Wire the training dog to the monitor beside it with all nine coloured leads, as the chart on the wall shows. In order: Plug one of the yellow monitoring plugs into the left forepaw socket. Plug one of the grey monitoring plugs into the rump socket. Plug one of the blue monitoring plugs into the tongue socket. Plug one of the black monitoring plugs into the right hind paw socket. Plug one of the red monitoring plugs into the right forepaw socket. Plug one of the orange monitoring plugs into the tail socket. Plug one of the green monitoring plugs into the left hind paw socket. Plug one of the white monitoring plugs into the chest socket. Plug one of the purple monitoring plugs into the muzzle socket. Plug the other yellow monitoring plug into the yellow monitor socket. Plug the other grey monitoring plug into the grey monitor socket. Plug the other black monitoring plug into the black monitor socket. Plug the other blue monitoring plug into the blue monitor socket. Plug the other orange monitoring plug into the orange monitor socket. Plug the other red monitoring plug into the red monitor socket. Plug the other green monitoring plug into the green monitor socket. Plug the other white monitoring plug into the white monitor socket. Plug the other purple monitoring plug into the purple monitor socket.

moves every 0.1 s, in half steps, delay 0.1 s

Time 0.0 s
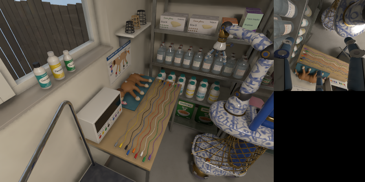C540 R657649527500600500454500411142t500418647i571541647m429541647e695601456

hold
B502501500
B507504501
B513507502
B519510502
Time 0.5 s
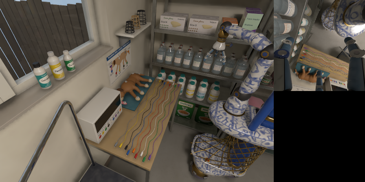C540 R655649527500600500454500411142t500418647i571541647m429541647e694601456

B526513502
B532517503
B536519504
B540521505
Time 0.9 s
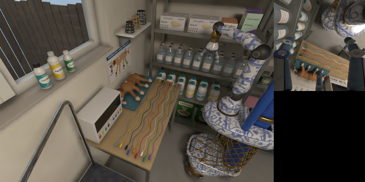C540 R641649527500600500455500411142t500418647i571541647m429541647e681601456

B543523505
B545525505
B547525505
B547525505
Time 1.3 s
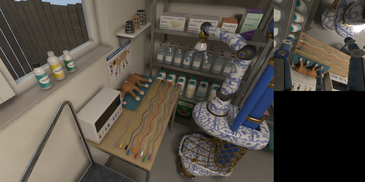C540 R617649525500600500456500410142t500418647i571541647m429541647e660601455

B547525505
B544524505
B541522504
B538520504
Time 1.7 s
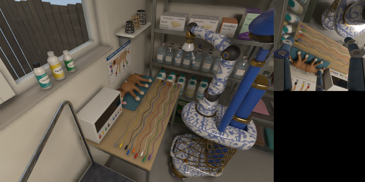C540 R594649523500600500458500409142t500418647i571541647m429541647e637601454

B534518504
B529516503
B523512502
B517509502
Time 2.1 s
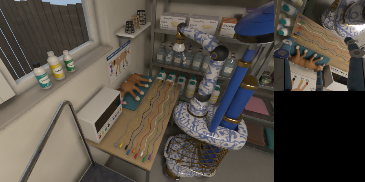C540 R577649522500600500459500409142t500418647i571541647m429541647e620601453

B510505502
hold
hold
hold
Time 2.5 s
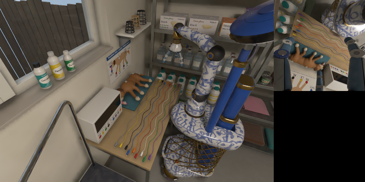C540 R573649522500600500459500409142t500418647i571541647m429541647e614601453

hold
hold
hold
Rt500501499i498499499m502499499
Rt500509503i489493504m511493504
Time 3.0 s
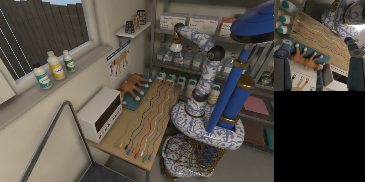C540 R573649522500600500459500409142t500418647i571541647m429541647e614601453

Rt500528507i481489505m519489505
Rt500528507i481489505m519489505
Rt500530504i481489503m519489503
Rt500534497i481489501m519489501
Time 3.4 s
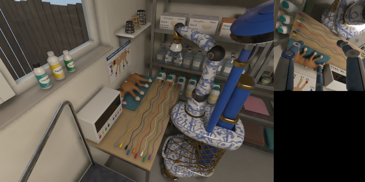C540 R573649522500600500459500409100t500445653i552530652m448530652e614601453

Rt500535493i481489500m519489500
Rt500534488i481489498m519489498
Rt500531483i481489496m519489496
Rt500528480i482490495m518490495
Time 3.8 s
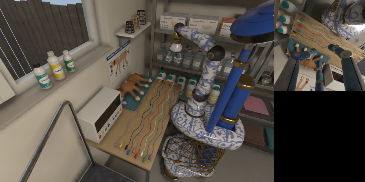C540 R573649522500600500459500409036t500489645i529517651m471517651e614601453

Rt500525477i487493496m513493496
Rt500519480
Rt500516482
R500506510501502498500t500510482
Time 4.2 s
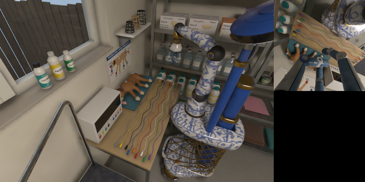C540 R573649522500600500459500409020t500521618i514508647m486508647e614601453

R503522534505508494500t500506490
R504546567508518489500t500501494
R504572597514524483500t500500496
R502598620522526479500
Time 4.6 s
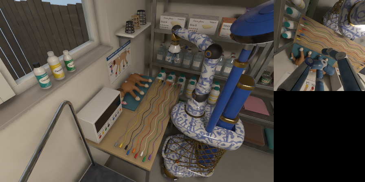C540 R574656532506600504451506413024t500528604i513508647m487508647e613601458

R497618634530524475500t500500496e455512593
R488634637537518472500e436524596
R474644629541508473500e420536590
R463650616544498477500e409546582
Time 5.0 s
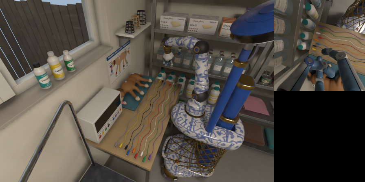C540 R573683561528594522442534426023t500528600i513508647m487508647e602604479

R451650595543486482500e403554566
R440644570537476487500t500500501e403560549
R438634544527472493500e408562532
R441622524520472497500t500500502
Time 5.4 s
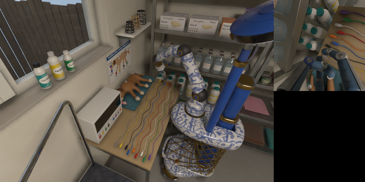C540 R563716581536580548456560433023t500528600i513508647m487508647e582616496

R450598508513474499500
R466570500507478500500t500500502
R481540496504486501500
R492516497
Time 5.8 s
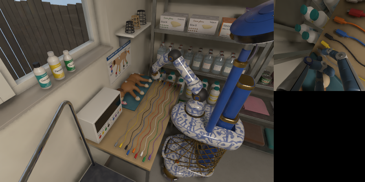C540 R554735583528576559469565431023t500528602i513508647m487508647e567627499

hold
hold
hold
R508502486
R515504472
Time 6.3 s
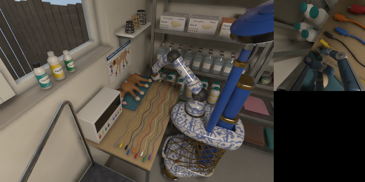C540 R553736583527575560469566431023t500528603i513508647m487508647e566628499

R516504467
R514506473
R509504484
hold
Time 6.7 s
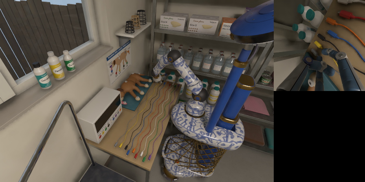C540 R556737577527575560469566431024t500528603i513508647m487508647e565626495

hold
hold
R505502511
R510506524
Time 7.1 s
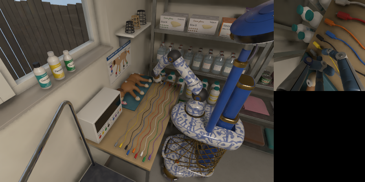C540 R557737576527575560469566431023t500528603i513508647m487508647e565626495

R512510528
R511510525
R509516519
R503522512500500500500
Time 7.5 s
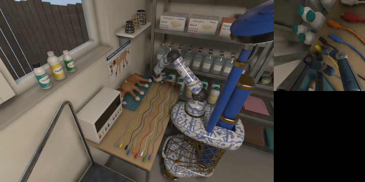C540 R559739582527575560469566431024t500528603i513508647m487508647e565628498

R501520506
R500514503
R502508501
hold
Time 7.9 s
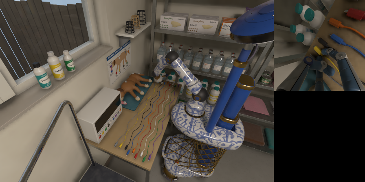C540 R559743584527575560469566431023t500528603i513507647m487508647e563631500

hold
Ri501502501m499502501
Ri492497499m508497499
Rt500500499i488494493m512494493
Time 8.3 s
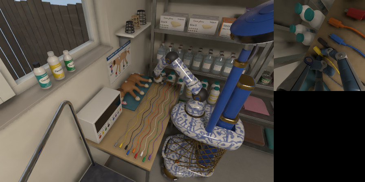C540 R559743584527575560469566431022t500528603i513507646m487507646e563631500

Rt500500498
Rt500500499i492497495m508497495
Ri494501497m507501497
Rt500500502
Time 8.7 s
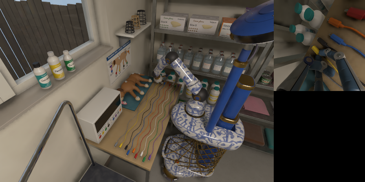C540 R560743584527575560469566431015t500528601i509502644m491502644e563632500

Rt500500501
hold
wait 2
R500472497
R496442495496504502500
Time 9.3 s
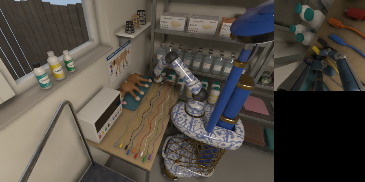C540 R560743584527575560469566431016t500528602i509504644m491504644e563632500

R487428483487512511500
R474426471479522519500
R465440460471528526500
R459456454469530529500
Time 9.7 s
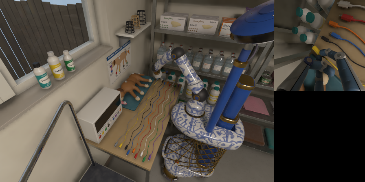C540 R556729580526582551458557430016t500528602i509504644m492504644e574622499

R458466452469532532500
R458470452468532534500
R458470452470530535500
R459470454472530536500
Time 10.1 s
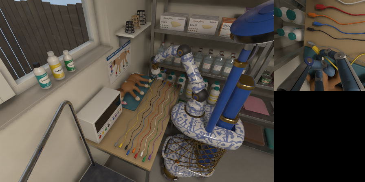C540 R547721569514595527431529433016t500528602i509504644m492504644e583618500

R461474452472530539500
R459476451474530540500
R459478451476530540500
R459480451478530541500
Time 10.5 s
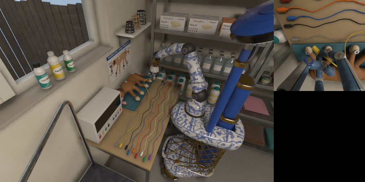C540 R537716558490599508414496449016t500528602i509504644m492504644e591614499

R460484449480530542500
R460484449481530543500
R460486449483530544500
R460488449483530544500
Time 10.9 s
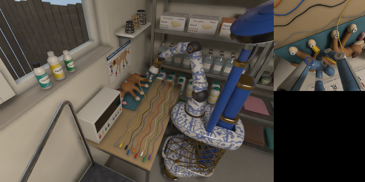C540 R527712547461592500411463472016t500528602i509504644m492504644e598610495

R460490449486532544500
R461492452488530543500
R473498466492522531500
R482504480496516522500
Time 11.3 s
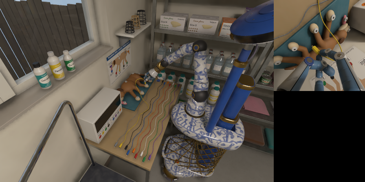C540 R517709536434575504425434496016t500528602i509504644m492504644e606608494

R486506482497512518500e550524553
R490504480496510516500e541524546
R488504482496510516500e511512523
R489522487498508513500e470502501
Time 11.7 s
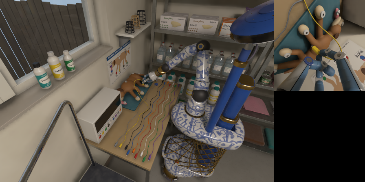C540 R514709531425566510434425506016t500528602i509504644m492504644e615612502

R492538494499506509500e446500496
R497528498499504504500e462502498
R500508500502502501500e487500498
hold
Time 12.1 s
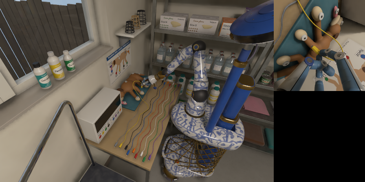C540 R512715529422561512440421510016t500528602i509504644m492504644e608613503

R500500500
hold
hold
R502514497500500503500e483502500
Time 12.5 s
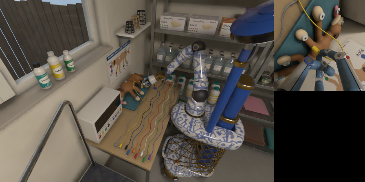C540 R512715529422561513440420510016t500528602i509504644m492504644e607612502

R506530492501500506500e456504496
R507536490501500508500e439504488
R509532491503500510500e433506487
R502524497e450508491
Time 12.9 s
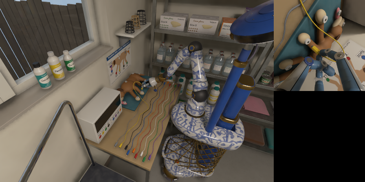C540 R513721528419557513443418509016t500528602i509504644m492504644e599613502

R495514504e473508500
R495508506e486506502
R496508505
hold
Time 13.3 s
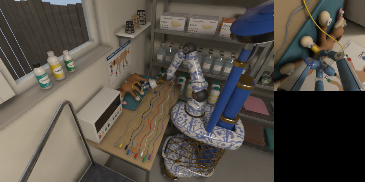C540 R513724528418555514445417508015t500528602i508505644m493504644e592615501

hold
hold
hold
hold
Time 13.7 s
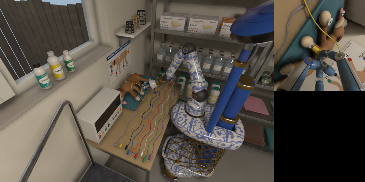C540 R513725529418555514445417508016t500528602i508506644m492505644e591615501

R502504501
R504508501
R504510501
R504510501
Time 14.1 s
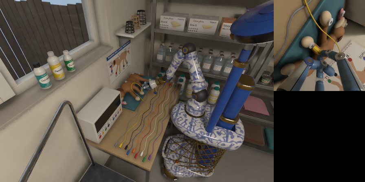C540 R513726529418555514445417508017t500528602i508508644m493506644e591616502

R504510501
R503510500
R503510500
R501512498
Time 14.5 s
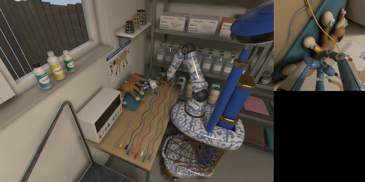C540 R514726529417555514446416508019t500528602i508509645m492509645e590616503

R501512498t500500499
R500506500t500501500
R502504501t500500499
R500498500t500499497
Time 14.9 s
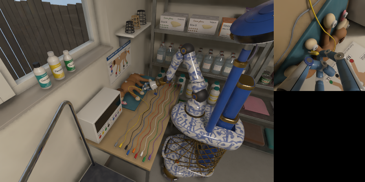C540 R514729529418556514445417508013t500528602i506504643m494505643e589617503

Rt500499498
Rt500499498
hold
hold
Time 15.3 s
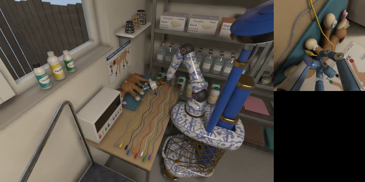C540 R514729529418556514445417508013t500527599i506504643m494505643e589617503

Rt500500501
hold
Rt500501502i507503504m493503503
Rt500501502
Ri506503503
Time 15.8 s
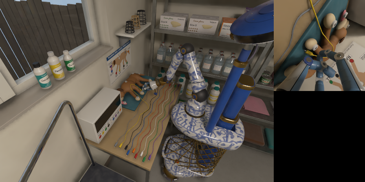C540 R514728529418556514445417508014t500527600i507505644m493505644e589617503

Rt500500498
Rt500499497
Rt500499498
hold
hold
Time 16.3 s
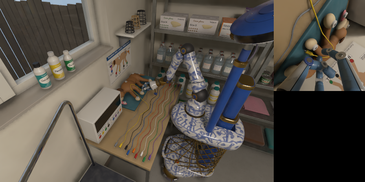C540 R514729529418556514445417508022t500527599i513507647m487507646e589617503

Rt500500501
hold
Rt500501502
Rt500501502
Rt500501502
R511490498
R532476493t500500501e515478472
R546470491e520472462
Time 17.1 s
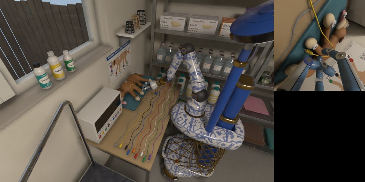C540 R516727528418556514445417508023t500528602i513507647m487507646e589616502

R545470493t500500499
R532480496
R515492496
hold
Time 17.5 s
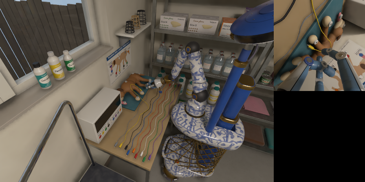C540 R524721527418555514445417508023t500529601i513507647m487507646e594611495

R500500500t500500501
hold
R499498502
R493496503498500503500
R486490502494498505500t500500499
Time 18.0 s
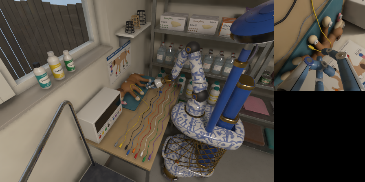C540 R524721527418556514445417508023t500528602i513507647m487507646e595611494

R475484504489498509500
R467476505483498513500e491508509
R460472504478496516500e489510509
R454466502474494519500t500500501e488512513
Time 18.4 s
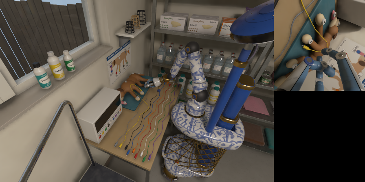C540 R519718528414551509451414515023t500529601i513507647m487507646e594611496

R450462501468490517500e487514518
R451462497462486515500e486514522
R454460492457484511500e485518524
R461462489454482506500t500500499e484518523
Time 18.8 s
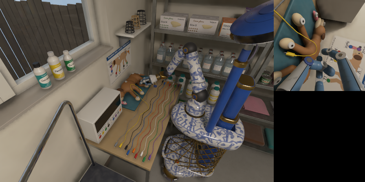C540 R508710527409540492460414532023t500528602i513507647m487507646e591614499

R466466485450478498500
R474472484448476490500
R487478483448474480500
R499486484449474468500t500500501
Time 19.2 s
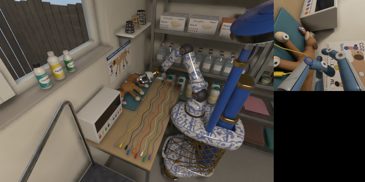C540 R500702523413533464452432555023t500529601i513508647m487507646e588619504

R510496490452476458500
R518502496457478447500e480530525
R528510503463482439500e482530524
R536514511470488432500e482530522
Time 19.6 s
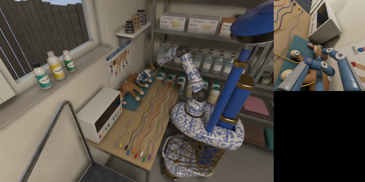C540 R503701520433539437426474562023t500529602i513508647m487507646e583624509

R540516519477494426500e482528519
R545518527484498422500t500500499e482528519
R547518534492504423500e483528517
R546516538498508424500t500500501e485528514
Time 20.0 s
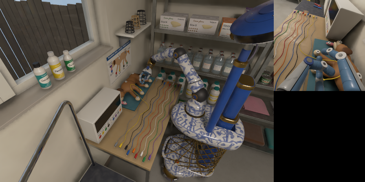C540 R513705524463554425424528558023t500529602i513508647m487507646e579631514

R544512539504512429500t500500501e486526512
R541508539507516436500e487522511
R538506537509516443500e487520508
R533504533512516449500e487516508
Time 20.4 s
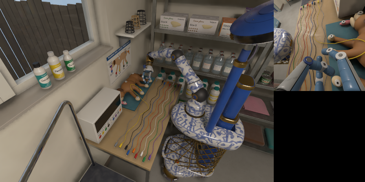C540 R523708533489568427454561564023t500529602i513508647m487507646e576636517

R526502529512514457500e491514506
R521500522510512465500t500500499e492514504
R514498518508510476500e495510504
R507498510505506486500t500499500
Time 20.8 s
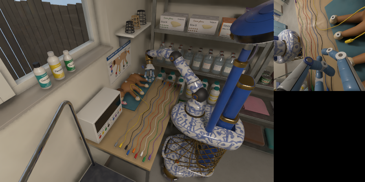C540 R530709539505574433484566573023t500529602i513508647m487507646e574640518

R504500505t500500501
hold
hold
hold
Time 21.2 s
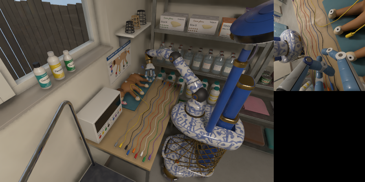C540 R532709541508575435490566575023t500528603i513508647m487507646e574640519

R492502501504490508500t500500499
R483506503506478516500
R478510504508472523500
R475512507509466529500
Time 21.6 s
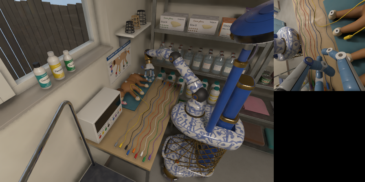C540 R530709541509577437480563575023t500529602i513508647m487507646e573641519

R474510509509464529500t500500501
R473512510509464529500
R473512507511464530500
R474512506511466530500
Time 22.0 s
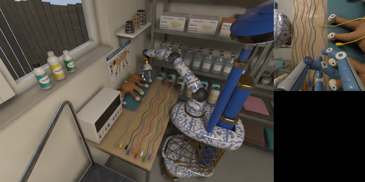C540 R524712544507583445448550569023t500529602i513508647m487507646e572642518

R474512506511466530500t500500499
R473512510511464530500
R474510509511464530500
R474512509511466530500
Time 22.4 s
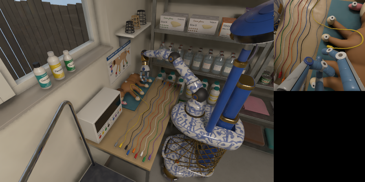C540 R518715545502588453422531554023t500529602i513508647m487507646e572641518

R473514507511466530500t500500501
R474518506509464529500
R473526503509464529500
R472536497510468527500
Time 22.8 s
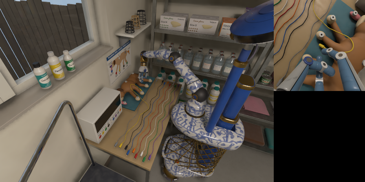C540 R512719547494591459405508531023t500529602i513508647m487507646e573641519

R480540490506480519500t500500499
R488536489503490510500
R496522492
hold
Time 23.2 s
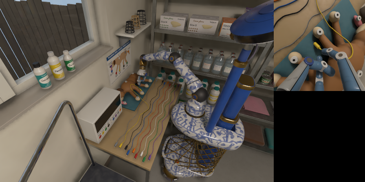C540 R507727546488592462401493514023t500529602i513508647m487507646e573642520

R500500500t500500501
hold
R500502500
R502514494500500503500
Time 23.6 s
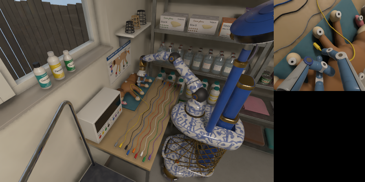C540 R507728545488592462401493514023t500529602i513508647m487507646e573642520

R503528490500502503500t500500499
R501532488
R499530487
R500518493
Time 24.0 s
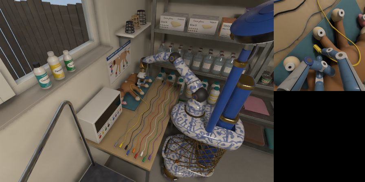C540 R507733544486592462402492515023t500529602i513508647m487507646e573643520

R500506497t500500501
Ri503505503
Ri505507503
Rt500499498i507509504
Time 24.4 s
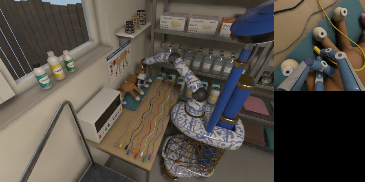C540 R507735543486591462402491515022t500529603i512505646m487507646e573643520

Ri508511504
Rt500499498i508512504
Ri508513504
Ri508513503
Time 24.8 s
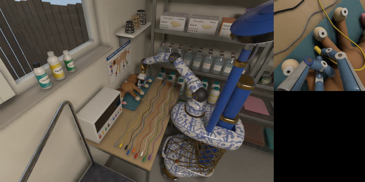C540 R508735543486591462402491515022t500528600i513507647m487507646e574643520

R494502498496496502500i507512502
R494502498487486508500t500500501i506511502
R494502501482480512500t500501502
R493504503480478510500i508509503
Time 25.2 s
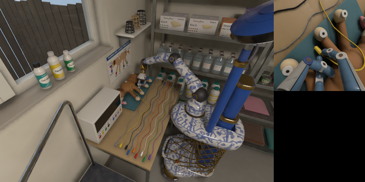C540 R508735543486589457401489511023t500528600i512509646m487507646e574646523

R496502499484482506500i508506503
R497502498i509503503
Ri508499503
R498500496499500502500i507496503
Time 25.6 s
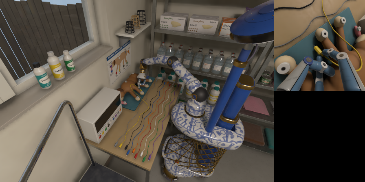C540 R507736544487584447401485500024t500529602i513510646m487507646e573654526

Ri505495502
Ri502498501
Ri501503499m512493493
Ri486498495
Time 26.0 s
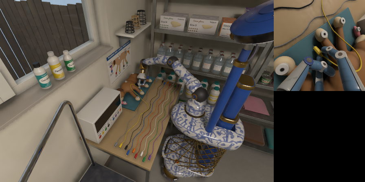C540 R507736543486583446401484501025t500529602i518504648m487507646e573654527

Ri485497494m512493493
Rm511494492
Rm512495492
Rt500499499i492499496m512497492
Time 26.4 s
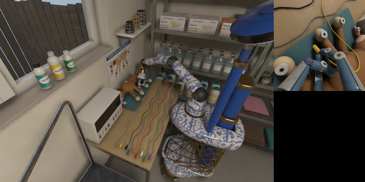C540 R507736543486583446401484501014t500529602i511503645m495500641e573654527

Rt500499498i491500496
hold
hold
Rt500500501
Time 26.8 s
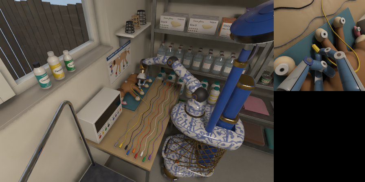C540 R507736543486583446401484501014t500528600i512502645m495499641e573654527

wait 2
R502500504
R506498509
R506498512
R505500511
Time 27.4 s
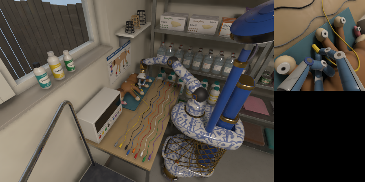C540 R507736544486583446401484501014t500528601i512502645m495499641e573655527

R503500507
hold
hold
hold
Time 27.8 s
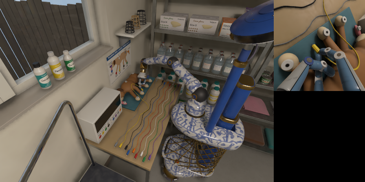C540 R508736546486583446401484501014t500528601i512502645m495499641e573656527

Ri506503499m491505503
Rt500500501
Rt500501500i506503499
Rt500500497i503503501m491506504
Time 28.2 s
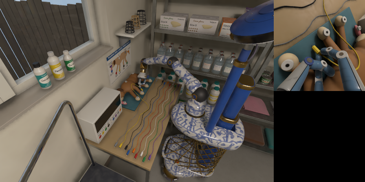C540 R508736546486583446401484501021t500528602i516504644m489503643e573656527

Ri499503502m497504503
Rt500499498i496502502m500503502
hold
hold
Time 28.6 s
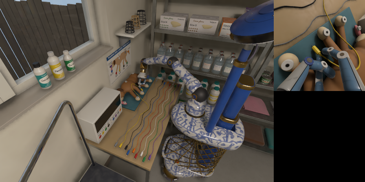C540 R508736546486583446401484501025t500528599i515508646m485508646e573656527

Rt500500501i499500501
hold
Rt500501502
Rt500501502
Rt500501503
R506500499
R508500499t500500501
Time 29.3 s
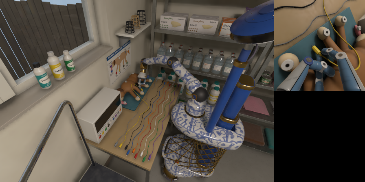C540 R508736546486583446401484501024t500528602i514507647m486508646e573656527

hold
hold
hold
hold
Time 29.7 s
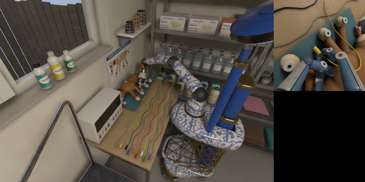C540 R509736545486583446401484501024t500528603i514507647m486508646e574655527

Ri493496499m506497501
Ri488493493m512493493
Ri488493493m512493493
Ri488494492m512493492
R503500500i487496492m512495492
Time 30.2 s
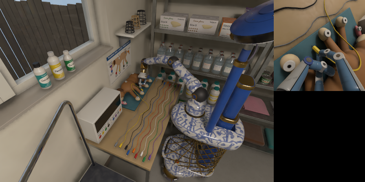C540 R509736545486583446401484501014t500528603i507502644m492503644e574655527

Rt500500499m513497492
hold
hold
Ri487499493
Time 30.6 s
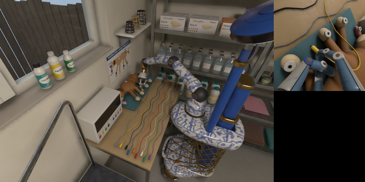C540 R509736545486583446401484501013t500528602i507500643m492501643e574655527

hold
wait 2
Rt500499498i506503500m494503500
hold
Ri506503500m494503500
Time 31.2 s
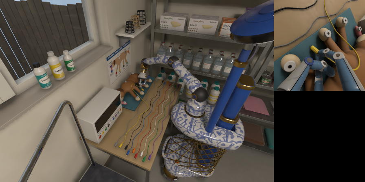C540 R509736545486583446401484501014t500528601i508501642m491502642e574655527

Ri507505502m493505502
Ri503505503m497504503
Rt500501501i501504503m500503503
Rt500501502i499502502m502501502
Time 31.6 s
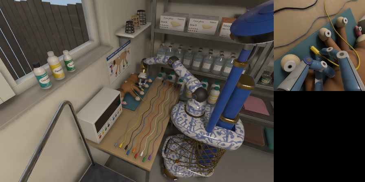C540 R509736545486583446401484501025t500527600i515506645m484507645e574655527

Rt500500501
Rt500499498m501500501
hold
hold
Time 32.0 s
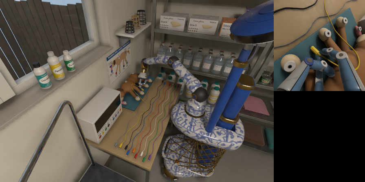C540 R509736545486583446401484501024t500528600i514508646m486507647e574655527

hold
hold
hold
Rt500501501
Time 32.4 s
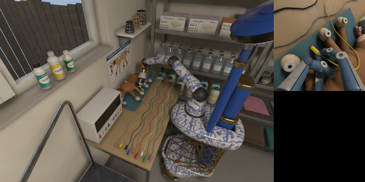C540 R509736545486583446401484501023t500527599i514508646m486507647e574655527

Rt500501502
Rt500501502
Rt500500502
hold
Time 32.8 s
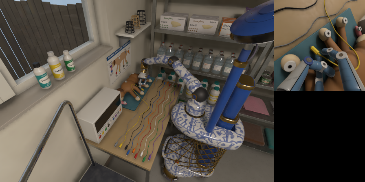C540 R509736545486583446401484501024t500528601i514508646m486507647e574655527

Rt500500501
hold
hold
hold
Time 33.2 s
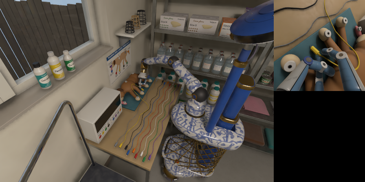C540 R509736545486583446401484501024t500528602i514508646m486507647e574655527

R503500500505492496500
R506502499509486494500
R504502498508492496500
hold
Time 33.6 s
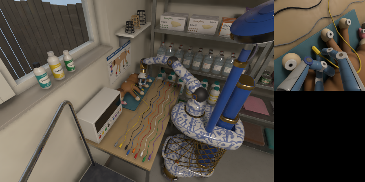C540 R510736545492586449401487494024t500528602i514508646m486507647e573654526

hold
hold
hold
Ri494497500m507496499
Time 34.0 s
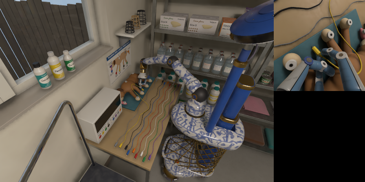C540 R510736545492586450401487494024t500528603i514508646m486507647e573653526

Ri488493493m512493493
Ri488493493m512493493
Ri488494492m512494492
Ri486497492m514497492
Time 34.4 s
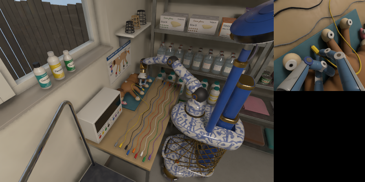C540 R510736545492586450401487494015t500528603i509502644m491501644e573653526

Rt500500498i486499492m514499492
hold
Rt500500499
Rt500500501
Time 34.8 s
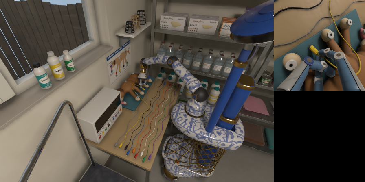C540 R510736545492586450401487494014t500528601i508501643m492501643e573653526

hold
hold
hold
R504474498504502505500
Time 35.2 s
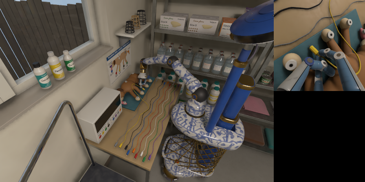C540 R510736545492586450401487494014t500528602i508501642m492501643e573653526

R509446494506506512500
R514432488510510520500
R512436484513514527500
R511450478517518532500
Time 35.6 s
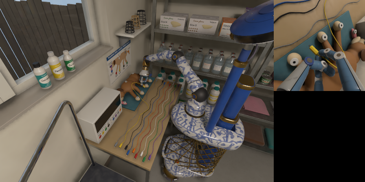C540 R512725544479587456403476499014t500528602i508501642m492501643e580641523

R509466474517520534500
R507478473519520536500
R507484473519518536500
R505486472519518536500
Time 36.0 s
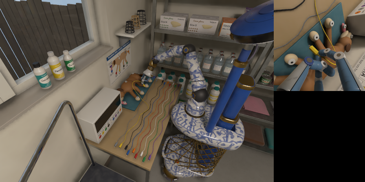C540 R512718539452583474413452507014t500528602i508501642m492501643e596623514

R504490474519520536500e581484494
R504496474517520534500e595508522
R505500472517518534500
R504502474519518536500
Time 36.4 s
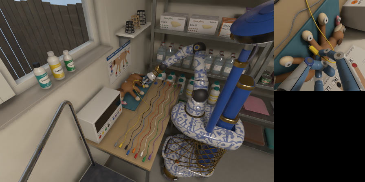C540 R513716533429571494429430510014t500528602i508501642m492501643e613619513

R505504476519518536500
R504512484515516531500
R500522490509512521500
R497518493505506511500
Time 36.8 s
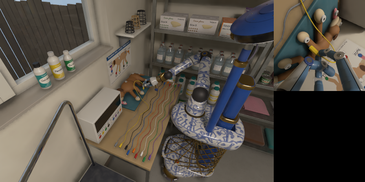C540 R514718529416553512448415508014t500528602i508501642m492501643e637645531

hold
hold
hold
R496508495508500506500
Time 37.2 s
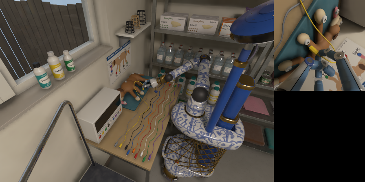C540 R513720528415550514450414508014t500528602i508501642m492501643e639655535

R494514488515500511500
R491512496
R490510503503500502500
R491510506
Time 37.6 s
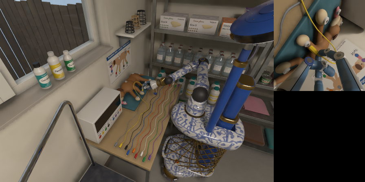C540 R512722527412545517454411502014t500528602i508501642m492501643e640663538

R494508505
R496504505
hold
hold
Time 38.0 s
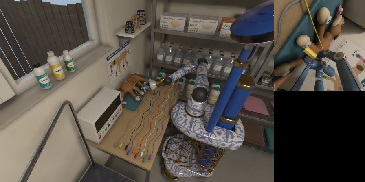C540 R510724528412545517455411502009t500528602i505502641m497500640e638665538

Rt500499497
hold
hold
hold
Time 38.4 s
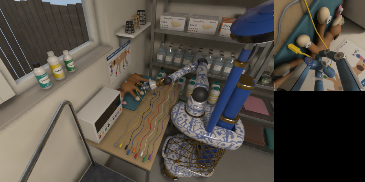C540 R511724528412545517454411502010t500527599i506503642m496500641e638665538

hold
R516488499497498488500t500500501
R533478499493494473500
R538474498492492467500t500501502
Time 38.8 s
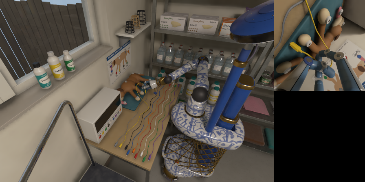C540 R513722528415551515449414502010t500527599i506503642m496500641e638659537

R539476501493492465500t500501502
R538480505494490464500
R533480509496486465500t500499498
R531480512498484464500
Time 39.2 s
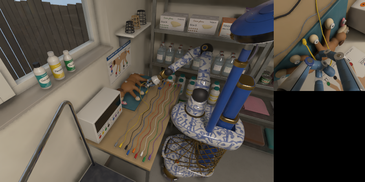C540 R522718529430571507428430502010t500528602i506503642m496500641e628623515

R530482517502484467500
R529484521503482468500
R530490524503478468500
R526496526505478469500
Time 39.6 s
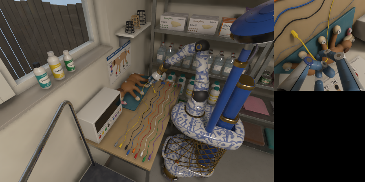C540 R529715532449586499415449490010t500527599i506503642m496500641e610608494

R525500528507478470500t500501501
R526500529508476471500t500501502
R527500531508476471500t500501502
R523502534510474473500
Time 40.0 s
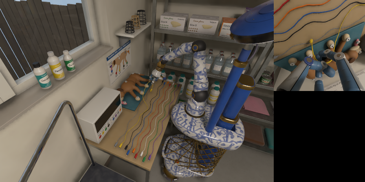C540 R535715538468595496409468472010t500528601i506503642m496500641e604608494

R522504535511474474500t500499498
R522504535513474475500
R520502534514472478500
R520504534512472479500
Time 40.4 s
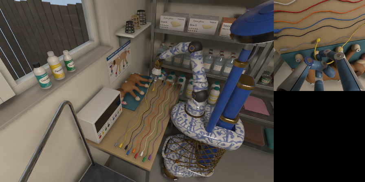C540 R541716545487599499413488452010t500527599i506503642m496500641e600611497

R520506537512472479500
R520506537514472481500
R520504537516472482500t500501501
R518506537516472482500t500501502
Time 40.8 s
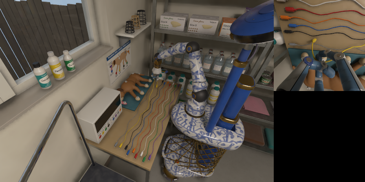C540 R546717554501600507425506434010t500527599i506503642m496500641e597613500

R518508537516472482500t500501502
R518506540514470483500
R519506538514470483500t500499498
R517506534515474486500
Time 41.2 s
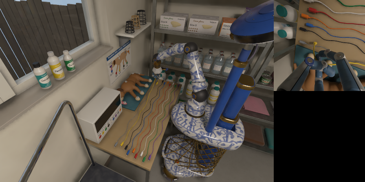C540 R550719563511598519444522420010t500528601i506503642m496500641e594615502

R512504528513478489500
R507502515507488493500
hold
hold
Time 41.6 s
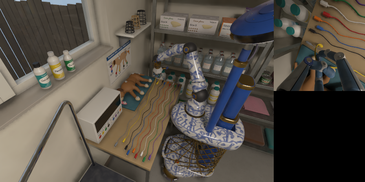C540 R552720568515595528456531416010t500527599i506503642m496500641e593616503

R500498500500500500500t500501501
Rt500501502
R500500500
hold
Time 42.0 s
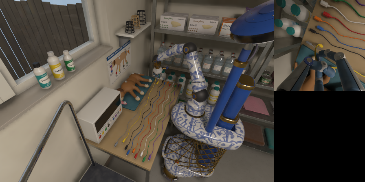C540 R552719568515595528456531416010t500528601i506503642m496500641e593616503

Rt500499498
R502498501
R504484508
R507470515
R511470523
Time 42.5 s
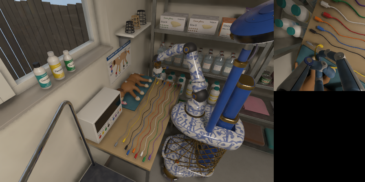C540 R553718569515595528456531416010t500527599i506503642m496500641e593615502

R513478529t500501501
R515488533
R518494537t500501502
R516498536t500500502
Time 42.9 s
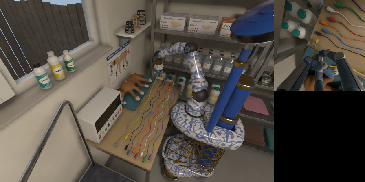C540 R556713575515595527456531416010t500528600i506503642m496500641e595616504

R514500532t500500501
R509500519t500499498
hold
hold
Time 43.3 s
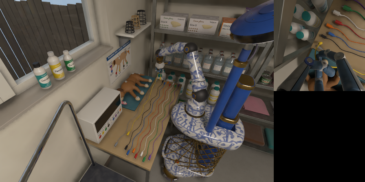C540 R558713581515595527456531416010t500528601i506503642m496500641e596617507

hold
hold
hold
Rt500501501
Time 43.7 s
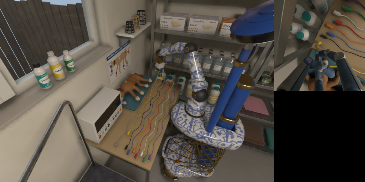C540 R559713581515595528456531416010t500527599i506503642m496500641e596617507

Rt500501502
Rt500501502
hold
Rt500499498
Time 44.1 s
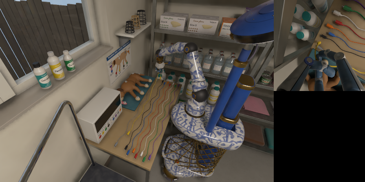C540 R559713581515595528456531416010t500528601i506503642m496500641e596617507

R500500500
R498516496
R494534488
R490536480
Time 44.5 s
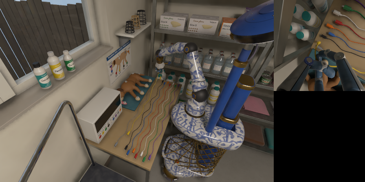C540 R558714581515595528456531416010t500527599i506503642m496500641e596618507

R487532471
R486528465t500501502
R484524464
R484524464t500501502
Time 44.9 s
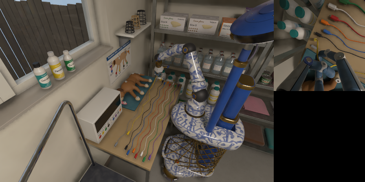C540 R556722575515595528456531416010t500527599i506503642m496500641e593618507

R484526464
R486528465t500499498
R486530468
R487534471500498500500
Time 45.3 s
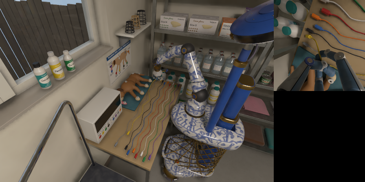C540 R552728567515595528456532416010t500528601i506503642m496500641e590618505

R488536472
R490536473503496500500
R490538476503494500500
R492536477503494500500t500501501
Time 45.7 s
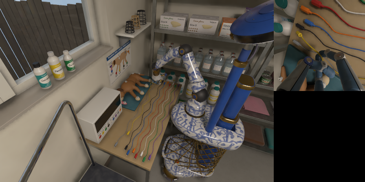C540 R549736561515595529458532415010t500527599i506503642m496500641e585619505

R492534480503494500500t500501502
R495520486t500501502
hold
R500500500t500499498
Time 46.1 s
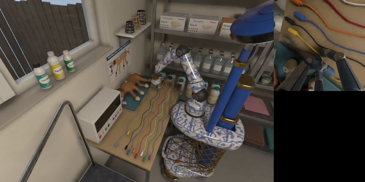C540 R548743557514594531461534414010t500528601i506503642m496500641e581621504

hold
hold
Ri505504504m496505504
Ri508506503m492507503
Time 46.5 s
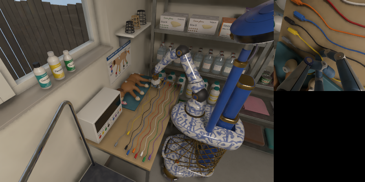C540 R548743557514594531461534414010t500527599i506503642m496500641e581621504

R500500500i508505502
Rt500501501i508504501m492505502
Rt500501502i509505502m491506503
Rt500501502i509505501m491506502
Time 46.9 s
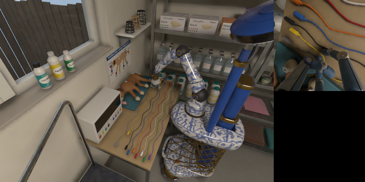C540 R548743557514594531461534414022t500527599i514508645m488506644e581621504

Ri508504501m491505502
Rt500499498m493504501
hold
hold
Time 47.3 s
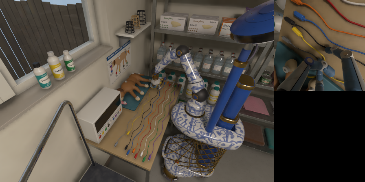C540 R548743557514594531461534414037t500528601i523513646m478512646e581621504

hold
hold
R502474501501500498500
R502450504505502496500t500501501
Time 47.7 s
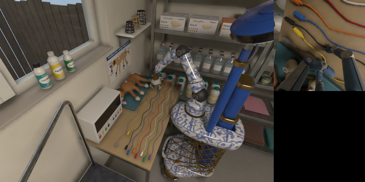C540 R548743557514594531461534414039t500527599i524513646m476514646e581621504

R509452514516508492500t500501502
R516466526525512486500t500501502
R518486533530516482500t500501502
R518504533533516482500
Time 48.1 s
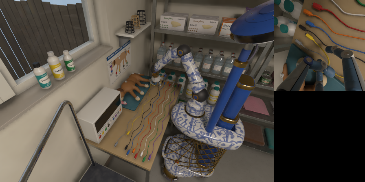C540 R550733560521589540460545420040t500528601i525514646m476514647e581618499

R515518531529512484500t500500501
R512528521523510489500
R506520512514506495500e474524509
hold
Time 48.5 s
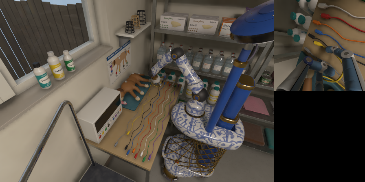C540 R554736567535577554458564436040t500529602i525514646m476514647e570624499

R503500500501500498500
hold
Ri494497501m506496501
Rm506497501
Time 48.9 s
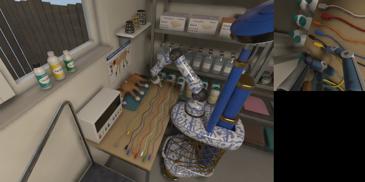C540 R554737567537575555459566437040t500528602i525514646m476514647e570625499

Ri494497501m506496501
Ri492496499m507496499
hold
Rm504498499
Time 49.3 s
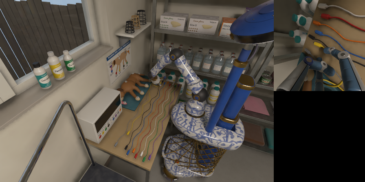C540 R554737567537575555459566437030t500528602i518510647m483510648e570625499

Ri498499500
hold
hold
hold
R509502511496488502500
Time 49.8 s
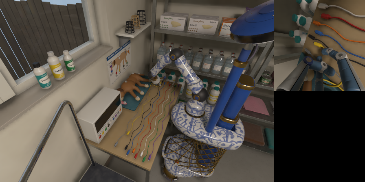C540 R554737567537575555459566437024t500529602i513508647m486508647e570625499

R518502523493476503500
R521500525493472503500
R521500525492472504500
R521502525492472504500
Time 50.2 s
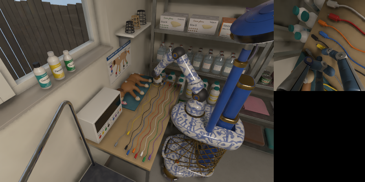C540 R558737572526578557469562428024t500528602i513508647m486508647e574623500

R522504524492472504500
R517518517493480503500
R509528511496488502500
R491520509
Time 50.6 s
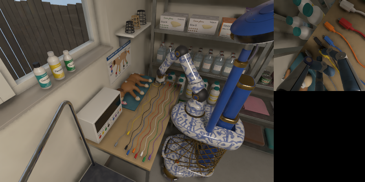C540 R561740576514582556481558420024t500528602i513508647m486508647e579621502

R479506505500498500500
R473498503
R475496504
R486482502
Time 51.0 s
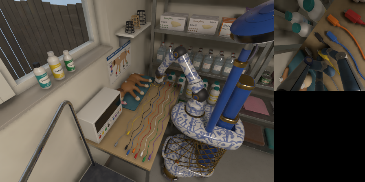C540 R557742577513582556482557420024t500529602i513508647m486508647e577623504

R499468494503498500500
R500476476507494500500
R498496459511488498500
R498506454512488497500
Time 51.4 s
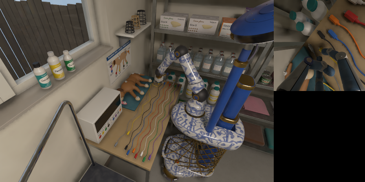C540 R556737574511580559485560422024t500528602i513508647m487508647e578621501

R499508457511488498500
R499506474507492500500
R499502492503498500500
hold
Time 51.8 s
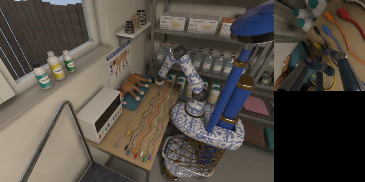C540 R555739567507575565491566425024t500529602i513508647m487508647e575619495

hold
R506502516500494500500
R512504531500486500500
R510514527
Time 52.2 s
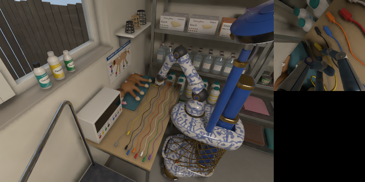C540 R556739569506575565494566425024t500528602i513508647m487508647e575620496

R502522514
R498520506
R500514503
hold
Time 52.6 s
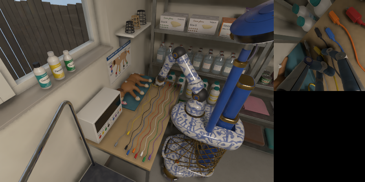C540 R557743572504576565496565425023t500529602i513507647m487508646e575622500

hold
Ri501502501m500502501
Ri502503501m500503501
Ri492497498m508498499
Ri487494493m513494493
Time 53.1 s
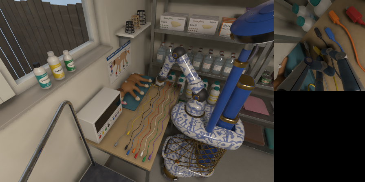C540 R557743572504575566496566425023t500528602i513507646m487507646e575623501

hold
Rt500500498m509496494
R500500500i492500496m508500496
Ri493501497m507501497
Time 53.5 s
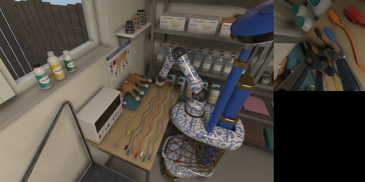C540 R557744572504576565496566425015t500528601i509502644m491502644e575623501

Rt500500501
hold
Rt500500502i493499497m507499497
hold
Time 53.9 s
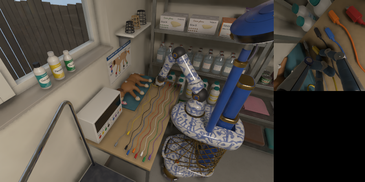C540 R557744572504576565496566425016t500528602i509504644m491504644e575623501

hold
hold
R500472500
R498442496496502502500
R491434489488512506500e537460465
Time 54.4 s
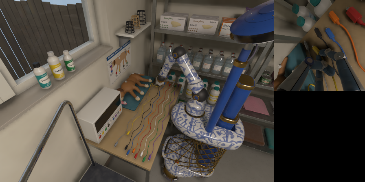C540 R557741572504576565496566425016t500529603i509504644m491504644e576621499

R481438482480522510500e548466481
R471448475471530513500
R467460467466534517500
R464472464463534520500
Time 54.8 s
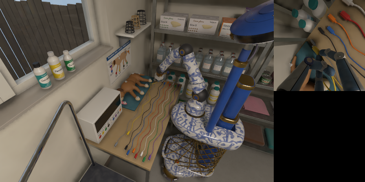C540 R553728568507584554480554419016t500529603i509503644m491504644e585614494

R464474464462534522500
R464476464464536523500
R466478465465536524500
R464478464467534528500
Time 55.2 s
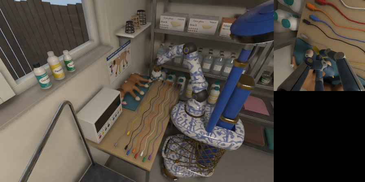C540 R545722560503596529450527417016t500528603i509503644m491504645e591613497

R464478464469534529500
R467480464469534529500
R467484464469536532500
R467486464473536535500
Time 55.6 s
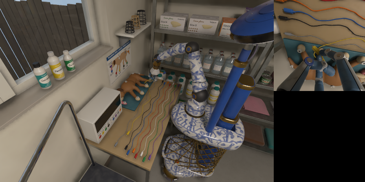C540 R537718552488599509428497431016t500529603i509503644m491504645e596612499

R468486462475534534500
R468488462475534534500
R465490463476536537500
R465492463479536539500
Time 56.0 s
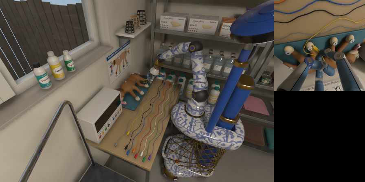C540 R529714543464593498417467455016t500528603i509503644m491504645e601611498

R468494462482536539500
R469496461484536540500
R468500462484534540500e577526553
R471506465486532537500e608568600
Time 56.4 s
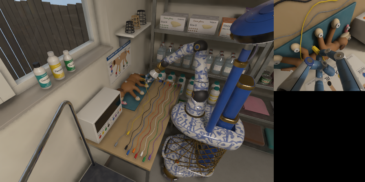C540 R520712535438579500422439484016t500529603i509503644m491504645e610610499

R476512468489530532500
R481512474492526529500
R486524485495518521500
R492532494498510513500
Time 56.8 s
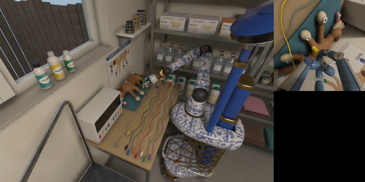C540 R515715529423563510437422506016t500529603i509503644m491504644e632632523

R496522495
hold
hold
hold
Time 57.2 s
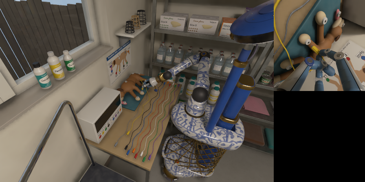C540 R513719528420559513442419509016t500528603i509503644m491504644e636646532

hold
R505512496503500507500
R508524496506500512500
R503520500506500509500
R493512503
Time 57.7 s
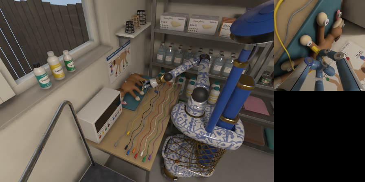C540 R514721527417555514446416507016t500529603i509503644m491504644e639655535

R492508504
R494506505
R498504503
hold
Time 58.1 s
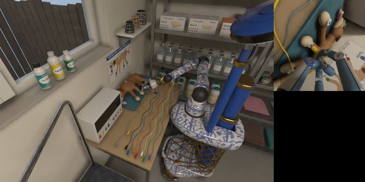C540 R513724528417553515447415506016t500528603i509503644m491504644e638659537

hold
R500502500
R497504500
hold
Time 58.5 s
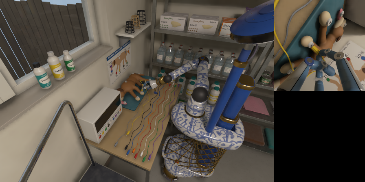C540 R513724528417553515447415506016t500529603i509504644m491504644e638660537

hold
hold
R500504500
R500508500
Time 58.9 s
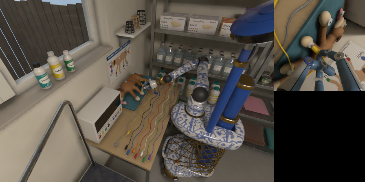C540 R513724528417553515447415506016t500528603i508504644m491504645e638660537

R501510498
R501508498
R500508500
R500510500
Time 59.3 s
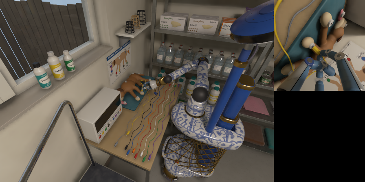C540 R513725528417553515447415506017t500529603i508506645m491506645e638661537

R500510500t500499497
R500510500t500499498m507495496
R499510502i493494496
R499512502t500500501
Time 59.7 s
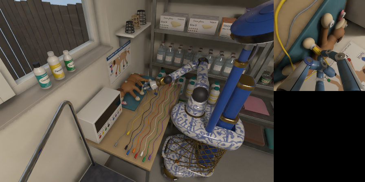C540 R513726528416553515447415506018t500528600i508508645m491508645e639663538

hold
Ri494493496m507493496
hold
R497510500
hold
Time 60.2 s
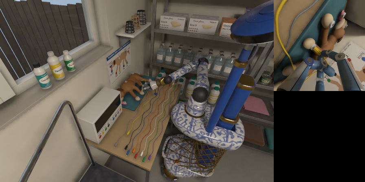C540 R513726528416553515448415506019t500528601i508509645m491509645e639663538

hold
hold
R499506502
hold
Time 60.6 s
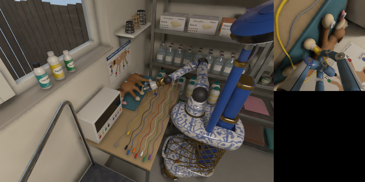C540 R513727528416553515447415506018t500528601i509507645m491507645e639664538

R499500502
R497490500
R496488499
Rt500500498i494498497m506499497
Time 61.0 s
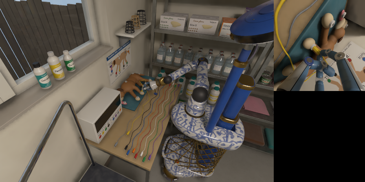C540 R513726528417553515447415506016t500528601i509504644m491504645e638662537

Rt500499497i495501498m505501498
R500498500m504502499
Rt500500499
hold
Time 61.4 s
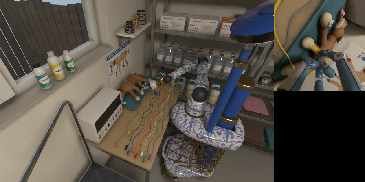C540 R513725528417553515447415506012t500527599i507503643m493503644e638661537

hold
hold
Rt500500502i506504501m494504501
Rt500500503i506503500m494503500
Rt500500502
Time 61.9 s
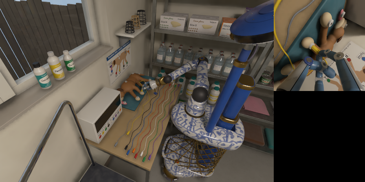C540 R513725528417553515447415506014t500528599i507504643m492503644e638661537

Rt500500498i506503501m494504501
Ri503502502m497503502
Ri501501502m499502502
Ri499500502m501500502
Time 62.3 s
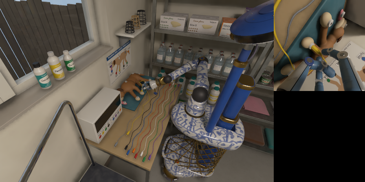C540 R513725528417553515447415506025t500528599i515508645m485508645e638661537

Rt500500501
hold
Rt500500502
hold
Rt500500502
R503498500t500501502
R521486498
R543476499501496496500
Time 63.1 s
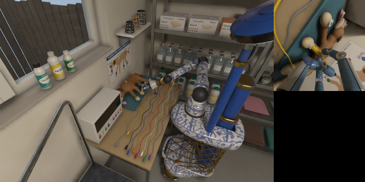C540 R513725528417553515447415506024t500528602i514508646m486508647e638660537

R549472511502488484500e519386442
R546474521503482472500e475330408
R538476530503478468500
R526482536506476465500e367332367
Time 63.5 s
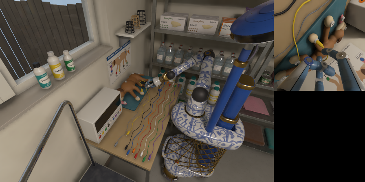C540 R523720530422562509438422501024t500529602i514508646m486508647e641637524

R517484544508474461500e350382383
R517482552510470455500e367436414
R521482557512468452500e397474451
R524488559517466448500
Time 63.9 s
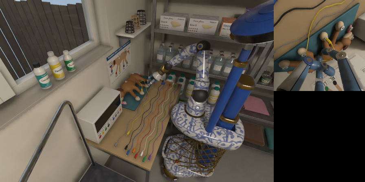C540 R529717538441581499420442483024t500529602i514508646m486508647e613612502

R522494558520466448500
R522496558523468448500
R521500560527468448500
R521502560531468451500
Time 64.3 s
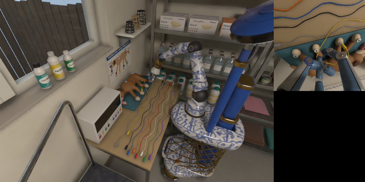C540 R535716551475597500413478455024t500529602i514508646m486508647e599613501

R521504557531466453500
R522504555534466456500
R522506555536466457500
R521510552538466458500
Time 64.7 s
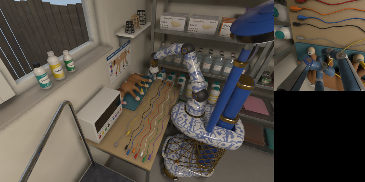C540 R541717564507598519427518434024t500529602i514508646m486508647e588616501

R520512551538466461500
R521524552537466465500
R523538551535470468500
R516546539525478479500
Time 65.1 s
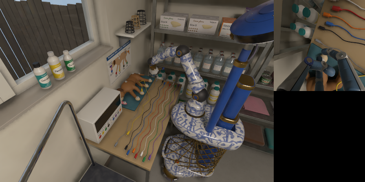C540 R547720576525584548455554428024t500529602i514508646m486508647e579620500

R506544522514488491500
R505530511
R500512503
hold
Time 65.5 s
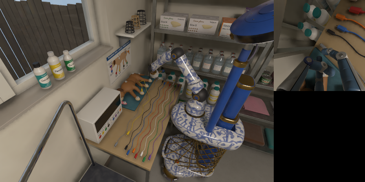C540 R549729582527576559469565431024t500529602i514508646m486508647e572625501

hold
R506510512486500505500
R511520523476498510500
R512522528472498512500
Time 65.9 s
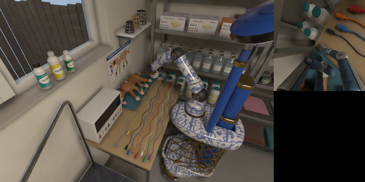C540 R550730583526578557468563429024t500529602i514508646m486508647e573625503

R511520525471498513500
R513522527471498513500
R513526527471498513500
R509532521477498511500
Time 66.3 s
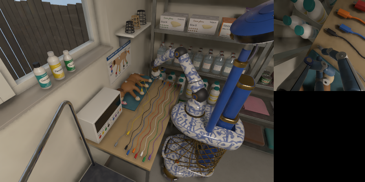C540 R552736588518590539464543417024t500529602i514508646m486508647e582629514

R509536511487498508500
R516524499495500504500
R526506491
R531498488
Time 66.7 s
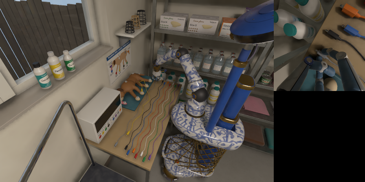C540 R554742590513595528462531413024t500529602i514508646m486508647e587634521

R532500486
R529500487
R527496487
R511480491503502500500
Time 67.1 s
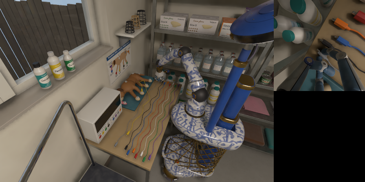C540 R561742588513595529462531413024t500529602i514508646m486507647e591630519

R496466492508504496500
R484478484515506489500
R480496476523510485500
R479504470529514484500
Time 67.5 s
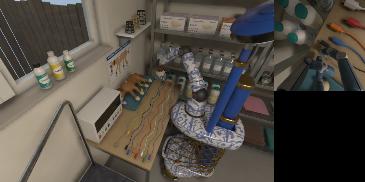C540 R561738585517592534461538416024t500529602i513508646m486507647e588626514

R481506469531514485500
R482506470529512484500
R483506473526510484500
R489504485516506492500
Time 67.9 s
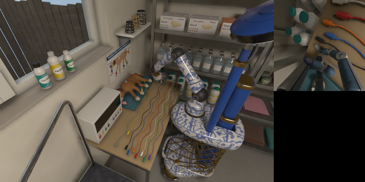C540 R558738579531581550459559430024t500529602i513508646m486508647e572627504

R496500495507504497500
hold
hold
R503502517500512500500
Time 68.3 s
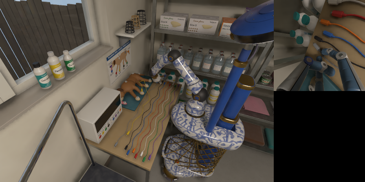C540 R557739577535576555459566436024t500529602i513508646m486508647e567629501

R507506532500522500500
R507516525500514500500
R506522512
R504518505
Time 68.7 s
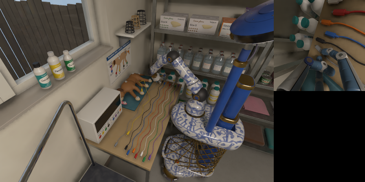C540 R558740582541575551453566441024t500529602i513508646m486508647e566633505

R503514502
R502508501500500500500
Ri500501501
R500502500m501503501
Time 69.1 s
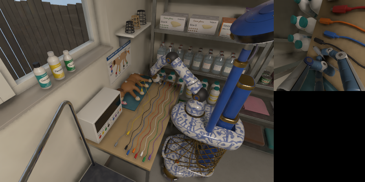C540 R558743582541575551453566441023t500529602i513507646m486506646e565635507

Ri501504502m500505501
Ri493498500m509499499
Ri487495493m513495493
Rm511495494
Rt500499498i491498494m507497495
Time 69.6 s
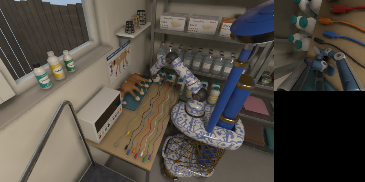C540 R558744582541575551453566441017t500529602i509505646m491505646e565635507

Ri493501497m507500497
hold
Rm507500497
hold
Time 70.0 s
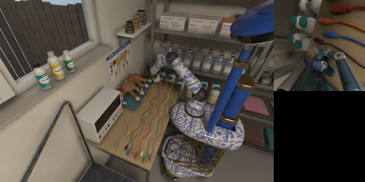C540 R558744582541575551453566441016t500528600i509504644m491504645e565635507

hold
hold
R500472500
R496444499499502502500
R480426500491510513500
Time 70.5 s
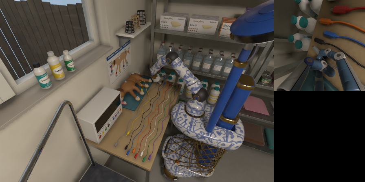C540 R558741583541575551453566441016t500528601i509504645m491504645e566634506

R463422508484518523500
R450432511478522531500
R443450511474524536500
R440458511473526537500
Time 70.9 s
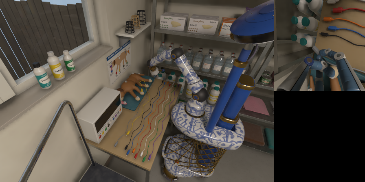C540 R551726583534586539438551441016t500528600i509504645m491504645e574628507

R440460511475526539500
R440462511477524542500
R441464510478524544500
R441466510478524544500
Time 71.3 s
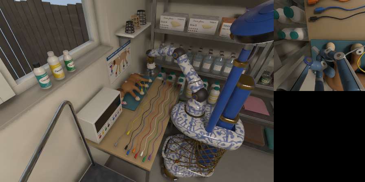C540 R537718585512598518416520449016t500528600i509504645m491505645e579631514

R439468510480524545500
R441472510483526544500
R441472510483526544500
R440474508485524546500
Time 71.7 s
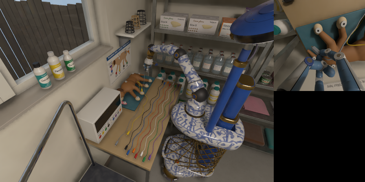C540 R523711586483598504407485465016t500528600i509504645m491505645e583635520

R440478508486524547500
R443480508489526546500
R441482510491526547500
R441482507492526549500
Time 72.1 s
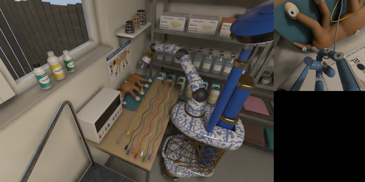C540 R509705588452588501413453485016t500528600i509504645m491505645e588636524

R443486508493526547500
R445494507493524544500
R452506505495522541500
R468524504497516528500
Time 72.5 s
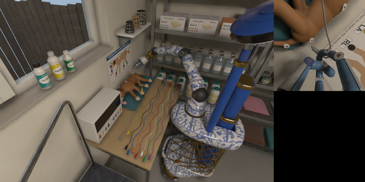C540 R495702590426567508433426503016t500528600i509504645m491505645e594637527

R486538502499508514500
R494528501
hold
hold
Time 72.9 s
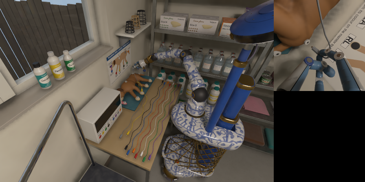C540 R490707590419557514443418509016t500528600i509504645m491505645e598642531

hold
R506516499494500505500
R510528497490500507500
R503524502494500505500
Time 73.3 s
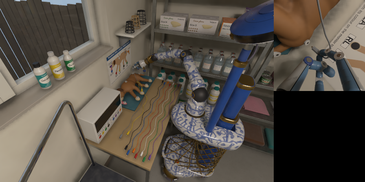C540 R491709590418556513445417510016t500528600i509504645m491505645e599644532

R494516505
R491510506
R494508505
hold
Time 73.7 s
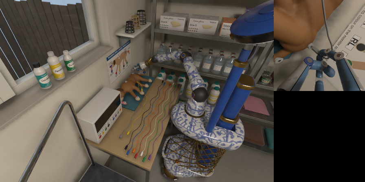C540 R490713591417555511447416512016t500528600i509504645m492505645e599648534

hold
hold
R500504500
R500510500
R503514500
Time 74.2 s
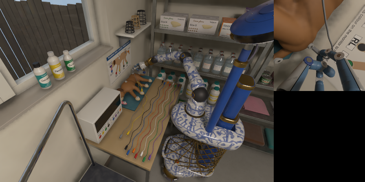C540 R490713591417554511447416512016t500528600i509505645m492506645e599649534

R501512498
R500512500
R498514499
R500514500
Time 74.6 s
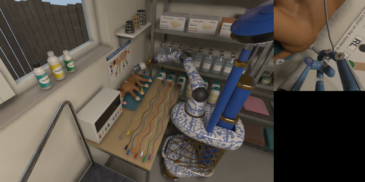C540 R490715591417554511447416512018t500528600i509507645m492508645e600649535

R500514500t500500498
R498514499t500500499
R498516499i493494496m506493496
R498516499t500500501i493493496
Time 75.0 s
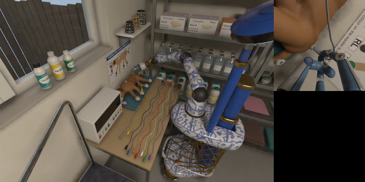C540 R491715591417554512447416512020t500528599i509510645m492510645e600650535

Rt500500502
Rt500500502i494492496
R498510499
R500512500
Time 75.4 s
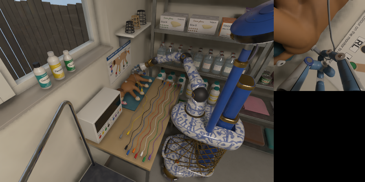C540 R491716591417554511447416512020t500528601i509509645m491510645e600650536

hold
hold
R497498500
R496486499
R496486499
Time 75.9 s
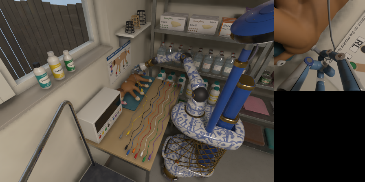C540 R491716591417554511447416512019t500528601i509508645m492509645e600650535

Rt500500499i495499497m506498497
Rt500501500i497502499m504501498
Rt500500501m504502499
Ri507504500m494503499
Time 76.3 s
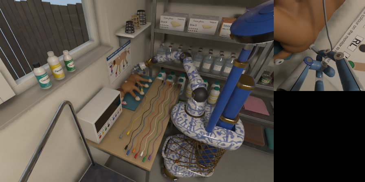C540 R490714591417555511447416512014t500528601i507503643m493504643e599649535

Rt500499498i506503500
Ri506502499m494502499
Rt500499498i506503502m495503502
Ri502502503m498502503
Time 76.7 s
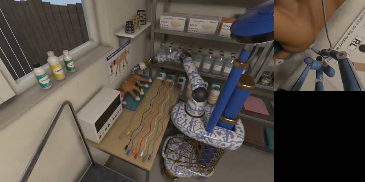C540 R490714591417555511447416512021t500528600i512506643m488506642e599649535

Ri499501502m501500502
Ri498500502m501500502
Rt500501501
hold
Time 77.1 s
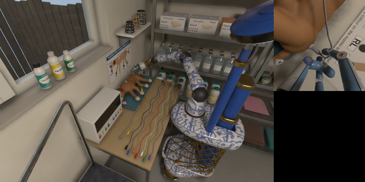C540 R490714591417555511447416512023t500527599i514508646m487508645e599649535

Rt500501502m500500501
Rt500501502
hold
Rt500500501
R503498500
R522486496
R547474492501496496500
R571470484504486481500
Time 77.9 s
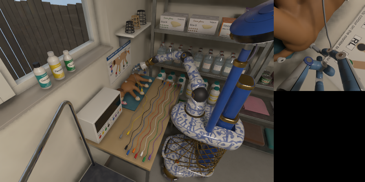C540 R493712590417555511446416512024t500528603i513508646m486508647e601647534

R582478478506476467500
R579490476510468458500
R571502473512464449500
R566508473514464446500
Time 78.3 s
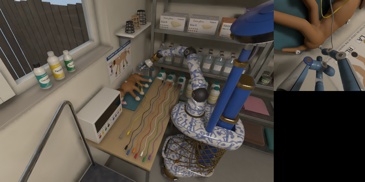C540 R511709585432573501427432495024t500528602i513508646m487508647e604636528

R566512473517464446500
R567514472520462448500
R565514471522464449500
R567516469525464449500
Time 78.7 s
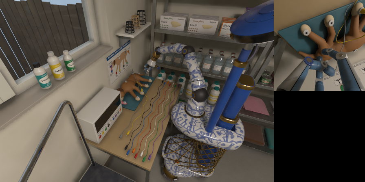C540 R526713579464593498413466465024t500528603i513508646m487508647e597629521

R565518468526464450500
R565522468528464451500
R567524469531466453500
R567524469533466455500
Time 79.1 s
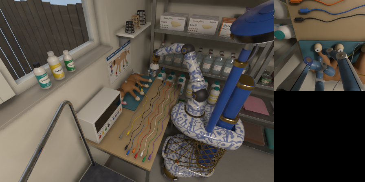C540 R542718572498599513421506440024t500528603i513508646m487508647e593621511

R568526467535464454500
R568530467539464456500
R567532469538466461500
R562542476535468466500
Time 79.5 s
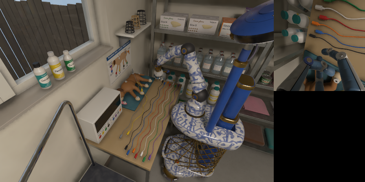C540 R558724566521589541447546428024t500528603i513508646m487508647e588614498

R552554483529472469500
R532556493518482481500
R513546502507492493500
R506528505
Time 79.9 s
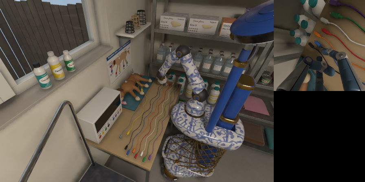C540 R567735564526576559469565431024t500528603i513508646m487508647e579616493

hold
hold
hold
R503504512501500498500
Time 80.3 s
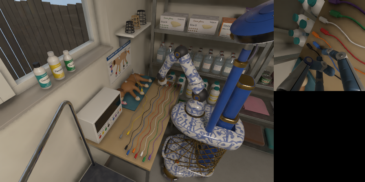C540 R568737564527576560469565431024t500528602i513508646m487508647e576618495

R508508523
R512510528
R510510527502500501500
R506516519
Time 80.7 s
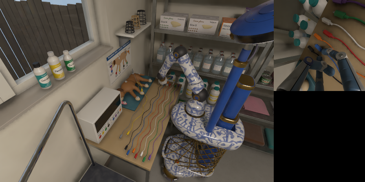C540 R570739569527575560470566431024t500528603i513508646m487508647e575620497

R505522511
R503520507
R502512504
R500506500
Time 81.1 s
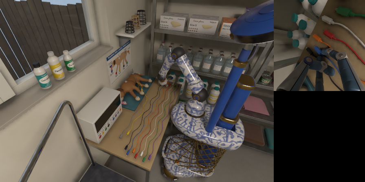C540 R570743572527575560470566431024t500529602i513508646m487508647e573623500

hold
R500502500
Ri501502501m500502501
Ri501503502m500504501
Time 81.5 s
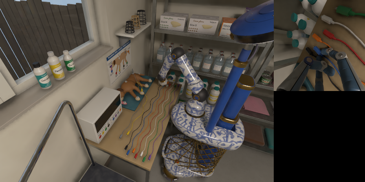C540 R570743571527575560470566432023t500528603i513507646m487506646e573624500

Ri493498500m508498499
Ri487494493m513495493
Ri489495493m511495494
Rt500500499i491497494
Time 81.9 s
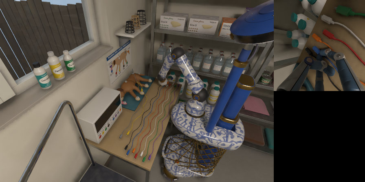C540 R571744571527575560470566431016t500528603i509504645m491504645e573624501

Rt500500498i493500496m508500496
hold
Rt500499500
hold
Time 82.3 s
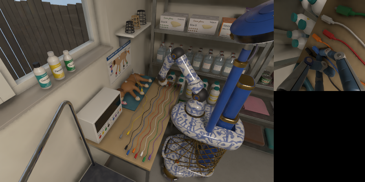C540 R571744572527575560470566431016t500528601i509503644m492504644e573624501

hold
hold
R500472500
R495442496499502502500
R482422484493508507500
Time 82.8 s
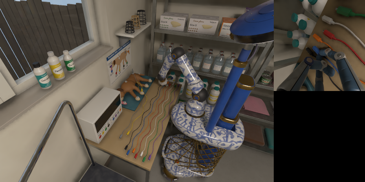C540 R570741572527575560470566431015t500528601i510503644m492504644e574622499

R462414470485516514500
R442418454478522521500
R429428444471526526500
R421436438469528529500
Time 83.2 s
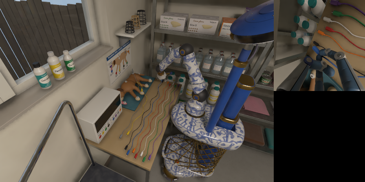C540 R562723565525583550456556430015t500528601i510503644m492504644e585612492

R418442436468528531500
R416448435469530532500
R416454435470530535500
R416462435472528536500
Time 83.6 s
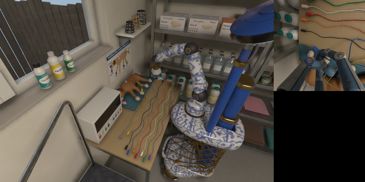C540 R544711551512595527431528433015t500527602i510503644m492504644e590609488

R417468433473528537500
R416476432475530539500
R417484433476530540500
R419492434478528541500
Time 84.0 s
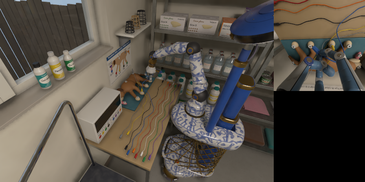C540 R525704536489599509414495448015t500528601i510503644m492504644e592608486

R419500432480528542500
R419508432481528543500
R419514432483528544500e504500505
R419520432484528543500
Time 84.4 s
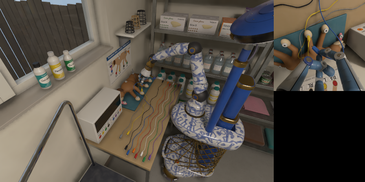C540 R506703521460592501412462470015t500527602i510503644m492504644e593607483

R419528432486528544500
R419538432487530545500
R423544435488530543500
R429550441491528540500e458582620
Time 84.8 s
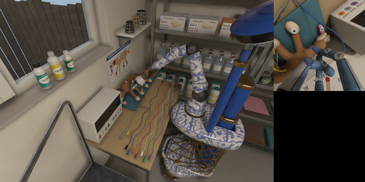C540 R487709506434575504425434493015t500527601i510503644m492504644e590610490

R440554450493524534500e438598603
R461554462495516524500
R484548484498506513500
R496528495
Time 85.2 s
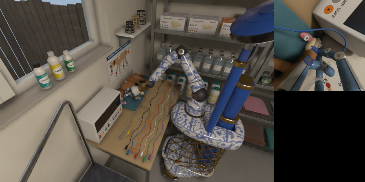C540 R474720496420558514442419508015t500528601i510503644m492504644e579627510

R501510498
R501502498
R500500500
R500502500
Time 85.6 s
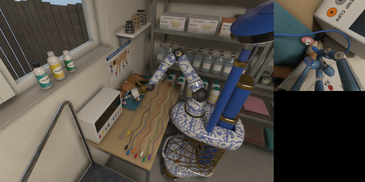C540 R474723495418556514444417509015t500527602i510503644m492504644e577632514

R505508494497500498500
R509516491495500496500
R502516497
R494512505
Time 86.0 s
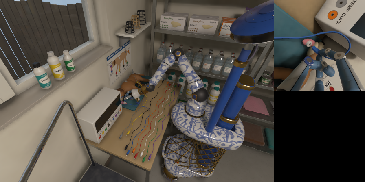C540 R475725494419558512443418510015t500528601i510503644m492504644e577632514

R493508507
R494506505
hold
hold
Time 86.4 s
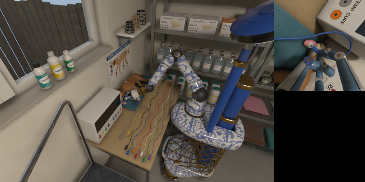C540 R473728495419558512443418510015t500527602i510503644m492504644e576635515

hold
R502502501
R502506501
R503510500
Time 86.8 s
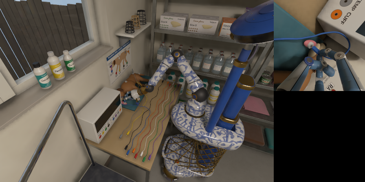C540 R473728495419558512443418510015t500527601i510504644m492505644e576635515

R503512500
R502512501
R502510501t500500499
R500510500t500501500
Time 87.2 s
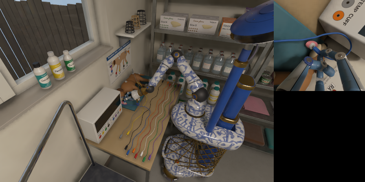C540 R474729495419557512443418510017t500528601i510507645m492507644e575636516

R500512500i492495496m507495496
R499512502500502497500
R499512502t500499498
R499514502
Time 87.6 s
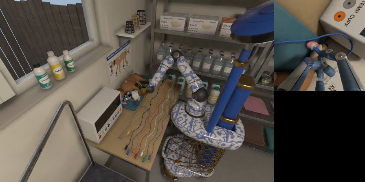C540 R474730495419558513443418511019t500528601i509508645m492509645e575636517

hold
hold
R498508499
R500510500
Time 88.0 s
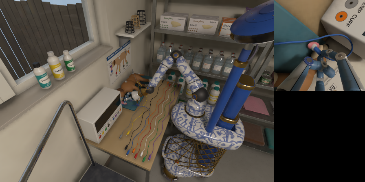C540 R474731495419558513443418511018t500527599i509508645m492508645e574637517

hold
hold
R497496500
R494484501
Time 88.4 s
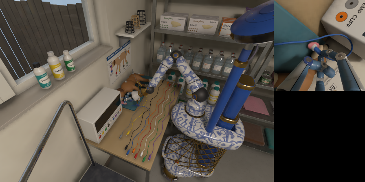C540 R474731495419558513443418511019t500527599i509509645m492509645e574637517

R496486499t500500499i492495496
R500492500i493500497m506500498
Rm505502498
R500498500i495502498
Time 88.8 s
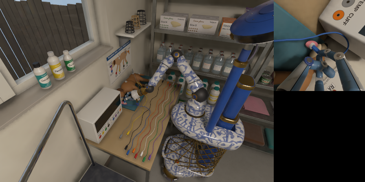C540 R474729495420558513443419511012t500527599i508503644m494503643e575635515

Ri506503500m493504501
Rt500500501m494503500
Ri506503500m493502500
Rt500501502i505503501m494503502
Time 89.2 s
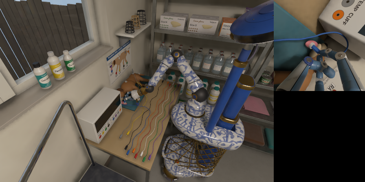C540 R474729495420558513443419511018t500527599i511505643m490506644e575635515

Rt500501502i502502502m497502502
Ri500501502m499501502
Rt500499498i499500502m501500502
hold
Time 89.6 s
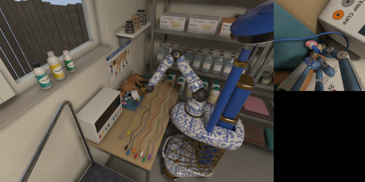C540 R474729495420558513443419511025t500528601i514508646m486508646e575635515

Ri499500501
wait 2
R523484499500498500500t500501501
R550470499500496497500
R577464513502490487500t500501502
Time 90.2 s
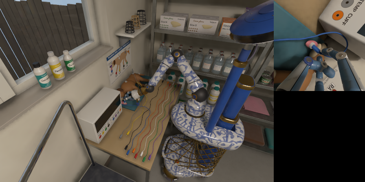C540 R476728495420558512443419511023t500527599i514508647m486508647e577633515

R591468531506482475500t500500502
R596480552510472463500t500500502
R597490567511466454500
R592494574512464449500
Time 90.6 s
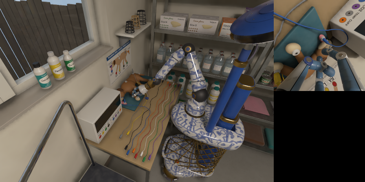C540 R495721501430571505429430499024t500528601i513508647m487508647e593617505

R593494577515464449500
R592496581519464450500
R591498585521464446500
R589502586524466446500
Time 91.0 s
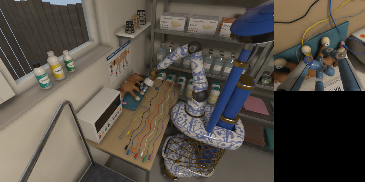C540 R516721517459591499413460470024t500528602i513508647m487508647e596609492

R586504586527466448500
R582506588531464451500
R578508590532464452500
R575510591534464453500
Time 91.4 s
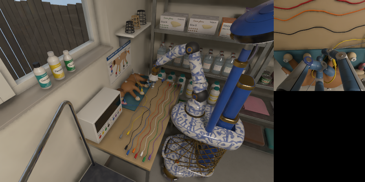C540 R536723536494599510418501443024t500528602i513508647m487508647e592610491

R572512591537462455500
R568512591540462458500
R562516592539462459500
R554530586537466465500
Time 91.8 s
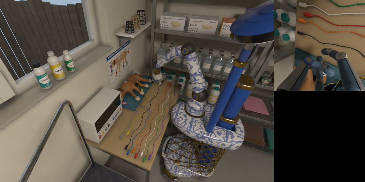C540 R553725556519591537443541428024t500528602i513508647m487508647e586613493

R547542575533472472500
R529546548520482482500
R511544525510492493500
R505526511
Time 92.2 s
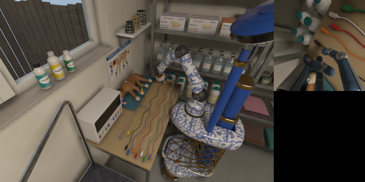C540 R563733572526577558468564430024t500528602i513508647m487508647e577619497

R500508503
hold
hold
R506504512
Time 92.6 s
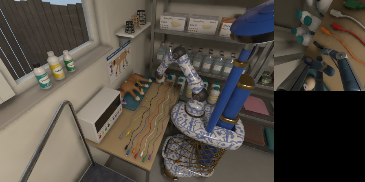C540 R563737573526575560470566431024t500528602i513508647m487508647e574622499

R511510523
R513512527500498500500
R513512527
R510516520
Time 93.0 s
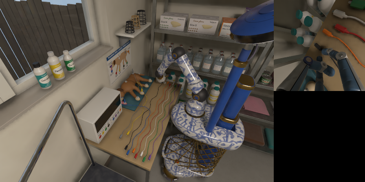C540 R565738577526575560470566431024t500528602i513508647m487508647e574623501

R506522512
R501520506
R500514503
hold
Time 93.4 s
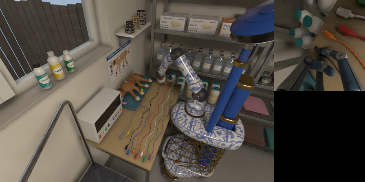C540 R567743580526575560470566431024t500528602i513508647m487508647e572627504

hold
Ri501502501
Ri501503501m499503501
Ri502504502
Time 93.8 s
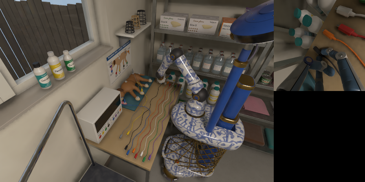C540 R567743581526575561470566431022t500528602i513507646m487507646e572627504

Rt500500499i493498499m508498499
Ri487494493m513494493
Rt500500501i489494493m511494493
Ri492497495m508497495
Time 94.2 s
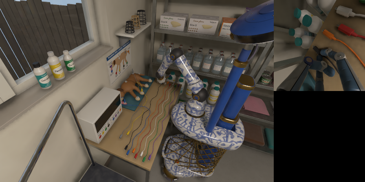C540 R567744581526575560470566431017t500528601i509505646m491505646e572627504

R500500500i493501497m507501497
Rt500500497
hold
hold
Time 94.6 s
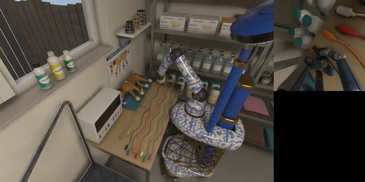C540 R567744581526575560470566431016t500528602i509504644m491504644e572627504

hold
hold
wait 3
R498470499
R497442498498502503500
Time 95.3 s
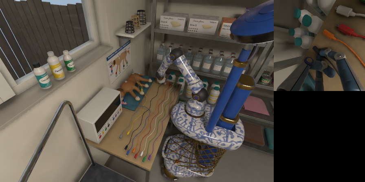C540 R567744581526575560470566431016t500528600i509504644m491504644e572627504

R489428492486514512500
R475430487476524520500
R467444484469528527500
R464460482466530530500
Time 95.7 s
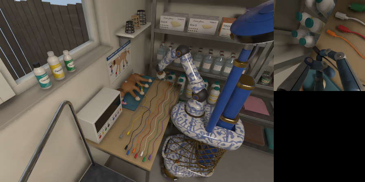C540 R564730579525582551459557429016t500528599i509504644m491504644e582619501

R464468482467532533500
R462472480468532534500
R465474480470530535500
R465476480470530538500
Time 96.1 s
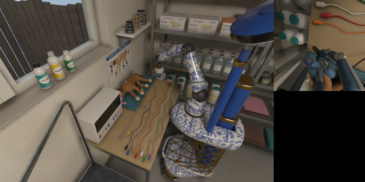C540 R556722574512596526432527432016t500528599i509504644m491504644e591617505

R465478480472530539500
R465480480474530540500
R465482480475530541500
R465484480478530541500
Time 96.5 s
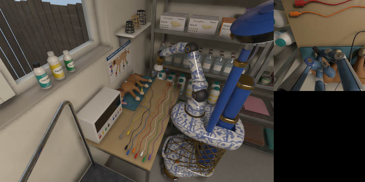C540 R547717569488599506415493448016t500528600i509504644m491504644e599617507

R466486478480530542500
R466488478481530543500
R466492478483530544500
R466494478485532546500
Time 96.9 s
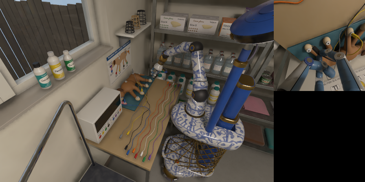C540 R539714564459591498413460471016t500528599i509504644m491504644e607616508

R468496477487532545500e567510516
R468500477490530545500e581524528
R469508478490530545500
R472518480491528540500
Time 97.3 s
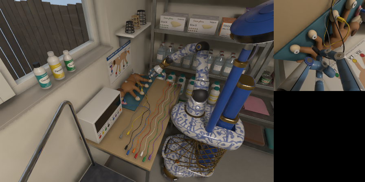C540 R530713559432573504427432495016t500528600i509504644m491504644e620618511

R484528488495520528500
R494536495498510516500
R495526496
R498508499499502504500
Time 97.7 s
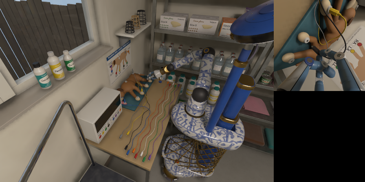C540 R526718556419558513443418508016t500528599i509504644m491504644e639636524

hold
hold
hold
R504510495501500498500
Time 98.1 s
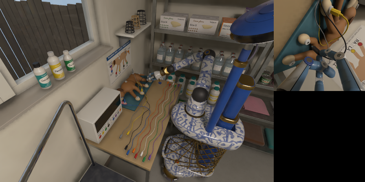C540 R526719556418556513444417509016t500528599i509504644m491504644e642640526

R507520493
R504518498500500497500
R495514504
R491510506
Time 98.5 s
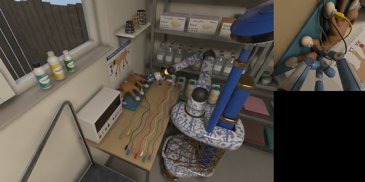C540 R527722555419557513443418508016t500528600i509504644m491504644e642642527

R495508506
hold
hold
Rt500500501
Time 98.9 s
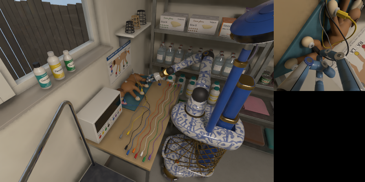C540 R525724556419558513443418509016t500528599i509505644m492505644e641643528

Rt500500502
hold
R498496499
R500492500t500499498
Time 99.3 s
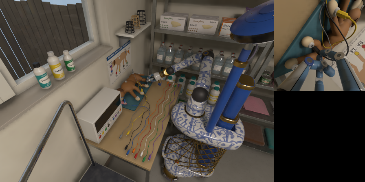C540 R525724556420558513443418509016t500528601i509505644m492505644e641643528

R503492500
R506498499
R503504500
R500508500
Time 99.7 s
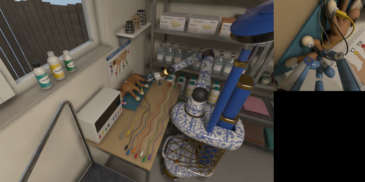C540 R526723556420558513443418509015t500527599i509505644m492505644e641642527

R500506500
hold
hold
hold
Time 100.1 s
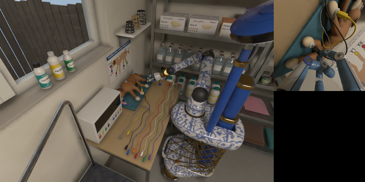C540 R526724556419558513443418509015t500527599i509505644m492505644e642643528

hold
R500506500
R500512500
R499514502
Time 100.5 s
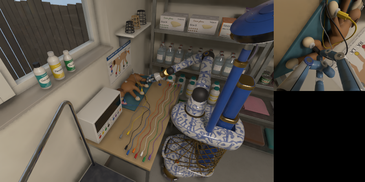C540 R526725556419558513443418508016t500527599i509506644m492506644e642644528

R499512502
R499510502
R500510500i493495496
R500510500t500501501m507495496
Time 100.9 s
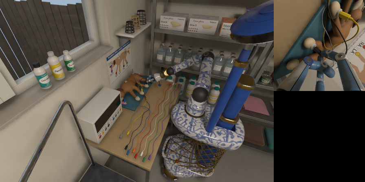C540 R526726556419557513443418508019t500527599i509509645m492509645e642646529

R499512502m506494496
R499512502t500501502
R500512500t500500501i494492496m506493496
hold
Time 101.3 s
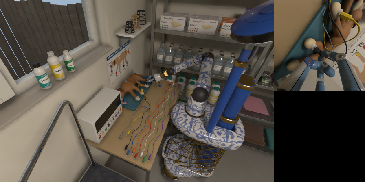C540 R526727556419557513443418508021t500528601i508511645m491510645e643647530

R499510502
hold
R499512502
hold
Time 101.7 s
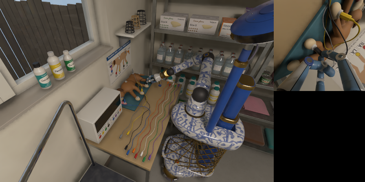C540 R526727556419557513444418508021t500528601i509510645m491510645e643647530

hold
hold
R497494500
R497486500
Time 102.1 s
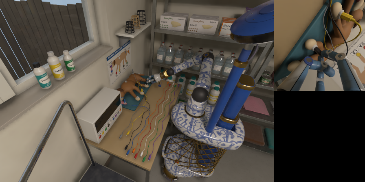C540 R526727556419557513443418509019t500528601i509509645m491509645e643648530

R497488500m506496497
Rt500500498i495499498m504500498
Ri495502498m504501498
hold
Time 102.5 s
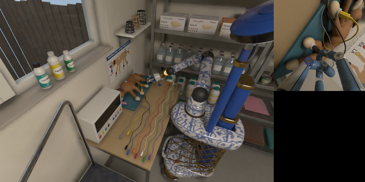C540 R526726556420558513443418509013t500528600i508503644m493504643e642645529

Ri506503499m493504500
Rm494503499
Ri507501499m494502499
Rt500500501i505502502m495502502
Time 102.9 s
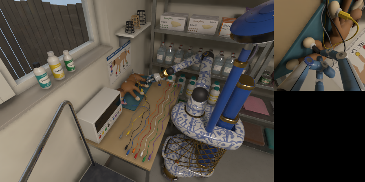C540 R526725556420558513443418509020t500528599i512506642m489507642e642645529

Rt500500502i501502503m499501503
Ri498501502m501500502
Ri498500502m501499502
Rt500500498i499500502m500500502
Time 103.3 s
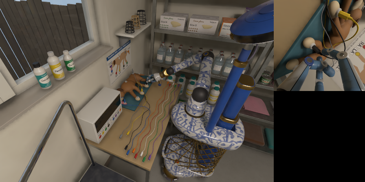C540 R526725556420558513443418509023t500528601i513508645m487508645e642645529

hold
hold
R520486497m501500500
R542472493501496496500
R560468492504486481500t500500501
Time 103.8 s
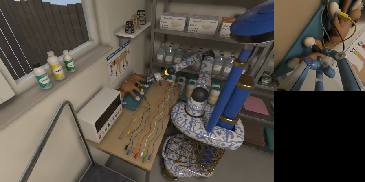C540 R529723556420558513443419508023t500528599i513508647m486508647e643643527

R565472495506476467500
R559478500508468459500t500500502
R550486502508464451500t500500502
R545492503510464448500t500500502
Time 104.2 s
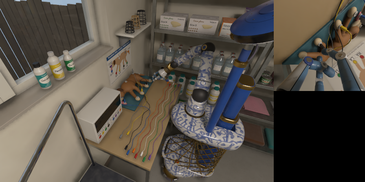C540 R542719555434576502425435492023t500528601i513508647m487508647e629619511

R542496503513466448500
R544500504517466448500
R543504502520464448500
R542506500523466450500
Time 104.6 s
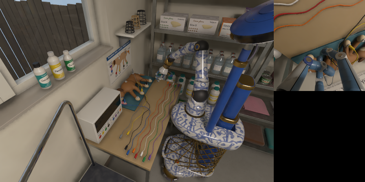C540 R553719555467594499412468464023t500528602i513508647m487508647e612612502

R543508502525466451500
R543510502528464454500
R542512500530464455500
R543514499533466457500
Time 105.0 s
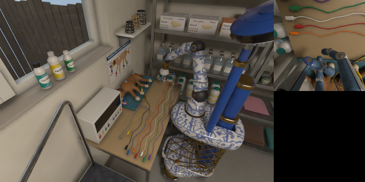C540 R563721556499599513421507439023t500528602i513508647m487508647e604610497

R543516499535466459500
R543516499536464460500
R542520500540464462500
R540534502537466465500
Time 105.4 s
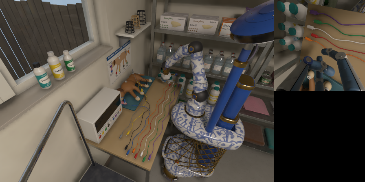C540 R574725556521589540447544428023t500528602i513508647m487508647e597608490

R535548506533470472500
R523550509521480481500
R509544509510492493500
R504528505
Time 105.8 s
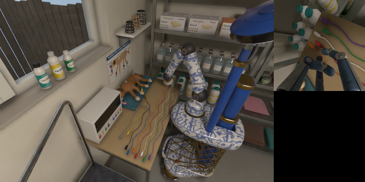C540 R580734558526576560469565431023t500528602i513508647m487508647e587612492

hold
R501500498500498500500
hold
hold
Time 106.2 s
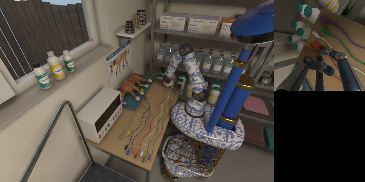C540 R581737558526575560470566431023t500528602i513508647m487508647e584614495

R503504512
R510508524
R512510528501502498500
R512512524
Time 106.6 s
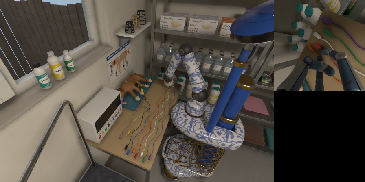C540 R582738562526575560470566431023t500528602i513508647m487508647e584615497

R509518519
R506524512
R503520507
R500514503
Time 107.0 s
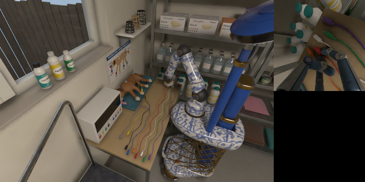C540 R584742565527575560470566431023t500528602i513508647m487508647e582619501

hold
Ri501502500
Ri502503500m498502501
Ri502505501m498503502
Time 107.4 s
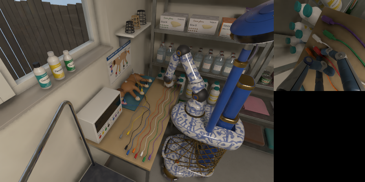C540 R584743565527575561470566432022t500528602i513506646m487507646e582620502

R500502500i503506502m497504502
Rt500500498i503506502m496505502
Ri503507503m496506502
R500504500497500500500
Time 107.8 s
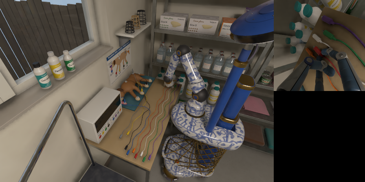C540 R584743565527575561470567432022t500528601i513507646m487507646e582620502

Ri488493493m512493493
hold
R500502500t500500501
Rt500500502i492498496m507498497
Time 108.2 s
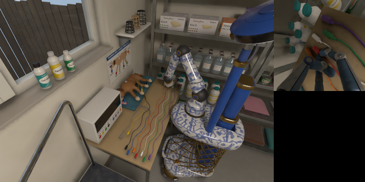C540 R584744565527575560470566431015t500528600i509503643m491503643e582620503

Rt500500501i493500497m507500497
Rt500500498m507501497
hold
hold
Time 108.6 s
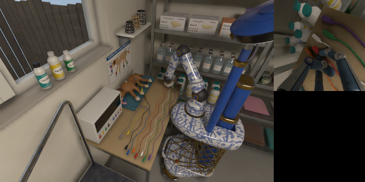C540 R584744565527575560470566431015t500528600i509503643m491503644e582620503

hold
hold
R498472499
R494442495499502502500e532462462
R477428481489512509500e546454449
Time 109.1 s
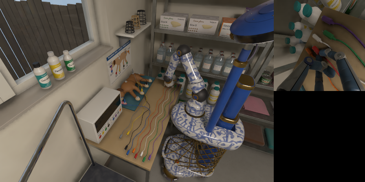C540 R584741565527575560470566431015t500528599i509503643m491503644e583618501

R455432467477522518500e548458451
R436446456470528528500
R429462451468530531500
R427470450468530534500
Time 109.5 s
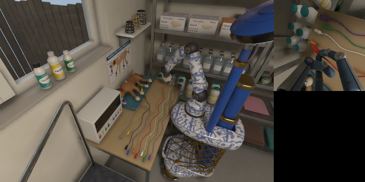C540 R575727559524586546452551429015t500528599i509503643m491503644e593609491

R427474450467530535500
R427476447469532537500
R427476447470532538500
R429478449472530539500
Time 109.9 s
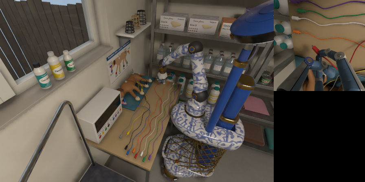C540 R558721547507597521426520436015t500528599i509503643m491503644e597608489

R429482449474530540500
R429484449477530542500
R429484449478530544500
R428486446478530544500
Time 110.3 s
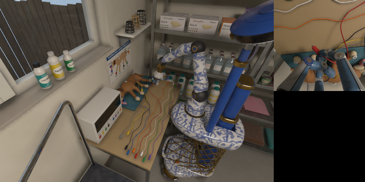C540 R541717535481598505412485454015t500528599i509503643m491503644e601606487

R428488446480530545500
R428490446482528546500e525500510
R431494448485528546500e532506531
R443496456488526538500
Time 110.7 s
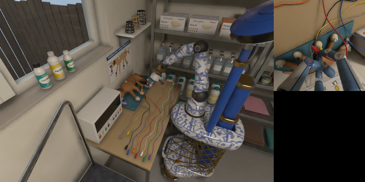C540 R525714523451587500415452478015t500528599i509503643m491503644e605605486

R454500465491522530500
R459502468493518527500
R461502469493518527500
R458500470494522533500e558664680
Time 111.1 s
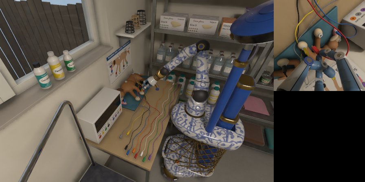C540 R513714514433574505426433496015t500528599i509503643m491503644e615613504

R455504467495522534500e510664640
R466522475497516525500e482632593
R481538486497508515500e478600558
R492528494e487554528
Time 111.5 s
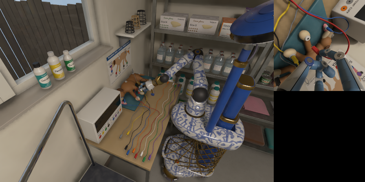C540 R504716508421559513441420507015t500528599i509503643m491503644e619644533

hold
hold
hold
hold
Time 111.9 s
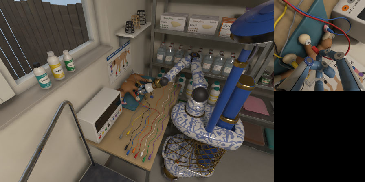C540 R503720508419557513443418509015t500528599i509503643m491503644e618650537

R504508495
R506516492
R501516498
R494512505
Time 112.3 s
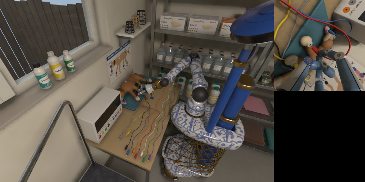C540 R504722507419557513443418509015t500528599i509503643m491503644e617652537

R493510507
R495508504
hold
R499500502
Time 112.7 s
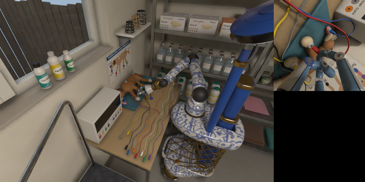C540 R502724508419557513444418509014t500528599i508504643m492504643e616654538

hold
hold
R500502500
R500506500
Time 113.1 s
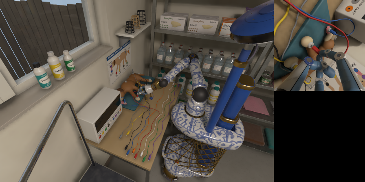C540 R502724508419557513444418509014t500528599i508504643m493504643e616654538

R503510500
R504512501
R504510501
R502510501t500499499
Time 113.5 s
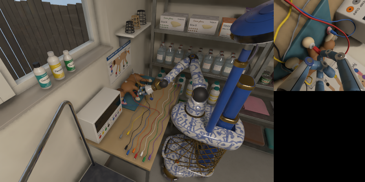C540 R503725508419557513444418509016t500528599i508506643m493507644e616656539

R500510500
R500512500i494494496m506495496
hold
R500510500t500501501
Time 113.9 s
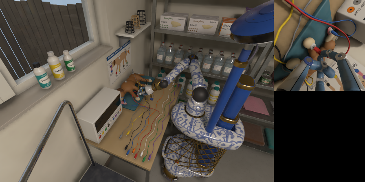C540 R503726508419557513444418508018t500527598i508508644m492509644e616657539

R500512500
hold
hold
R500510500
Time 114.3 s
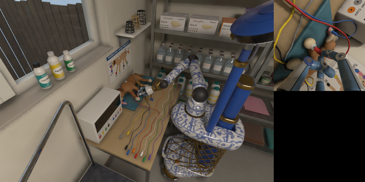C540 R503726508418556514444417508020t500528600i509509644m491510644e617657540

hold
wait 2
R500512500
hold
R502512501
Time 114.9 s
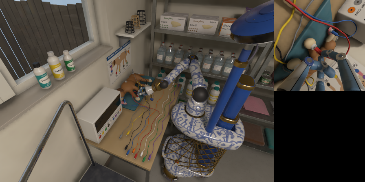C540 R503727508418556514444417508021t500528599i509510644m491511645e617658540

hold
R501510498
hold
R500512500
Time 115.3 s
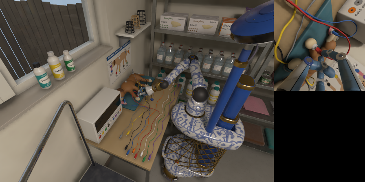C540 R504727508418556514444417508022t500528599i509510645m490511645e617658540

hold
Rt500499499
hold
hold
hold
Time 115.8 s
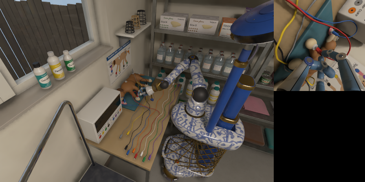C540 R504727508418556514445417508022t500527598i509510645m490512645e617658540

Rt500501501
R500512497
R501512498
R502512497
R500506497t500500502
R503504500t500499499
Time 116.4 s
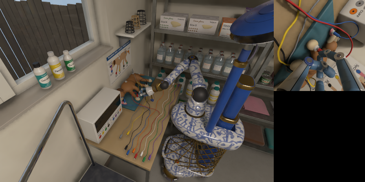C540 R504729507419557513444418509012t500528600i506502642m494505643e617659540

R500500500
hold
hold
hold
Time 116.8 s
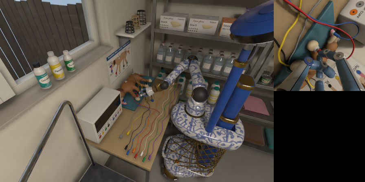C540 R505729507419557513444418509011t500527599i506501642m494504642e617659540

Rt500501501
Rt500501502
R506490499500500497500
R514474498499500494500t500501502
R514464498497500488500t500500501
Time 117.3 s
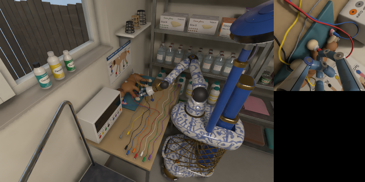C540 R505727507420558513442419509012t500528601i506501642m494504642e617657539

R507460497497500480500t500499498e494396447
R500470497497500483500e489420453
R498486499e493462475
hold
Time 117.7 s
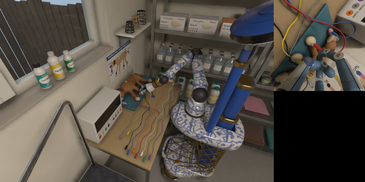C540 R507720507427567512434426510011t500527599i506501642m494504642e617639530

hold
Rt500500501i497500500m504498499
Rt500501501i507506505m493504504
Rt500501502m493504504
Rt500501502
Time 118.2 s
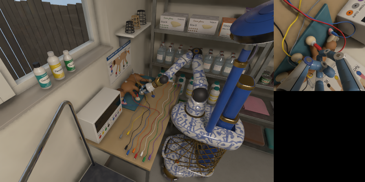C540 R507721507427567512434426511016t500528600i509504644m491505645e617638530

Rt500500501
Rt500499498
hold
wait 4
R489508502
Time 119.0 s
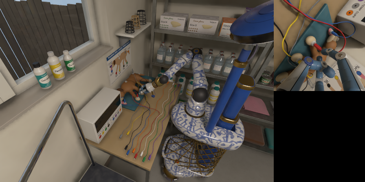C540 R507721507427567512434426511022t500527599i513507646m487508646e617638530

R476516502
R473520503t500501501
R479518502500502500500t500501502
R487510501t500501502
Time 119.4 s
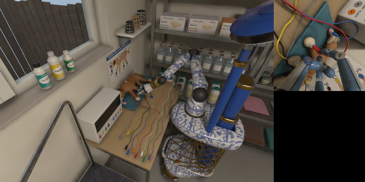C540 R503724507427567512434426511022t500527599i513507646m487508646e612641532

hold
Rt500499498
Rt500499499
Rt500499498i495498499m504497499
Ri492496496m508495496
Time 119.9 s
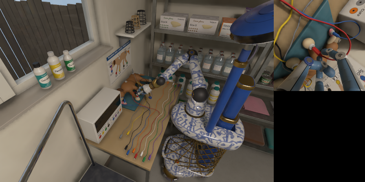C540 R501725507427567512434426511022t500527600i513507646m487508646e610642532

Rt500501500i492496496
Ri492495495m508496495
Rt500501502m508496496
Rt500500501i492497496m508497496
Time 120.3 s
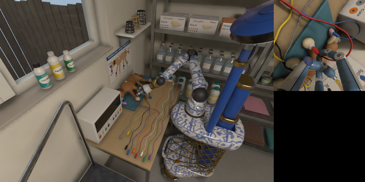C540 R501725507427567512434426511017t500528600i509504645m490505645e610642532

Rt500499499
Rt500499499
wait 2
R502504501
R502508501
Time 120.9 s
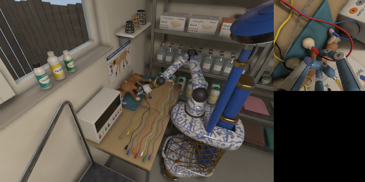C540 R501725507427567513434426511016t500527600i509503644m491504644e610642532

R504510501
R504510501t500501501
R502512501t500501502i493496496m507495496
Ri493495496
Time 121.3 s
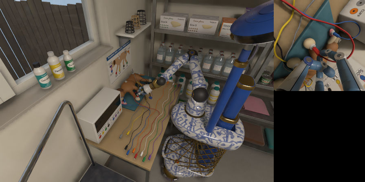C540 R502725507426567513434425511017t500528600i509506645m491506645e610643533

R500512500
hold
R499512502
R499514502
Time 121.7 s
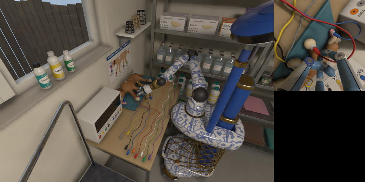C540 R502726507426566513434425511018t500528601i509507645m491508645e610644533

hold
hold
hold
hold
hold
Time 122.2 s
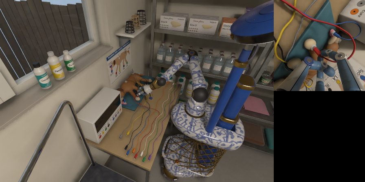C540 R502726507426566513435425511019t500528601i509508645m491509645e610644533

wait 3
R499512502
hold
R500514503
hold
hold
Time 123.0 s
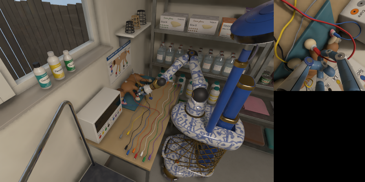C540 R503726507426566513435425511020t500528601i509508645m491509645e611644534

hold
hold
hold
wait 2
R498512503
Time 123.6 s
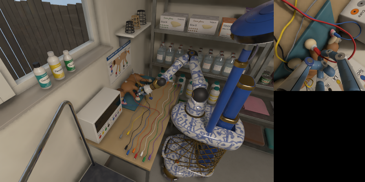C540 R503726507426566513435425511020t500528602i509508645m491509645e611644534

R495514504
hold
R496512502
hold
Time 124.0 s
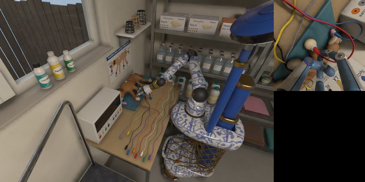C540 R502727508426566513435425511019t500528601i509507645m491508645e610645534

R500512500
hold
R500514500
hold
hold
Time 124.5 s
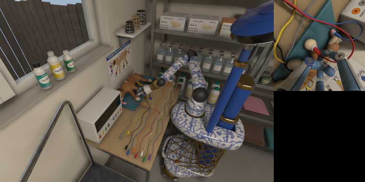C540 R502727508426566513435425511019t500528602i508508645m490509645e610645534

R497496500
R494480501
R496484499
R500492500t500499499i493499497m507498497
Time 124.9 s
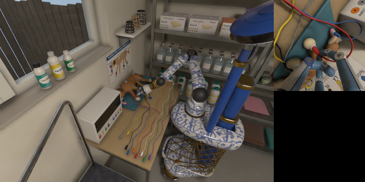C540 R501726508427567513434426511016t500528601i509503644m491504644e610642532

Ri493501497m507499497
Rt500500501i493500497m506498497
Ri506503499m494503499
hold
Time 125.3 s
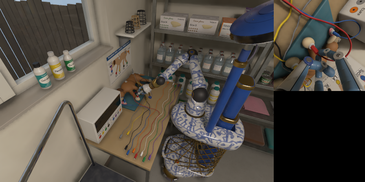C540 R501725508427567512434426511014t500528601i509501644m491502644e610641532

Rt500500497m495504499
Ri505504502m495504502
R500500500i501503503m499503503
Rt500499499i499503502m502501502
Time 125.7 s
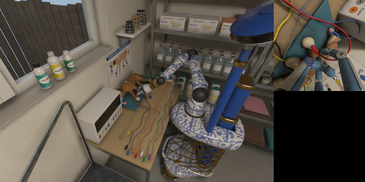C540 R501724508427567512434426511023t500528600i514504643m485506643e610641531

Rt500499500i498502502m502501502
Rt500500501m502500501
hold
Rt500501501
Rt500501502
Rt500500502
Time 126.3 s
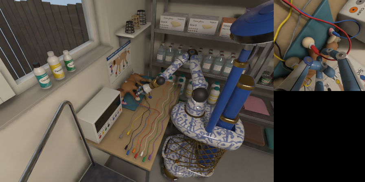C540 R501724508427567512434426511024t500528601i514508646m487507646e610641531

Rt500500502
R503496500
R521482498501498498500
R541468498501498496500e545454471
R544472504500494493500e543442457
R535484513501490488500e527436445
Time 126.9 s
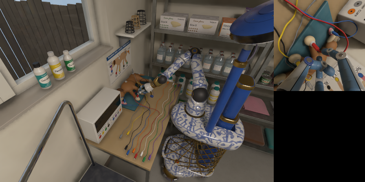C540 R506721508428568512433427510024t500528603i514508647m487507646e615635528

R528490515502490487500e514436439
R530490517502490487500e500428421
R535504510501488481500e461406383
R529496514502488484500e420396334
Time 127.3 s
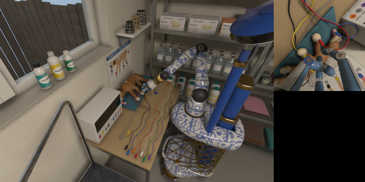C540 R514718511433574508426433504024t500528602i514508647m487507646e619621514

R521482525504488488500e418424337
R522480531506486485500
R532494528505484476500
R534502532505484476500
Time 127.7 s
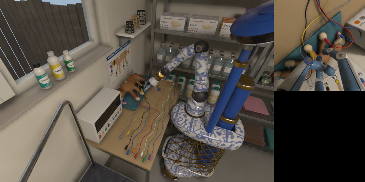C540 R519716515442581504419442494024t500528603i514508647m487507646e604605485

R539504535507480473500
R554508551512470459500
R568510566518464451500
R575512574523462448500
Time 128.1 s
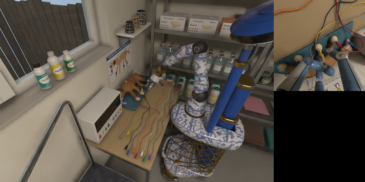C540 R529716523460592500411461476024t500528602i514508647m487507646e601605483

R576512572526462447500
R575516571527462448500
R573518570531462451500
R573520570532460452500
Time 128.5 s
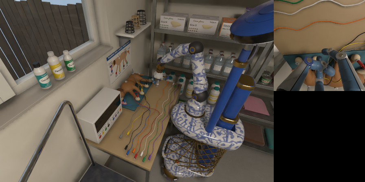C540 R547719539495599510415502447024t500528603i514508647m487507646e596607486

R574524568535458454500
R573526567539460456500
R571530566539460459500e453516501
R563542563536462464500
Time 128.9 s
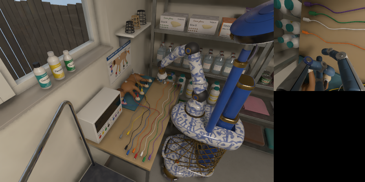C540 R565723555521590537442542431024t500528603i514508647m487507646e590609488

R550554551527470473500
R529556531516482484500
R512550514
R503530502
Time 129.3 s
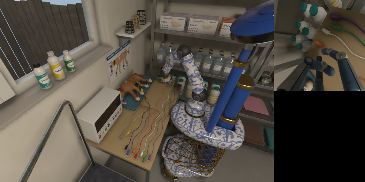C540 R576732567528576559467565432024t500528603i513508647m487507646e578615491

R501512498500498500500
hold
hold
R498502499
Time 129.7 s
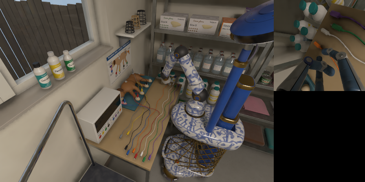C540 R577736568528575560469566432024t500528603i513508647m487507646e576618493

hold
hold
hold
R505506511
R510512524500498500500
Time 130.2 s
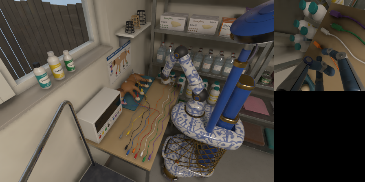C540 R577736568527575560469566432024t500528602i513508647m487507646e576618493

R512516528
R511516525500498500500
R509518519
R506522512
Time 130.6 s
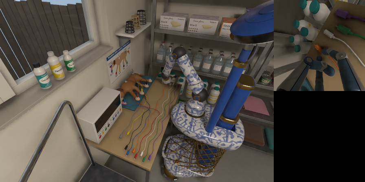C540 R579740574527575560470566431024t500528603i513508647m487507646e574621497

R504520505
R500514503
hold
Rm499502501
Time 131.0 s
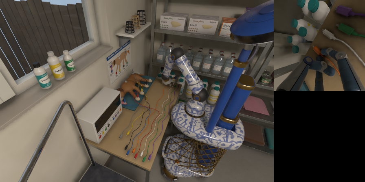C540 R580743575527575560470566431022t500528603i513506646m487506646e572624499

Ri501504502m499505502
Ri501506503m498506503
Ri501507503m498508503
Ri502509503m497509503
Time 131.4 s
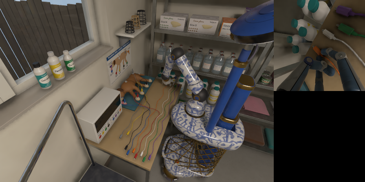C540 R580743575527575560470566431022t500528603i513506646m487506647e572624499

Rt500499498i503510503m497510503
R500506500t500499497i491495497m509495497
Ri488493493m512493493
hold
Ri492498496m508498496
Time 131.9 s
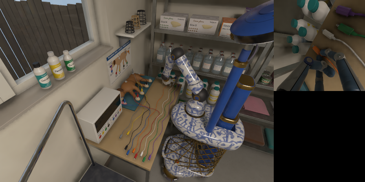C540 R580744575527575560470566431016t500527600i509504646m491504646e572624500

Rt500501501m507501497
Ri492499496
Rt500501502
hold
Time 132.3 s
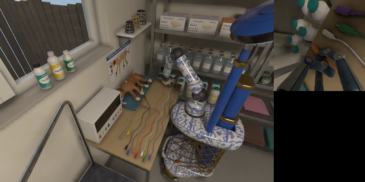C540 R580744575527575560470566431015t500528601i509503645m491503645e572624500

hold
hold
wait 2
R502498501
hold
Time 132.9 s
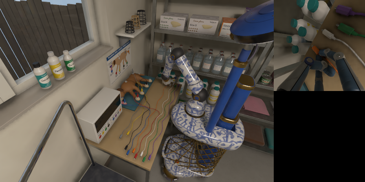C540 R580744575527575560470566431016t500529602i508502644m491503645e572624500

hold
hold
R498472499
R494444501499502502500
R477428511496510512500
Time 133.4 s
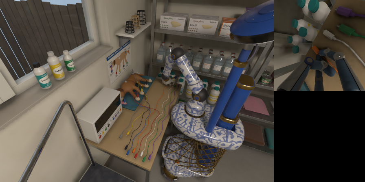C540 R580741575527575560470566431015t500528602i508502644m491503645e573622498

R456422523491518523500
R439432530487524532500
R430448536485526538500
R427460536482528542500
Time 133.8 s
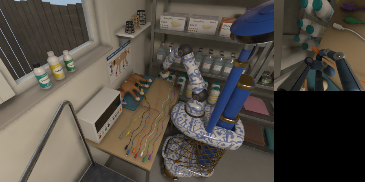C540 R571726579521582553452556433016t500529602i508502644m491503645e584615496

R428466535481528543500
R431470534481528543500
R434474534482528542500
R438478532482528542500
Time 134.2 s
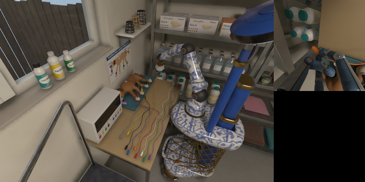C540 R555718586504592539425529441016t500529602i508502644m491503645e591617504

R441482531483528544500
R442484530483528544500
R445488529484528543500
R445490529484528543500
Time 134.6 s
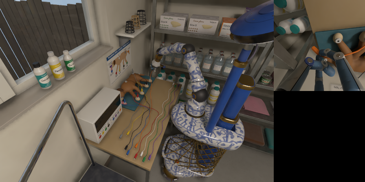C540 R541714593482594529410496458015t500529602i508502644m491503645e594622512

R446492527483528544500
R447496526485528546500
R449498527486530544500
R450500525484530543500
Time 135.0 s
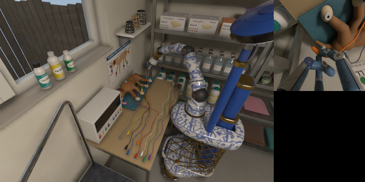C540 R528712599458588524409463480015t500529602i508502644m491503645e597628519

R449504523486528544500
R451506524486528544500
R451508524485530546500
R452514522486528544500
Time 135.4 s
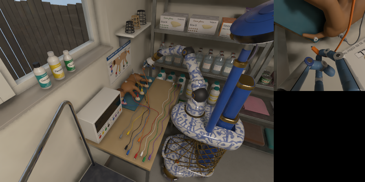C540 R516711604438574527424435504015t500528602i508502644m491503645e600635526

R458524521488524538500
R474538516491516526500
R490544507497510515500
R497528500
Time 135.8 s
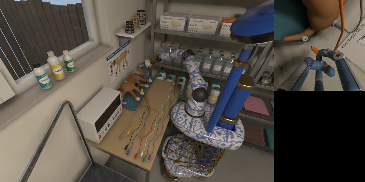C540 R507716609426559532445419522015t500529602i508502644m491504645e604645533

R500510500
hold
hold
R504516495494500501500
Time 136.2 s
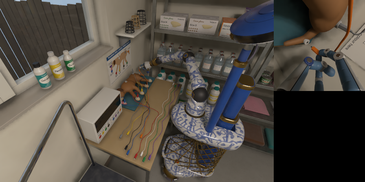C540 R507720609425557534448418523015t500529602i508502644m491504645e606648535

R504528491490500503500
R501524498
R495514506
R494510508
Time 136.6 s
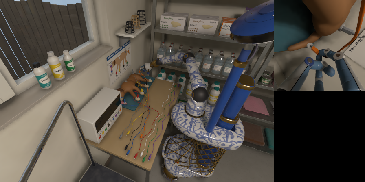C540 R508724608424557531449418527015t500529602i508502644m491504645e607651537

R495508506
hold
hold
hold
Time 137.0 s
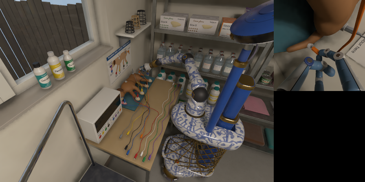C540 R507725609424557531449418526015t500529602i508502644m491504645e605653537

R502504501
R502510501
R502514501
R502514501
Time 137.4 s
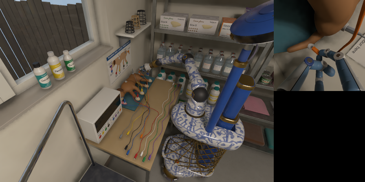C540 R507726609424557531449418526016t500528602i508503644m491505645e606654538

R502514501t500499498
R500514500
R500514500t500499498i492495495m506495496
R502516501498500499500i492494495
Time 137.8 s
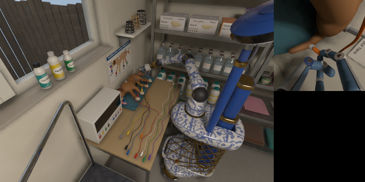C540 R507727609424557532449418526017t500528600i508506645m492508645e606655538

R502516501
R500516500t500500501
R499516502
R499516502
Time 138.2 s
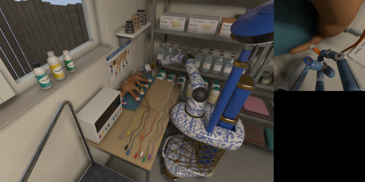C540 R507728609424557532449418526018t500527600i509507645m491509645e607655538

R499516502
hold
R500512500
hold
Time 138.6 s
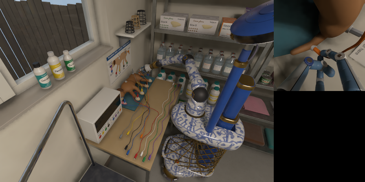C540 R507729609424557531449418526018t500528600i509507645m491509645e607656539

hold
R497498500
R494488501
R496488502
Ri492498496m508498496
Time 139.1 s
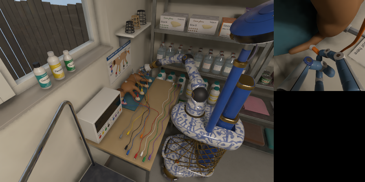C540 R507727609424558531449418527014t500528600i507502643m491504644e606655538

Rt500501501i492499496m508499496
Ri491498496m508498496
Rt500500498i507504500m494503499
Ri506503500
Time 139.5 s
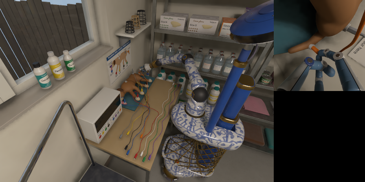C540 R507727609424558531449418527013t500528601i507501643m492503643e606654538

hold
Ri507505502m495504502
Ri503504503m498502503
Rt500500501m501501502
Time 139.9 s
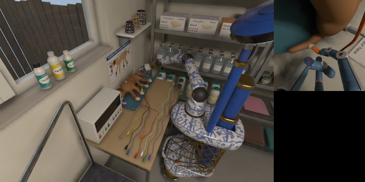C540 R507727609424558531449418527023t500528599i514505644m486507643e606654538

Ri499502502m501500502
Rt500500502
Rt500500502
Rt500501503
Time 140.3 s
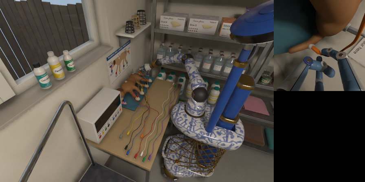C540 R507727609424558531449418527023t500528600i513507646m486508646e606654538

hold
Rt500500501
hold
R504496498
R523484489
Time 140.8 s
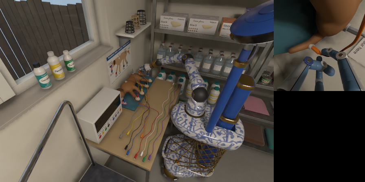C540 R507727609424558531449418527024t500528603i513507646m486508646e606654538

R544468477501498498500
R565452461499496494500
R577444444498492489500
R583446429498484479500
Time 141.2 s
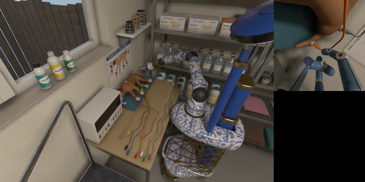C540 R516720604425559531447419526024t500528603i513507646m486508646e614646534

R583456422498476469500
R584470425499468460500
R582484431499460453500
R575498443501456447500
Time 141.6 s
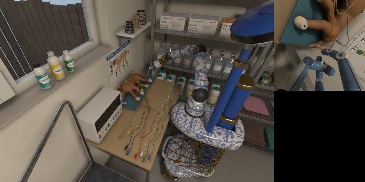C540 R534711588435573519428432516023t500528603i513508646m486508646e619626519

R570508454503456445500
R568514457505456445500
R566516459509454447500
R566518459513454448500
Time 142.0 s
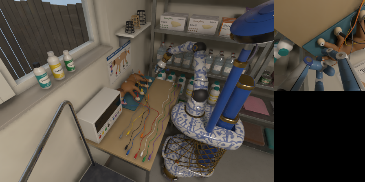C540 R551713576464593505408464487023t500528603i513508646m486508646e612618511

R568520457517456448500
R567522455522456449500
R567524455525456451500
R567524455528456454500
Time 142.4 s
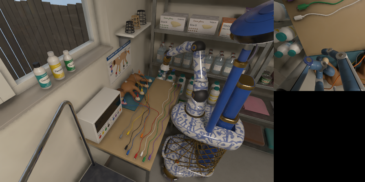C540 R566718567497599511412503453023t500528603i513508646m486508646e607612502

R567524455530456455500
R567526455533456457500
R565528458535456459500
R562538461532458462500
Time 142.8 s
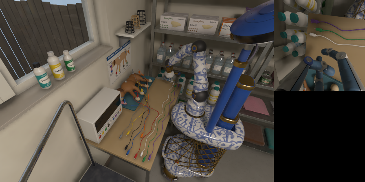C540 R582723557520591536438541432023t500528603i513508646m486508646e603607489

R554550470529464469500
R534554487520476482500
R513548502507488493500
R505530504502496497500
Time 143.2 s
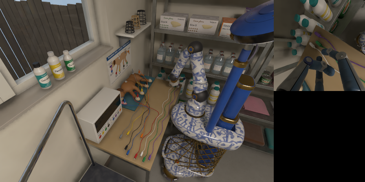C540 R593733552526576559468565431023t500528603i513508646m486508646e596609491

R502510501
hold
hold
R503504512
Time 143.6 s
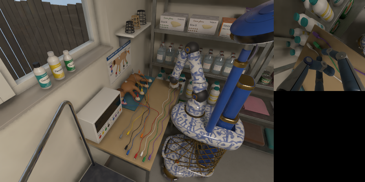C540 R594737552527575560470566431024t500528603i513508646m486508646e594611495

R508510523
R510512527
R511512525
R509516519e505514528
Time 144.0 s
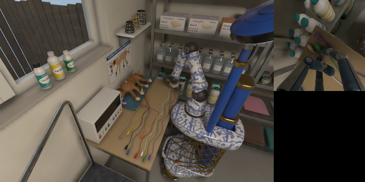C540 R596739556527575560470566431023t500528603i513508646m486508646e594613499

R505522511e501518530
R501520506
R500514503
R502508501
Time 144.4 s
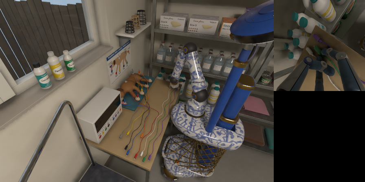C540 R597743559527575560470566431024t500528603i513508646m486508646e594617504

Ri501501501m501501501
Ri502503502m501503502
Ri502504503m501504502
Rt500500499i502505503m500507503
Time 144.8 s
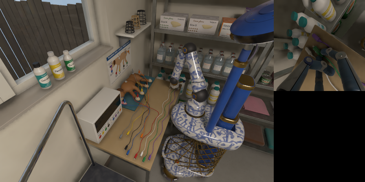C540 R597743559527575560470566431021t500528603i513506646m487506646e593617505

Ri502507503m499508502
Ri491498498m509500499
Ri487495493m514495493
Rt500500501m512495494
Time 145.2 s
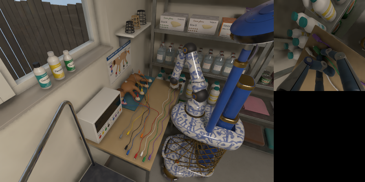C540 R597743559526575560470566431018t500528602i510506646m491505647e593617505

Ri491498495m508499495
Rt500500498i492500496m508501496
hold
hold
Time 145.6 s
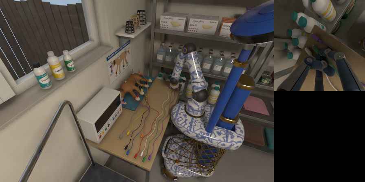C540 R597744559527575560470566431016t500528601i509504645m491504645e593617506

hold
hold
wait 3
R498470499
R496442502498504503500
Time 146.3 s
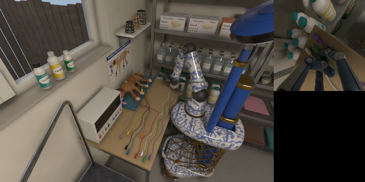C540 R597744559527575560470566431016t500528600i509505645m491504645e593617505

R484432506487514511500
R469434512477522518500e535466441
R454446516472526525500e538480471
R449458520469528529500
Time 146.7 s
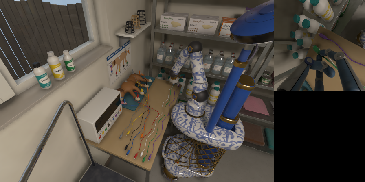C540 R593730560526582551459557429016t500528600i509505645m491505645e599609492

R445470522468530534500
R443474521467530535500
R444476519469530537500
R446476520470530538500
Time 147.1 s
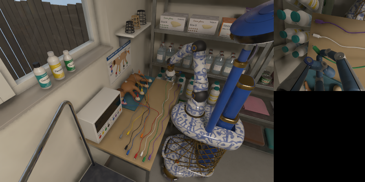C540 R581723564514595527433529432016t500528600i509505645m491505645e605609495

R446478520472530539500
R446482520476530540500
R446484520477530542500
R449484520477530542500
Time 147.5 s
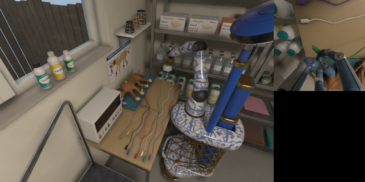C540 R568718568490599508415495447016t500528600i509505645m491505645e610613503

R450488518480530542500
R447490519481532543500
R448492517483530544500
R448492517486530547500e548528532
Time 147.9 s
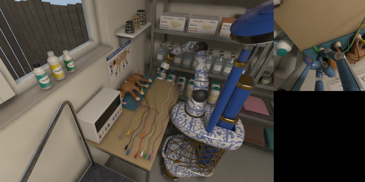C540 R556714572461592499412462471016t500528600i509505645m491505645e616617510

R448494517486532547500
R448496517489532546500
R451506514490530545500
R453514513491530543500
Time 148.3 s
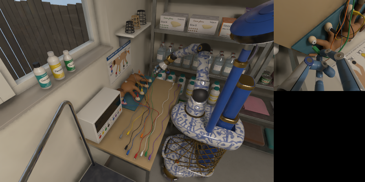C540 R544713576433574504426433495016t500528600i509505645m491505645e625623516

R469528512495522531500
R484540506497512518500
R493532500
hold
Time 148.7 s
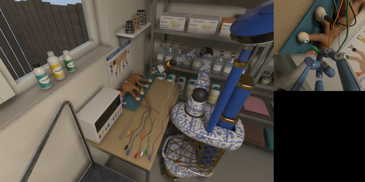C540 R536718579420558513442419508016t500528600i509505645m491505645e635635525

hold
hold
R505512496503500500500
R507522493505500496500
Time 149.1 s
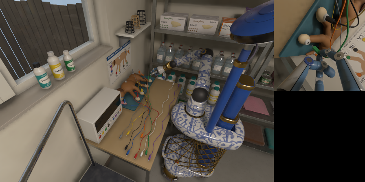C540 R536719579419557513443418509016t500528600i509505645m491505645e637637526

R504520498
R495512504
R493508507
R494508505
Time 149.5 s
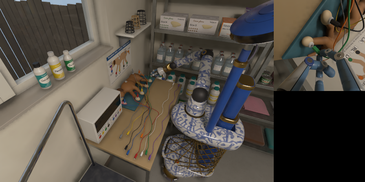C540 R536723578420558514442419507016t500528600i509505645m491505645e638640527

hold
hold
hold
R500504500
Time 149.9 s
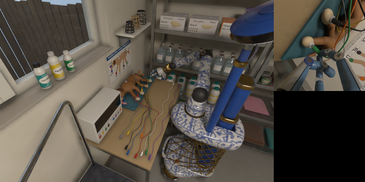C540 R535724579420558514442419507016t500528600i509505645m492505645e637640528

R502508501
R502510501
R502512501
R500510500
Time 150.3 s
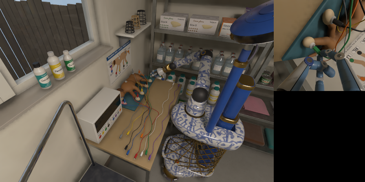C540 R536725579420558514442419507017t500528600i509507645m491507646e637641528

R500510500t500499499
R500510500
R500512500
R500512500i492494496m508494496
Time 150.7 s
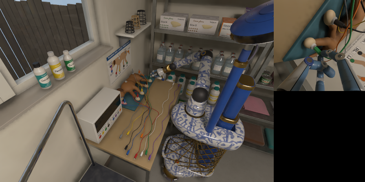C540 R536726579420558515442419507019t500527599i509509645m491509646e638642529

R499512502i492493495
R497512500t500501501m508493495
hold
R500512500
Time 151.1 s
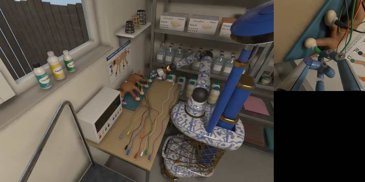C540 R536727579420558515443418507020t500527599i509510645m491510646e639643529

hold
hold
hold
hold
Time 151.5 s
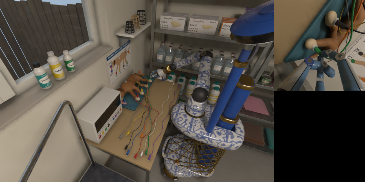C540 R536727579420558515442419507020t500528600i509509645m491509646e639643529

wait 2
R497496500
R494488501
R497490500t500500501i492496496m508496496
R500494500t500500502i492499497m509499496
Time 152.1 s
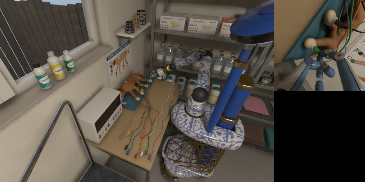C540 R536726579420558514442419507016t500528600i509505644m491505645e638642529

Rt500500501i493501497m509500496
Rt500499498i492501497
Ri506503499m494503499
hold
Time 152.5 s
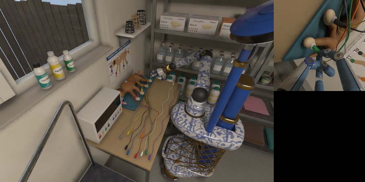C540 R536726579420559514442419507015t500528601i508504644m492504645e637642528

hold
Ri505503502m495503502
Ri501502502m498501502
Rt500501501i499501502m500501502
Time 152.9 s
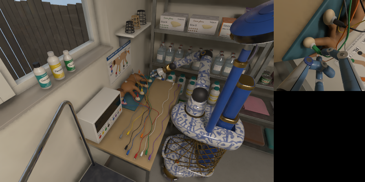C540 R536726579420558514442419507023t500527599i514507644m486507644e637642528

Rt500501502i498500502
Rt500501502m501500501
Rt500500502
hold
Rt500500501
hold
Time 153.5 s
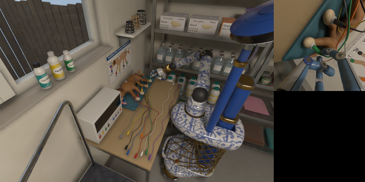C540 R536726579420558514442419507024t500528602i513508647m486508646e638642528

hold
R524484495500500497500
R549468491500496493500
R564464482504482478500
R570470479506470460500
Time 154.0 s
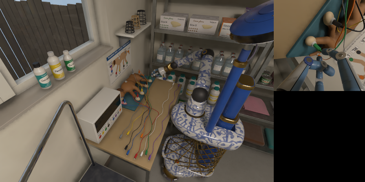C540 R541722578421560514440420506024t500528602i513508647m486508646e639637524

R562480478507464449500
R551490480508462444500
R547496482512460442500
R544500480515462444500
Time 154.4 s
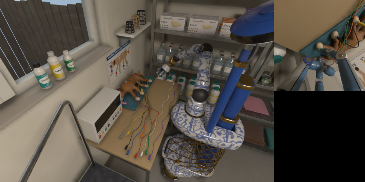C540 R555719573444583501418445484024t500528602i513508647m486508646e625621514

R547502479520462445500
R545506478521462446500
R545508478526462447500
R546510477530462448500
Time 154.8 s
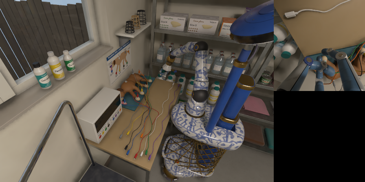C540 R567720568481598502413484454024t500528602i513508647m486508646e613615506

R548514475533462450500
R546516477535462454500
R546518477537462455500
R546522477539462456500
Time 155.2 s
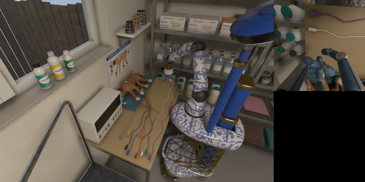C540 R578723564512596525431527432024t500528603i513508647m486508646e604610496

R543532482537464462500
R538542485533466467500
R524550495522476479500
R511550505511488491500
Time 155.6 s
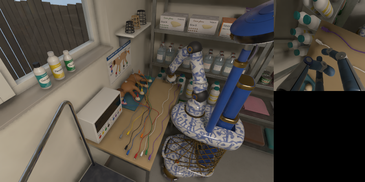C540 R589730560527580554463560429024t500528602i513508647m486508646e595609491

R505532504505496496500
hold
R500500500
hold
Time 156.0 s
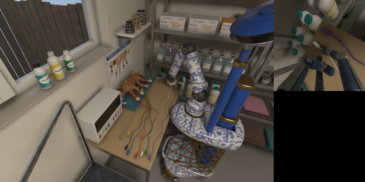C540 R590736561527575560470566431024t500528603i513508647m486508646e590613497

hold
hold
R505506511
R511510523
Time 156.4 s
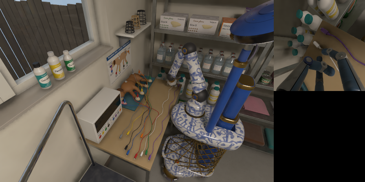C540 R590736561527575560470566431024t500528602i513508647m486508646e590614497

R513512527
R511512525502500501500
R508518520
R506522512
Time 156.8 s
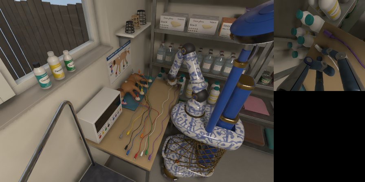C540 R593739567527575560469566431024t500528602i513508647m486508646e590616501

R504520505
R500514503e503510517
hold
hold
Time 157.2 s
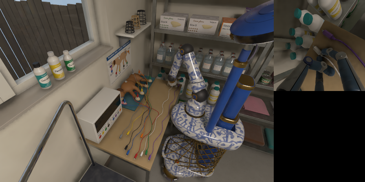C540 R593743568527575560469566431023t500528602i513507646m487507646e589619506

Ri501503501m500502502
Ri501504501
Ri492498499m507498500
Ri487494493m513494493
Ri489495493m511495493
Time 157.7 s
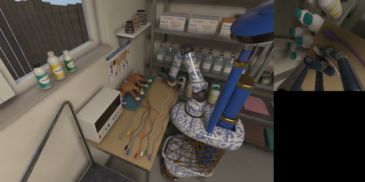C540 R593743568527575560469566431021t500528602i512506646m488506647e589619506

Rt500500499i492497495m508498495
Rt500500498i493500497m507501497
R500500500i493501497
Ri493500497
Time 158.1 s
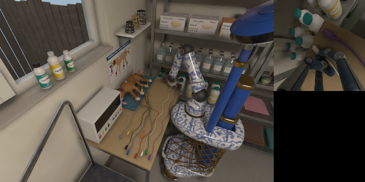C540 R593744568527575560469566431015t500528601i509503644m491503645e589619506

hold
hold
hold
hold
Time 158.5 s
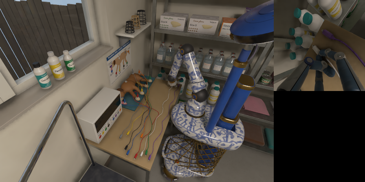C540 R593744568527575560469566431016t500528601i509504644m491504645e589619506

R500472500
R496444499499502502500
R475428494494508508500
R447422491491514516500
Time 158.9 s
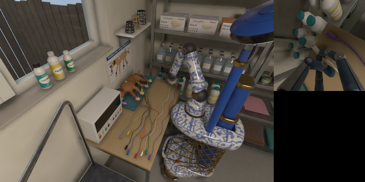C540 R592736568527576559467565431016t500528600i509504644m491504645e591615501

R419430489487518525500
R402442486482522532500
R396450484480524535500
R394454483480524538500
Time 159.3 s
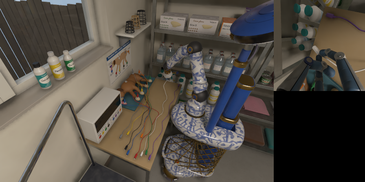C540 R574721566518586548446549432016t500528600i509504644m491504645e596609490

R391456483478524541500
R393458485478522541500
R394462486478522544500
R397466482478522544500e509506521
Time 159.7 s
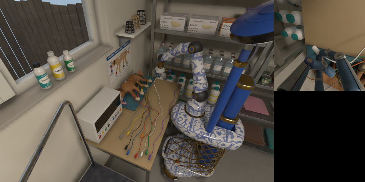C540 R550712562499594533423520439016t500528601i509504644m491504645e597608490

R398470484478522544500
R400472485478522544500
R402474486478520544500
R400476485477522545500
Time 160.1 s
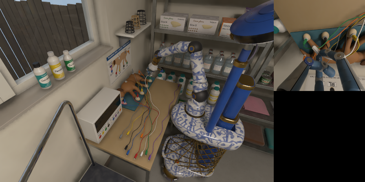C540 R527705558473594521413486453016t500528600i509504644m491504645e598610494

R403480484478522544500
R406482484478522544500
R406486484477524542500
R407490485475524541500
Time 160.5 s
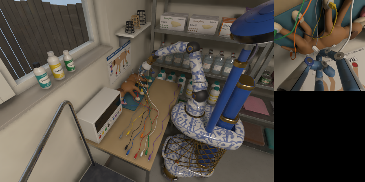C540 R505700555448584514416452473016t500528601i509504644m491504645e597613500

R404492485475524541500
R407494485476524540500
R411502483478522538500
R423514487480520535500
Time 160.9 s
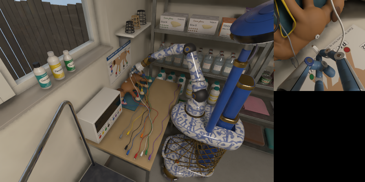C540 R484698552428568512431428498016t500528600i509504644m491504645e594619508

R451530492487514525500
R481540496495506511500
R494526498
R498510499499500502500
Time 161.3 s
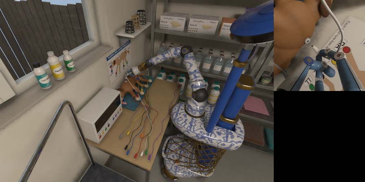C540 R475704550420559514442419509016t500528600i509504644m491504645e592627517

hold
hold
R505512494500500493500
R507520490499500487500
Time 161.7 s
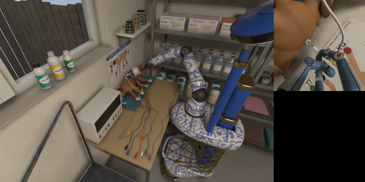C540 R475705550421559513442419510016t500528601i509504644m491504645e593629519

R499516494500500490500
R495510504
R494508505
R495508504
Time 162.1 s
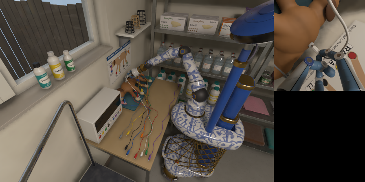C540 R475709550424564513437423510016t500528600i509504644m491504645e588627515

R496504502
R499500502
hold
hold
R499502502
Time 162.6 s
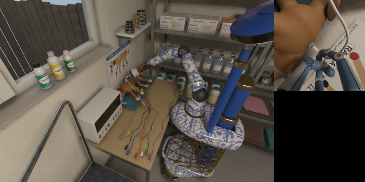C540 R474710550424564513437423510016t500528601i509504644m491504645e587628516

R498504503
hold
hold
hold
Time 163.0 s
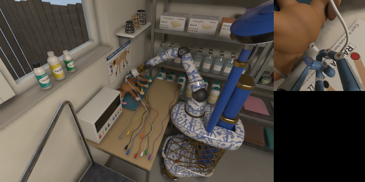C540 R474710550424564513437423510016t500528600i509504644m491504645e587629516

R500504500
R501508498
R502512497
R504512498
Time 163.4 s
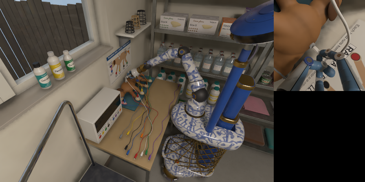C540 R474711550424563513437423510017t500528601i509505644m491506645e587629517

R503512500
R500514500t500499498
R500514500
R502514501m507495496
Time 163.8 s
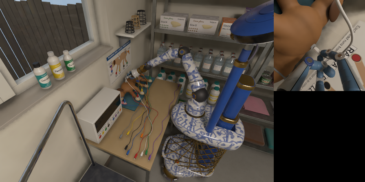C540 R475712550424563514438422509018t500528599i509507645m491508645e588629517

R500514500i493495496
R500516500t500500501i493494496m507493496
hold
R499514502
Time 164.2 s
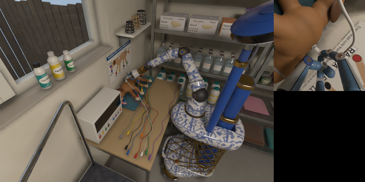C540 R475712550423563514438422509019t500527599i509508645m492509645e588630518

R497516500
hold
hold
hold
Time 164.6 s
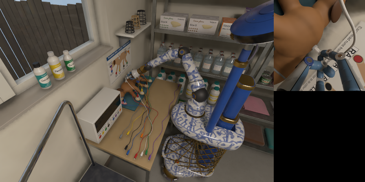C540 R475713550424563514438422509019t500527600i509508645m491509645e588630519

R497496500
R494486501
R496488499m507495496
Ri494500497m507500497
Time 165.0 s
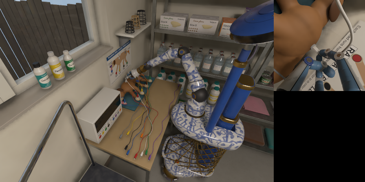C540 R474712550424564513437423510015t500527600i508503644m491503645e588630517

Rt500500501i495502499
Rt500501501m506501498
Rt500501502i496502499
Rt500500501
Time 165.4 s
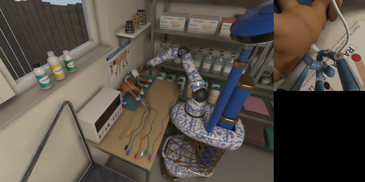C540 R474711550424564513437423510013t500528601i507504644m493504644e587629517

Rt500499498i506503500m494503500
hold
Ri506503500m494503500
Ri505503501m495503501
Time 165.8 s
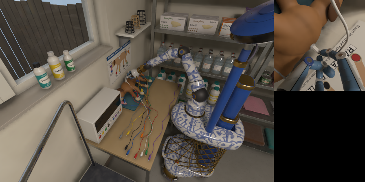C540 R474711550424564513437423510019t500527599i511506644m489507644e587629517

Ri502501502m498501502
Rt500500501
Rt500501501
Rt500501502i499500501
Rt500501502
Rt500500502m500500501
Rt500500501
hold
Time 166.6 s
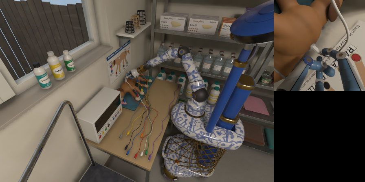C540 R474711550424564513437423510024t500528602i514508646m486508647e587629517

hold
R521484498
R546468494501498496500
R573464494502490487500
R593474498502482477500
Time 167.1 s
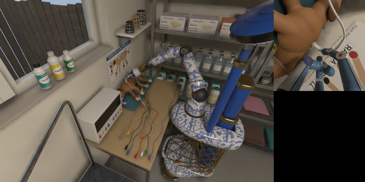C540 R479708549425564513436424509024t500528602i514508646m486508647e592625515

R606490503505474466500
R611504506508468459500
R613512507511466454500
R615516509512466452500
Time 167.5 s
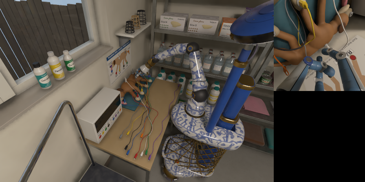C540 R502705549439579504420440493024t500528602i514508646m486508647e600616506

R614516506512466452500
R616518507515466452500
R614520506518468454500
R613522505520468455500
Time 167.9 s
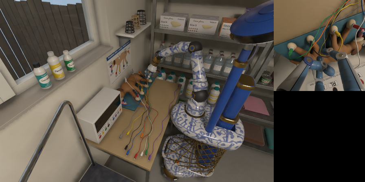C540 R528709550469595501410471466024t500528602i514508646m486508647e601612500

R614522506522468456500
R614524506523468458500
R614526503525468459500
R614526503528466458500
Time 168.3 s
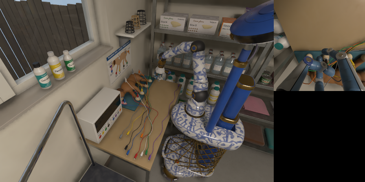C540 R554715551497599513418505443024t500528602i514508646m486508647e602608493

R614526503528466461500
R615528504530468462500
R613530505531468463500
R606532503532468466500
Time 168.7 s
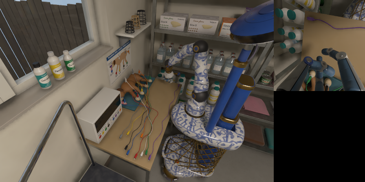C540 R580721552518592535440539430024t500528602i514508646m486508647e604605485

R594540506528472471500
R578552512524476478500
R547554514515484486500e487528567
R520548510
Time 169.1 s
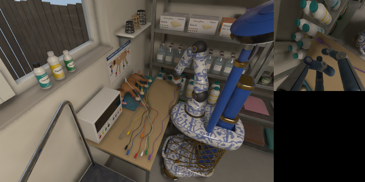C540 R601729554527578556466563430024t500528602i514508646m486508647e602607488

R506528505504498498500
hold
hold
R500500500
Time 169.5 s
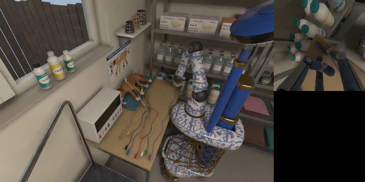C540 R604736556527575560470566431024t500528602i514508646m486508647e600611497

R502502501
R506506509
R509510519
R510512524
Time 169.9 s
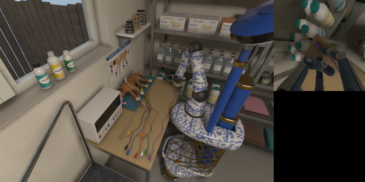C540 R604737556527575560470566431024t500528602i514508646m486508647e600611498

R510514524502498501500
R509518519
R506522512
R503520507
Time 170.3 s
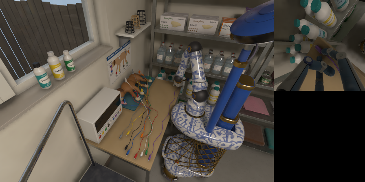C540 R606740561526575560470566431024t500528602i514508646m486508647e601614504

R500516503
R500508500
Rm500501500
Ri500502501m500503500
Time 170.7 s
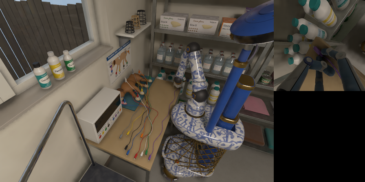C540 R607743562526575561470566431023t500528602i513506646m487506646e600617507

Ri500504502m500504501
Ri493499500m507499500
Rt500500499i487495493m513495493
Rm511495493
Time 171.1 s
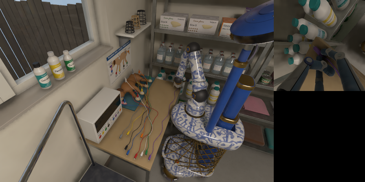C540 R607743562526575561470566431019t500528602i510506646m490506646e600617507

Ri492497494m508498494
Ri493501497m507501497
Rt500500501
hold
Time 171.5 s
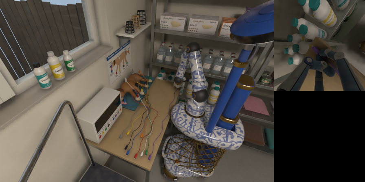C540 R607744562526575561470566431016t500528601i508504644m491504644e600617508

hold
hold
hold
R500472500
R495442496497502500500
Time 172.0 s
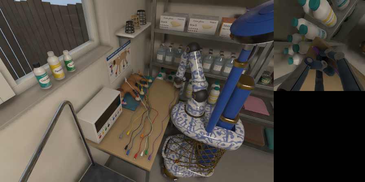C540 R607743562526575560470566431016t500528602i508504644m491505644e600617507

R477424488492508504500
R450418481486512509500
R427426475481514513500
R415440468477516515500
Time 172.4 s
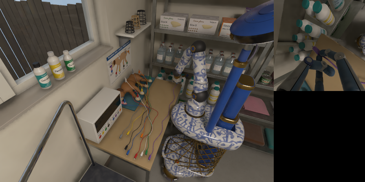C540 R599726559526580554463560429016t500528602i508504644m491505644e602607490

R407446465474518516500
R401446463472518519500
R396446460470520521500
R396448457470520521500
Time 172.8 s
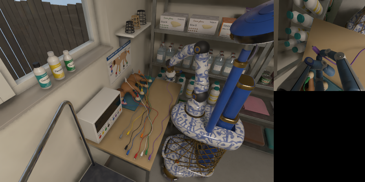C540 R579714551521591535446541426016t500528602i509504644m491505644e603604480

R396452460472520522500
R396452460471520523500
R394456458472520525500
R394460458474520526500
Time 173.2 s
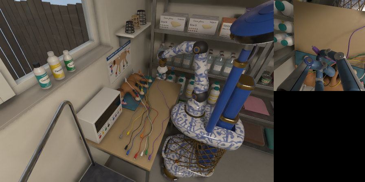C540 R555703542509599514431516430016t500528602i509504644m491505644e601605481

R391466456473522527500e486510529
R391472456475522529500
R391482456476522530500
R389490455478522531500
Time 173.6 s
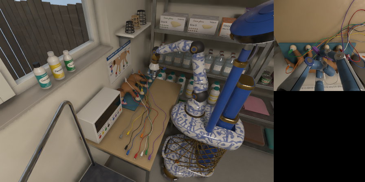C540 R531696532490599496419490442016t500528602i509504644m491505644e598606486

R389498455480522535500
R389504455482522536500
R388510454483522534500
R389516455484522536500
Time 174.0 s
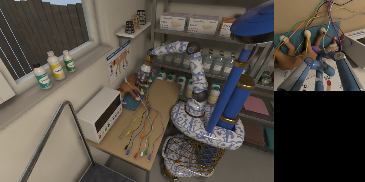C540 R506696522465593487417463459016t500528602i509504644m491505644e593609490

R391520453486522537500
R393522453486522537500
R392526455487524535500
R391530453489524536500
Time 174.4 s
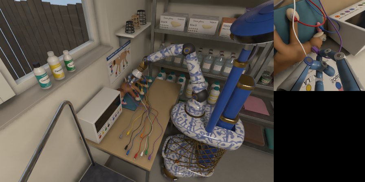C540 R481700512441579486424439477016t500528602i509504644m491505644e587613494

R399536455490522535500
R410542460491520533500
R437546474494514523500
R471548489496506512500
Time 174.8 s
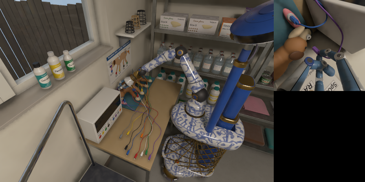C540 R460709504423563491437423492016t500528602i509504644m491505644e578623504

R490534493498502506500
R498514499
hold
hold
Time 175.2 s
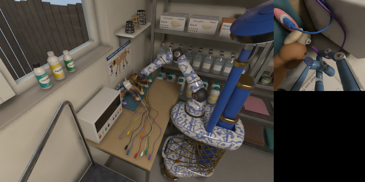C540 R457714503421561492440420494016t500528602i509504644m491505644e575631511

R505520496500500510500
R509534491503500517500
R503522500502500514500
R494512501
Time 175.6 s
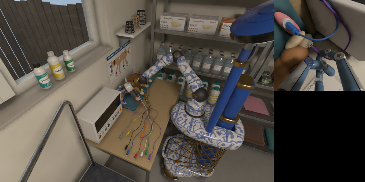C540 R458718502417555493446416493016t500528602i509504644m491505644e578639520

R490510503
R493508503
hold
R500502500
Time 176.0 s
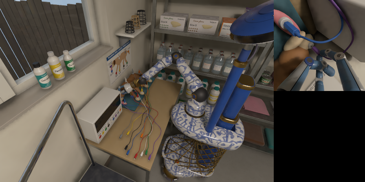C540 R457720503416553493447415493017t500528602i509505644m491505644e577643523

hold
hold
hold
R500506500
R502510501
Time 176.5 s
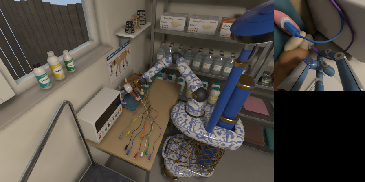C540 R457720503416553493447415493017t500528602i509505644m491506644e577643523

R502512501
R500510500
R498510499t500499497
R500512500
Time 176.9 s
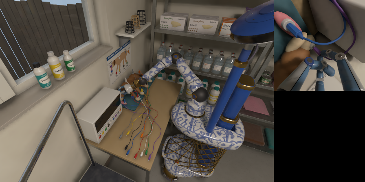C540 R457721503416553493447415493019t500528602i508508645m491508645e577645524

R500512500i493495496m507495496
R500512500
R498512499t500500501
R497514500t500501502m507493496
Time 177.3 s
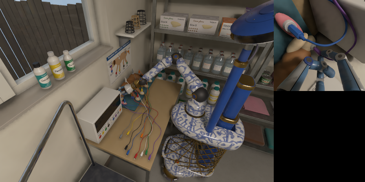C540 R458722503415553493448415493020t500527599i508509645m491510645e577646525

hold
hold
hold
R500508500
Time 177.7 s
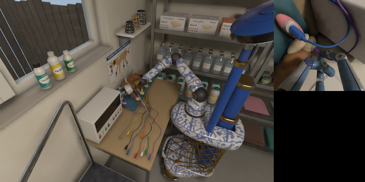C540 R457723503415553493447415493020t500528601i508509645m491509645e577646525

R500510500
hold
hold
R496496499
R496484499
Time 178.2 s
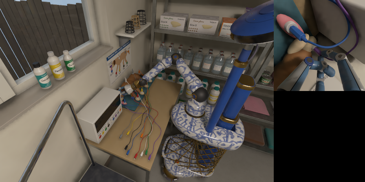C540 R458723503415553493448415493021t500528601i508510645m491510645e577647525

R496486499
Rt500500501i494500497m507499497
Ri494501497m505502498
Rt500499498i494501498m505502499
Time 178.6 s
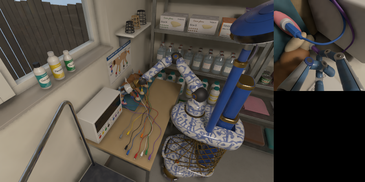C540 R457721503416553493447416493014t500528601i507504643m493504643e577644523

Ri507504501m494503500
Ri506503500
Rt500500499m494502499
Ri506503502m495503501
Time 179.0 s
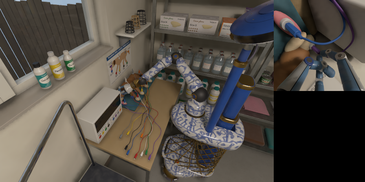C540 R457721503416553493447416493018t500527600i510507643m490506643e577644523

Rt500500501i503501502m498502502
Ri501500502m500501502
Rt500500502i499499502m501500502
Rt500501502
Rt500501502
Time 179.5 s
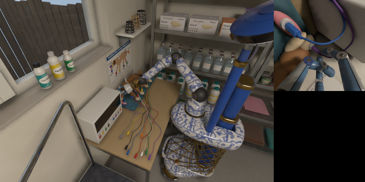C540 R457721503416553493447416493024t500528601i514508647m486508646e577644523

hold
Rm500500501
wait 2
R524484500
R550468496500504497500
R569458476497514488500
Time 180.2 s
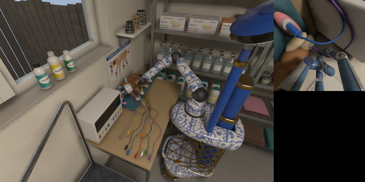C540 R459720503416554493447416493024t500529603i513508647m486508647e579642523

R576458456494526478500
R560470454494526478500
R541482460494524478500
R528488464494522478500e491434373
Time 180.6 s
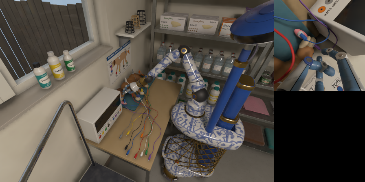C540 R474712496422563503437422505024t500529602i513508647m486508647e585621506

R527486463496522482500e493446372
R526482467496522485500e498456376
R521480471495520486500e505472405
R517488473494516488500e508486451
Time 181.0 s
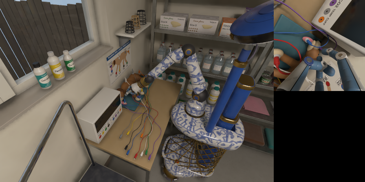C540 R480709489433573512429432519024t500529602i513508647m486508647e583609480

R517496473495514486500e508494489
R517496473495516486500
R517494473495516486500
R518492476495514486500
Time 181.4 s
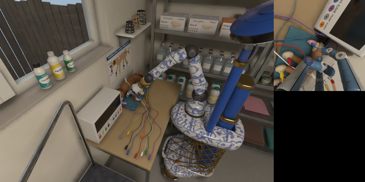C540 R484707483441579516426440530024t500529602i513508647m486508647e585607474

R523490468492520484500
R534486446484536474500
R541486429478546465500
R540490423474548464500
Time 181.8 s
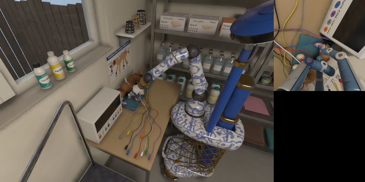C540 R490705474456588519426453548024t500529602i513508647m486508647e586607473

R534494429470550466500
R524500436468550469500
R515510442464550472500e452530537
R507520446460550476500e452538559
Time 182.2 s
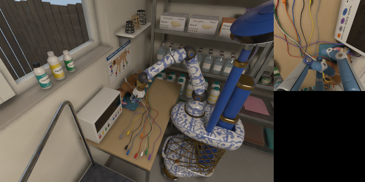C540 R499704458485598510442483580024t500529602i513508647m486508647e580609473

R498526452458550482500e458542568
R491532454458550487500e465548576
R485536459457550491500e472554581
R481540462455552494500e478558585
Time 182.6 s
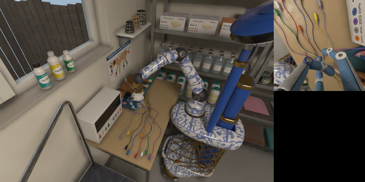C540 R499709446498598483476516596024t500529602i513508647m486508647e571618487

R477544464454552499500e483564586
R474548464454550502500e485574586
R471554465456548503500e484582580
R470564466459546502500e480586565
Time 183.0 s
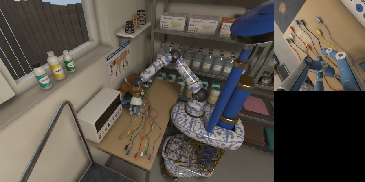C540 R495718436488588454512547587024t500529602i513508647m486508647e566632504

R475568470468536504500e477578545
R486560478483518503500e478560524
R493544485493508503500e483538510
R497522493
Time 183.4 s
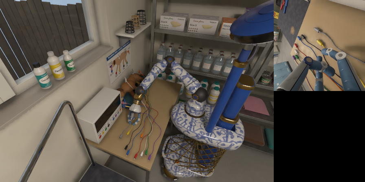C540 R489732429474576441531565570024t500529602i513508647m486508647e561648514

hold
hold
hold
R491508491
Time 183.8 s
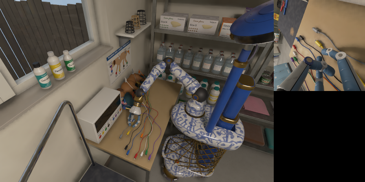C540 R489734428473576440532565569024t500529602i513508647m486508647e560650514

R484516481
R482520477
R484520478
R490522483
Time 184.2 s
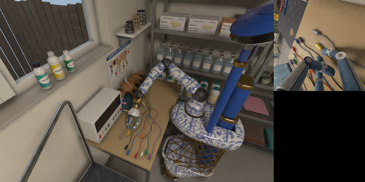C540 R486737425473576440532565569024t500529602i513508647m486508647e556652511

R495524489
R499520494
R500514497
hold
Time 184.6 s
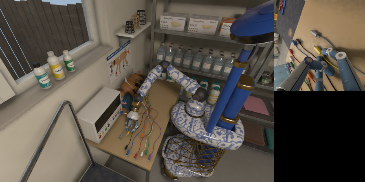C540 R484742422473576440532565569024t500529602i513508647m486508647e553655509

hold
Rm500501500
Ri500501500m501501500
Rm501502500
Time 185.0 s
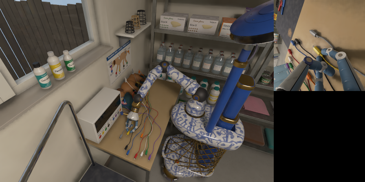C540 R484743422473576440532565569023t500529602i513507647m487507647e552655509

R500502500
Ri501502500m500503500
hold
Ri501503501m499503501
Ri502503502m498504502
hold
Rt500500499i493497500m507497500
Ri488493493m512493493
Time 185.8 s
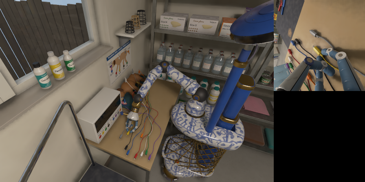C540 R484743422473576440531566569023t500529602i513508647m487508646e552655509

Ri489494493m511494493
R498500499
Rt500500501i493500497m507500497
R500500500i493501497
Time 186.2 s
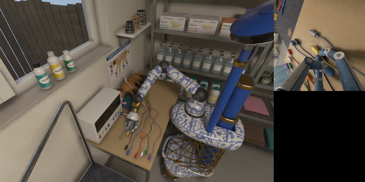C540 R484744422473576440532565569015t500529602i509502644m491502644e552655508

Rt500499497
hold
hold
hold
R500472500
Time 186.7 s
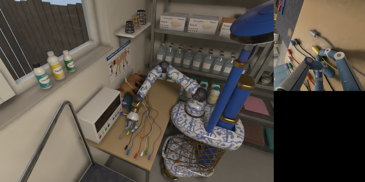C540 R484744422473576440532565569015t500528599i509504644m491503644e552655508

R500446497500506500500
R494440488500522500500
R485446477500536500500
R479464470500546500500
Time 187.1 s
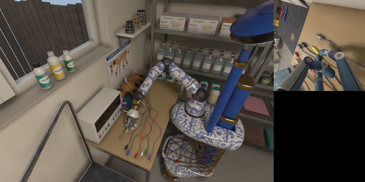C540 R483733421466576444539565565015t500528599i509504644m491504644e555646505

R478482469500550500500
R478488469500550500500
R478488472500550500500
R475490472500550500500e533458317
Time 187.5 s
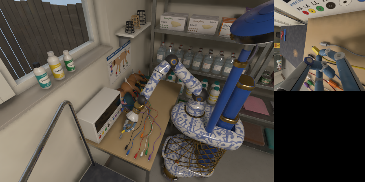C540 R477730414449576460561565546015t500528599i510504644m492504644e557625476

R475492470502550501500e539480319
R475492467502552501500e543500324
R473494469502554501500
R473498469502554501500
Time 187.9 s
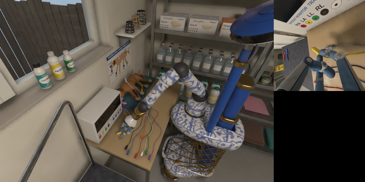C540 R472728409438576481574565520016t500528599i510504645m493506644e564621440

R473502466504554501500
R473504466504554501500
R473506466503552502500
R468510472503550502500
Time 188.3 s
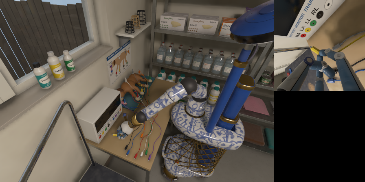C540 R465728403436576507576565490013t500527599i508504644m494505644e570630413

R460514481503546500500t500500499i494499497m504499498
R457518494503532500500
R458518507502516501500e457542508
R473510510t500500501e469520515
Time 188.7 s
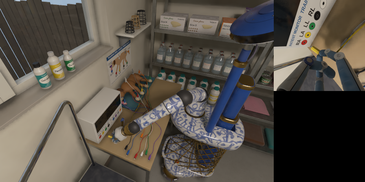C540 R457731400440576526570565470013t500528598i508504644m494504644e565644405

R488504506499502502500m504500498e488506506
hold
hold
hold
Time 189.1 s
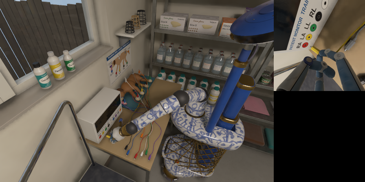C540 R454732401440575527569566468013t500528599i508504644m494504644e561647407

hold
hold
R491496513495504489500
R481492523492508480500e450498560
R476490530490508476500e443506570
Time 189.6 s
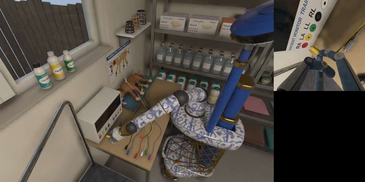C540 R454732402443578527570563467013t500528599i508504644m494504644e559647409

R480488528491508479500e450514560
R488492516492506487500
hold
hold
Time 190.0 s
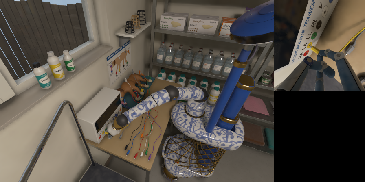C540 R450731408456587525576550459013t500528599i508504644m494504644e549649421

hold
R500500503
R499500502500498497500
R494504501e489506512
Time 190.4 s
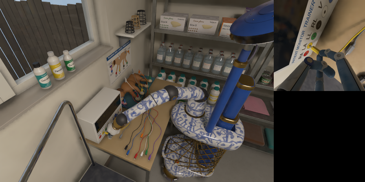C540 R450731408457587524576550459013t500527599i508504644m494504644e549649421

R493508500e487510511
R491508499e490512507
R494506498e489512505
R496504499e495506504
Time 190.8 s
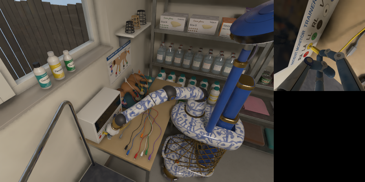C540 R449732408458587524577548459013t500528599i508504644m494504644e546651423

hold
hold
hold
R497500500
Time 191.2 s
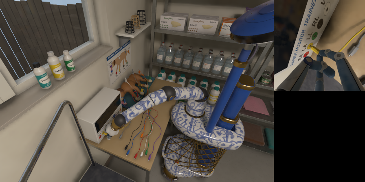C540 R448733407458587524577549459013t500528599i508504644m494505644e546652423

R496502499
R497502500
hold
hold
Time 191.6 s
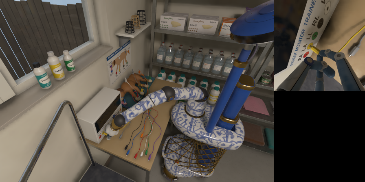C540 R448733407458588524577548459014t500528599i508504644m494505644e545652423

R500500500505500511500e507488497
R502500501509500521500
R503500500511498525500e524478480
R504500498510498524500
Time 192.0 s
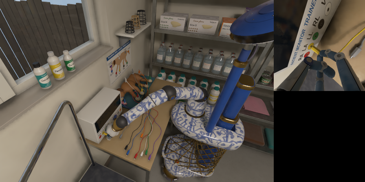C540 R448733408451583527573556461014t500528599i508505644m494506644e547650422

R503502500505500514500
hold
R499500502502500501500
hold
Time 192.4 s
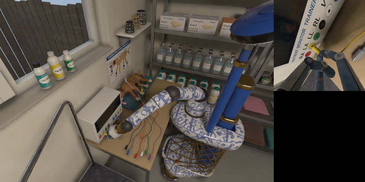C540 R448733407442576530567565464014t500527599i508505644m494506644e551648419

hold
hold
R493498503
R489496505
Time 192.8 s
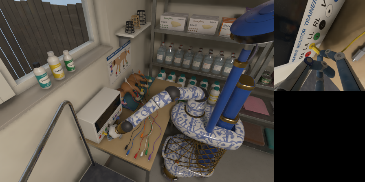C540 R448733408442575530567566465014t500528599i508505644m494506644e551648418

R490496507
R491496509t500500502
R491496509
R490498507m505496497
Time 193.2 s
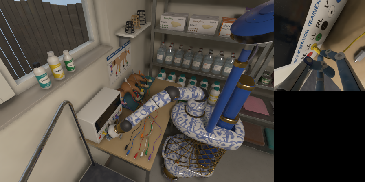C540 R447732408442576530567566465017t500528600i508507644m493508644e550648419

R490500507t500500498i494495496
R489500509m505494497
R489500509
R489500509
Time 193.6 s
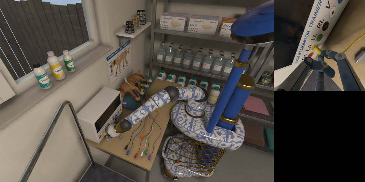C540 R446732408442576530567565465018t500528599i509508645m493509644e550649420

R489500509
hold
R489502509
hold
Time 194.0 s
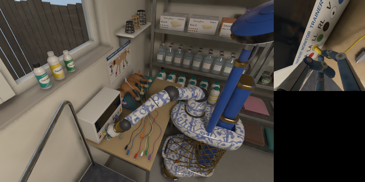C540 R446731408442576530567565465019t500528599i510509645m493510645e549649420

R489502509
hold
hold
R504504501
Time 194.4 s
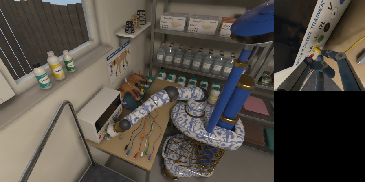C540 R445732409442576530567565465019t500527599i510508645m493508645e549649420

R512506497
R510504497
hold
Rt500500501
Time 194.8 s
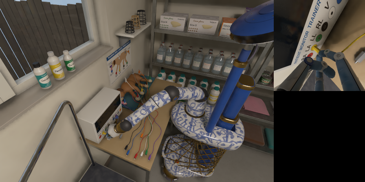C540 R446732408442575530567566465012t500528599i506502642m494504643e550648419

Rt500500502
hold
Rt500501502
Rt500500501i501502503m498501503
Rt500500498i507505504m493504503
hold
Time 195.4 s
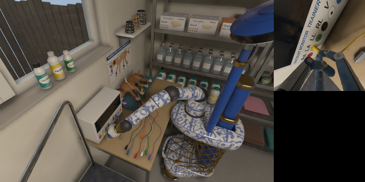C540 R447732408442575530567566465013t500528601i506502643m493504644e550648419

Ri510508504
Ri505504502
Ri501501500
Rt500500501
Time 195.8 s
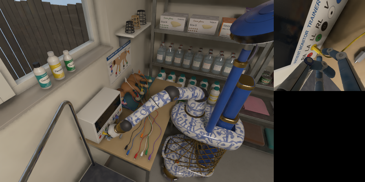C540 R447732408442575530567566465024t500528599i515509647m487507646e550648419

hold
Rt500500502i499499500
Rt500500502
Rt500500502
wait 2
R516480494500498500500
R534460490500492500500
R547452497500474500500
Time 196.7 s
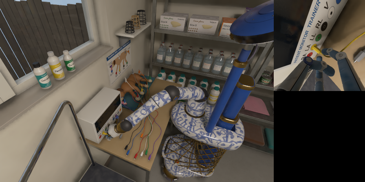C540 R448731408442575530567566465023t500528602i514508647m487507646e551646419

R549458508500454500500
R543470519501442498500
R535486527501438498500
R528496533501438498500
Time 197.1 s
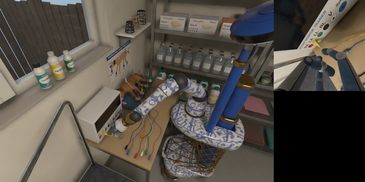C540 R458722408435575511574566488023t500528602i514508647m487508646e561628427

R528500533500436500500
R525504530500442500500
R521508525501448498500
R520510524500450497500e463524678
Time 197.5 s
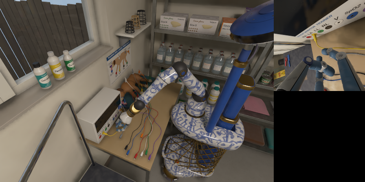C540 R464722414437575482572566522023t500528602i514508647m487508646e562621446

R519508528498448499500e465552696
R519508528497446500500e469588704
R517508532497442500500e474628703
R515510533497440500500e483656678
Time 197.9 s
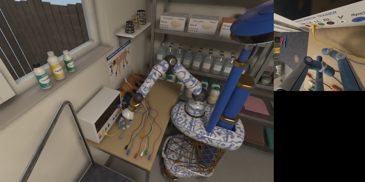C540 R470725418450577460559564549023t500528602i514508647m487508646e555630483

R515524531496442499500e487662628
R514542522496444499500e486648578
R506548509496464499500e484602533
R500546500498484499500e485560507
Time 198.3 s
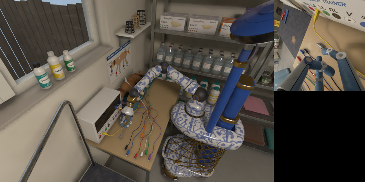C540 R474730423472576442532565569023t500528602i514508647m487508646e552661511

R500530497
hold
hold
R500500500
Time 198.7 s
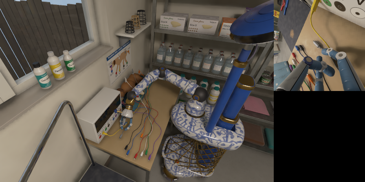C540 R475737422476576439528565570023t500528602i514508647m487508646e550669512

R498500499
R494502491
R490508480500502500500
R489510475
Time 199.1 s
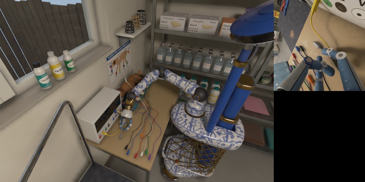C540 R474737421476576439528565570023t500528602i514508647m487508646e549669511

R489510475500502500500
R492516480
R495522486
R497520493
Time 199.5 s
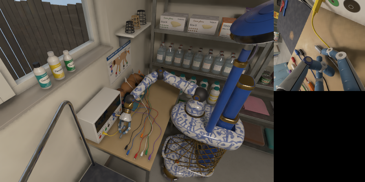C540 R471741416476576439529565570023t500528602i514508647m487508646e546670506

R498516499
R500508500
hold
hold
Ri488494493m512494493
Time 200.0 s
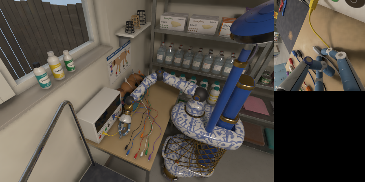C540 R471743416475576439529565570023t500528602i513507646m487507646e545672506

hold
Ri490495494
Ri494499497m506498497
Rt500500499m506499497
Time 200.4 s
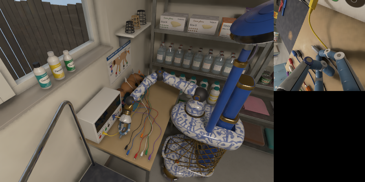C540 R471743415476576439529565570013t500528602i508503643m493503643e545672506

hold
Rt500500501
Rt500501500
Rt500500497
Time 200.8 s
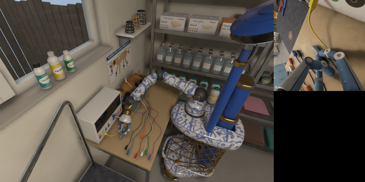C540 R471743415476576439529565570013t500528602i508503643m493503643e545672506

hold
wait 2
R500472500500502500500
R502446504500506500500
R508438516500522500500
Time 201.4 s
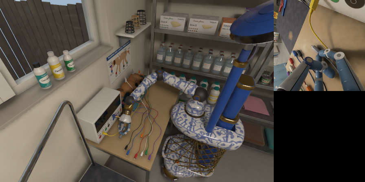C540 R471741415475576440529565570013t500528599i508503643m493503643e545671506

R512446528501538498500
R514464535502546497500
R515482538502550497500
R516494536501552496500
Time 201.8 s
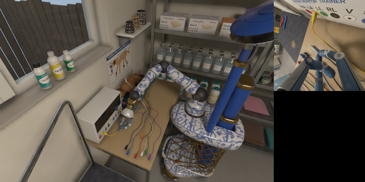C540 R473730421461577449546564561013t500528599i508503643m493503643e552650504

R516498536501552496500
R515496538504552495500
R513492537502552497500
R510492537502554497500
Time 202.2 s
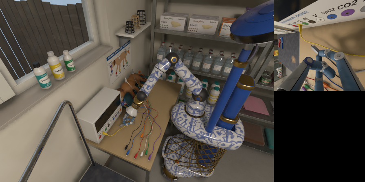C540 R476730430447578468568562539013t500528599i507503643m493503643e560623477

R508494540502554497500
R508500540502554497500
R509504539504554495500
R510506537504554495500
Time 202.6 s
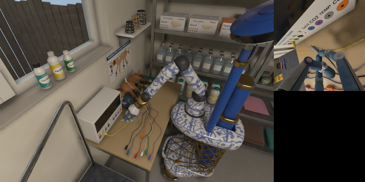C540 R478729440440579490579561508013t500528599i507503643m493503643e568616449

R510510537504554495500
R502514538504552495500
R492516539504544495500e486528458
R477520532502530497500e471526489
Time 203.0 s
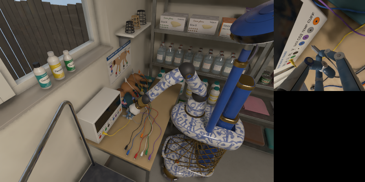C540 R480730449443581514578559477013t500528599i507503643m493503643e570618433

R467518525501516498500
R477512515501506498500
hold
hold
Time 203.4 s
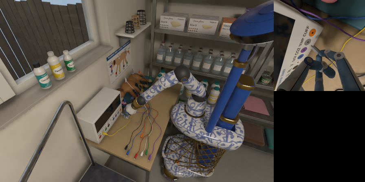C540 R474733455447582523575557466013t500528599i507503643m493503643e564623434

hold
R493492507498498496500
R485486514497496493500e487486567
R485492511499498494500
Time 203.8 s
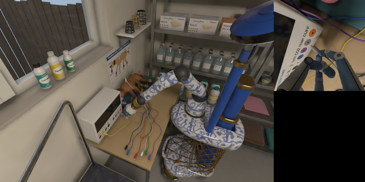C540 R474732456448583522575557467013t500528599i507503643m493503643e563622436

R486502502
R490506497
R491506499
hold
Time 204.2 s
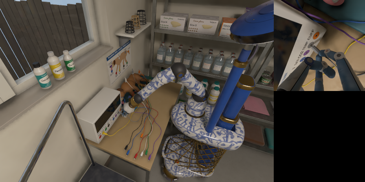C540 R471732457450584522577554467013t500528599i507503643m493503643e561622442

hold
hold
R500502500503500507500
R500504500505500514500
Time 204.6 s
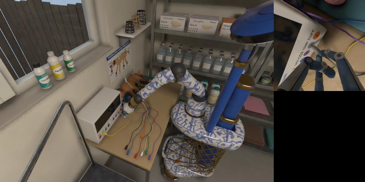C540 R470733457450584522577554467013t500528599i507503643m493503643e560623442

R504504498507500517500
R503500500507500517500
R501496498505500511500
hold
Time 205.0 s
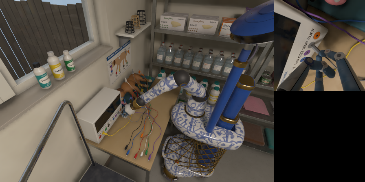C540 R471733457441577525570564470013t500528599i507503643m493503643e563627425

R499500502
hold
R499500502
R495498504
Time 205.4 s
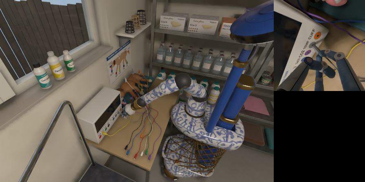C540 R470733457440576526569566470013t500528599i507504643m493503643e564628423

R491498506
R490498507
R491498506t500500502
R491498506t500499500m506496496
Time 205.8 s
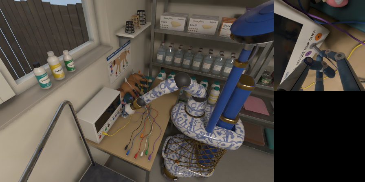C540 R470732457440576526570565470015t500528599i507506643m492505643e563628424

R491498506t500499499i495495497
R491500506
R488500506
hold
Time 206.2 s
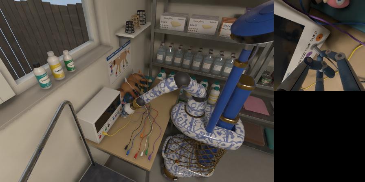C540 R469732458440576526570565470015t500527598i507507643m492506643e563628425

R488500506
hold
hold
hold
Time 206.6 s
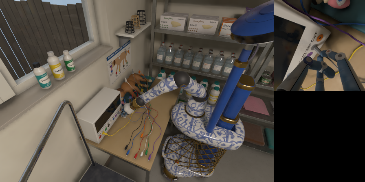C540 R469732458440576526570565470017t500527598i508508644m492508644e562628426

R488500506
hold
hold
hold
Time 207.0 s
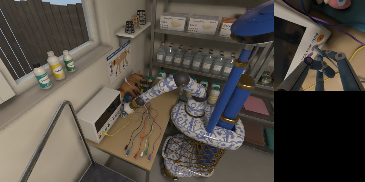C540 R468732458440576526570565470016t500527598i508506644m492507643e562628427

hold
R504504498
R512506494
R509504494t500501502
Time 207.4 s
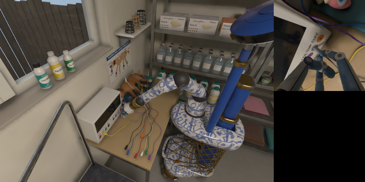C540 R468732458440576526570565470014t500527598i508504643m492504643e562628426

Ri494500497m506500497
Rt500501503i495501498
Rt500500501
Rt500500498i506504500m493504500
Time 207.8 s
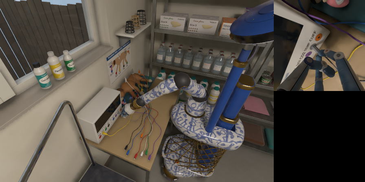C540 R469733458440575526569566470013t500528601i507502643m493502642e563628424

Ri506503500m494503500
Ri506503499m494502499
Ri506504503m494503503
Ri502503503m498502503
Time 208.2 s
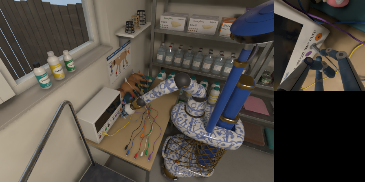C540 R469733457440575526569566470020t500528599i512504642m488505642e563628424

Rt500500501i499501502m501501502
Rt500500502i498501502m502501502
Rt500500502m501501502
Rt500500502
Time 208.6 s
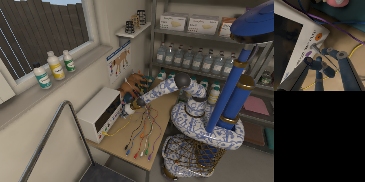C540 R469733457440575526569566470023t500528600i514507646m487507645e563628424

Rt500500502
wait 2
R517480493
R533462482500496500500
R541454463500478500500
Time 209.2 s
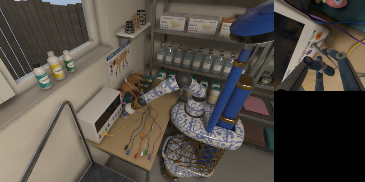C540 R472730456439575525569566471024t500528602i513508646m486508646e565627424

R541458446500462500500
R533472437500450500500
R522486432500442500500
R515496432500438500500
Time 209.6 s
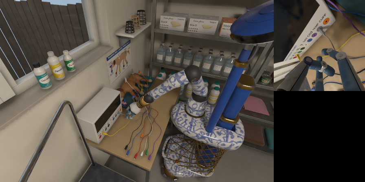C540 R479722443434575506575566493024t500528602i513508646m487508646e576618426

R513500433500436500500
R515502432500436500500
R515506432500436500500
R515508432500436500500
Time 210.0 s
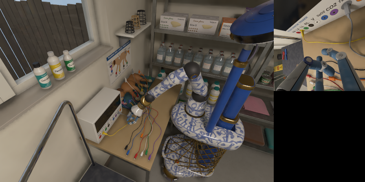C540 R482722427439575476570566529023t500528602i513508646m487508646e576615431

R512512432498438499500
R511514434498438499500
R511520434498438499500
R510532435498444499500
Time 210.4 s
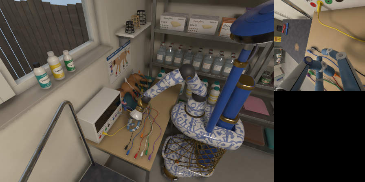C540 R485725411457576451549565558024t500528602i513508646m487508646e570619432

R505546442498454499500e452550478
R499550460500470500500e459546478
R497544480e471536486
R497524493497498500500
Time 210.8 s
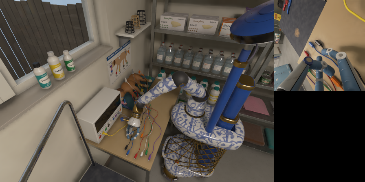C540 R486735400473576441531565569023t500528602i513508646m487508646e561628428

hold
R500500500500500500500
hold
hold
R491504491
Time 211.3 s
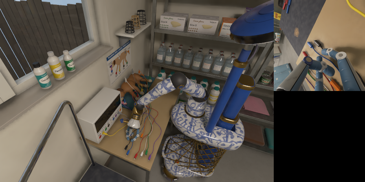C540 R486737400473576440531565569023t500528602i513508646m487508646e559630427

R486510482
R481512479500498500500
R482510480
R489518485
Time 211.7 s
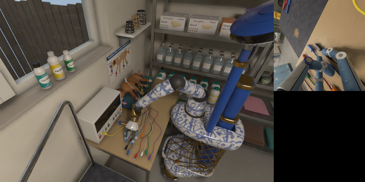C540 R483739396474576440531565569024t500528602i513508646m487508646e557633426

R494522488
R496520495
R498514499
hold
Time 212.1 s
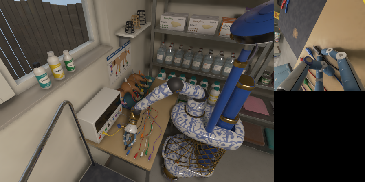C540 R482743394474576440531565569023t500528602i513508646m487508646e555637425

hold
Ri501502501m500501501
Ri501502502m500502502
Ri493498500m507498500
Ri488494493m513494493
Rt500500499m511495493
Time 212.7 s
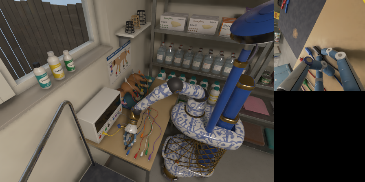C540 R482743394474576440531565569021t500528602i512506647m488506647e555637425

Ri492497495m508497495
Ri493501497m506501497
R500500500
Rt500500501
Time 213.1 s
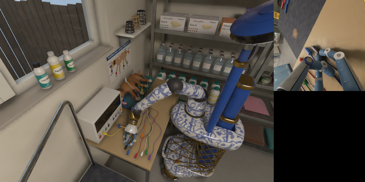C540 R482744394474576440531565569015t500528601i509503644m492503644e555637424

hold
hold
hold
R500472500500502500500
R499446504500506500500
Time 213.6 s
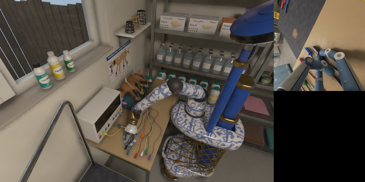C540 R482744394474576440531565569016t500528602i509504644m491504645e554637424

R496440512500520500500e536458501
R490446520498538499500e544458497
R486462522498548499500
R485478524500550500500
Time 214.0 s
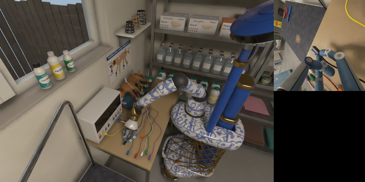C540 R480732396464575445541566563016t500528602i509504644m491504645e562629425

R487488525500550500500
R487494525501552498500
R486496527501552498500
R484498526502552501500
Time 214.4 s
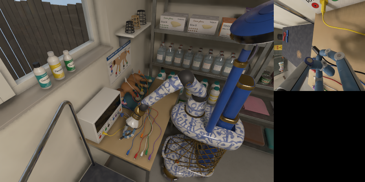C540 R477729403447576462562566542016t500528602i509504644m491504645e569624424

R484498526502554501500e520504472
R485500524501552498500e513506475
R484502523501552498500e502508484
R482504524502554501500e493510493
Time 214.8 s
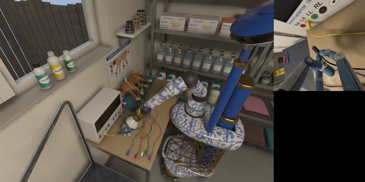C540 R473728409436576485574565515016t500528602i509504644m491504645e572624420

R481504523502552501500e485514497
R480506525500550500500e479518495
R475510529501550498500
R467512528501544498500
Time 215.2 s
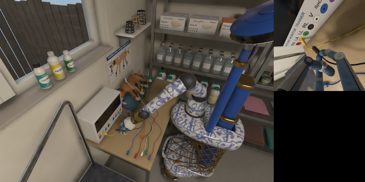C540 R469729416436576511574565486016t500528602i509504644m491504645e569626419

R461516526500528500500
R460514521502514501500
R476508512
hold
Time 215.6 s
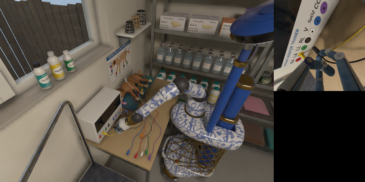C540 R461732421441576526569565469016t500528602i509504644m491504645e561633420

R500498500499500502500
hold
R497498500
R487492508500502497500
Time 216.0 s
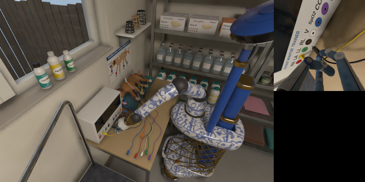C540 R461733422440576527569565469016t500528602i509504644m491504645e560634420

R478490514498504496500
R477496511
R485504504
R490506500
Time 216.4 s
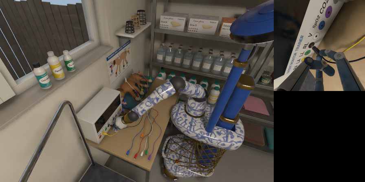C540 R457732424442577527570564467016t500528602i509504644m491504645e557635424

R493504500
R496502499
hold
hold
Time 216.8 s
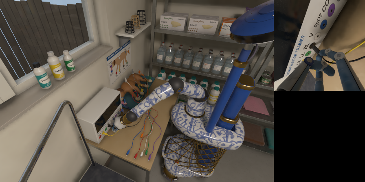C540 R455733424442577527570564467016t500528602i509504644m491504645e555636424

R499500502
R495498504
R491498506
R490498507
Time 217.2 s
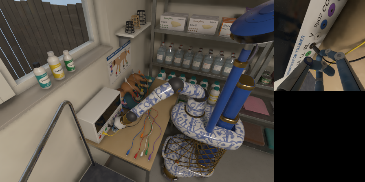C540 R455733424442577527570564467016t500528602i509505644m491505645e555636424

R489500509
R491500509
R490500507
R490498507t500499497
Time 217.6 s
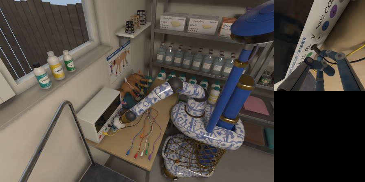C540 R454733425442577527570564467018t500528602i509508645m491508645e554637425

R490500507
R488500506500500500500t500500499m506494496
R487500508i493494496
hold
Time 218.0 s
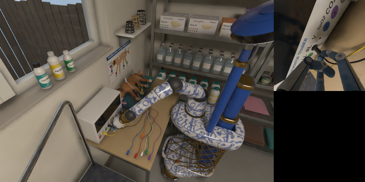C540 R453732425443577527570563467019t500527600i509509645m491509645e554637426

Rt500500501i494493496
R489502509
hold
hold
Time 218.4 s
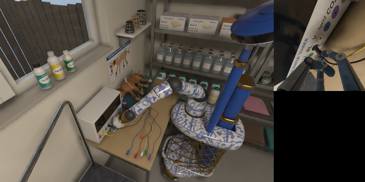C540 R453732425443578526570563467020t500528601i508510645m491509645e553637426

hold
hold
R502502501
R510504497
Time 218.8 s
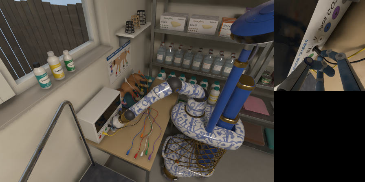C540 R452732426443578526570563467019t500528601i509508644m491509645e553637427

R510502497
Ri494499497m506499497
Rt500500501i496501499
Rt500501500i496501498
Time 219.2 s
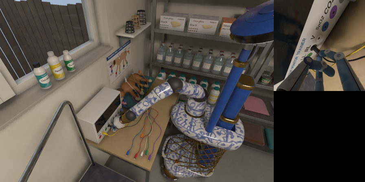C540 R454733425442577527570563467014t500528601i507504643m492504644e554637425

Rt500500497
Rm504500499
Ri506503500m494503500
hold
Ri506503499m494503499
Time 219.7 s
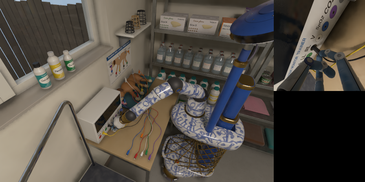C540 R454733425442577527570563467015t500528599i508505643m492505643e554637425

Rt500500501i505503501m495503501
Rt500500502i502501503m498501503
Ri499500502m501500502
Rt500500502i498499502m502499502
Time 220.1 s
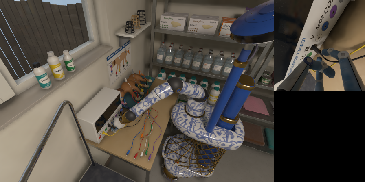C540 R454733425442577527570563467025t500528600i515508644m485508644e554637425

Rt500500501i499500502
Rt500500498m500500501
hold
hold
R516482492
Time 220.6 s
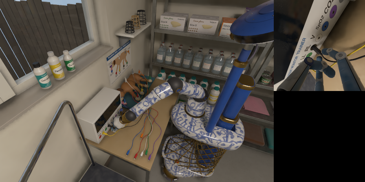C540 R454733425442577527570563467023t500528599i514508647m487508646e554637425

R533462485500494500500
R549452473500478500500t500500501
R557454465500460500500t500500502
R553470464502446501500
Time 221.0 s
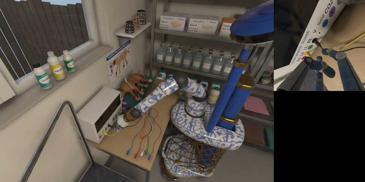C540 R462725420439577520573564475023t500528599i514508647m487508646e561629426

R545486466502440501500t500500502
R541496468500438500500
R541500468500438500500
R539504466500436500500t500500501
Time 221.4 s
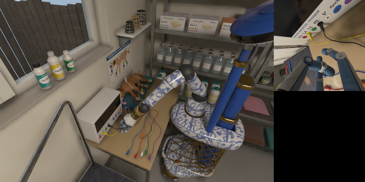C540 R471722412436576492576564510024t500528602i513508647m487508646e569619432

R539508466500436500500e477490587
R538510468498436499500e466498601
R536510467497436500500e466508584
R538516468497436500500e472514549
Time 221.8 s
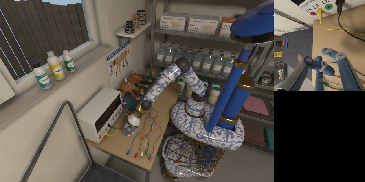C540 R480723403447576464563564544024t500528603i513508647m487508646e567617447

R538522468498438499500
R533536465498440499500
R523548468498450499500
R512550477498470499500
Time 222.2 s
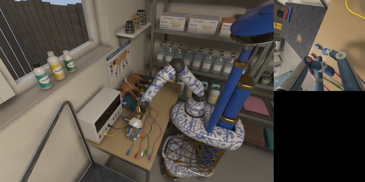C540 R488729394468576444538565566024t500528602i513508647m487508646e561621453

R501544486497488500500
R497526493
hold
R502500501500500500500
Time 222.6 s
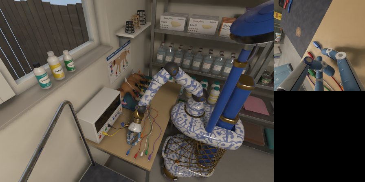C540 R489737391473575440531566569024t500528603i513508647m487508646e553627453

hold
R498500499
R494504488
R491510479
R487512473
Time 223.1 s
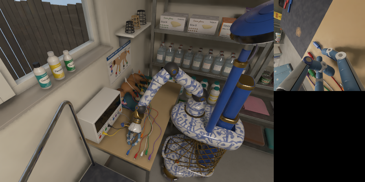C540 R488737390473575440531566569024t500528603i513508647m487508646e553628453

R487512473
R491516481
R497522488
R496520495
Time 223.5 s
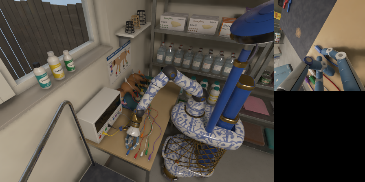C540 R486741385473576440531565569024t500528603i513508647m487508646e550632450

R498514499
R500506500
R501502498500498500500m500500501
Ri501503501m500501502
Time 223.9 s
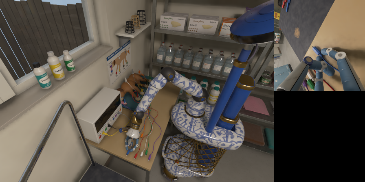C540 R485744385473576440531566569023t500528603i513506646m487507646e548634450

Ri501504501m500502502
Ri501505501m499503502
Ri501506501m498505502
Ri501507501m497506501
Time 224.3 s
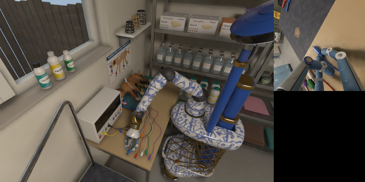C540 R485743384474575440531566569022t500528603i513507647m488506647e548634450

Rt500500498i491498498m507498498
Ri487494493m513494493
Ri489494494
Ri493497495m509497495
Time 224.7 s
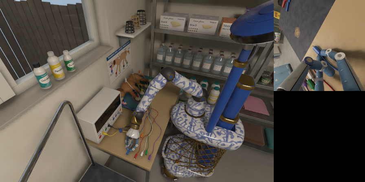C540 R485744384474576440531566569017t500528601i509506645m491505646e548634450

Rt500500501i493500497m508500497
Rt500500502i493501497
Rt500500501m507500497
hold
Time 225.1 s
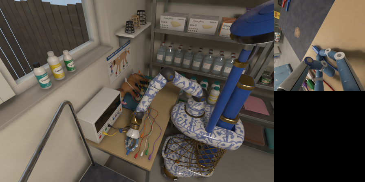C540 R485744384474576440531565569016t500528602i509504644m492504645e548634450

hold
hold
R502472501500502500500
R501446506500506500500
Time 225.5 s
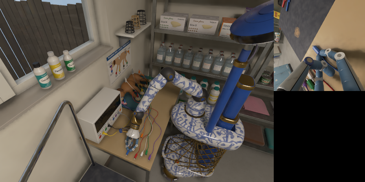C540 R485743384474576440531565569016t500528602i509505644m492504645e548634450

R496438522500520500500
R491444540500536500500
R489462549500544500500
R491482547500544500500e525474513
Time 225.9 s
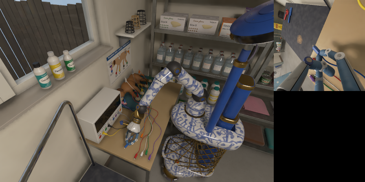C540 R484730391462575446544566561016t500528602i509505644m492504645e556625451

R491496550501546498500e533476472
R491498553501550498500
R490494555502552501500
R486494557502554501500
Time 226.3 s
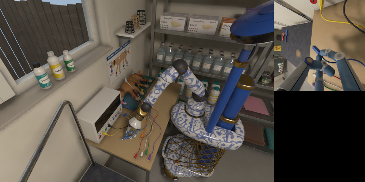C540 R482729403446576463564565542016t500528602i509505644m492504645e563619446

R486496554502554501500
R486498554501554498500e535510417
R485500556501554498500
R485500556502554501500
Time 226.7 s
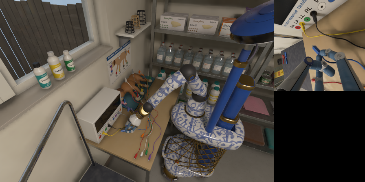C540 R479729416437577487575564514016t500528602i509505644m492504645e571619430

R486502554502554501500
R486504554502552501500
R477508555502550501500e494536454
R470510555503548500500e475536472
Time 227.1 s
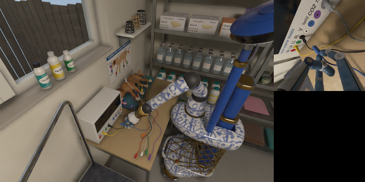C540 R476730429437577513575564484016t500528602i509505644m492504645e574624418

R462512546504534501500e464530496
R459514532502516501500e460524511
R470510518500506503500e473516510
R488502506e490506503
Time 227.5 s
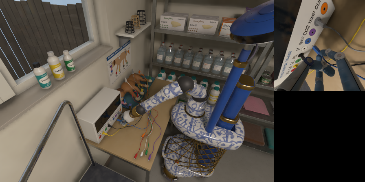C540 R468732439441576527570565469016t500528602i509505644m492504645e567630417

Re498502499
R500498500500500500500
hold
hold
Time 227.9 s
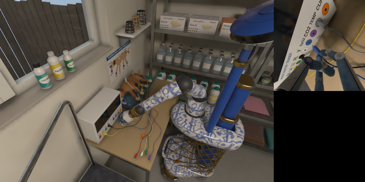C540 R468733439441576527569565469016t500528602i509505644m492504645e566630418

R491496506500496500500
R481492513500494497500
R479496512500494497500
R485504504
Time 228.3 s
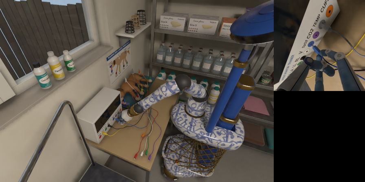C540 R465732441441577525571564471016t500528602i509505644m492504645e564630421

R488506496e486504512
R491506499
R494502501
hold
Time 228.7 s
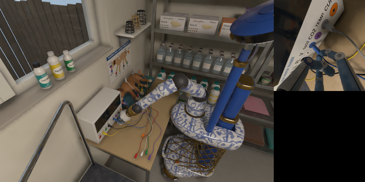C540 R463733440441577525571564471016t500528602i509506644m492504645e561630424

R499500502
hold
hold
hold
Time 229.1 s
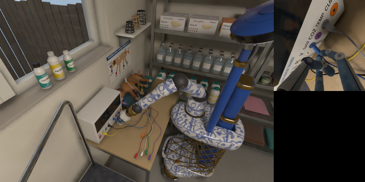C540 R462733440441577525571564471016t500528602i509506644m492505645e561630424

R495498504
R491496506
R491496506
R493498507
R491498509
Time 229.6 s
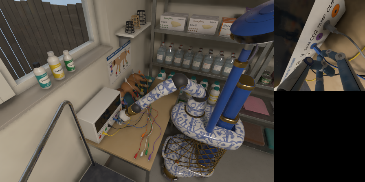C540 R462733441441577524571564472018t500528602i508508645m492506645e560630425

R490498507t500500499
R491498506
R491498506t500500501m507494496
R490500507t500500501
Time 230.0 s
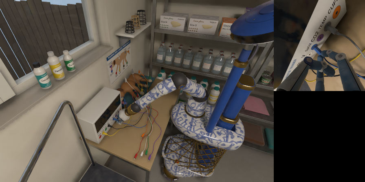C540 R461732441441577524572564472019t500528601i509510645m492509646e559630427

R488500506t500499498
R488500506
hold
R490500507
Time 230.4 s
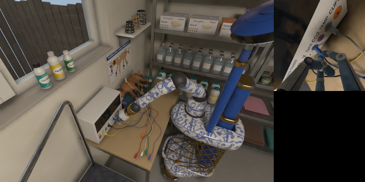C540 R460732442441577524572564471020t500527600i508511645m491510646e559630427

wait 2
R490500507
R490498507
R490498510
R491498509
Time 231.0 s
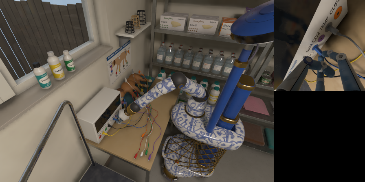C540 R460732442441577524572564471020t500527599i509511645m491510646e559630428

R493496507
R491496509
R491498509
R491498509
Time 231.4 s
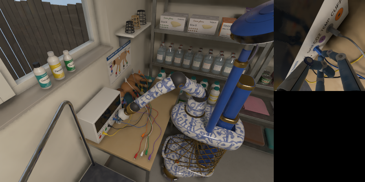C540 R459731442441577524572564472020t500527599i508511645m491510646e558630429

R489498509
hold
hold
R504502501
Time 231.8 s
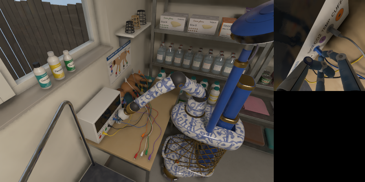C540 R459731442441577524572563471022t500527599i508512645m491511646e558630429

R515504496
R514504495t500501501
Rt500500499i495499498m508499497
Ri494500497
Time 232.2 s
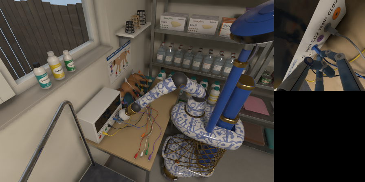C540 R461732442441577524571564471014t500527600i506506643m492504645e560630427

Rm506500498
Rm506499497
Ri494499497
R503500500
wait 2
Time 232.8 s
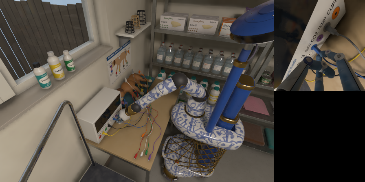C540 R461732442441577525571564471014t500527598i506506643m492504645e560630426

hold
Rt500501502i506503500m494503500
Rt500500499
Rt500500499i506503500m494503500
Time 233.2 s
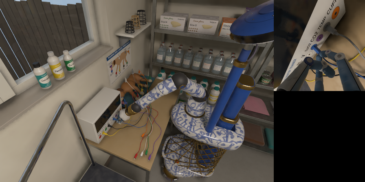C540 R462732442441577525571564472016t500527600i508507643m491505644e560630426

Ri505502501m495503501
Ri503500502m498502501
Rt500500501i501499503m500501502
hold
Rt500501502
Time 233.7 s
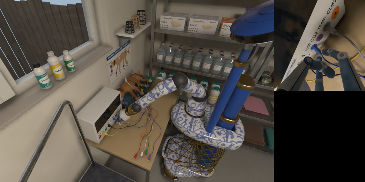C540 R462732442441577525571564471024t500527599i514509646m485508646e560630426

hold
Rt500501502m501500500
Rt500500502
Rt500500502
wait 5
R514480495
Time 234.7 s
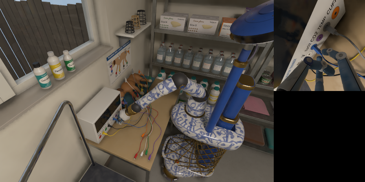C540 R462732442441577525571564471024t500528603i513508646m487508647e560630426

R533462489500496500500
R554454483500480500500
R570456479500462500500
R573470481500450500500
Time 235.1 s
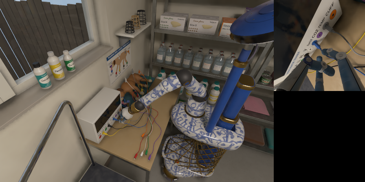C540 R468725439439577520573564476024t500528603i513508646m487508647e568623427

R568488485500442500500
R567500486500438500500
R565502488498440499500e520476537
R563504488498440499500e509480546
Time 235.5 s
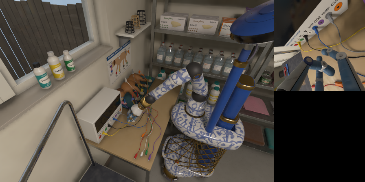C540 R483721434435576494576565508023t500528603i513508646m487508647e580614430

R561508487499438502500
R562510486499436502500
R562512486498436499500
R561516487498438499500
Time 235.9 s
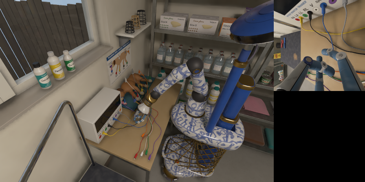C540 R497722430444576466564565541023t500528603i513508646m487508647e581611438

R559520486498438499500
R552534483498444499500
R540548482498454499500
R522552484498470499500
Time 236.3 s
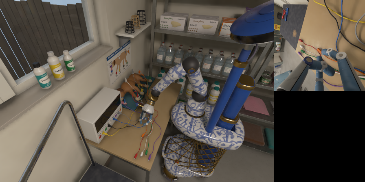C540 R510727426465576445540565564023t500528603i513508646m487508647e575613440

R505544489500488500500e458534480
R499524494500496500500e477520484
R501508498
hold
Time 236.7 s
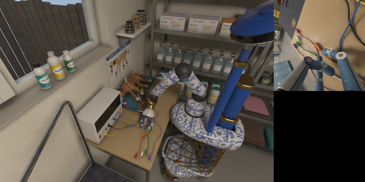C540 R513736423473576440531565569023t500528603i513508646m487508647e566620436

hold
R494502481504508498500
R487504463509516494500
R484506457512520494500
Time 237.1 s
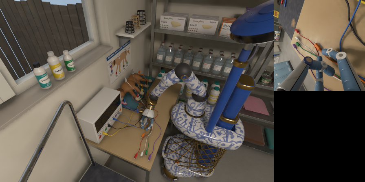C540 R513737422472576441533565569024t500528603i513508646m487508647e567620435

R485510459512520494500
R490518473508512496500
R495526489503506500500
R488518503
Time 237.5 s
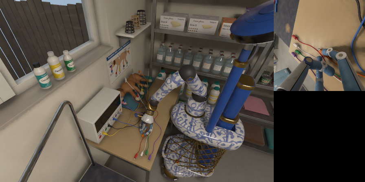C540 R510740414469582451545558569023t500528603i513508646m487508647e570620430

R480502510
R487482511
R501468508
R517476517495504504500e519482511
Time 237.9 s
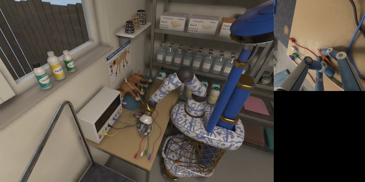C540 R507740416468582452545558568024t500528603i513508646m487508647e569621430

R527494531491506506500
R529504535490506507500
R527506534490506507500
R516504522
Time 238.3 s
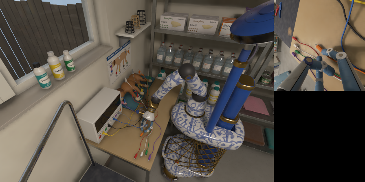C540 R512738421463578449545563563023t500528603i513508646m487508647e570618433

hold
hold
hold
R488504486
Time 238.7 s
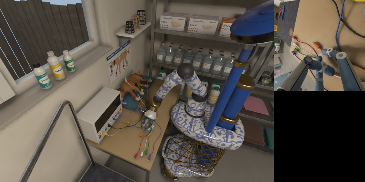C540 R514738424461576447545565561024t500528603i513508646m487508647e569619434

R477510474499498502500
R482518477
R491522489
R496518495
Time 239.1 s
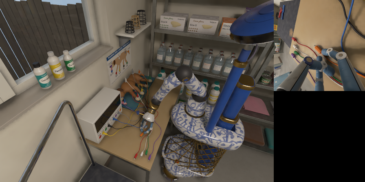C540 R510741420462575447544566561023t500528603i513508646m487508647e567621432

R497514498
R500508500
Ri501501501
Ri502502502m499504501
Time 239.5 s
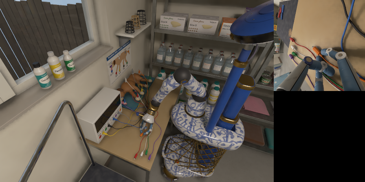C540 R510743419461575447544566561022t500528603i512506646m487506646e564624430

Ri503504503m499506502
Ri493498500m510498498
Ri487494493m513495493
Ri488495493
Rt500500497i491499494m508497495
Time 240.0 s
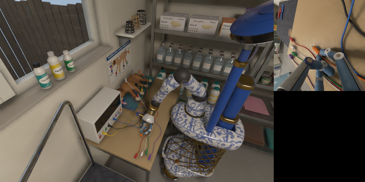C540 R510744419461575447544566561015t500528603i509503645m492504645e564624430

Ri492502496m507500496
Ri492502497m507500497
hold
hold
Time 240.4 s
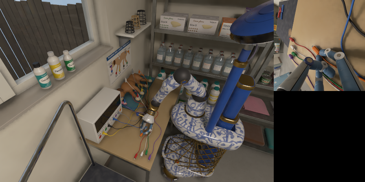C540 R510744419461575447544566561016t500528600i509504644m491504644e564624430

hold
hold
R500472500
R496446505500504500500
R490436520500520500500e555454523
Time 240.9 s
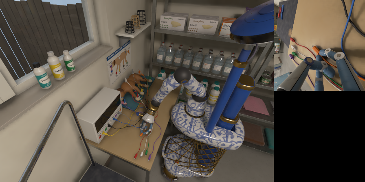C540 R510742419461575447544566561016t500528600i509504645m491504644e566622431

R479442536501538498500
R473462545501546498500
R468480551500550500500
R468492551500552500500
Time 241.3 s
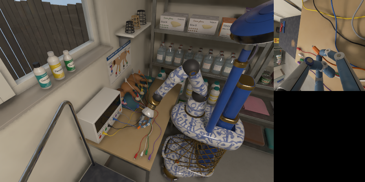C540 R505730426450576458558565549016t500528600i509504645m491504644e577613436

R470496552501552498500
R470496552501554498500
R468498551500554500500
R467500550502554501500
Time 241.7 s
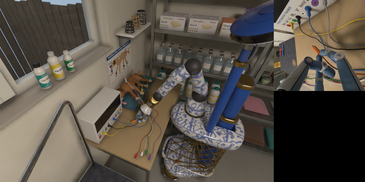C540 R498728439438576480573565522016t500528600i509504645m491504644e579612435

R467504550503554500500e494524447
R467506550501552498500e490532439
R464506553501552498500e483538441
R457510553503550500500e474540454
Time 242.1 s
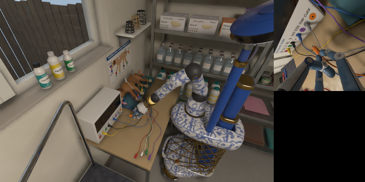C540 R491729451436577506576564492016t500528600i509504645m491504644e578617427

R452514549502544501500e461540472
R452516539502530501500e457534491
R459514527e460526504
R475508514
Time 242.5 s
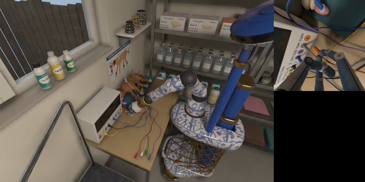C540 R482731462441576525570564470016t500528600i509504645m491504644e570624422

hold
R500500500500500500500
hold
hold
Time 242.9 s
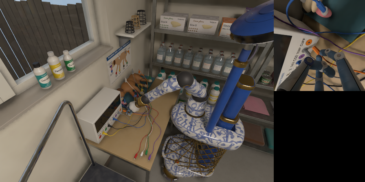C540 R479733463441576526570565469016t500528600i509504645m491504644e567626423

R491496506502500501500
R481494513502500504500
R480498510
R486504502
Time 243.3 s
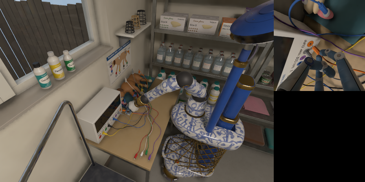C540 R476732465440575527569566470016t500528600i509504645m491504644e566626423

R491506499
R493504500
R494502501
hold
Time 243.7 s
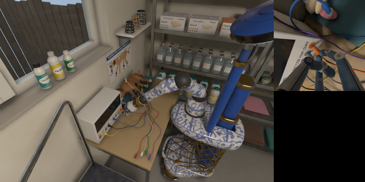C540 R474733465440575527569566470016t500528600i509504645m491504644e564628423

hold
hold
R499500502
R495498504
R491496506
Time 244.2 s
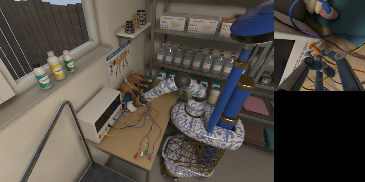C540 R474733465440575527569566470016t500528600i509505645m491504644e564628424

R491496506
R491498506
R491498506
R491498506
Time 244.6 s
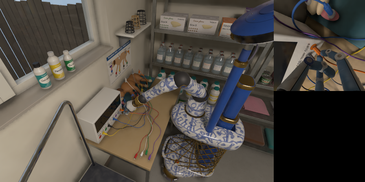C540 R473732466440575527569566470018t500528600i509507645m491507645e563627425

R491500506t500500502
R489500505
R489500505t500499499m507494496
R488500506i492495496
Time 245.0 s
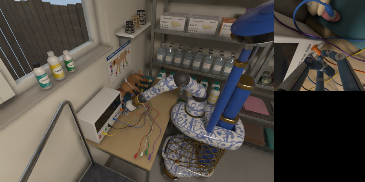C540 R472732466440575527569566470019t500528601i509509645m491509645e563627427

hold
R491500506t500500499
R491500506
hold
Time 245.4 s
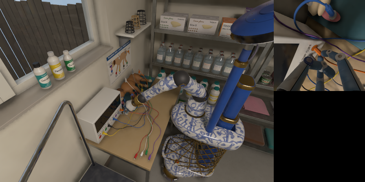C540 R472732467440576527569566470019t500527599i509509645m491509645e562627427

R488500506
hold
hold
hold
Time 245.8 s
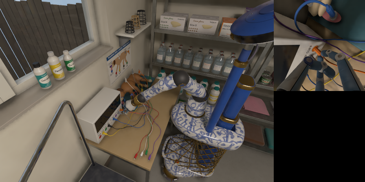C540 R471732467440576527569565470019t500527599i509509645m491509645e562627428

R504504498
R513506492
R512504494
Ri493500497m507500497
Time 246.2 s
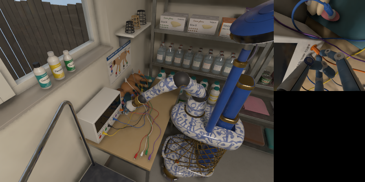C540 R473733466440575527569566470014t500528599i507504644m492503644e563628425

hold
Rt500500501
hold
Rt500500502
Rt500501502i506503499m494503499
Ri506503500
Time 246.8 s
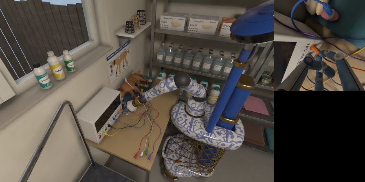C540 R473733466440575527569566470013t500528600i506504644m492503644e563628425

Rt500500498i506503499
Ri507504503m495503502
Rt500499498i503502503m498502503
Ri500500502m500501502
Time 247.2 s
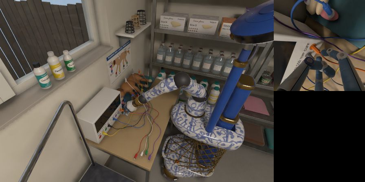C540 R473733466440575527569566470022t500528599i513507643m487506643e563628424

Ri499499501m501500502
Rt500500501i499499501
hold
Rt500501502
Rt500501502
Rt500501502
hold
R508490496t500500501
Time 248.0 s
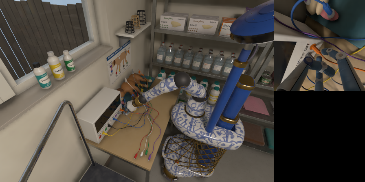C540 R473733466440575527569566470024t500529602i513508646m486507646e563628424

R524470488
R541458468500490500500
R548454443500474500500
R546464422500458500500
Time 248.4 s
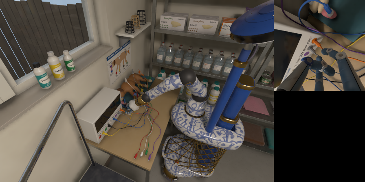C540 R479726460438575523570566474024t500529602i513508647m486507646e570623424

R542480407501444498500
R534494401501438498500
R531500399498436499500
R532502397498436499500
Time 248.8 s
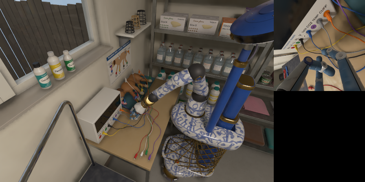C540 R487722439434575497575566505024t500529602i513508646m486507646e581615426

R532504397498434499500
R532506397498434499500
R532508397498434499500
R530512396498434499500
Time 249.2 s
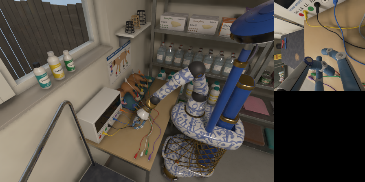C540 R494723416444576467565565540024t500528603i513508646m486507646e582613429

R530514396498434499500
R527524404498438499500e469532471
R521538412497446500500e462542460
R513548431497462500500
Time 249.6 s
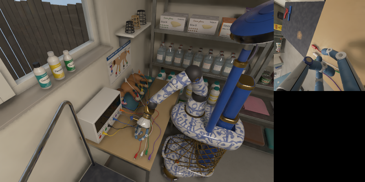C540 R501728393466576445540565565024t500529602i513508646m486507646e577617425

R502548462498482499500
R499536484
R498516496
hold
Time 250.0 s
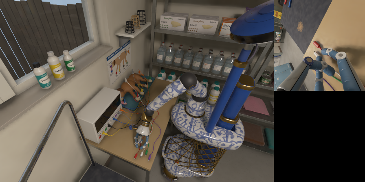C540 R502737385473576441532565569024t500528603i513508646m486507646e570625419

hold
R500500500
R497500490507500497500
R490502476517498493500
R486502465525498489500
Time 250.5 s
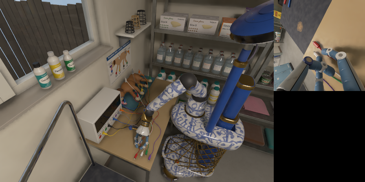C540 R501737385474577442532564570024t500529602i513508646m486507646e570626419

R482502463528500488500
R481502462530500489500
R481502462531498488500
R486512468525500489500
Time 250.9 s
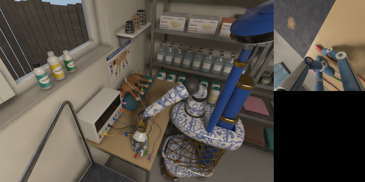C540 R498738377482589458536545581024t500529602i513508646m486507646e573631410

R492526480517502493500
R489526492510500497500
R479512505
R471502513e483516500
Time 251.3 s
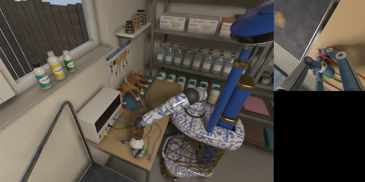C540 R495742372488595472538531587024t500529602i513508646m486507646e572640402

R469500515
R480488510498500503500m501501501
R497470508495502504500
R511468513488506506500
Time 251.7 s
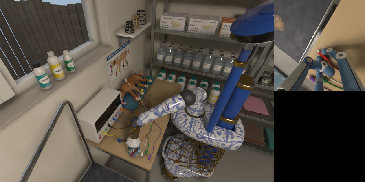C540 R489741375487595471538531587024t500529602i513508646m486508647e568642403

R516486522477508511500
R519498531471510513500
R522502535469510515500m500499499
R521504532472510515500
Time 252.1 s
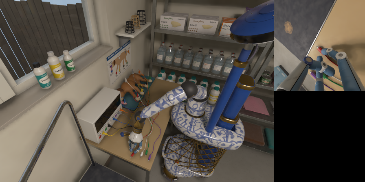C540 R492738379478588458540547579024t500529602i513508646m487508647e570632411

R519506531473510513500e490482537
R514504525477506511500m499500500
hold
hold
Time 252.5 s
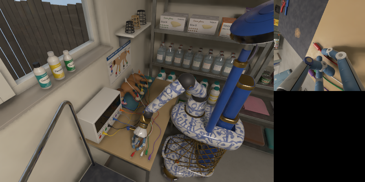C540 R496738385466576444539565565023t500529602i513508646m487507646e568626420

R500500500500500500500
hold
hold
R493504485500504500500
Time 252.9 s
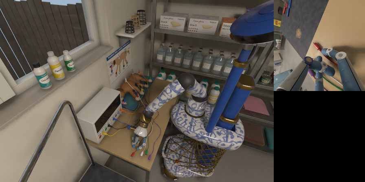C540 R496738386466575444539566564024t500529602i513508646m487507646e568626420

R487508473501508498500
R489516477
R494520488
R496520495
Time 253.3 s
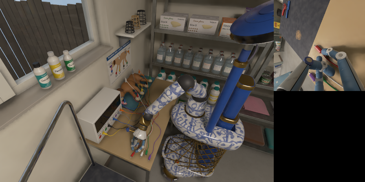C540 R494740382465576445542565563024t500529602i513508646m487507646e567629418

R497514498
hold
R502502501
Ri501502501m500502501
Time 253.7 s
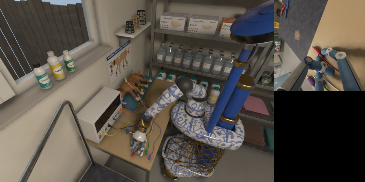C540 R494743381465576445542565563023t500529602i513507646m486507646e566631417

Ri501504502m500503502
Ri492498499m508498499
Ri487495493m513495493
Ri489495493m511495493
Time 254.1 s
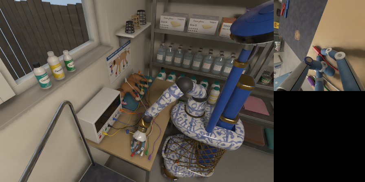C540 R494744381465576445542565563019t500529602i510506646m490506646e566631417

Ri491497494m509496494
Ri492500496m508500496
Rt500499498
hold
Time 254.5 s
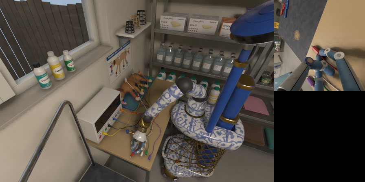C540 R494744381465576445542565563015t500528602i509503644m492503644e566631417

Rt500499498
hold
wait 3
R499472502
R496444502500506500500
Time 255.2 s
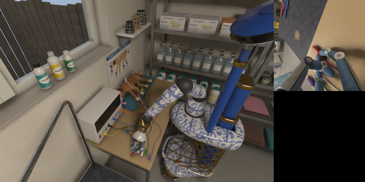C540 R494743381465576445542565563015t500527600i509503644m492504644e566631417

R483436507500522500500
R466444510500538500500
R456462513500548500500e526486494
R453480513500552500500
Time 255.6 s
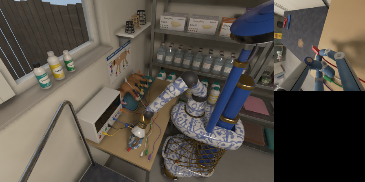C540 R488730383454576453553565554015t500527600i509504644m492504644e572624421

R452490512501554498500
R453496513501554498500
R452498515500554500500
R449496513502556501500
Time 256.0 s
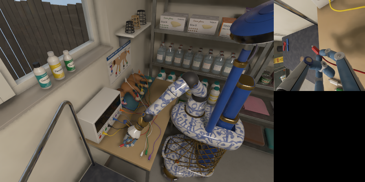C540 R477729387440576475571565528015t500527600i509504644m492504644e572624419

R448494514502554501500
R451498514500554500500
R450502511500554500500
R449506513500552500500
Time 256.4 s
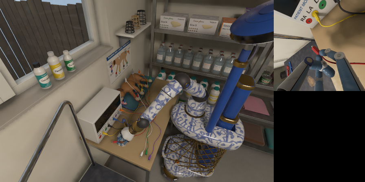C540 R466728391435576502576565497015t500527600i509504644m492504644e563629423

R444510516500550500500
R439514520500546500500
R443516521500528500500
R454514519502512501500
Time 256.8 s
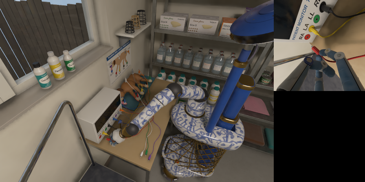C540 R454731395441577524571564470015t500527600i509504644m492504644e553643419

R475506511
R492502504499500502500
hold
hold
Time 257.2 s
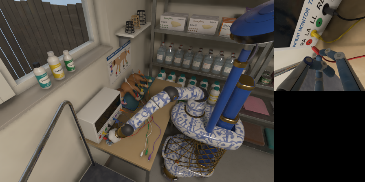C540 R449732398442577526570564468015t500527600i509504644m492504644e549650420

hold
R487496508498502496500
R475496514495504489500
R476502512
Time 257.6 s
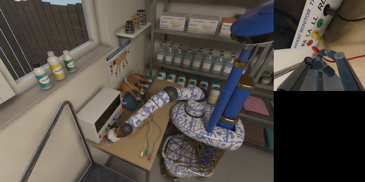C540 R447732398444578526571562467015t500527600i509504644m492504644e548650421

R485506504
R490506497
R491506499
hold
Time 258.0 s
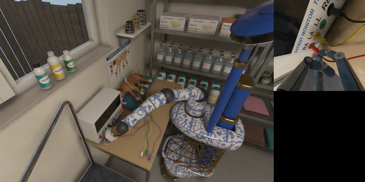C540 R444733399446580526572560466015t500527600i509504644m492504644e545656423

hold
R499500502
hold
R494498505
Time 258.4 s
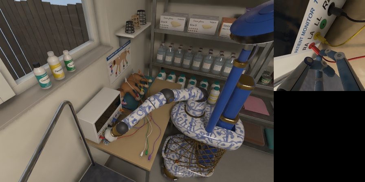C540 R444733399446580525572560466015t500527600i509504644m492504644e544656423

R490496507
R489496509
R490498510
R491500509
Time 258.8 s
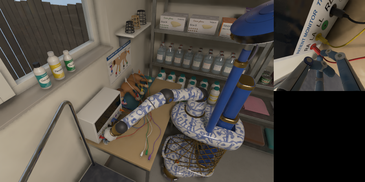C540 R443733400446580525573560466017t500527600i509507645m492507644e544657423

R490500507
R489500509
R487498511t500501502
Rt500501501
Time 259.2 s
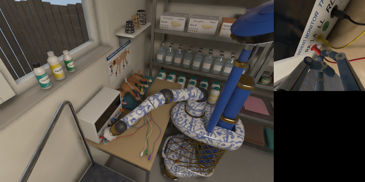C540 R442733400446580525573560466019t500527600i509509645m492509645e543657424

R487500508t500500498i492493495m508493495
hold
hold
R489500509m507492496
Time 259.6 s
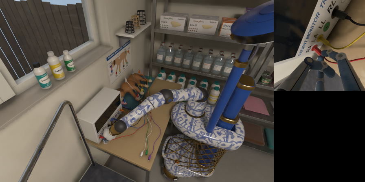C540 R442732401446580525573559466020t500528599i509509645m492510645e543658424

R487500511
hold
hold
hold
R503502500
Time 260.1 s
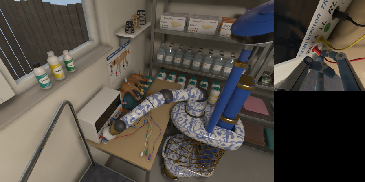C540 R441732401446580525573559466019t500528599i509508645m492509645e543658424

R511504495
R510504497
Ri493499497m508498497
R503500500i494501498
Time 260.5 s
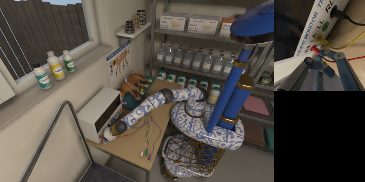C540 R442733401446580525572560466015t500527599i508503643m491504644e544657424

Ri495502498
Rm507500497
Rt500500501i494501498
hold
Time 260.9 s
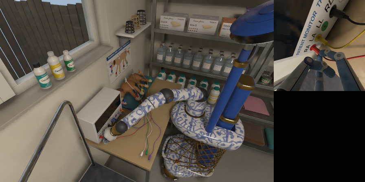C540 R443733400446580525572560466014t500528599i508504643m493504644e544656423

hold
Rt500501502i506503499m494503499
Rm494503500
Rt500500499m494503500
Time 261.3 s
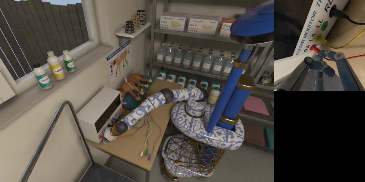C540 R443733400446580525572560466014t500528600i508504643m493504643e544656423

Rt500499498i505503502m494503502
Ri502501503m497501502
Ri500500502m499500502
Ri499500502m501500502
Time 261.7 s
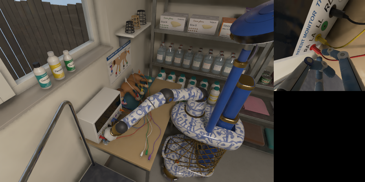C540 R443733400446580525572560466024t500527599i515508645m486508645e544656423

Rt500500501
hold
Rt500501502
Rt500501502
Rt500501502
R503496500
R516478494500498500500
R534460487500494500500
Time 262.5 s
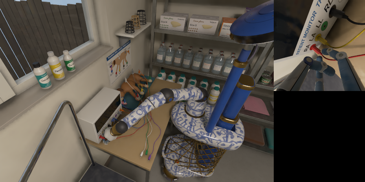C540 R443733400446580525572560466024t500529602i514508646m487508647e544656423

R561450484500482500500
R584454486500466500500
R597470491500450503500
R601486496500440503500
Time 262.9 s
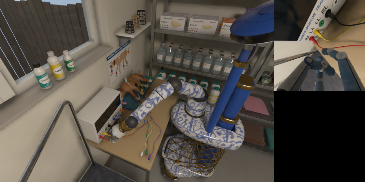C540 R458723397440579514577561481024t500529602i514508646m487508647e553637426

R602496499500438500500
R600500498500438500500
R586504498500446500500e559456508
R573510498500454500500e559474473
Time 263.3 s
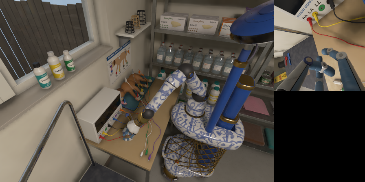C540 R479721395438578486576563516024t500529602i514508646m487508647e569619434

R568510497500458500500e559486459
R576508498500452500500e546486481
R590512501498442499500e529482508
R596514500497436500500
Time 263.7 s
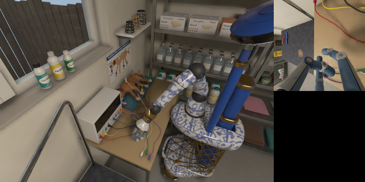C540 R496723394447577465565563542024t500529602i514508646m487508647e582614427

R597516498498436503500
R588528494499440502500
R575544492497448500500
R544550490498466499500
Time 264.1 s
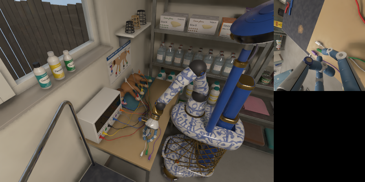C540 R516728392466576444539565565024t500529602i514508646m487508647e584612431

R515550489
R501534491500494500500
R500512497500498500500
hold
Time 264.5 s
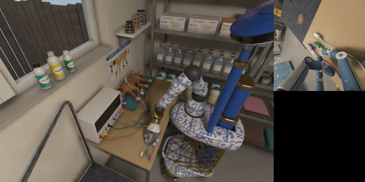C540 R520736390473576440531565569024t500529602i514508646m487508647e577617426

hold
R490502480504490498500
R480504463510482497500
R476508458512478497500e488520476
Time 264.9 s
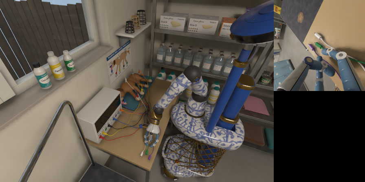C540 R519737387477577441528564572024t500529602i514508646m487508647e576618426

R478508459512478497500e487524471
R485520472508486496500
R495528486504494498500
R510518493
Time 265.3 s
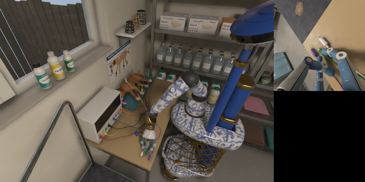C540 R515741380487582444520557579024t500529602i514508646m487508647e573623420

R522502494
R518482498499500502500
R505468506497498500500
R501478526494496501500
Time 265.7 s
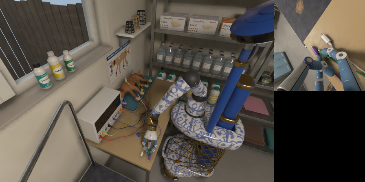C540 R518740379487582444519558579024t500529602i514508646m487508647e574622420

R502492541489494502500
R503502547486494502500
R504504542488494503500
R502504524
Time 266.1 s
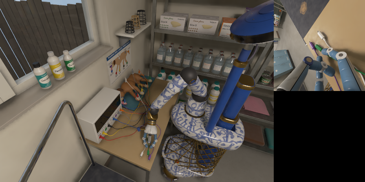C540 R519738388488577437515564575024t500529602i514508646m487508647e572621425

R501502508
hold
hold
R494504484498490499500
R489510470498484499500e484524478
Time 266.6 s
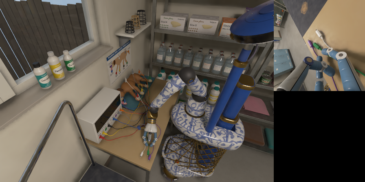C540 R519738390488576436514565574024t500529602i514508646m487508647e570621427

R491518474500488500500
R498522486
R499520494
R500514497
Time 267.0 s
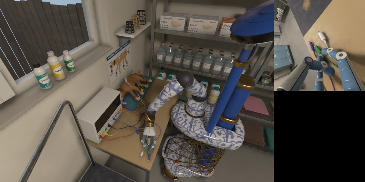C540 R518742385494576435508566575024t500529602i514508646m487508647e566626423

R501508498
Ri500501501m499501501
Ri500503502m498503501
R500502500i500504502m497505502
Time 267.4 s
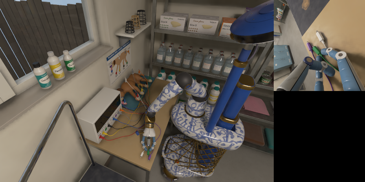C540 R518744385494575435508566575022t500529602i513506646m488506646e565627422

Rt500499499i492499499m509498498
Ri487495493m513495493
hold
Ri491498495m508497495
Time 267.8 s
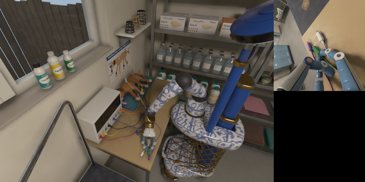C540 R518744385494575435508566575016t500528601i509504646m491505645e565627422

Ri492501496m508500496
Rt500501501i492502497
hold
hold
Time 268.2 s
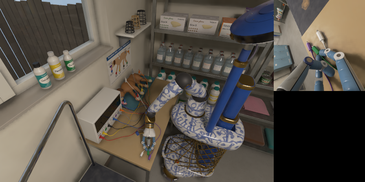C540 R518744384494575435508566575015t500528602i509504644m491504644e565627422

hold
hold
R500474500
R496448502500504500500
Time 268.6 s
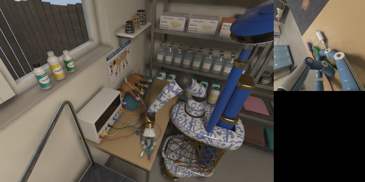C540 R518743384494575435508566575016t500529602i509504645m491504644e565627422

R483440510500520500500
R468444517501534498500
R459462520501544498500
R454482523501548498500e522488501
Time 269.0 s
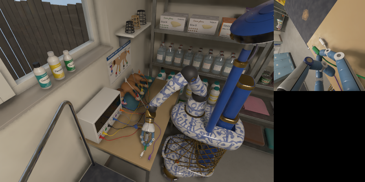C540 R512731387482576437522565572016t500529602i509504645m491504644e573619427

R452492522501550498500
R452494522500552500500
R452496522502552501500
R452498522503550500500
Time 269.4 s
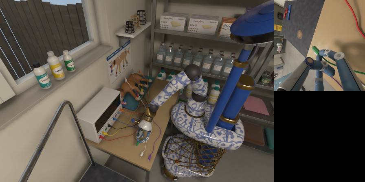C540 R501729393460576449548565559016t500529602i509504645m491504644e576617427

R453498521501550498500
R450496521500552500500
R449498520502552501500
R450500521503552500500
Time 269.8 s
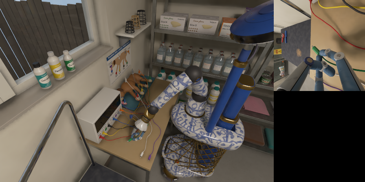C540 R490729398445577467567564537016t500529602i509504645m491504644e577618425

R450502521503552500500
R449502520503550500500
R449502520500550500500
R448502521500552500500
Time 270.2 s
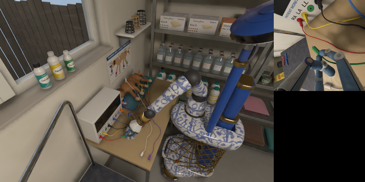C540 R479729404438578491577563509016t500529602i509504645m491504644e575621420

R447504519503552500500
R446506520503550500500
R442510522500546500500e452544495
R440512526500540500500e444548506
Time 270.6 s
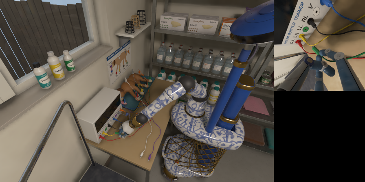C540 R467730409439578516575563480016t500529602i509504645m491504644e568629417

R444514526500526500500e449542513
R457512518500510500500e461530516
R477506511e479514512
R492502504e495504504
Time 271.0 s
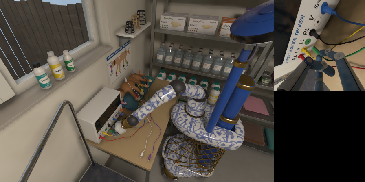C540 R457733414444578526572562468016t500529602i509504645m491504644e557638420

hold
hold
R490494507503506507500
R482490512503510510500
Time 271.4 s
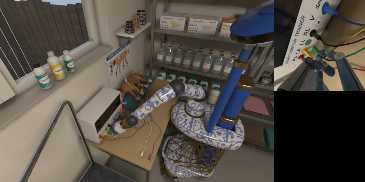C540 R456733415443578526571563468016t500529602i509504645m491504644e556638420

R484498506
R486506502502502501500
R490506500502502501500
R491504499
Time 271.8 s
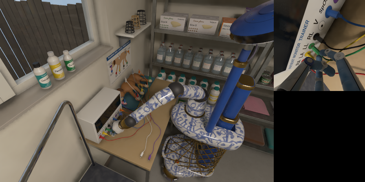C540 R452733416441575530567566466016t500529602i509504645m491504644e555641419

hold
hold
hold
hold
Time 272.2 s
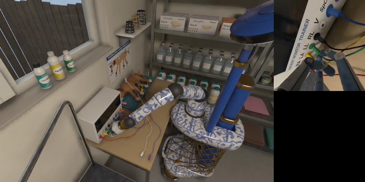C540 R452733416441575530567566466016t500529602i509505645m491505644e554642418

R499500502
R495498504
R491496506
R490496507
R489498509
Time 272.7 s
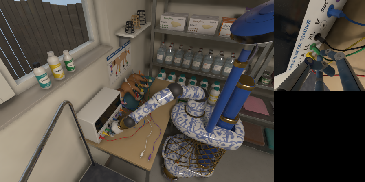C540 R451733416441575530567566466017t500529602i509506645m492506644e554643419

hold
R490500507
R490498507
R489498509
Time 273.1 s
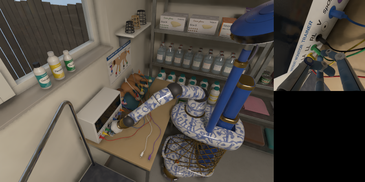C540 R450733417441575530567566466019t500529602i509508645m492508645e553643420

R487498508t500499498i492495496m508493495
hold
R489500509t500499498
hold
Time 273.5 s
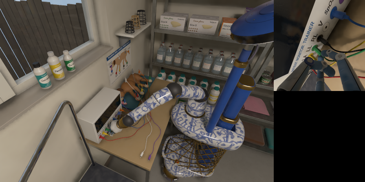C540 R449732417441575530567566466020t500528601i509509645m492510645e553643420

R489500509
hold
R489502509
hold
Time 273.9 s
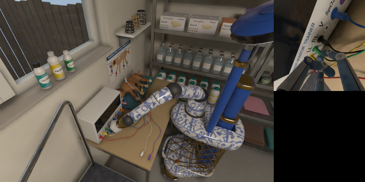C540 R449732417441575530567566466019t500528600i509508645m492509645e552643421

hold
R502502501
R512504497
R510504497t500500498
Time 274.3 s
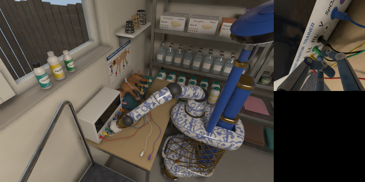C540 R449732417441575530567566466018t500527600i509507645m491508644e553643420

Rt500500499i493500498m509498496
R503500500
Rm508500496
Rt500500501i493501496
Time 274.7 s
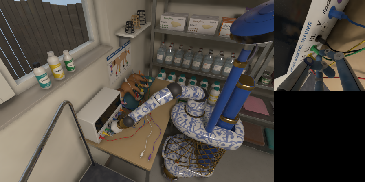C540 R450733417441575530567566466015t500528599i509504645m492504644e554643419

Rt500500502m507500497
Ri506503500m494503500
Rt500500502i506502499m494502499
Ri507502500m494502500
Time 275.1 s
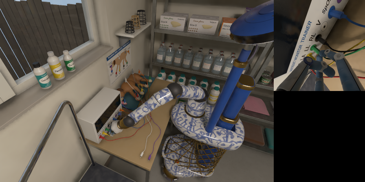C540 R450733417441575530567566466014t500528600i507504644m492505643e554643419

Rt500500498i505502502m494503502
Ri502502503m498502503
Ri500501503m500501503
hold
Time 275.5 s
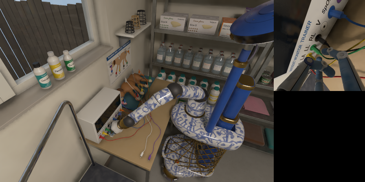C540 R450733417441575530567566466025t500528599i515507645m485508644e554643419

hold
Rt500500501i499500500
hold
Rt500500502
hold
Rt500501503
R508488496t500501502
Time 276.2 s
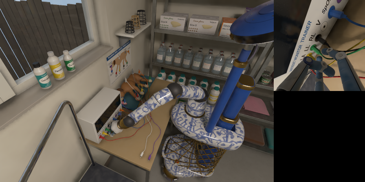C540 R450733417441575530567566466024t500528601i514508647m486508646e554643419

R525470489500498500500
R547456479500486500500
R570454471500470500500
R581464470500456500500
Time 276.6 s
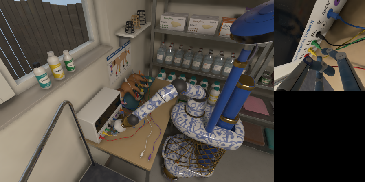C540 R458726413439575525569566471024t500529603i514508647m486508646e559636419

R580480471501444498500
R578492474501438498500
R578500474500436497500
R580504474500434497500e553474491
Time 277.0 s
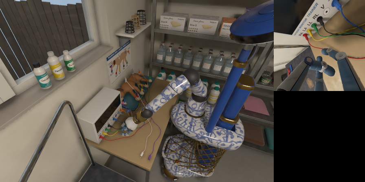C540 R475722406434575497575566503024t500529603i514508647m487508646e574621422

R578506474501436498500e542482493
R575506475500436500500
R574510477498436499500
R572512475498436499500
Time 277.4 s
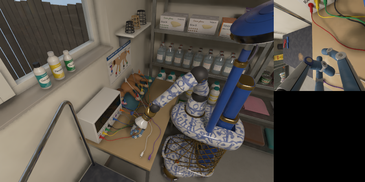C540 R492723399443575467565566538024t500529603i514508647m487508646e584616421

R571514473500434500500
R567524472500438500500
R559538473500444497500
R540546475500458497500e465532473
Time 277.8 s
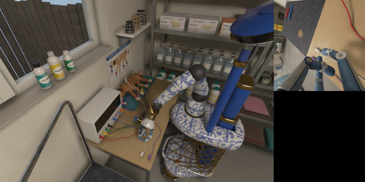C540 R508727392464575445541566564024t500529603i514508647m487508646e582615425

R517550480498478499500
R501538488500492500500
R497518498
hold
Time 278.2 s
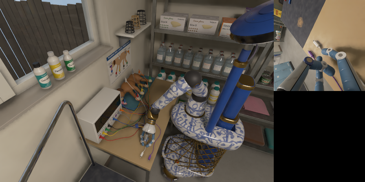C540 R512736389474576440531565569024t500529603i514508647m487508646e576622419

R500500500
hold
R497502493500502500500
R491506481500506500500
R488512472499508502500
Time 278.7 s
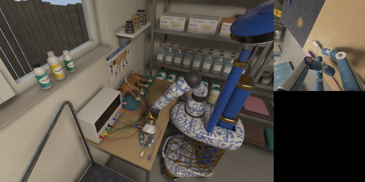C540 R512737388473576440532565569024t500529603i514508647m487508646e576622419

R488514472499508502500
R490514476500506500500
R494520484
R496522492
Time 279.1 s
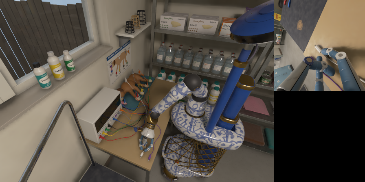C540 R509740382470576442535565567024t500529603i514508647m487508646e575625415

R498518496
R500510497
hold
Ri500502500m500500501
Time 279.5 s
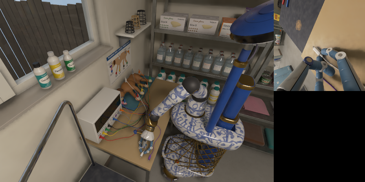C540 R509743381470576442535566567023t500529603i513506646m487507646e573628413

Ri501504501m499501502
Ri501505501m500502502
Ri501506502m499503503
R502502501500500500500i501507502m498504502
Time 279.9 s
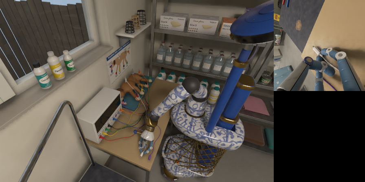C540 R509743381470575442535566567023t500529603i513507646m487506647e573628413

Rt500499498i502507502m497505502
Ri495497500m504498499
Ri488493493m512493493
hold
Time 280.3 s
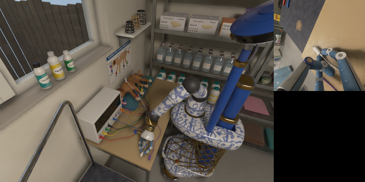C540 R509743381469575442535566567022t500528601i513507647m488507647e573628413

hold
Rt500500501i493499496m508499496
Ri493500497m508501497
Rt500500498
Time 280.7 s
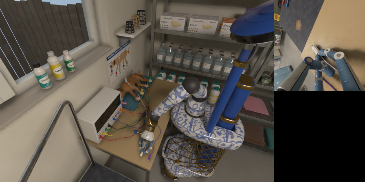C540 R509744381470575442535566567014t500528601i509502644m491502644e573628413

hold
hold
hold
Ri503502499m497502499
Rt500500501i506503500m494503500
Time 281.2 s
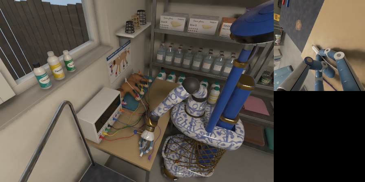C540 R509744381470575442535566567015t500528599i509503644m492503645e573628413

Ri506503499
Rt500500501i507504500m493504500
Rt500500502i502503502m498503501
Rt500500501i498501502m500502502
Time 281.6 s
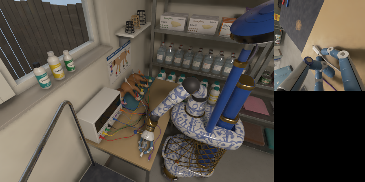C540 R509744381470575442535566567025t500528600i516507643m485506644e573628413

Rt500500498m502501502
Ri493499500m504500501
Ri496500501m504501501
Ri500501501m504502501
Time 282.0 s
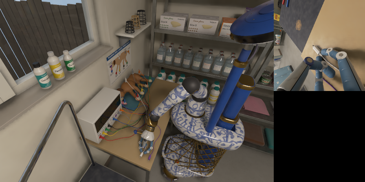C540 R509744381470575442535566567021t500528599i512507645m487506646e573628413

Ri503501501m502504501
Rt500500501i506502502m499505502
Ri507503502m496507501
R497502498t500500502i507503502m494507501
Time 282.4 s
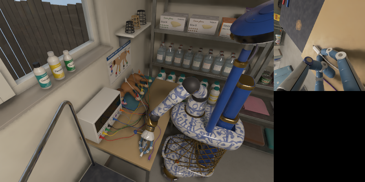C540 R509743381470575442535566567021t500528599i514507646m490506646e573628413

R496502495t500500502i506504502m494506500
Ri503504502m493505501
Rt500500498i500505502m492503502
hold
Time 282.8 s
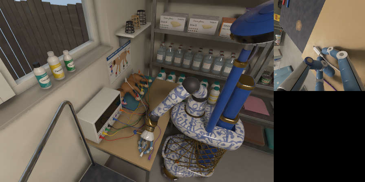C540 R508743381470575442535566567026t500528601i516507647m486509645e573628413

hold
Ri493498501m506497501
Ri487495493m512494494
Rt500500501i488495493m511495494
Ri492496494m507497495
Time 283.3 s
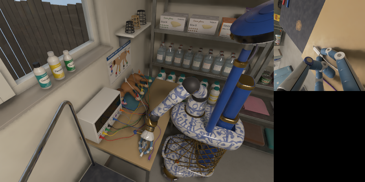C540 R508743380470575442535566567019t500528599i510505646m488506645e573628413

Rt500500502i494499497m504499498
Rt500500502i493499497m504500499
Rt500500501i492498496
Rt500500498
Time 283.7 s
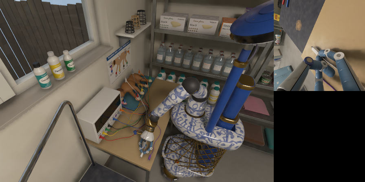C540 R508744380470575442535566567015t500528601i507503643m490504643e573629412

Rm506499497
Ri492498495
hold
hold
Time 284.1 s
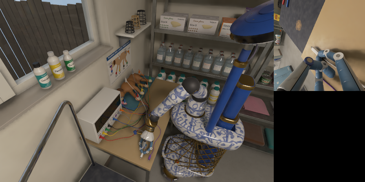C540 R508744380470575442535566567014t500528599i505502642m490504643e573629413

R499474502e515484506
R496448505500504500500
R486438519500520500500
R472442536501534498500
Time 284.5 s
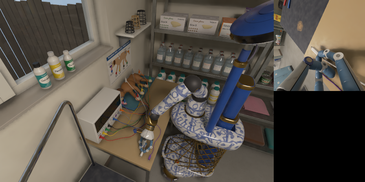C540 R508738381469575442536566566014t500528599i505502642m490504643e576625415

R465462546502544497500
R458482551502550497500
R457492553502550497500
R457494553501552498500
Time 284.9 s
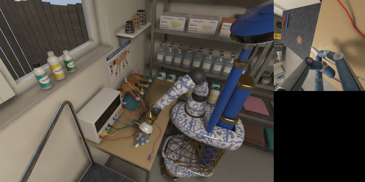C540 R500729391454577455556564552014t500528599i505502642m490504643e581618420

R457496553501552498500e505504489
R455498552502552497500
R454498551502552497500
R455500552502552497500
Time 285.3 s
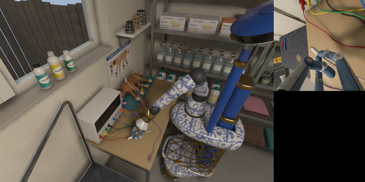C540 R490728403442578476573563527014t500528599i505502642m490504643e581618420

R455502552501552498500
R453502552501552498500
R453502552502552497500
R453504552502550497500
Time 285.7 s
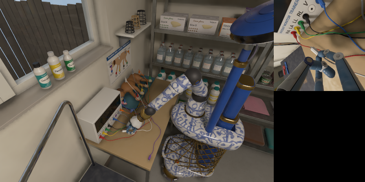C540 R480729415439579500579561497014t500528599i505502642m490504643e575620423

R448508551501546498500
R443512548500540500500
R449514537500524500500
R459514527500510500500
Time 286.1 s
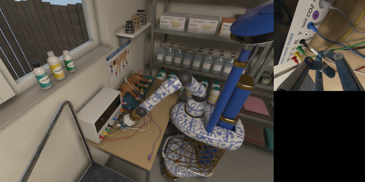C540 R469731427444580522575560470014t500528599i505502642m490504643e564626426

R476508512
hold
hold
R500498500
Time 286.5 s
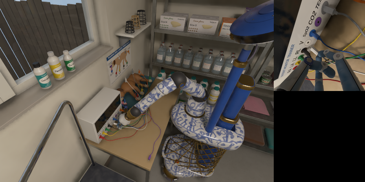C540 R464733431446580524573559467014t500528599i505502642m490504643e559630428

R498498503500500500500
R490492510497506493500
R483490517495512489500
R483498513496508492500
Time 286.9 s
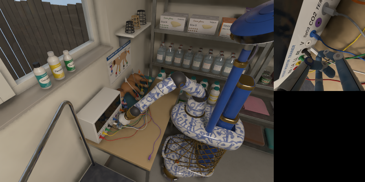C540 R463732431448582525574558465013t500528599i505502642m490504643e558630430

R486504502
R488506499
R493506500
R496502499
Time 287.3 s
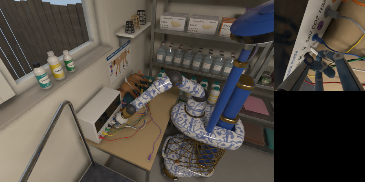C540 R460733433452584525575554462013t500528599i505502642m490504643e554632433

Rt500500502
Re496500509
hold
Rt500500498
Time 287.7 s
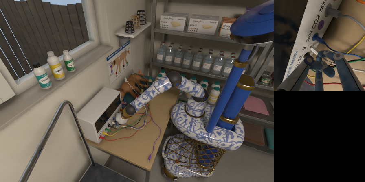C540 R459733433452584525575554462014t500528601i505502642m489504643e554632434

R499500502
R494498505
R491496506
R491498509
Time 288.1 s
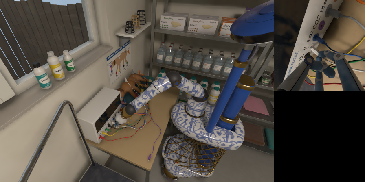C540 R459733433452584525575554462015t500528599i505504642m489505643e553632435

R491500509
R491498506
R491498506t500500502
R490498507t500500503
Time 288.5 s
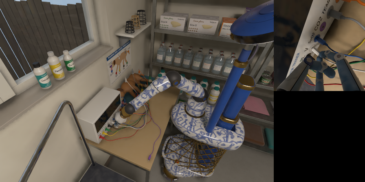C540 R458732434452584525575554462016t500528599i505506642m489507644e553633436

R489500509t500500502m506495497
R490500507t500500498
R488500506i492493494
Rm507493495
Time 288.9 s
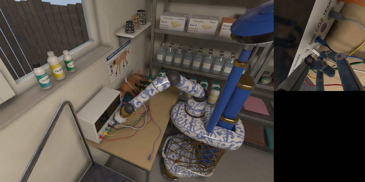C540 R457732434452584525575554462018t500528600i505507643m488509645e552633436

R490500507
R490500507
hold
hold
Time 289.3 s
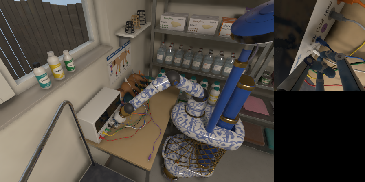C540 R457732434452584525575554462019t500528598i505508643m488510645e552633437

hold
hold
R488500506
hold
R490502507
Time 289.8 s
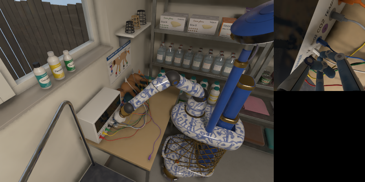C540 R456732435452584525575554461018t500528599i505506642m488509644e552633437

hold
R490500507
hold
R488500506
R487500508
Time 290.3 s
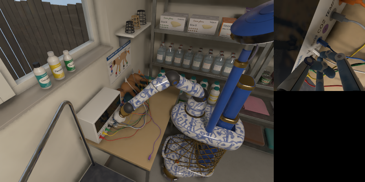C540 R456732435452584525575554462019t500528598i505507642m487510644e552633437

hold
R490500507
hold
hold
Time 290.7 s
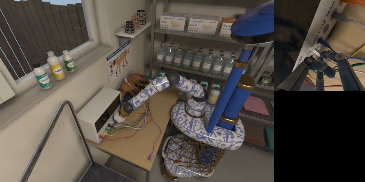C540 R456732435452584524575554462020t500528599i505508643m487510645e551633437

R503504500
R514506495
R512504494
R507502497500502500500t500500501i494499497m508498497
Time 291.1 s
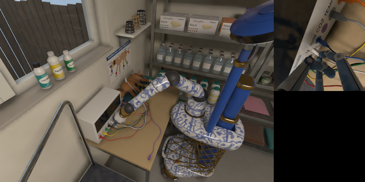C540 R457732434452584525575554462015t500528598i504503641m487506644e552633436

Ri495499497m506498497
Rt500500502i495499497m506498497
hold
Rt500500502
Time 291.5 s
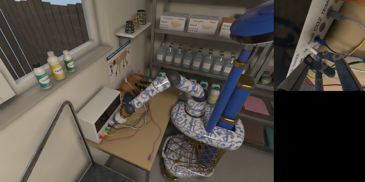C540 R458733434452584525574554461011t500528600i500500639m489504643e553633436

Rt500500501
Rt500500498i512507507m498504503
Rt500499497
Ri511507507m498504503
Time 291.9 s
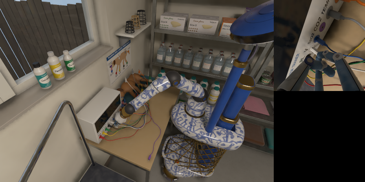C540 R458733434452584525574554461015t500528600i505502642m488505644e553633436

Ri507504504m499504503
Ri503502502m500504503
Rt500501501m500504502
Rt500501502m500502501
Rm501499499
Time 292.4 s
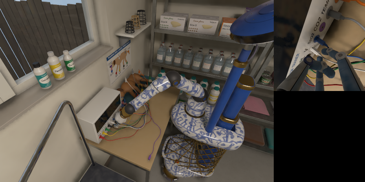C540 R458733434452584525574554461024t500528599i514507647m486510648e553633436

Rt500500502m500498499
Rt500500503
Rt500500502m500498499
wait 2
R515476493
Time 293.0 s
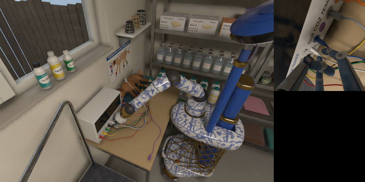C540 R458733434452584525574554461024t500528603i514508647m486508647e553633436

R533456482500494500500
R556450466500480503500
R574454455500464503500
R584470445500448503500
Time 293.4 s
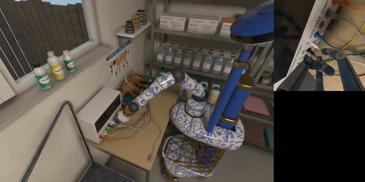C540 R465725430449583522576555466024t500528603i514508647m486508647e560625436

R585488443501438506500
R586500441501436506500
R589504441499436504500
R589508441498434503500
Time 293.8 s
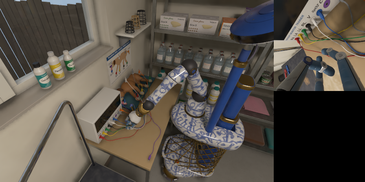C540 R483721417441581498581559502024t500528603i514508647m486508647e576614438

R589512441498434503500e549488473
R588512440498434503500e531492491
R584514442498434503500
R584516442496434505500
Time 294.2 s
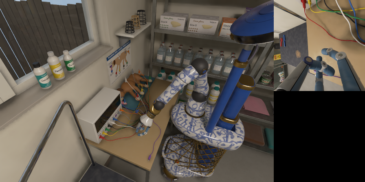C540 R502723402447579469569562539024t500528603i514508647m486508647e587610433

R581520442496436505500
R571532445496442502500
R557546448496450502500
R531552463497468500500
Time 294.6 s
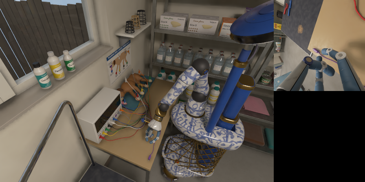C540 R520727389465577446542564564024t500528603i514508647m486508647e587611431

R508546481497488500500
R500528493
hold
hold
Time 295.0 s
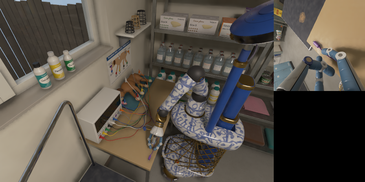C540 R525736383473575440531566569024t500528603i514508647m486508647e580617423

hold
R494506488
R488510476501498498500
R487512471
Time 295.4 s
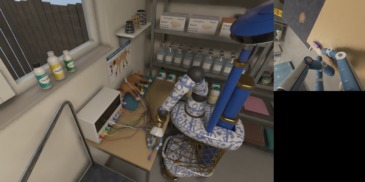C540 R524737382473575440532566568024t500528603i514508647m486508647e580618423

R487514473e493518475
R491518481
R495522489
R499520494
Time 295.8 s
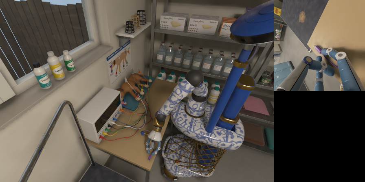C540 R521741377474576440531565569024t500528603i514508647m486508647e578622418

R500514497
R500508500
Ri500502500m500502500
Ri500505501m501504501
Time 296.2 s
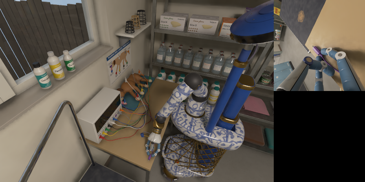C540 R521744376474576440531565569022t500528603i513506646m486506646e576624416

Ri500507501m501506501
Ri501509502m501508502
Rt500500498i491500499m509500499
R500504500i487495493m513495493
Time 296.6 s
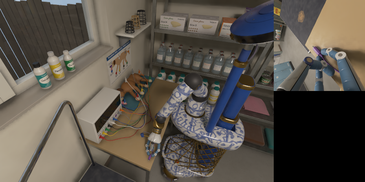C540 R521743376474576440531565569022t500528603i513507646m487507646e576624416

Rm511495493
Ri492499495m507498495
Rt500500501i493501497m507501497
hold
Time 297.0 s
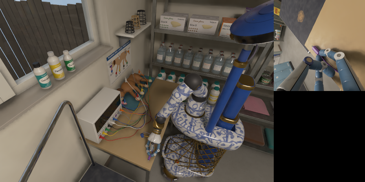C540 R521744376474576440531565569015t500528601i509503644m491503644e576624416

hold
hold
hold
hold
R499472502
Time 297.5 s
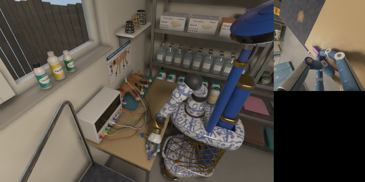C540 R521744376474576440531565569016t500528602i509505644m491505645e576624416

R497444508500504500500
R483438530500520500500
R467446553500534500500
R458464568501546498500
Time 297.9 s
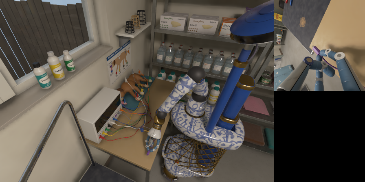C540 R518733380467576443538565565016t500528602i509505644m491505645e581617422

R452482574501552498500
R451492575503552500500e514496498
R450496577503552500500
R450496577500554500500
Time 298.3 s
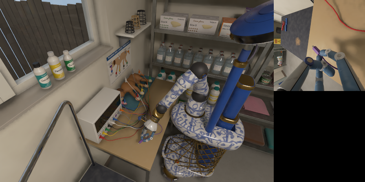C540 R508729397450576460560565547016t500528602i509505644m491505645e585613427

R450498577500556500500
R451500575503554500500
R450500577503556500500e498520462
R447502577503556500500e495528452
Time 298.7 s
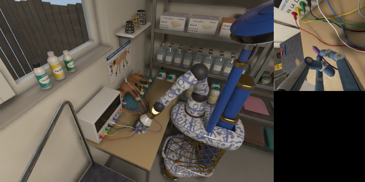C540 R496728415438577483574564519017t500528602i509505644m491505645e584614425

R446502575503554500500e486532455
R448504576500554500500e476532468
R445506576500554500500e463530483
R441508571503548500500
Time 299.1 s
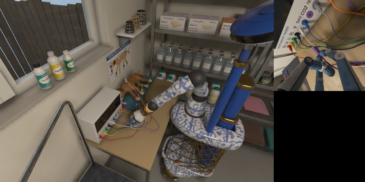C540 R485729433437577509576563487016t500528602i509505644m491505645e581620418

R439510567503542500500
R444512551502526501500
R453512531502510501500
R476508512
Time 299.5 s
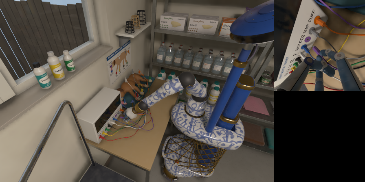C540 R473732446442577525571563469017t500528602i509505644m491505645e569625421

hold
R500498500499500502500
hold
R497500500
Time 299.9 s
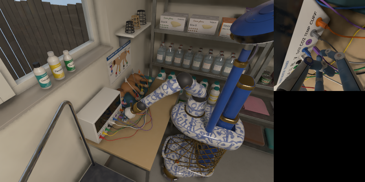C540 R471732447442577526571564469017t500528602i509505644m491505645e566627422

R490496507504502505500
R483492513505504511500
R483498507503504510500
R486504502
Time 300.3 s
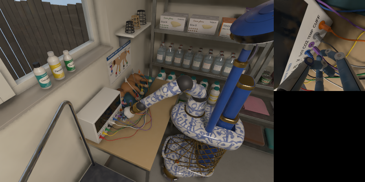C540 R468731449439574528567567469016t500528602i509505644m491505645e566629419

R490506500
R492506501
hold
R498500499
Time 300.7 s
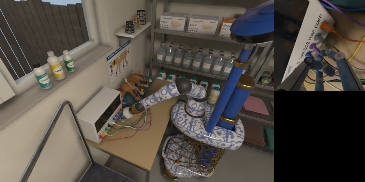C540 R466733449438573529566568469017t500528602i509505644m491506645e564632417

hold
hold
R499500502
R495498504
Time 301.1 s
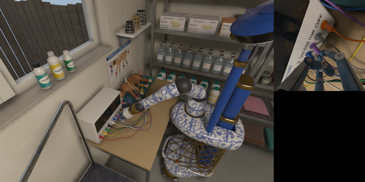C540 R466733449438573529566568469017t500528602i509505644m491506645e564632417

R491496506
R490496507
R491496506
R491498506
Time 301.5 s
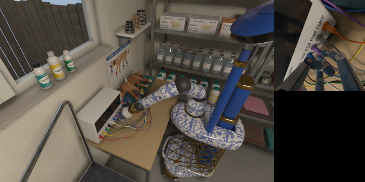C540 R465732449438573529566568469019t500528602i509508645m491508645e563632418

R491498506
R490498507
Rt500500499
R490500507t500500499i493495496m507495496
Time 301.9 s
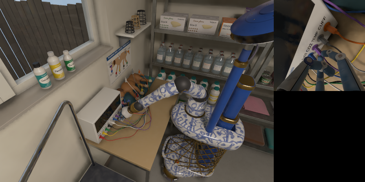C540 R464732450438573529566568469020t500528602i509510645m491510645e563631420

R490500507t500500501
R490500507t500500501i493494496m507494496
R490500507t500499498
Rm507493496
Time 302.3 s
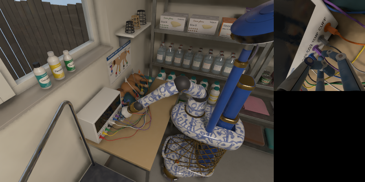C540 R464732450439574529567568469021t500528601i509510645m491511645e562631420

R488500506
hold
hold
hold
R494500505
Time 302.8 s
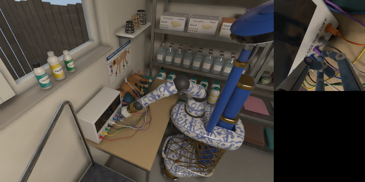C540 R463732450439574529567568469020t500527599i509510645m491510645e562631421

R495500504
R503502500
R510504497
R510502497t500500499
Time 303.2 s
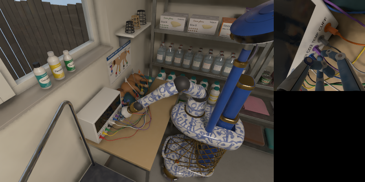C540 R464732450438573529566568469017t500527599i509507644m491507645e562632420

R506500499i493499497m507499497
Ri493500496
Ri491500496
Rt500500501
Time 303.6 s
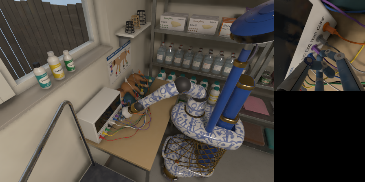C540 R465732450438573529566568469014t500527598i507505643m492505644e563632418

Ri491499495
R501500498
hold
R501500498
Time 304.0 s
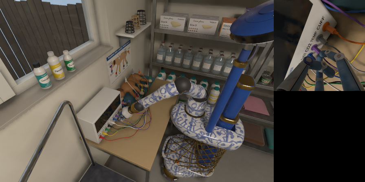C540 R465732450438573529566568469014t500527599i506505643m492505644e563632418

R501500498
hold
hold
Rt500500499i506503500m494503500
hold
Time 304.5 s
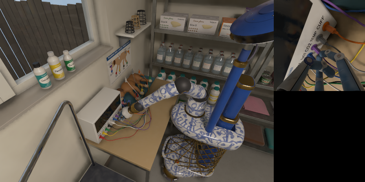C540 R465732450438573529566568469014t500527599i506505643m492505644e563632418

Ri506503499m494504499
Rt500500501i507504502m495503501
Rt500501502i504501503m498501502
Ri500499502m501500502
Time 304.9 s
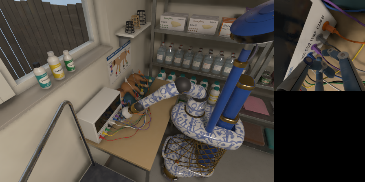C540 R465732449438573529566568469025t500527599i514509643m485508644e563632418

Rt500501502i499498502m502499502
Rt500500502
Rt500500502
R500500500
hold
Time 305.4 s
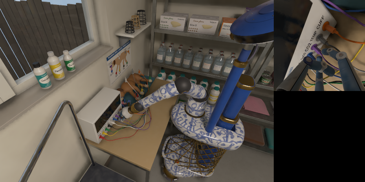C540 R465732449438573529566568469024t500528602i514508646m487508646e563632418

hold
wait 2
R499498502
hold
hold
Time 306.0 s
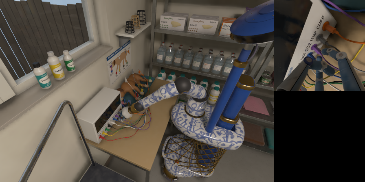C540 R465732449438573529566568469024t500528603i514508646m487508646e563632418

hold
hold
R516482494
R532462486
R548444481
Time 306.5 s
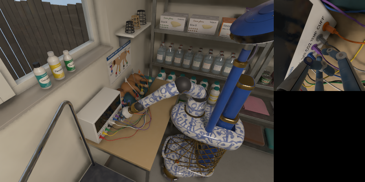C540 R466731449438573529566568469023t500528603i514508646m487508646e565630418

R558432475
R564422472
R567418472
R562422476
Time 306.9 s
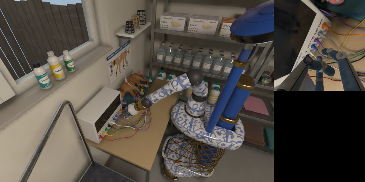C540 R478716443438573528566568469024t500528603i513508646m487508646e580618421

R554430477
R543444482
R531462488
R515480493
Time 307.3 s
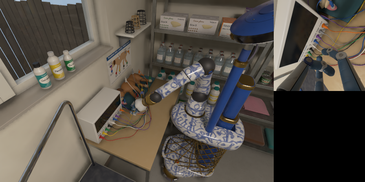C540 R490701438438573528566568469023t500528603i513508646m487508646e595608431

hold
R500500500
hold
Rt500487522
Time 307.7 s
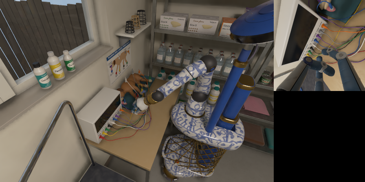C540 R492698437438573529566568469023t500528603i513508646m487508646e597607434

Rt500459540i505503500m495503500
Rt500450538i510506500m490506500
Rt500458520i514508500m486508500
Rt500472506i515509500m484509500
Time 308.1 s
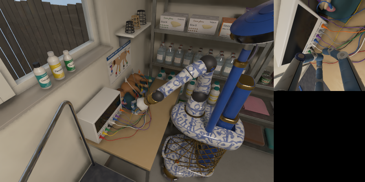C540 R492698437438573529566568469015t500494640i517510646m483510646e597607434

Rt500478501i516509500m484509500
Rt500480500i516509500m484509500
Rt500480500i516509500m484509500
Rt500480501i516509500m483509500
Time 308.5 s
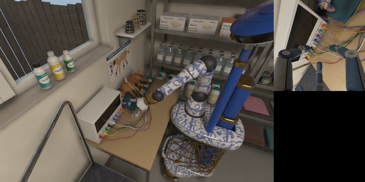C540 R492698437438573529566568469066t500459646i536521646m464521646e597607434

Rt500481501i516510500m483510500
Rt500484500i516510500m484510500
Rt500485500i516509500m484509500
Rt500482500i515509500m485508500
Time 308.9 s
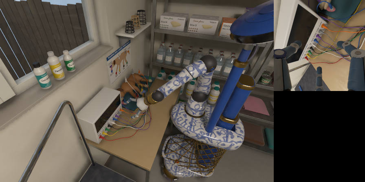C540 R492698437438573529566568469113t500435647i556532647m444533647e597607434

Rt500488500
Rt500494500
Ri501500500
hold
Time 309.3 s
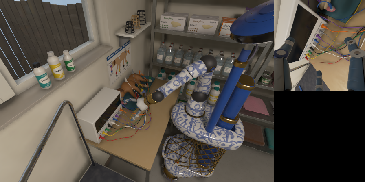C540 R492698437438573529566568469142t500419647i571541647m429541647e597607434

hold
hold
hold
hold
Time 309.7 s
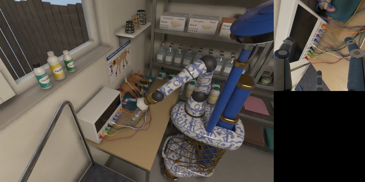C540 R492698437438573529566568469142t500418647i571541647m429541647e597607434

hold
hold
hold
hold
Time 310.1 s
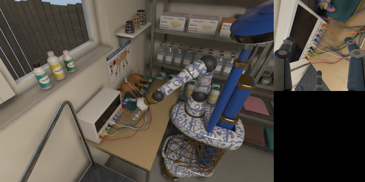C540 R492698437438573529566568469142t500418647i571541647m429541647e597607434

done
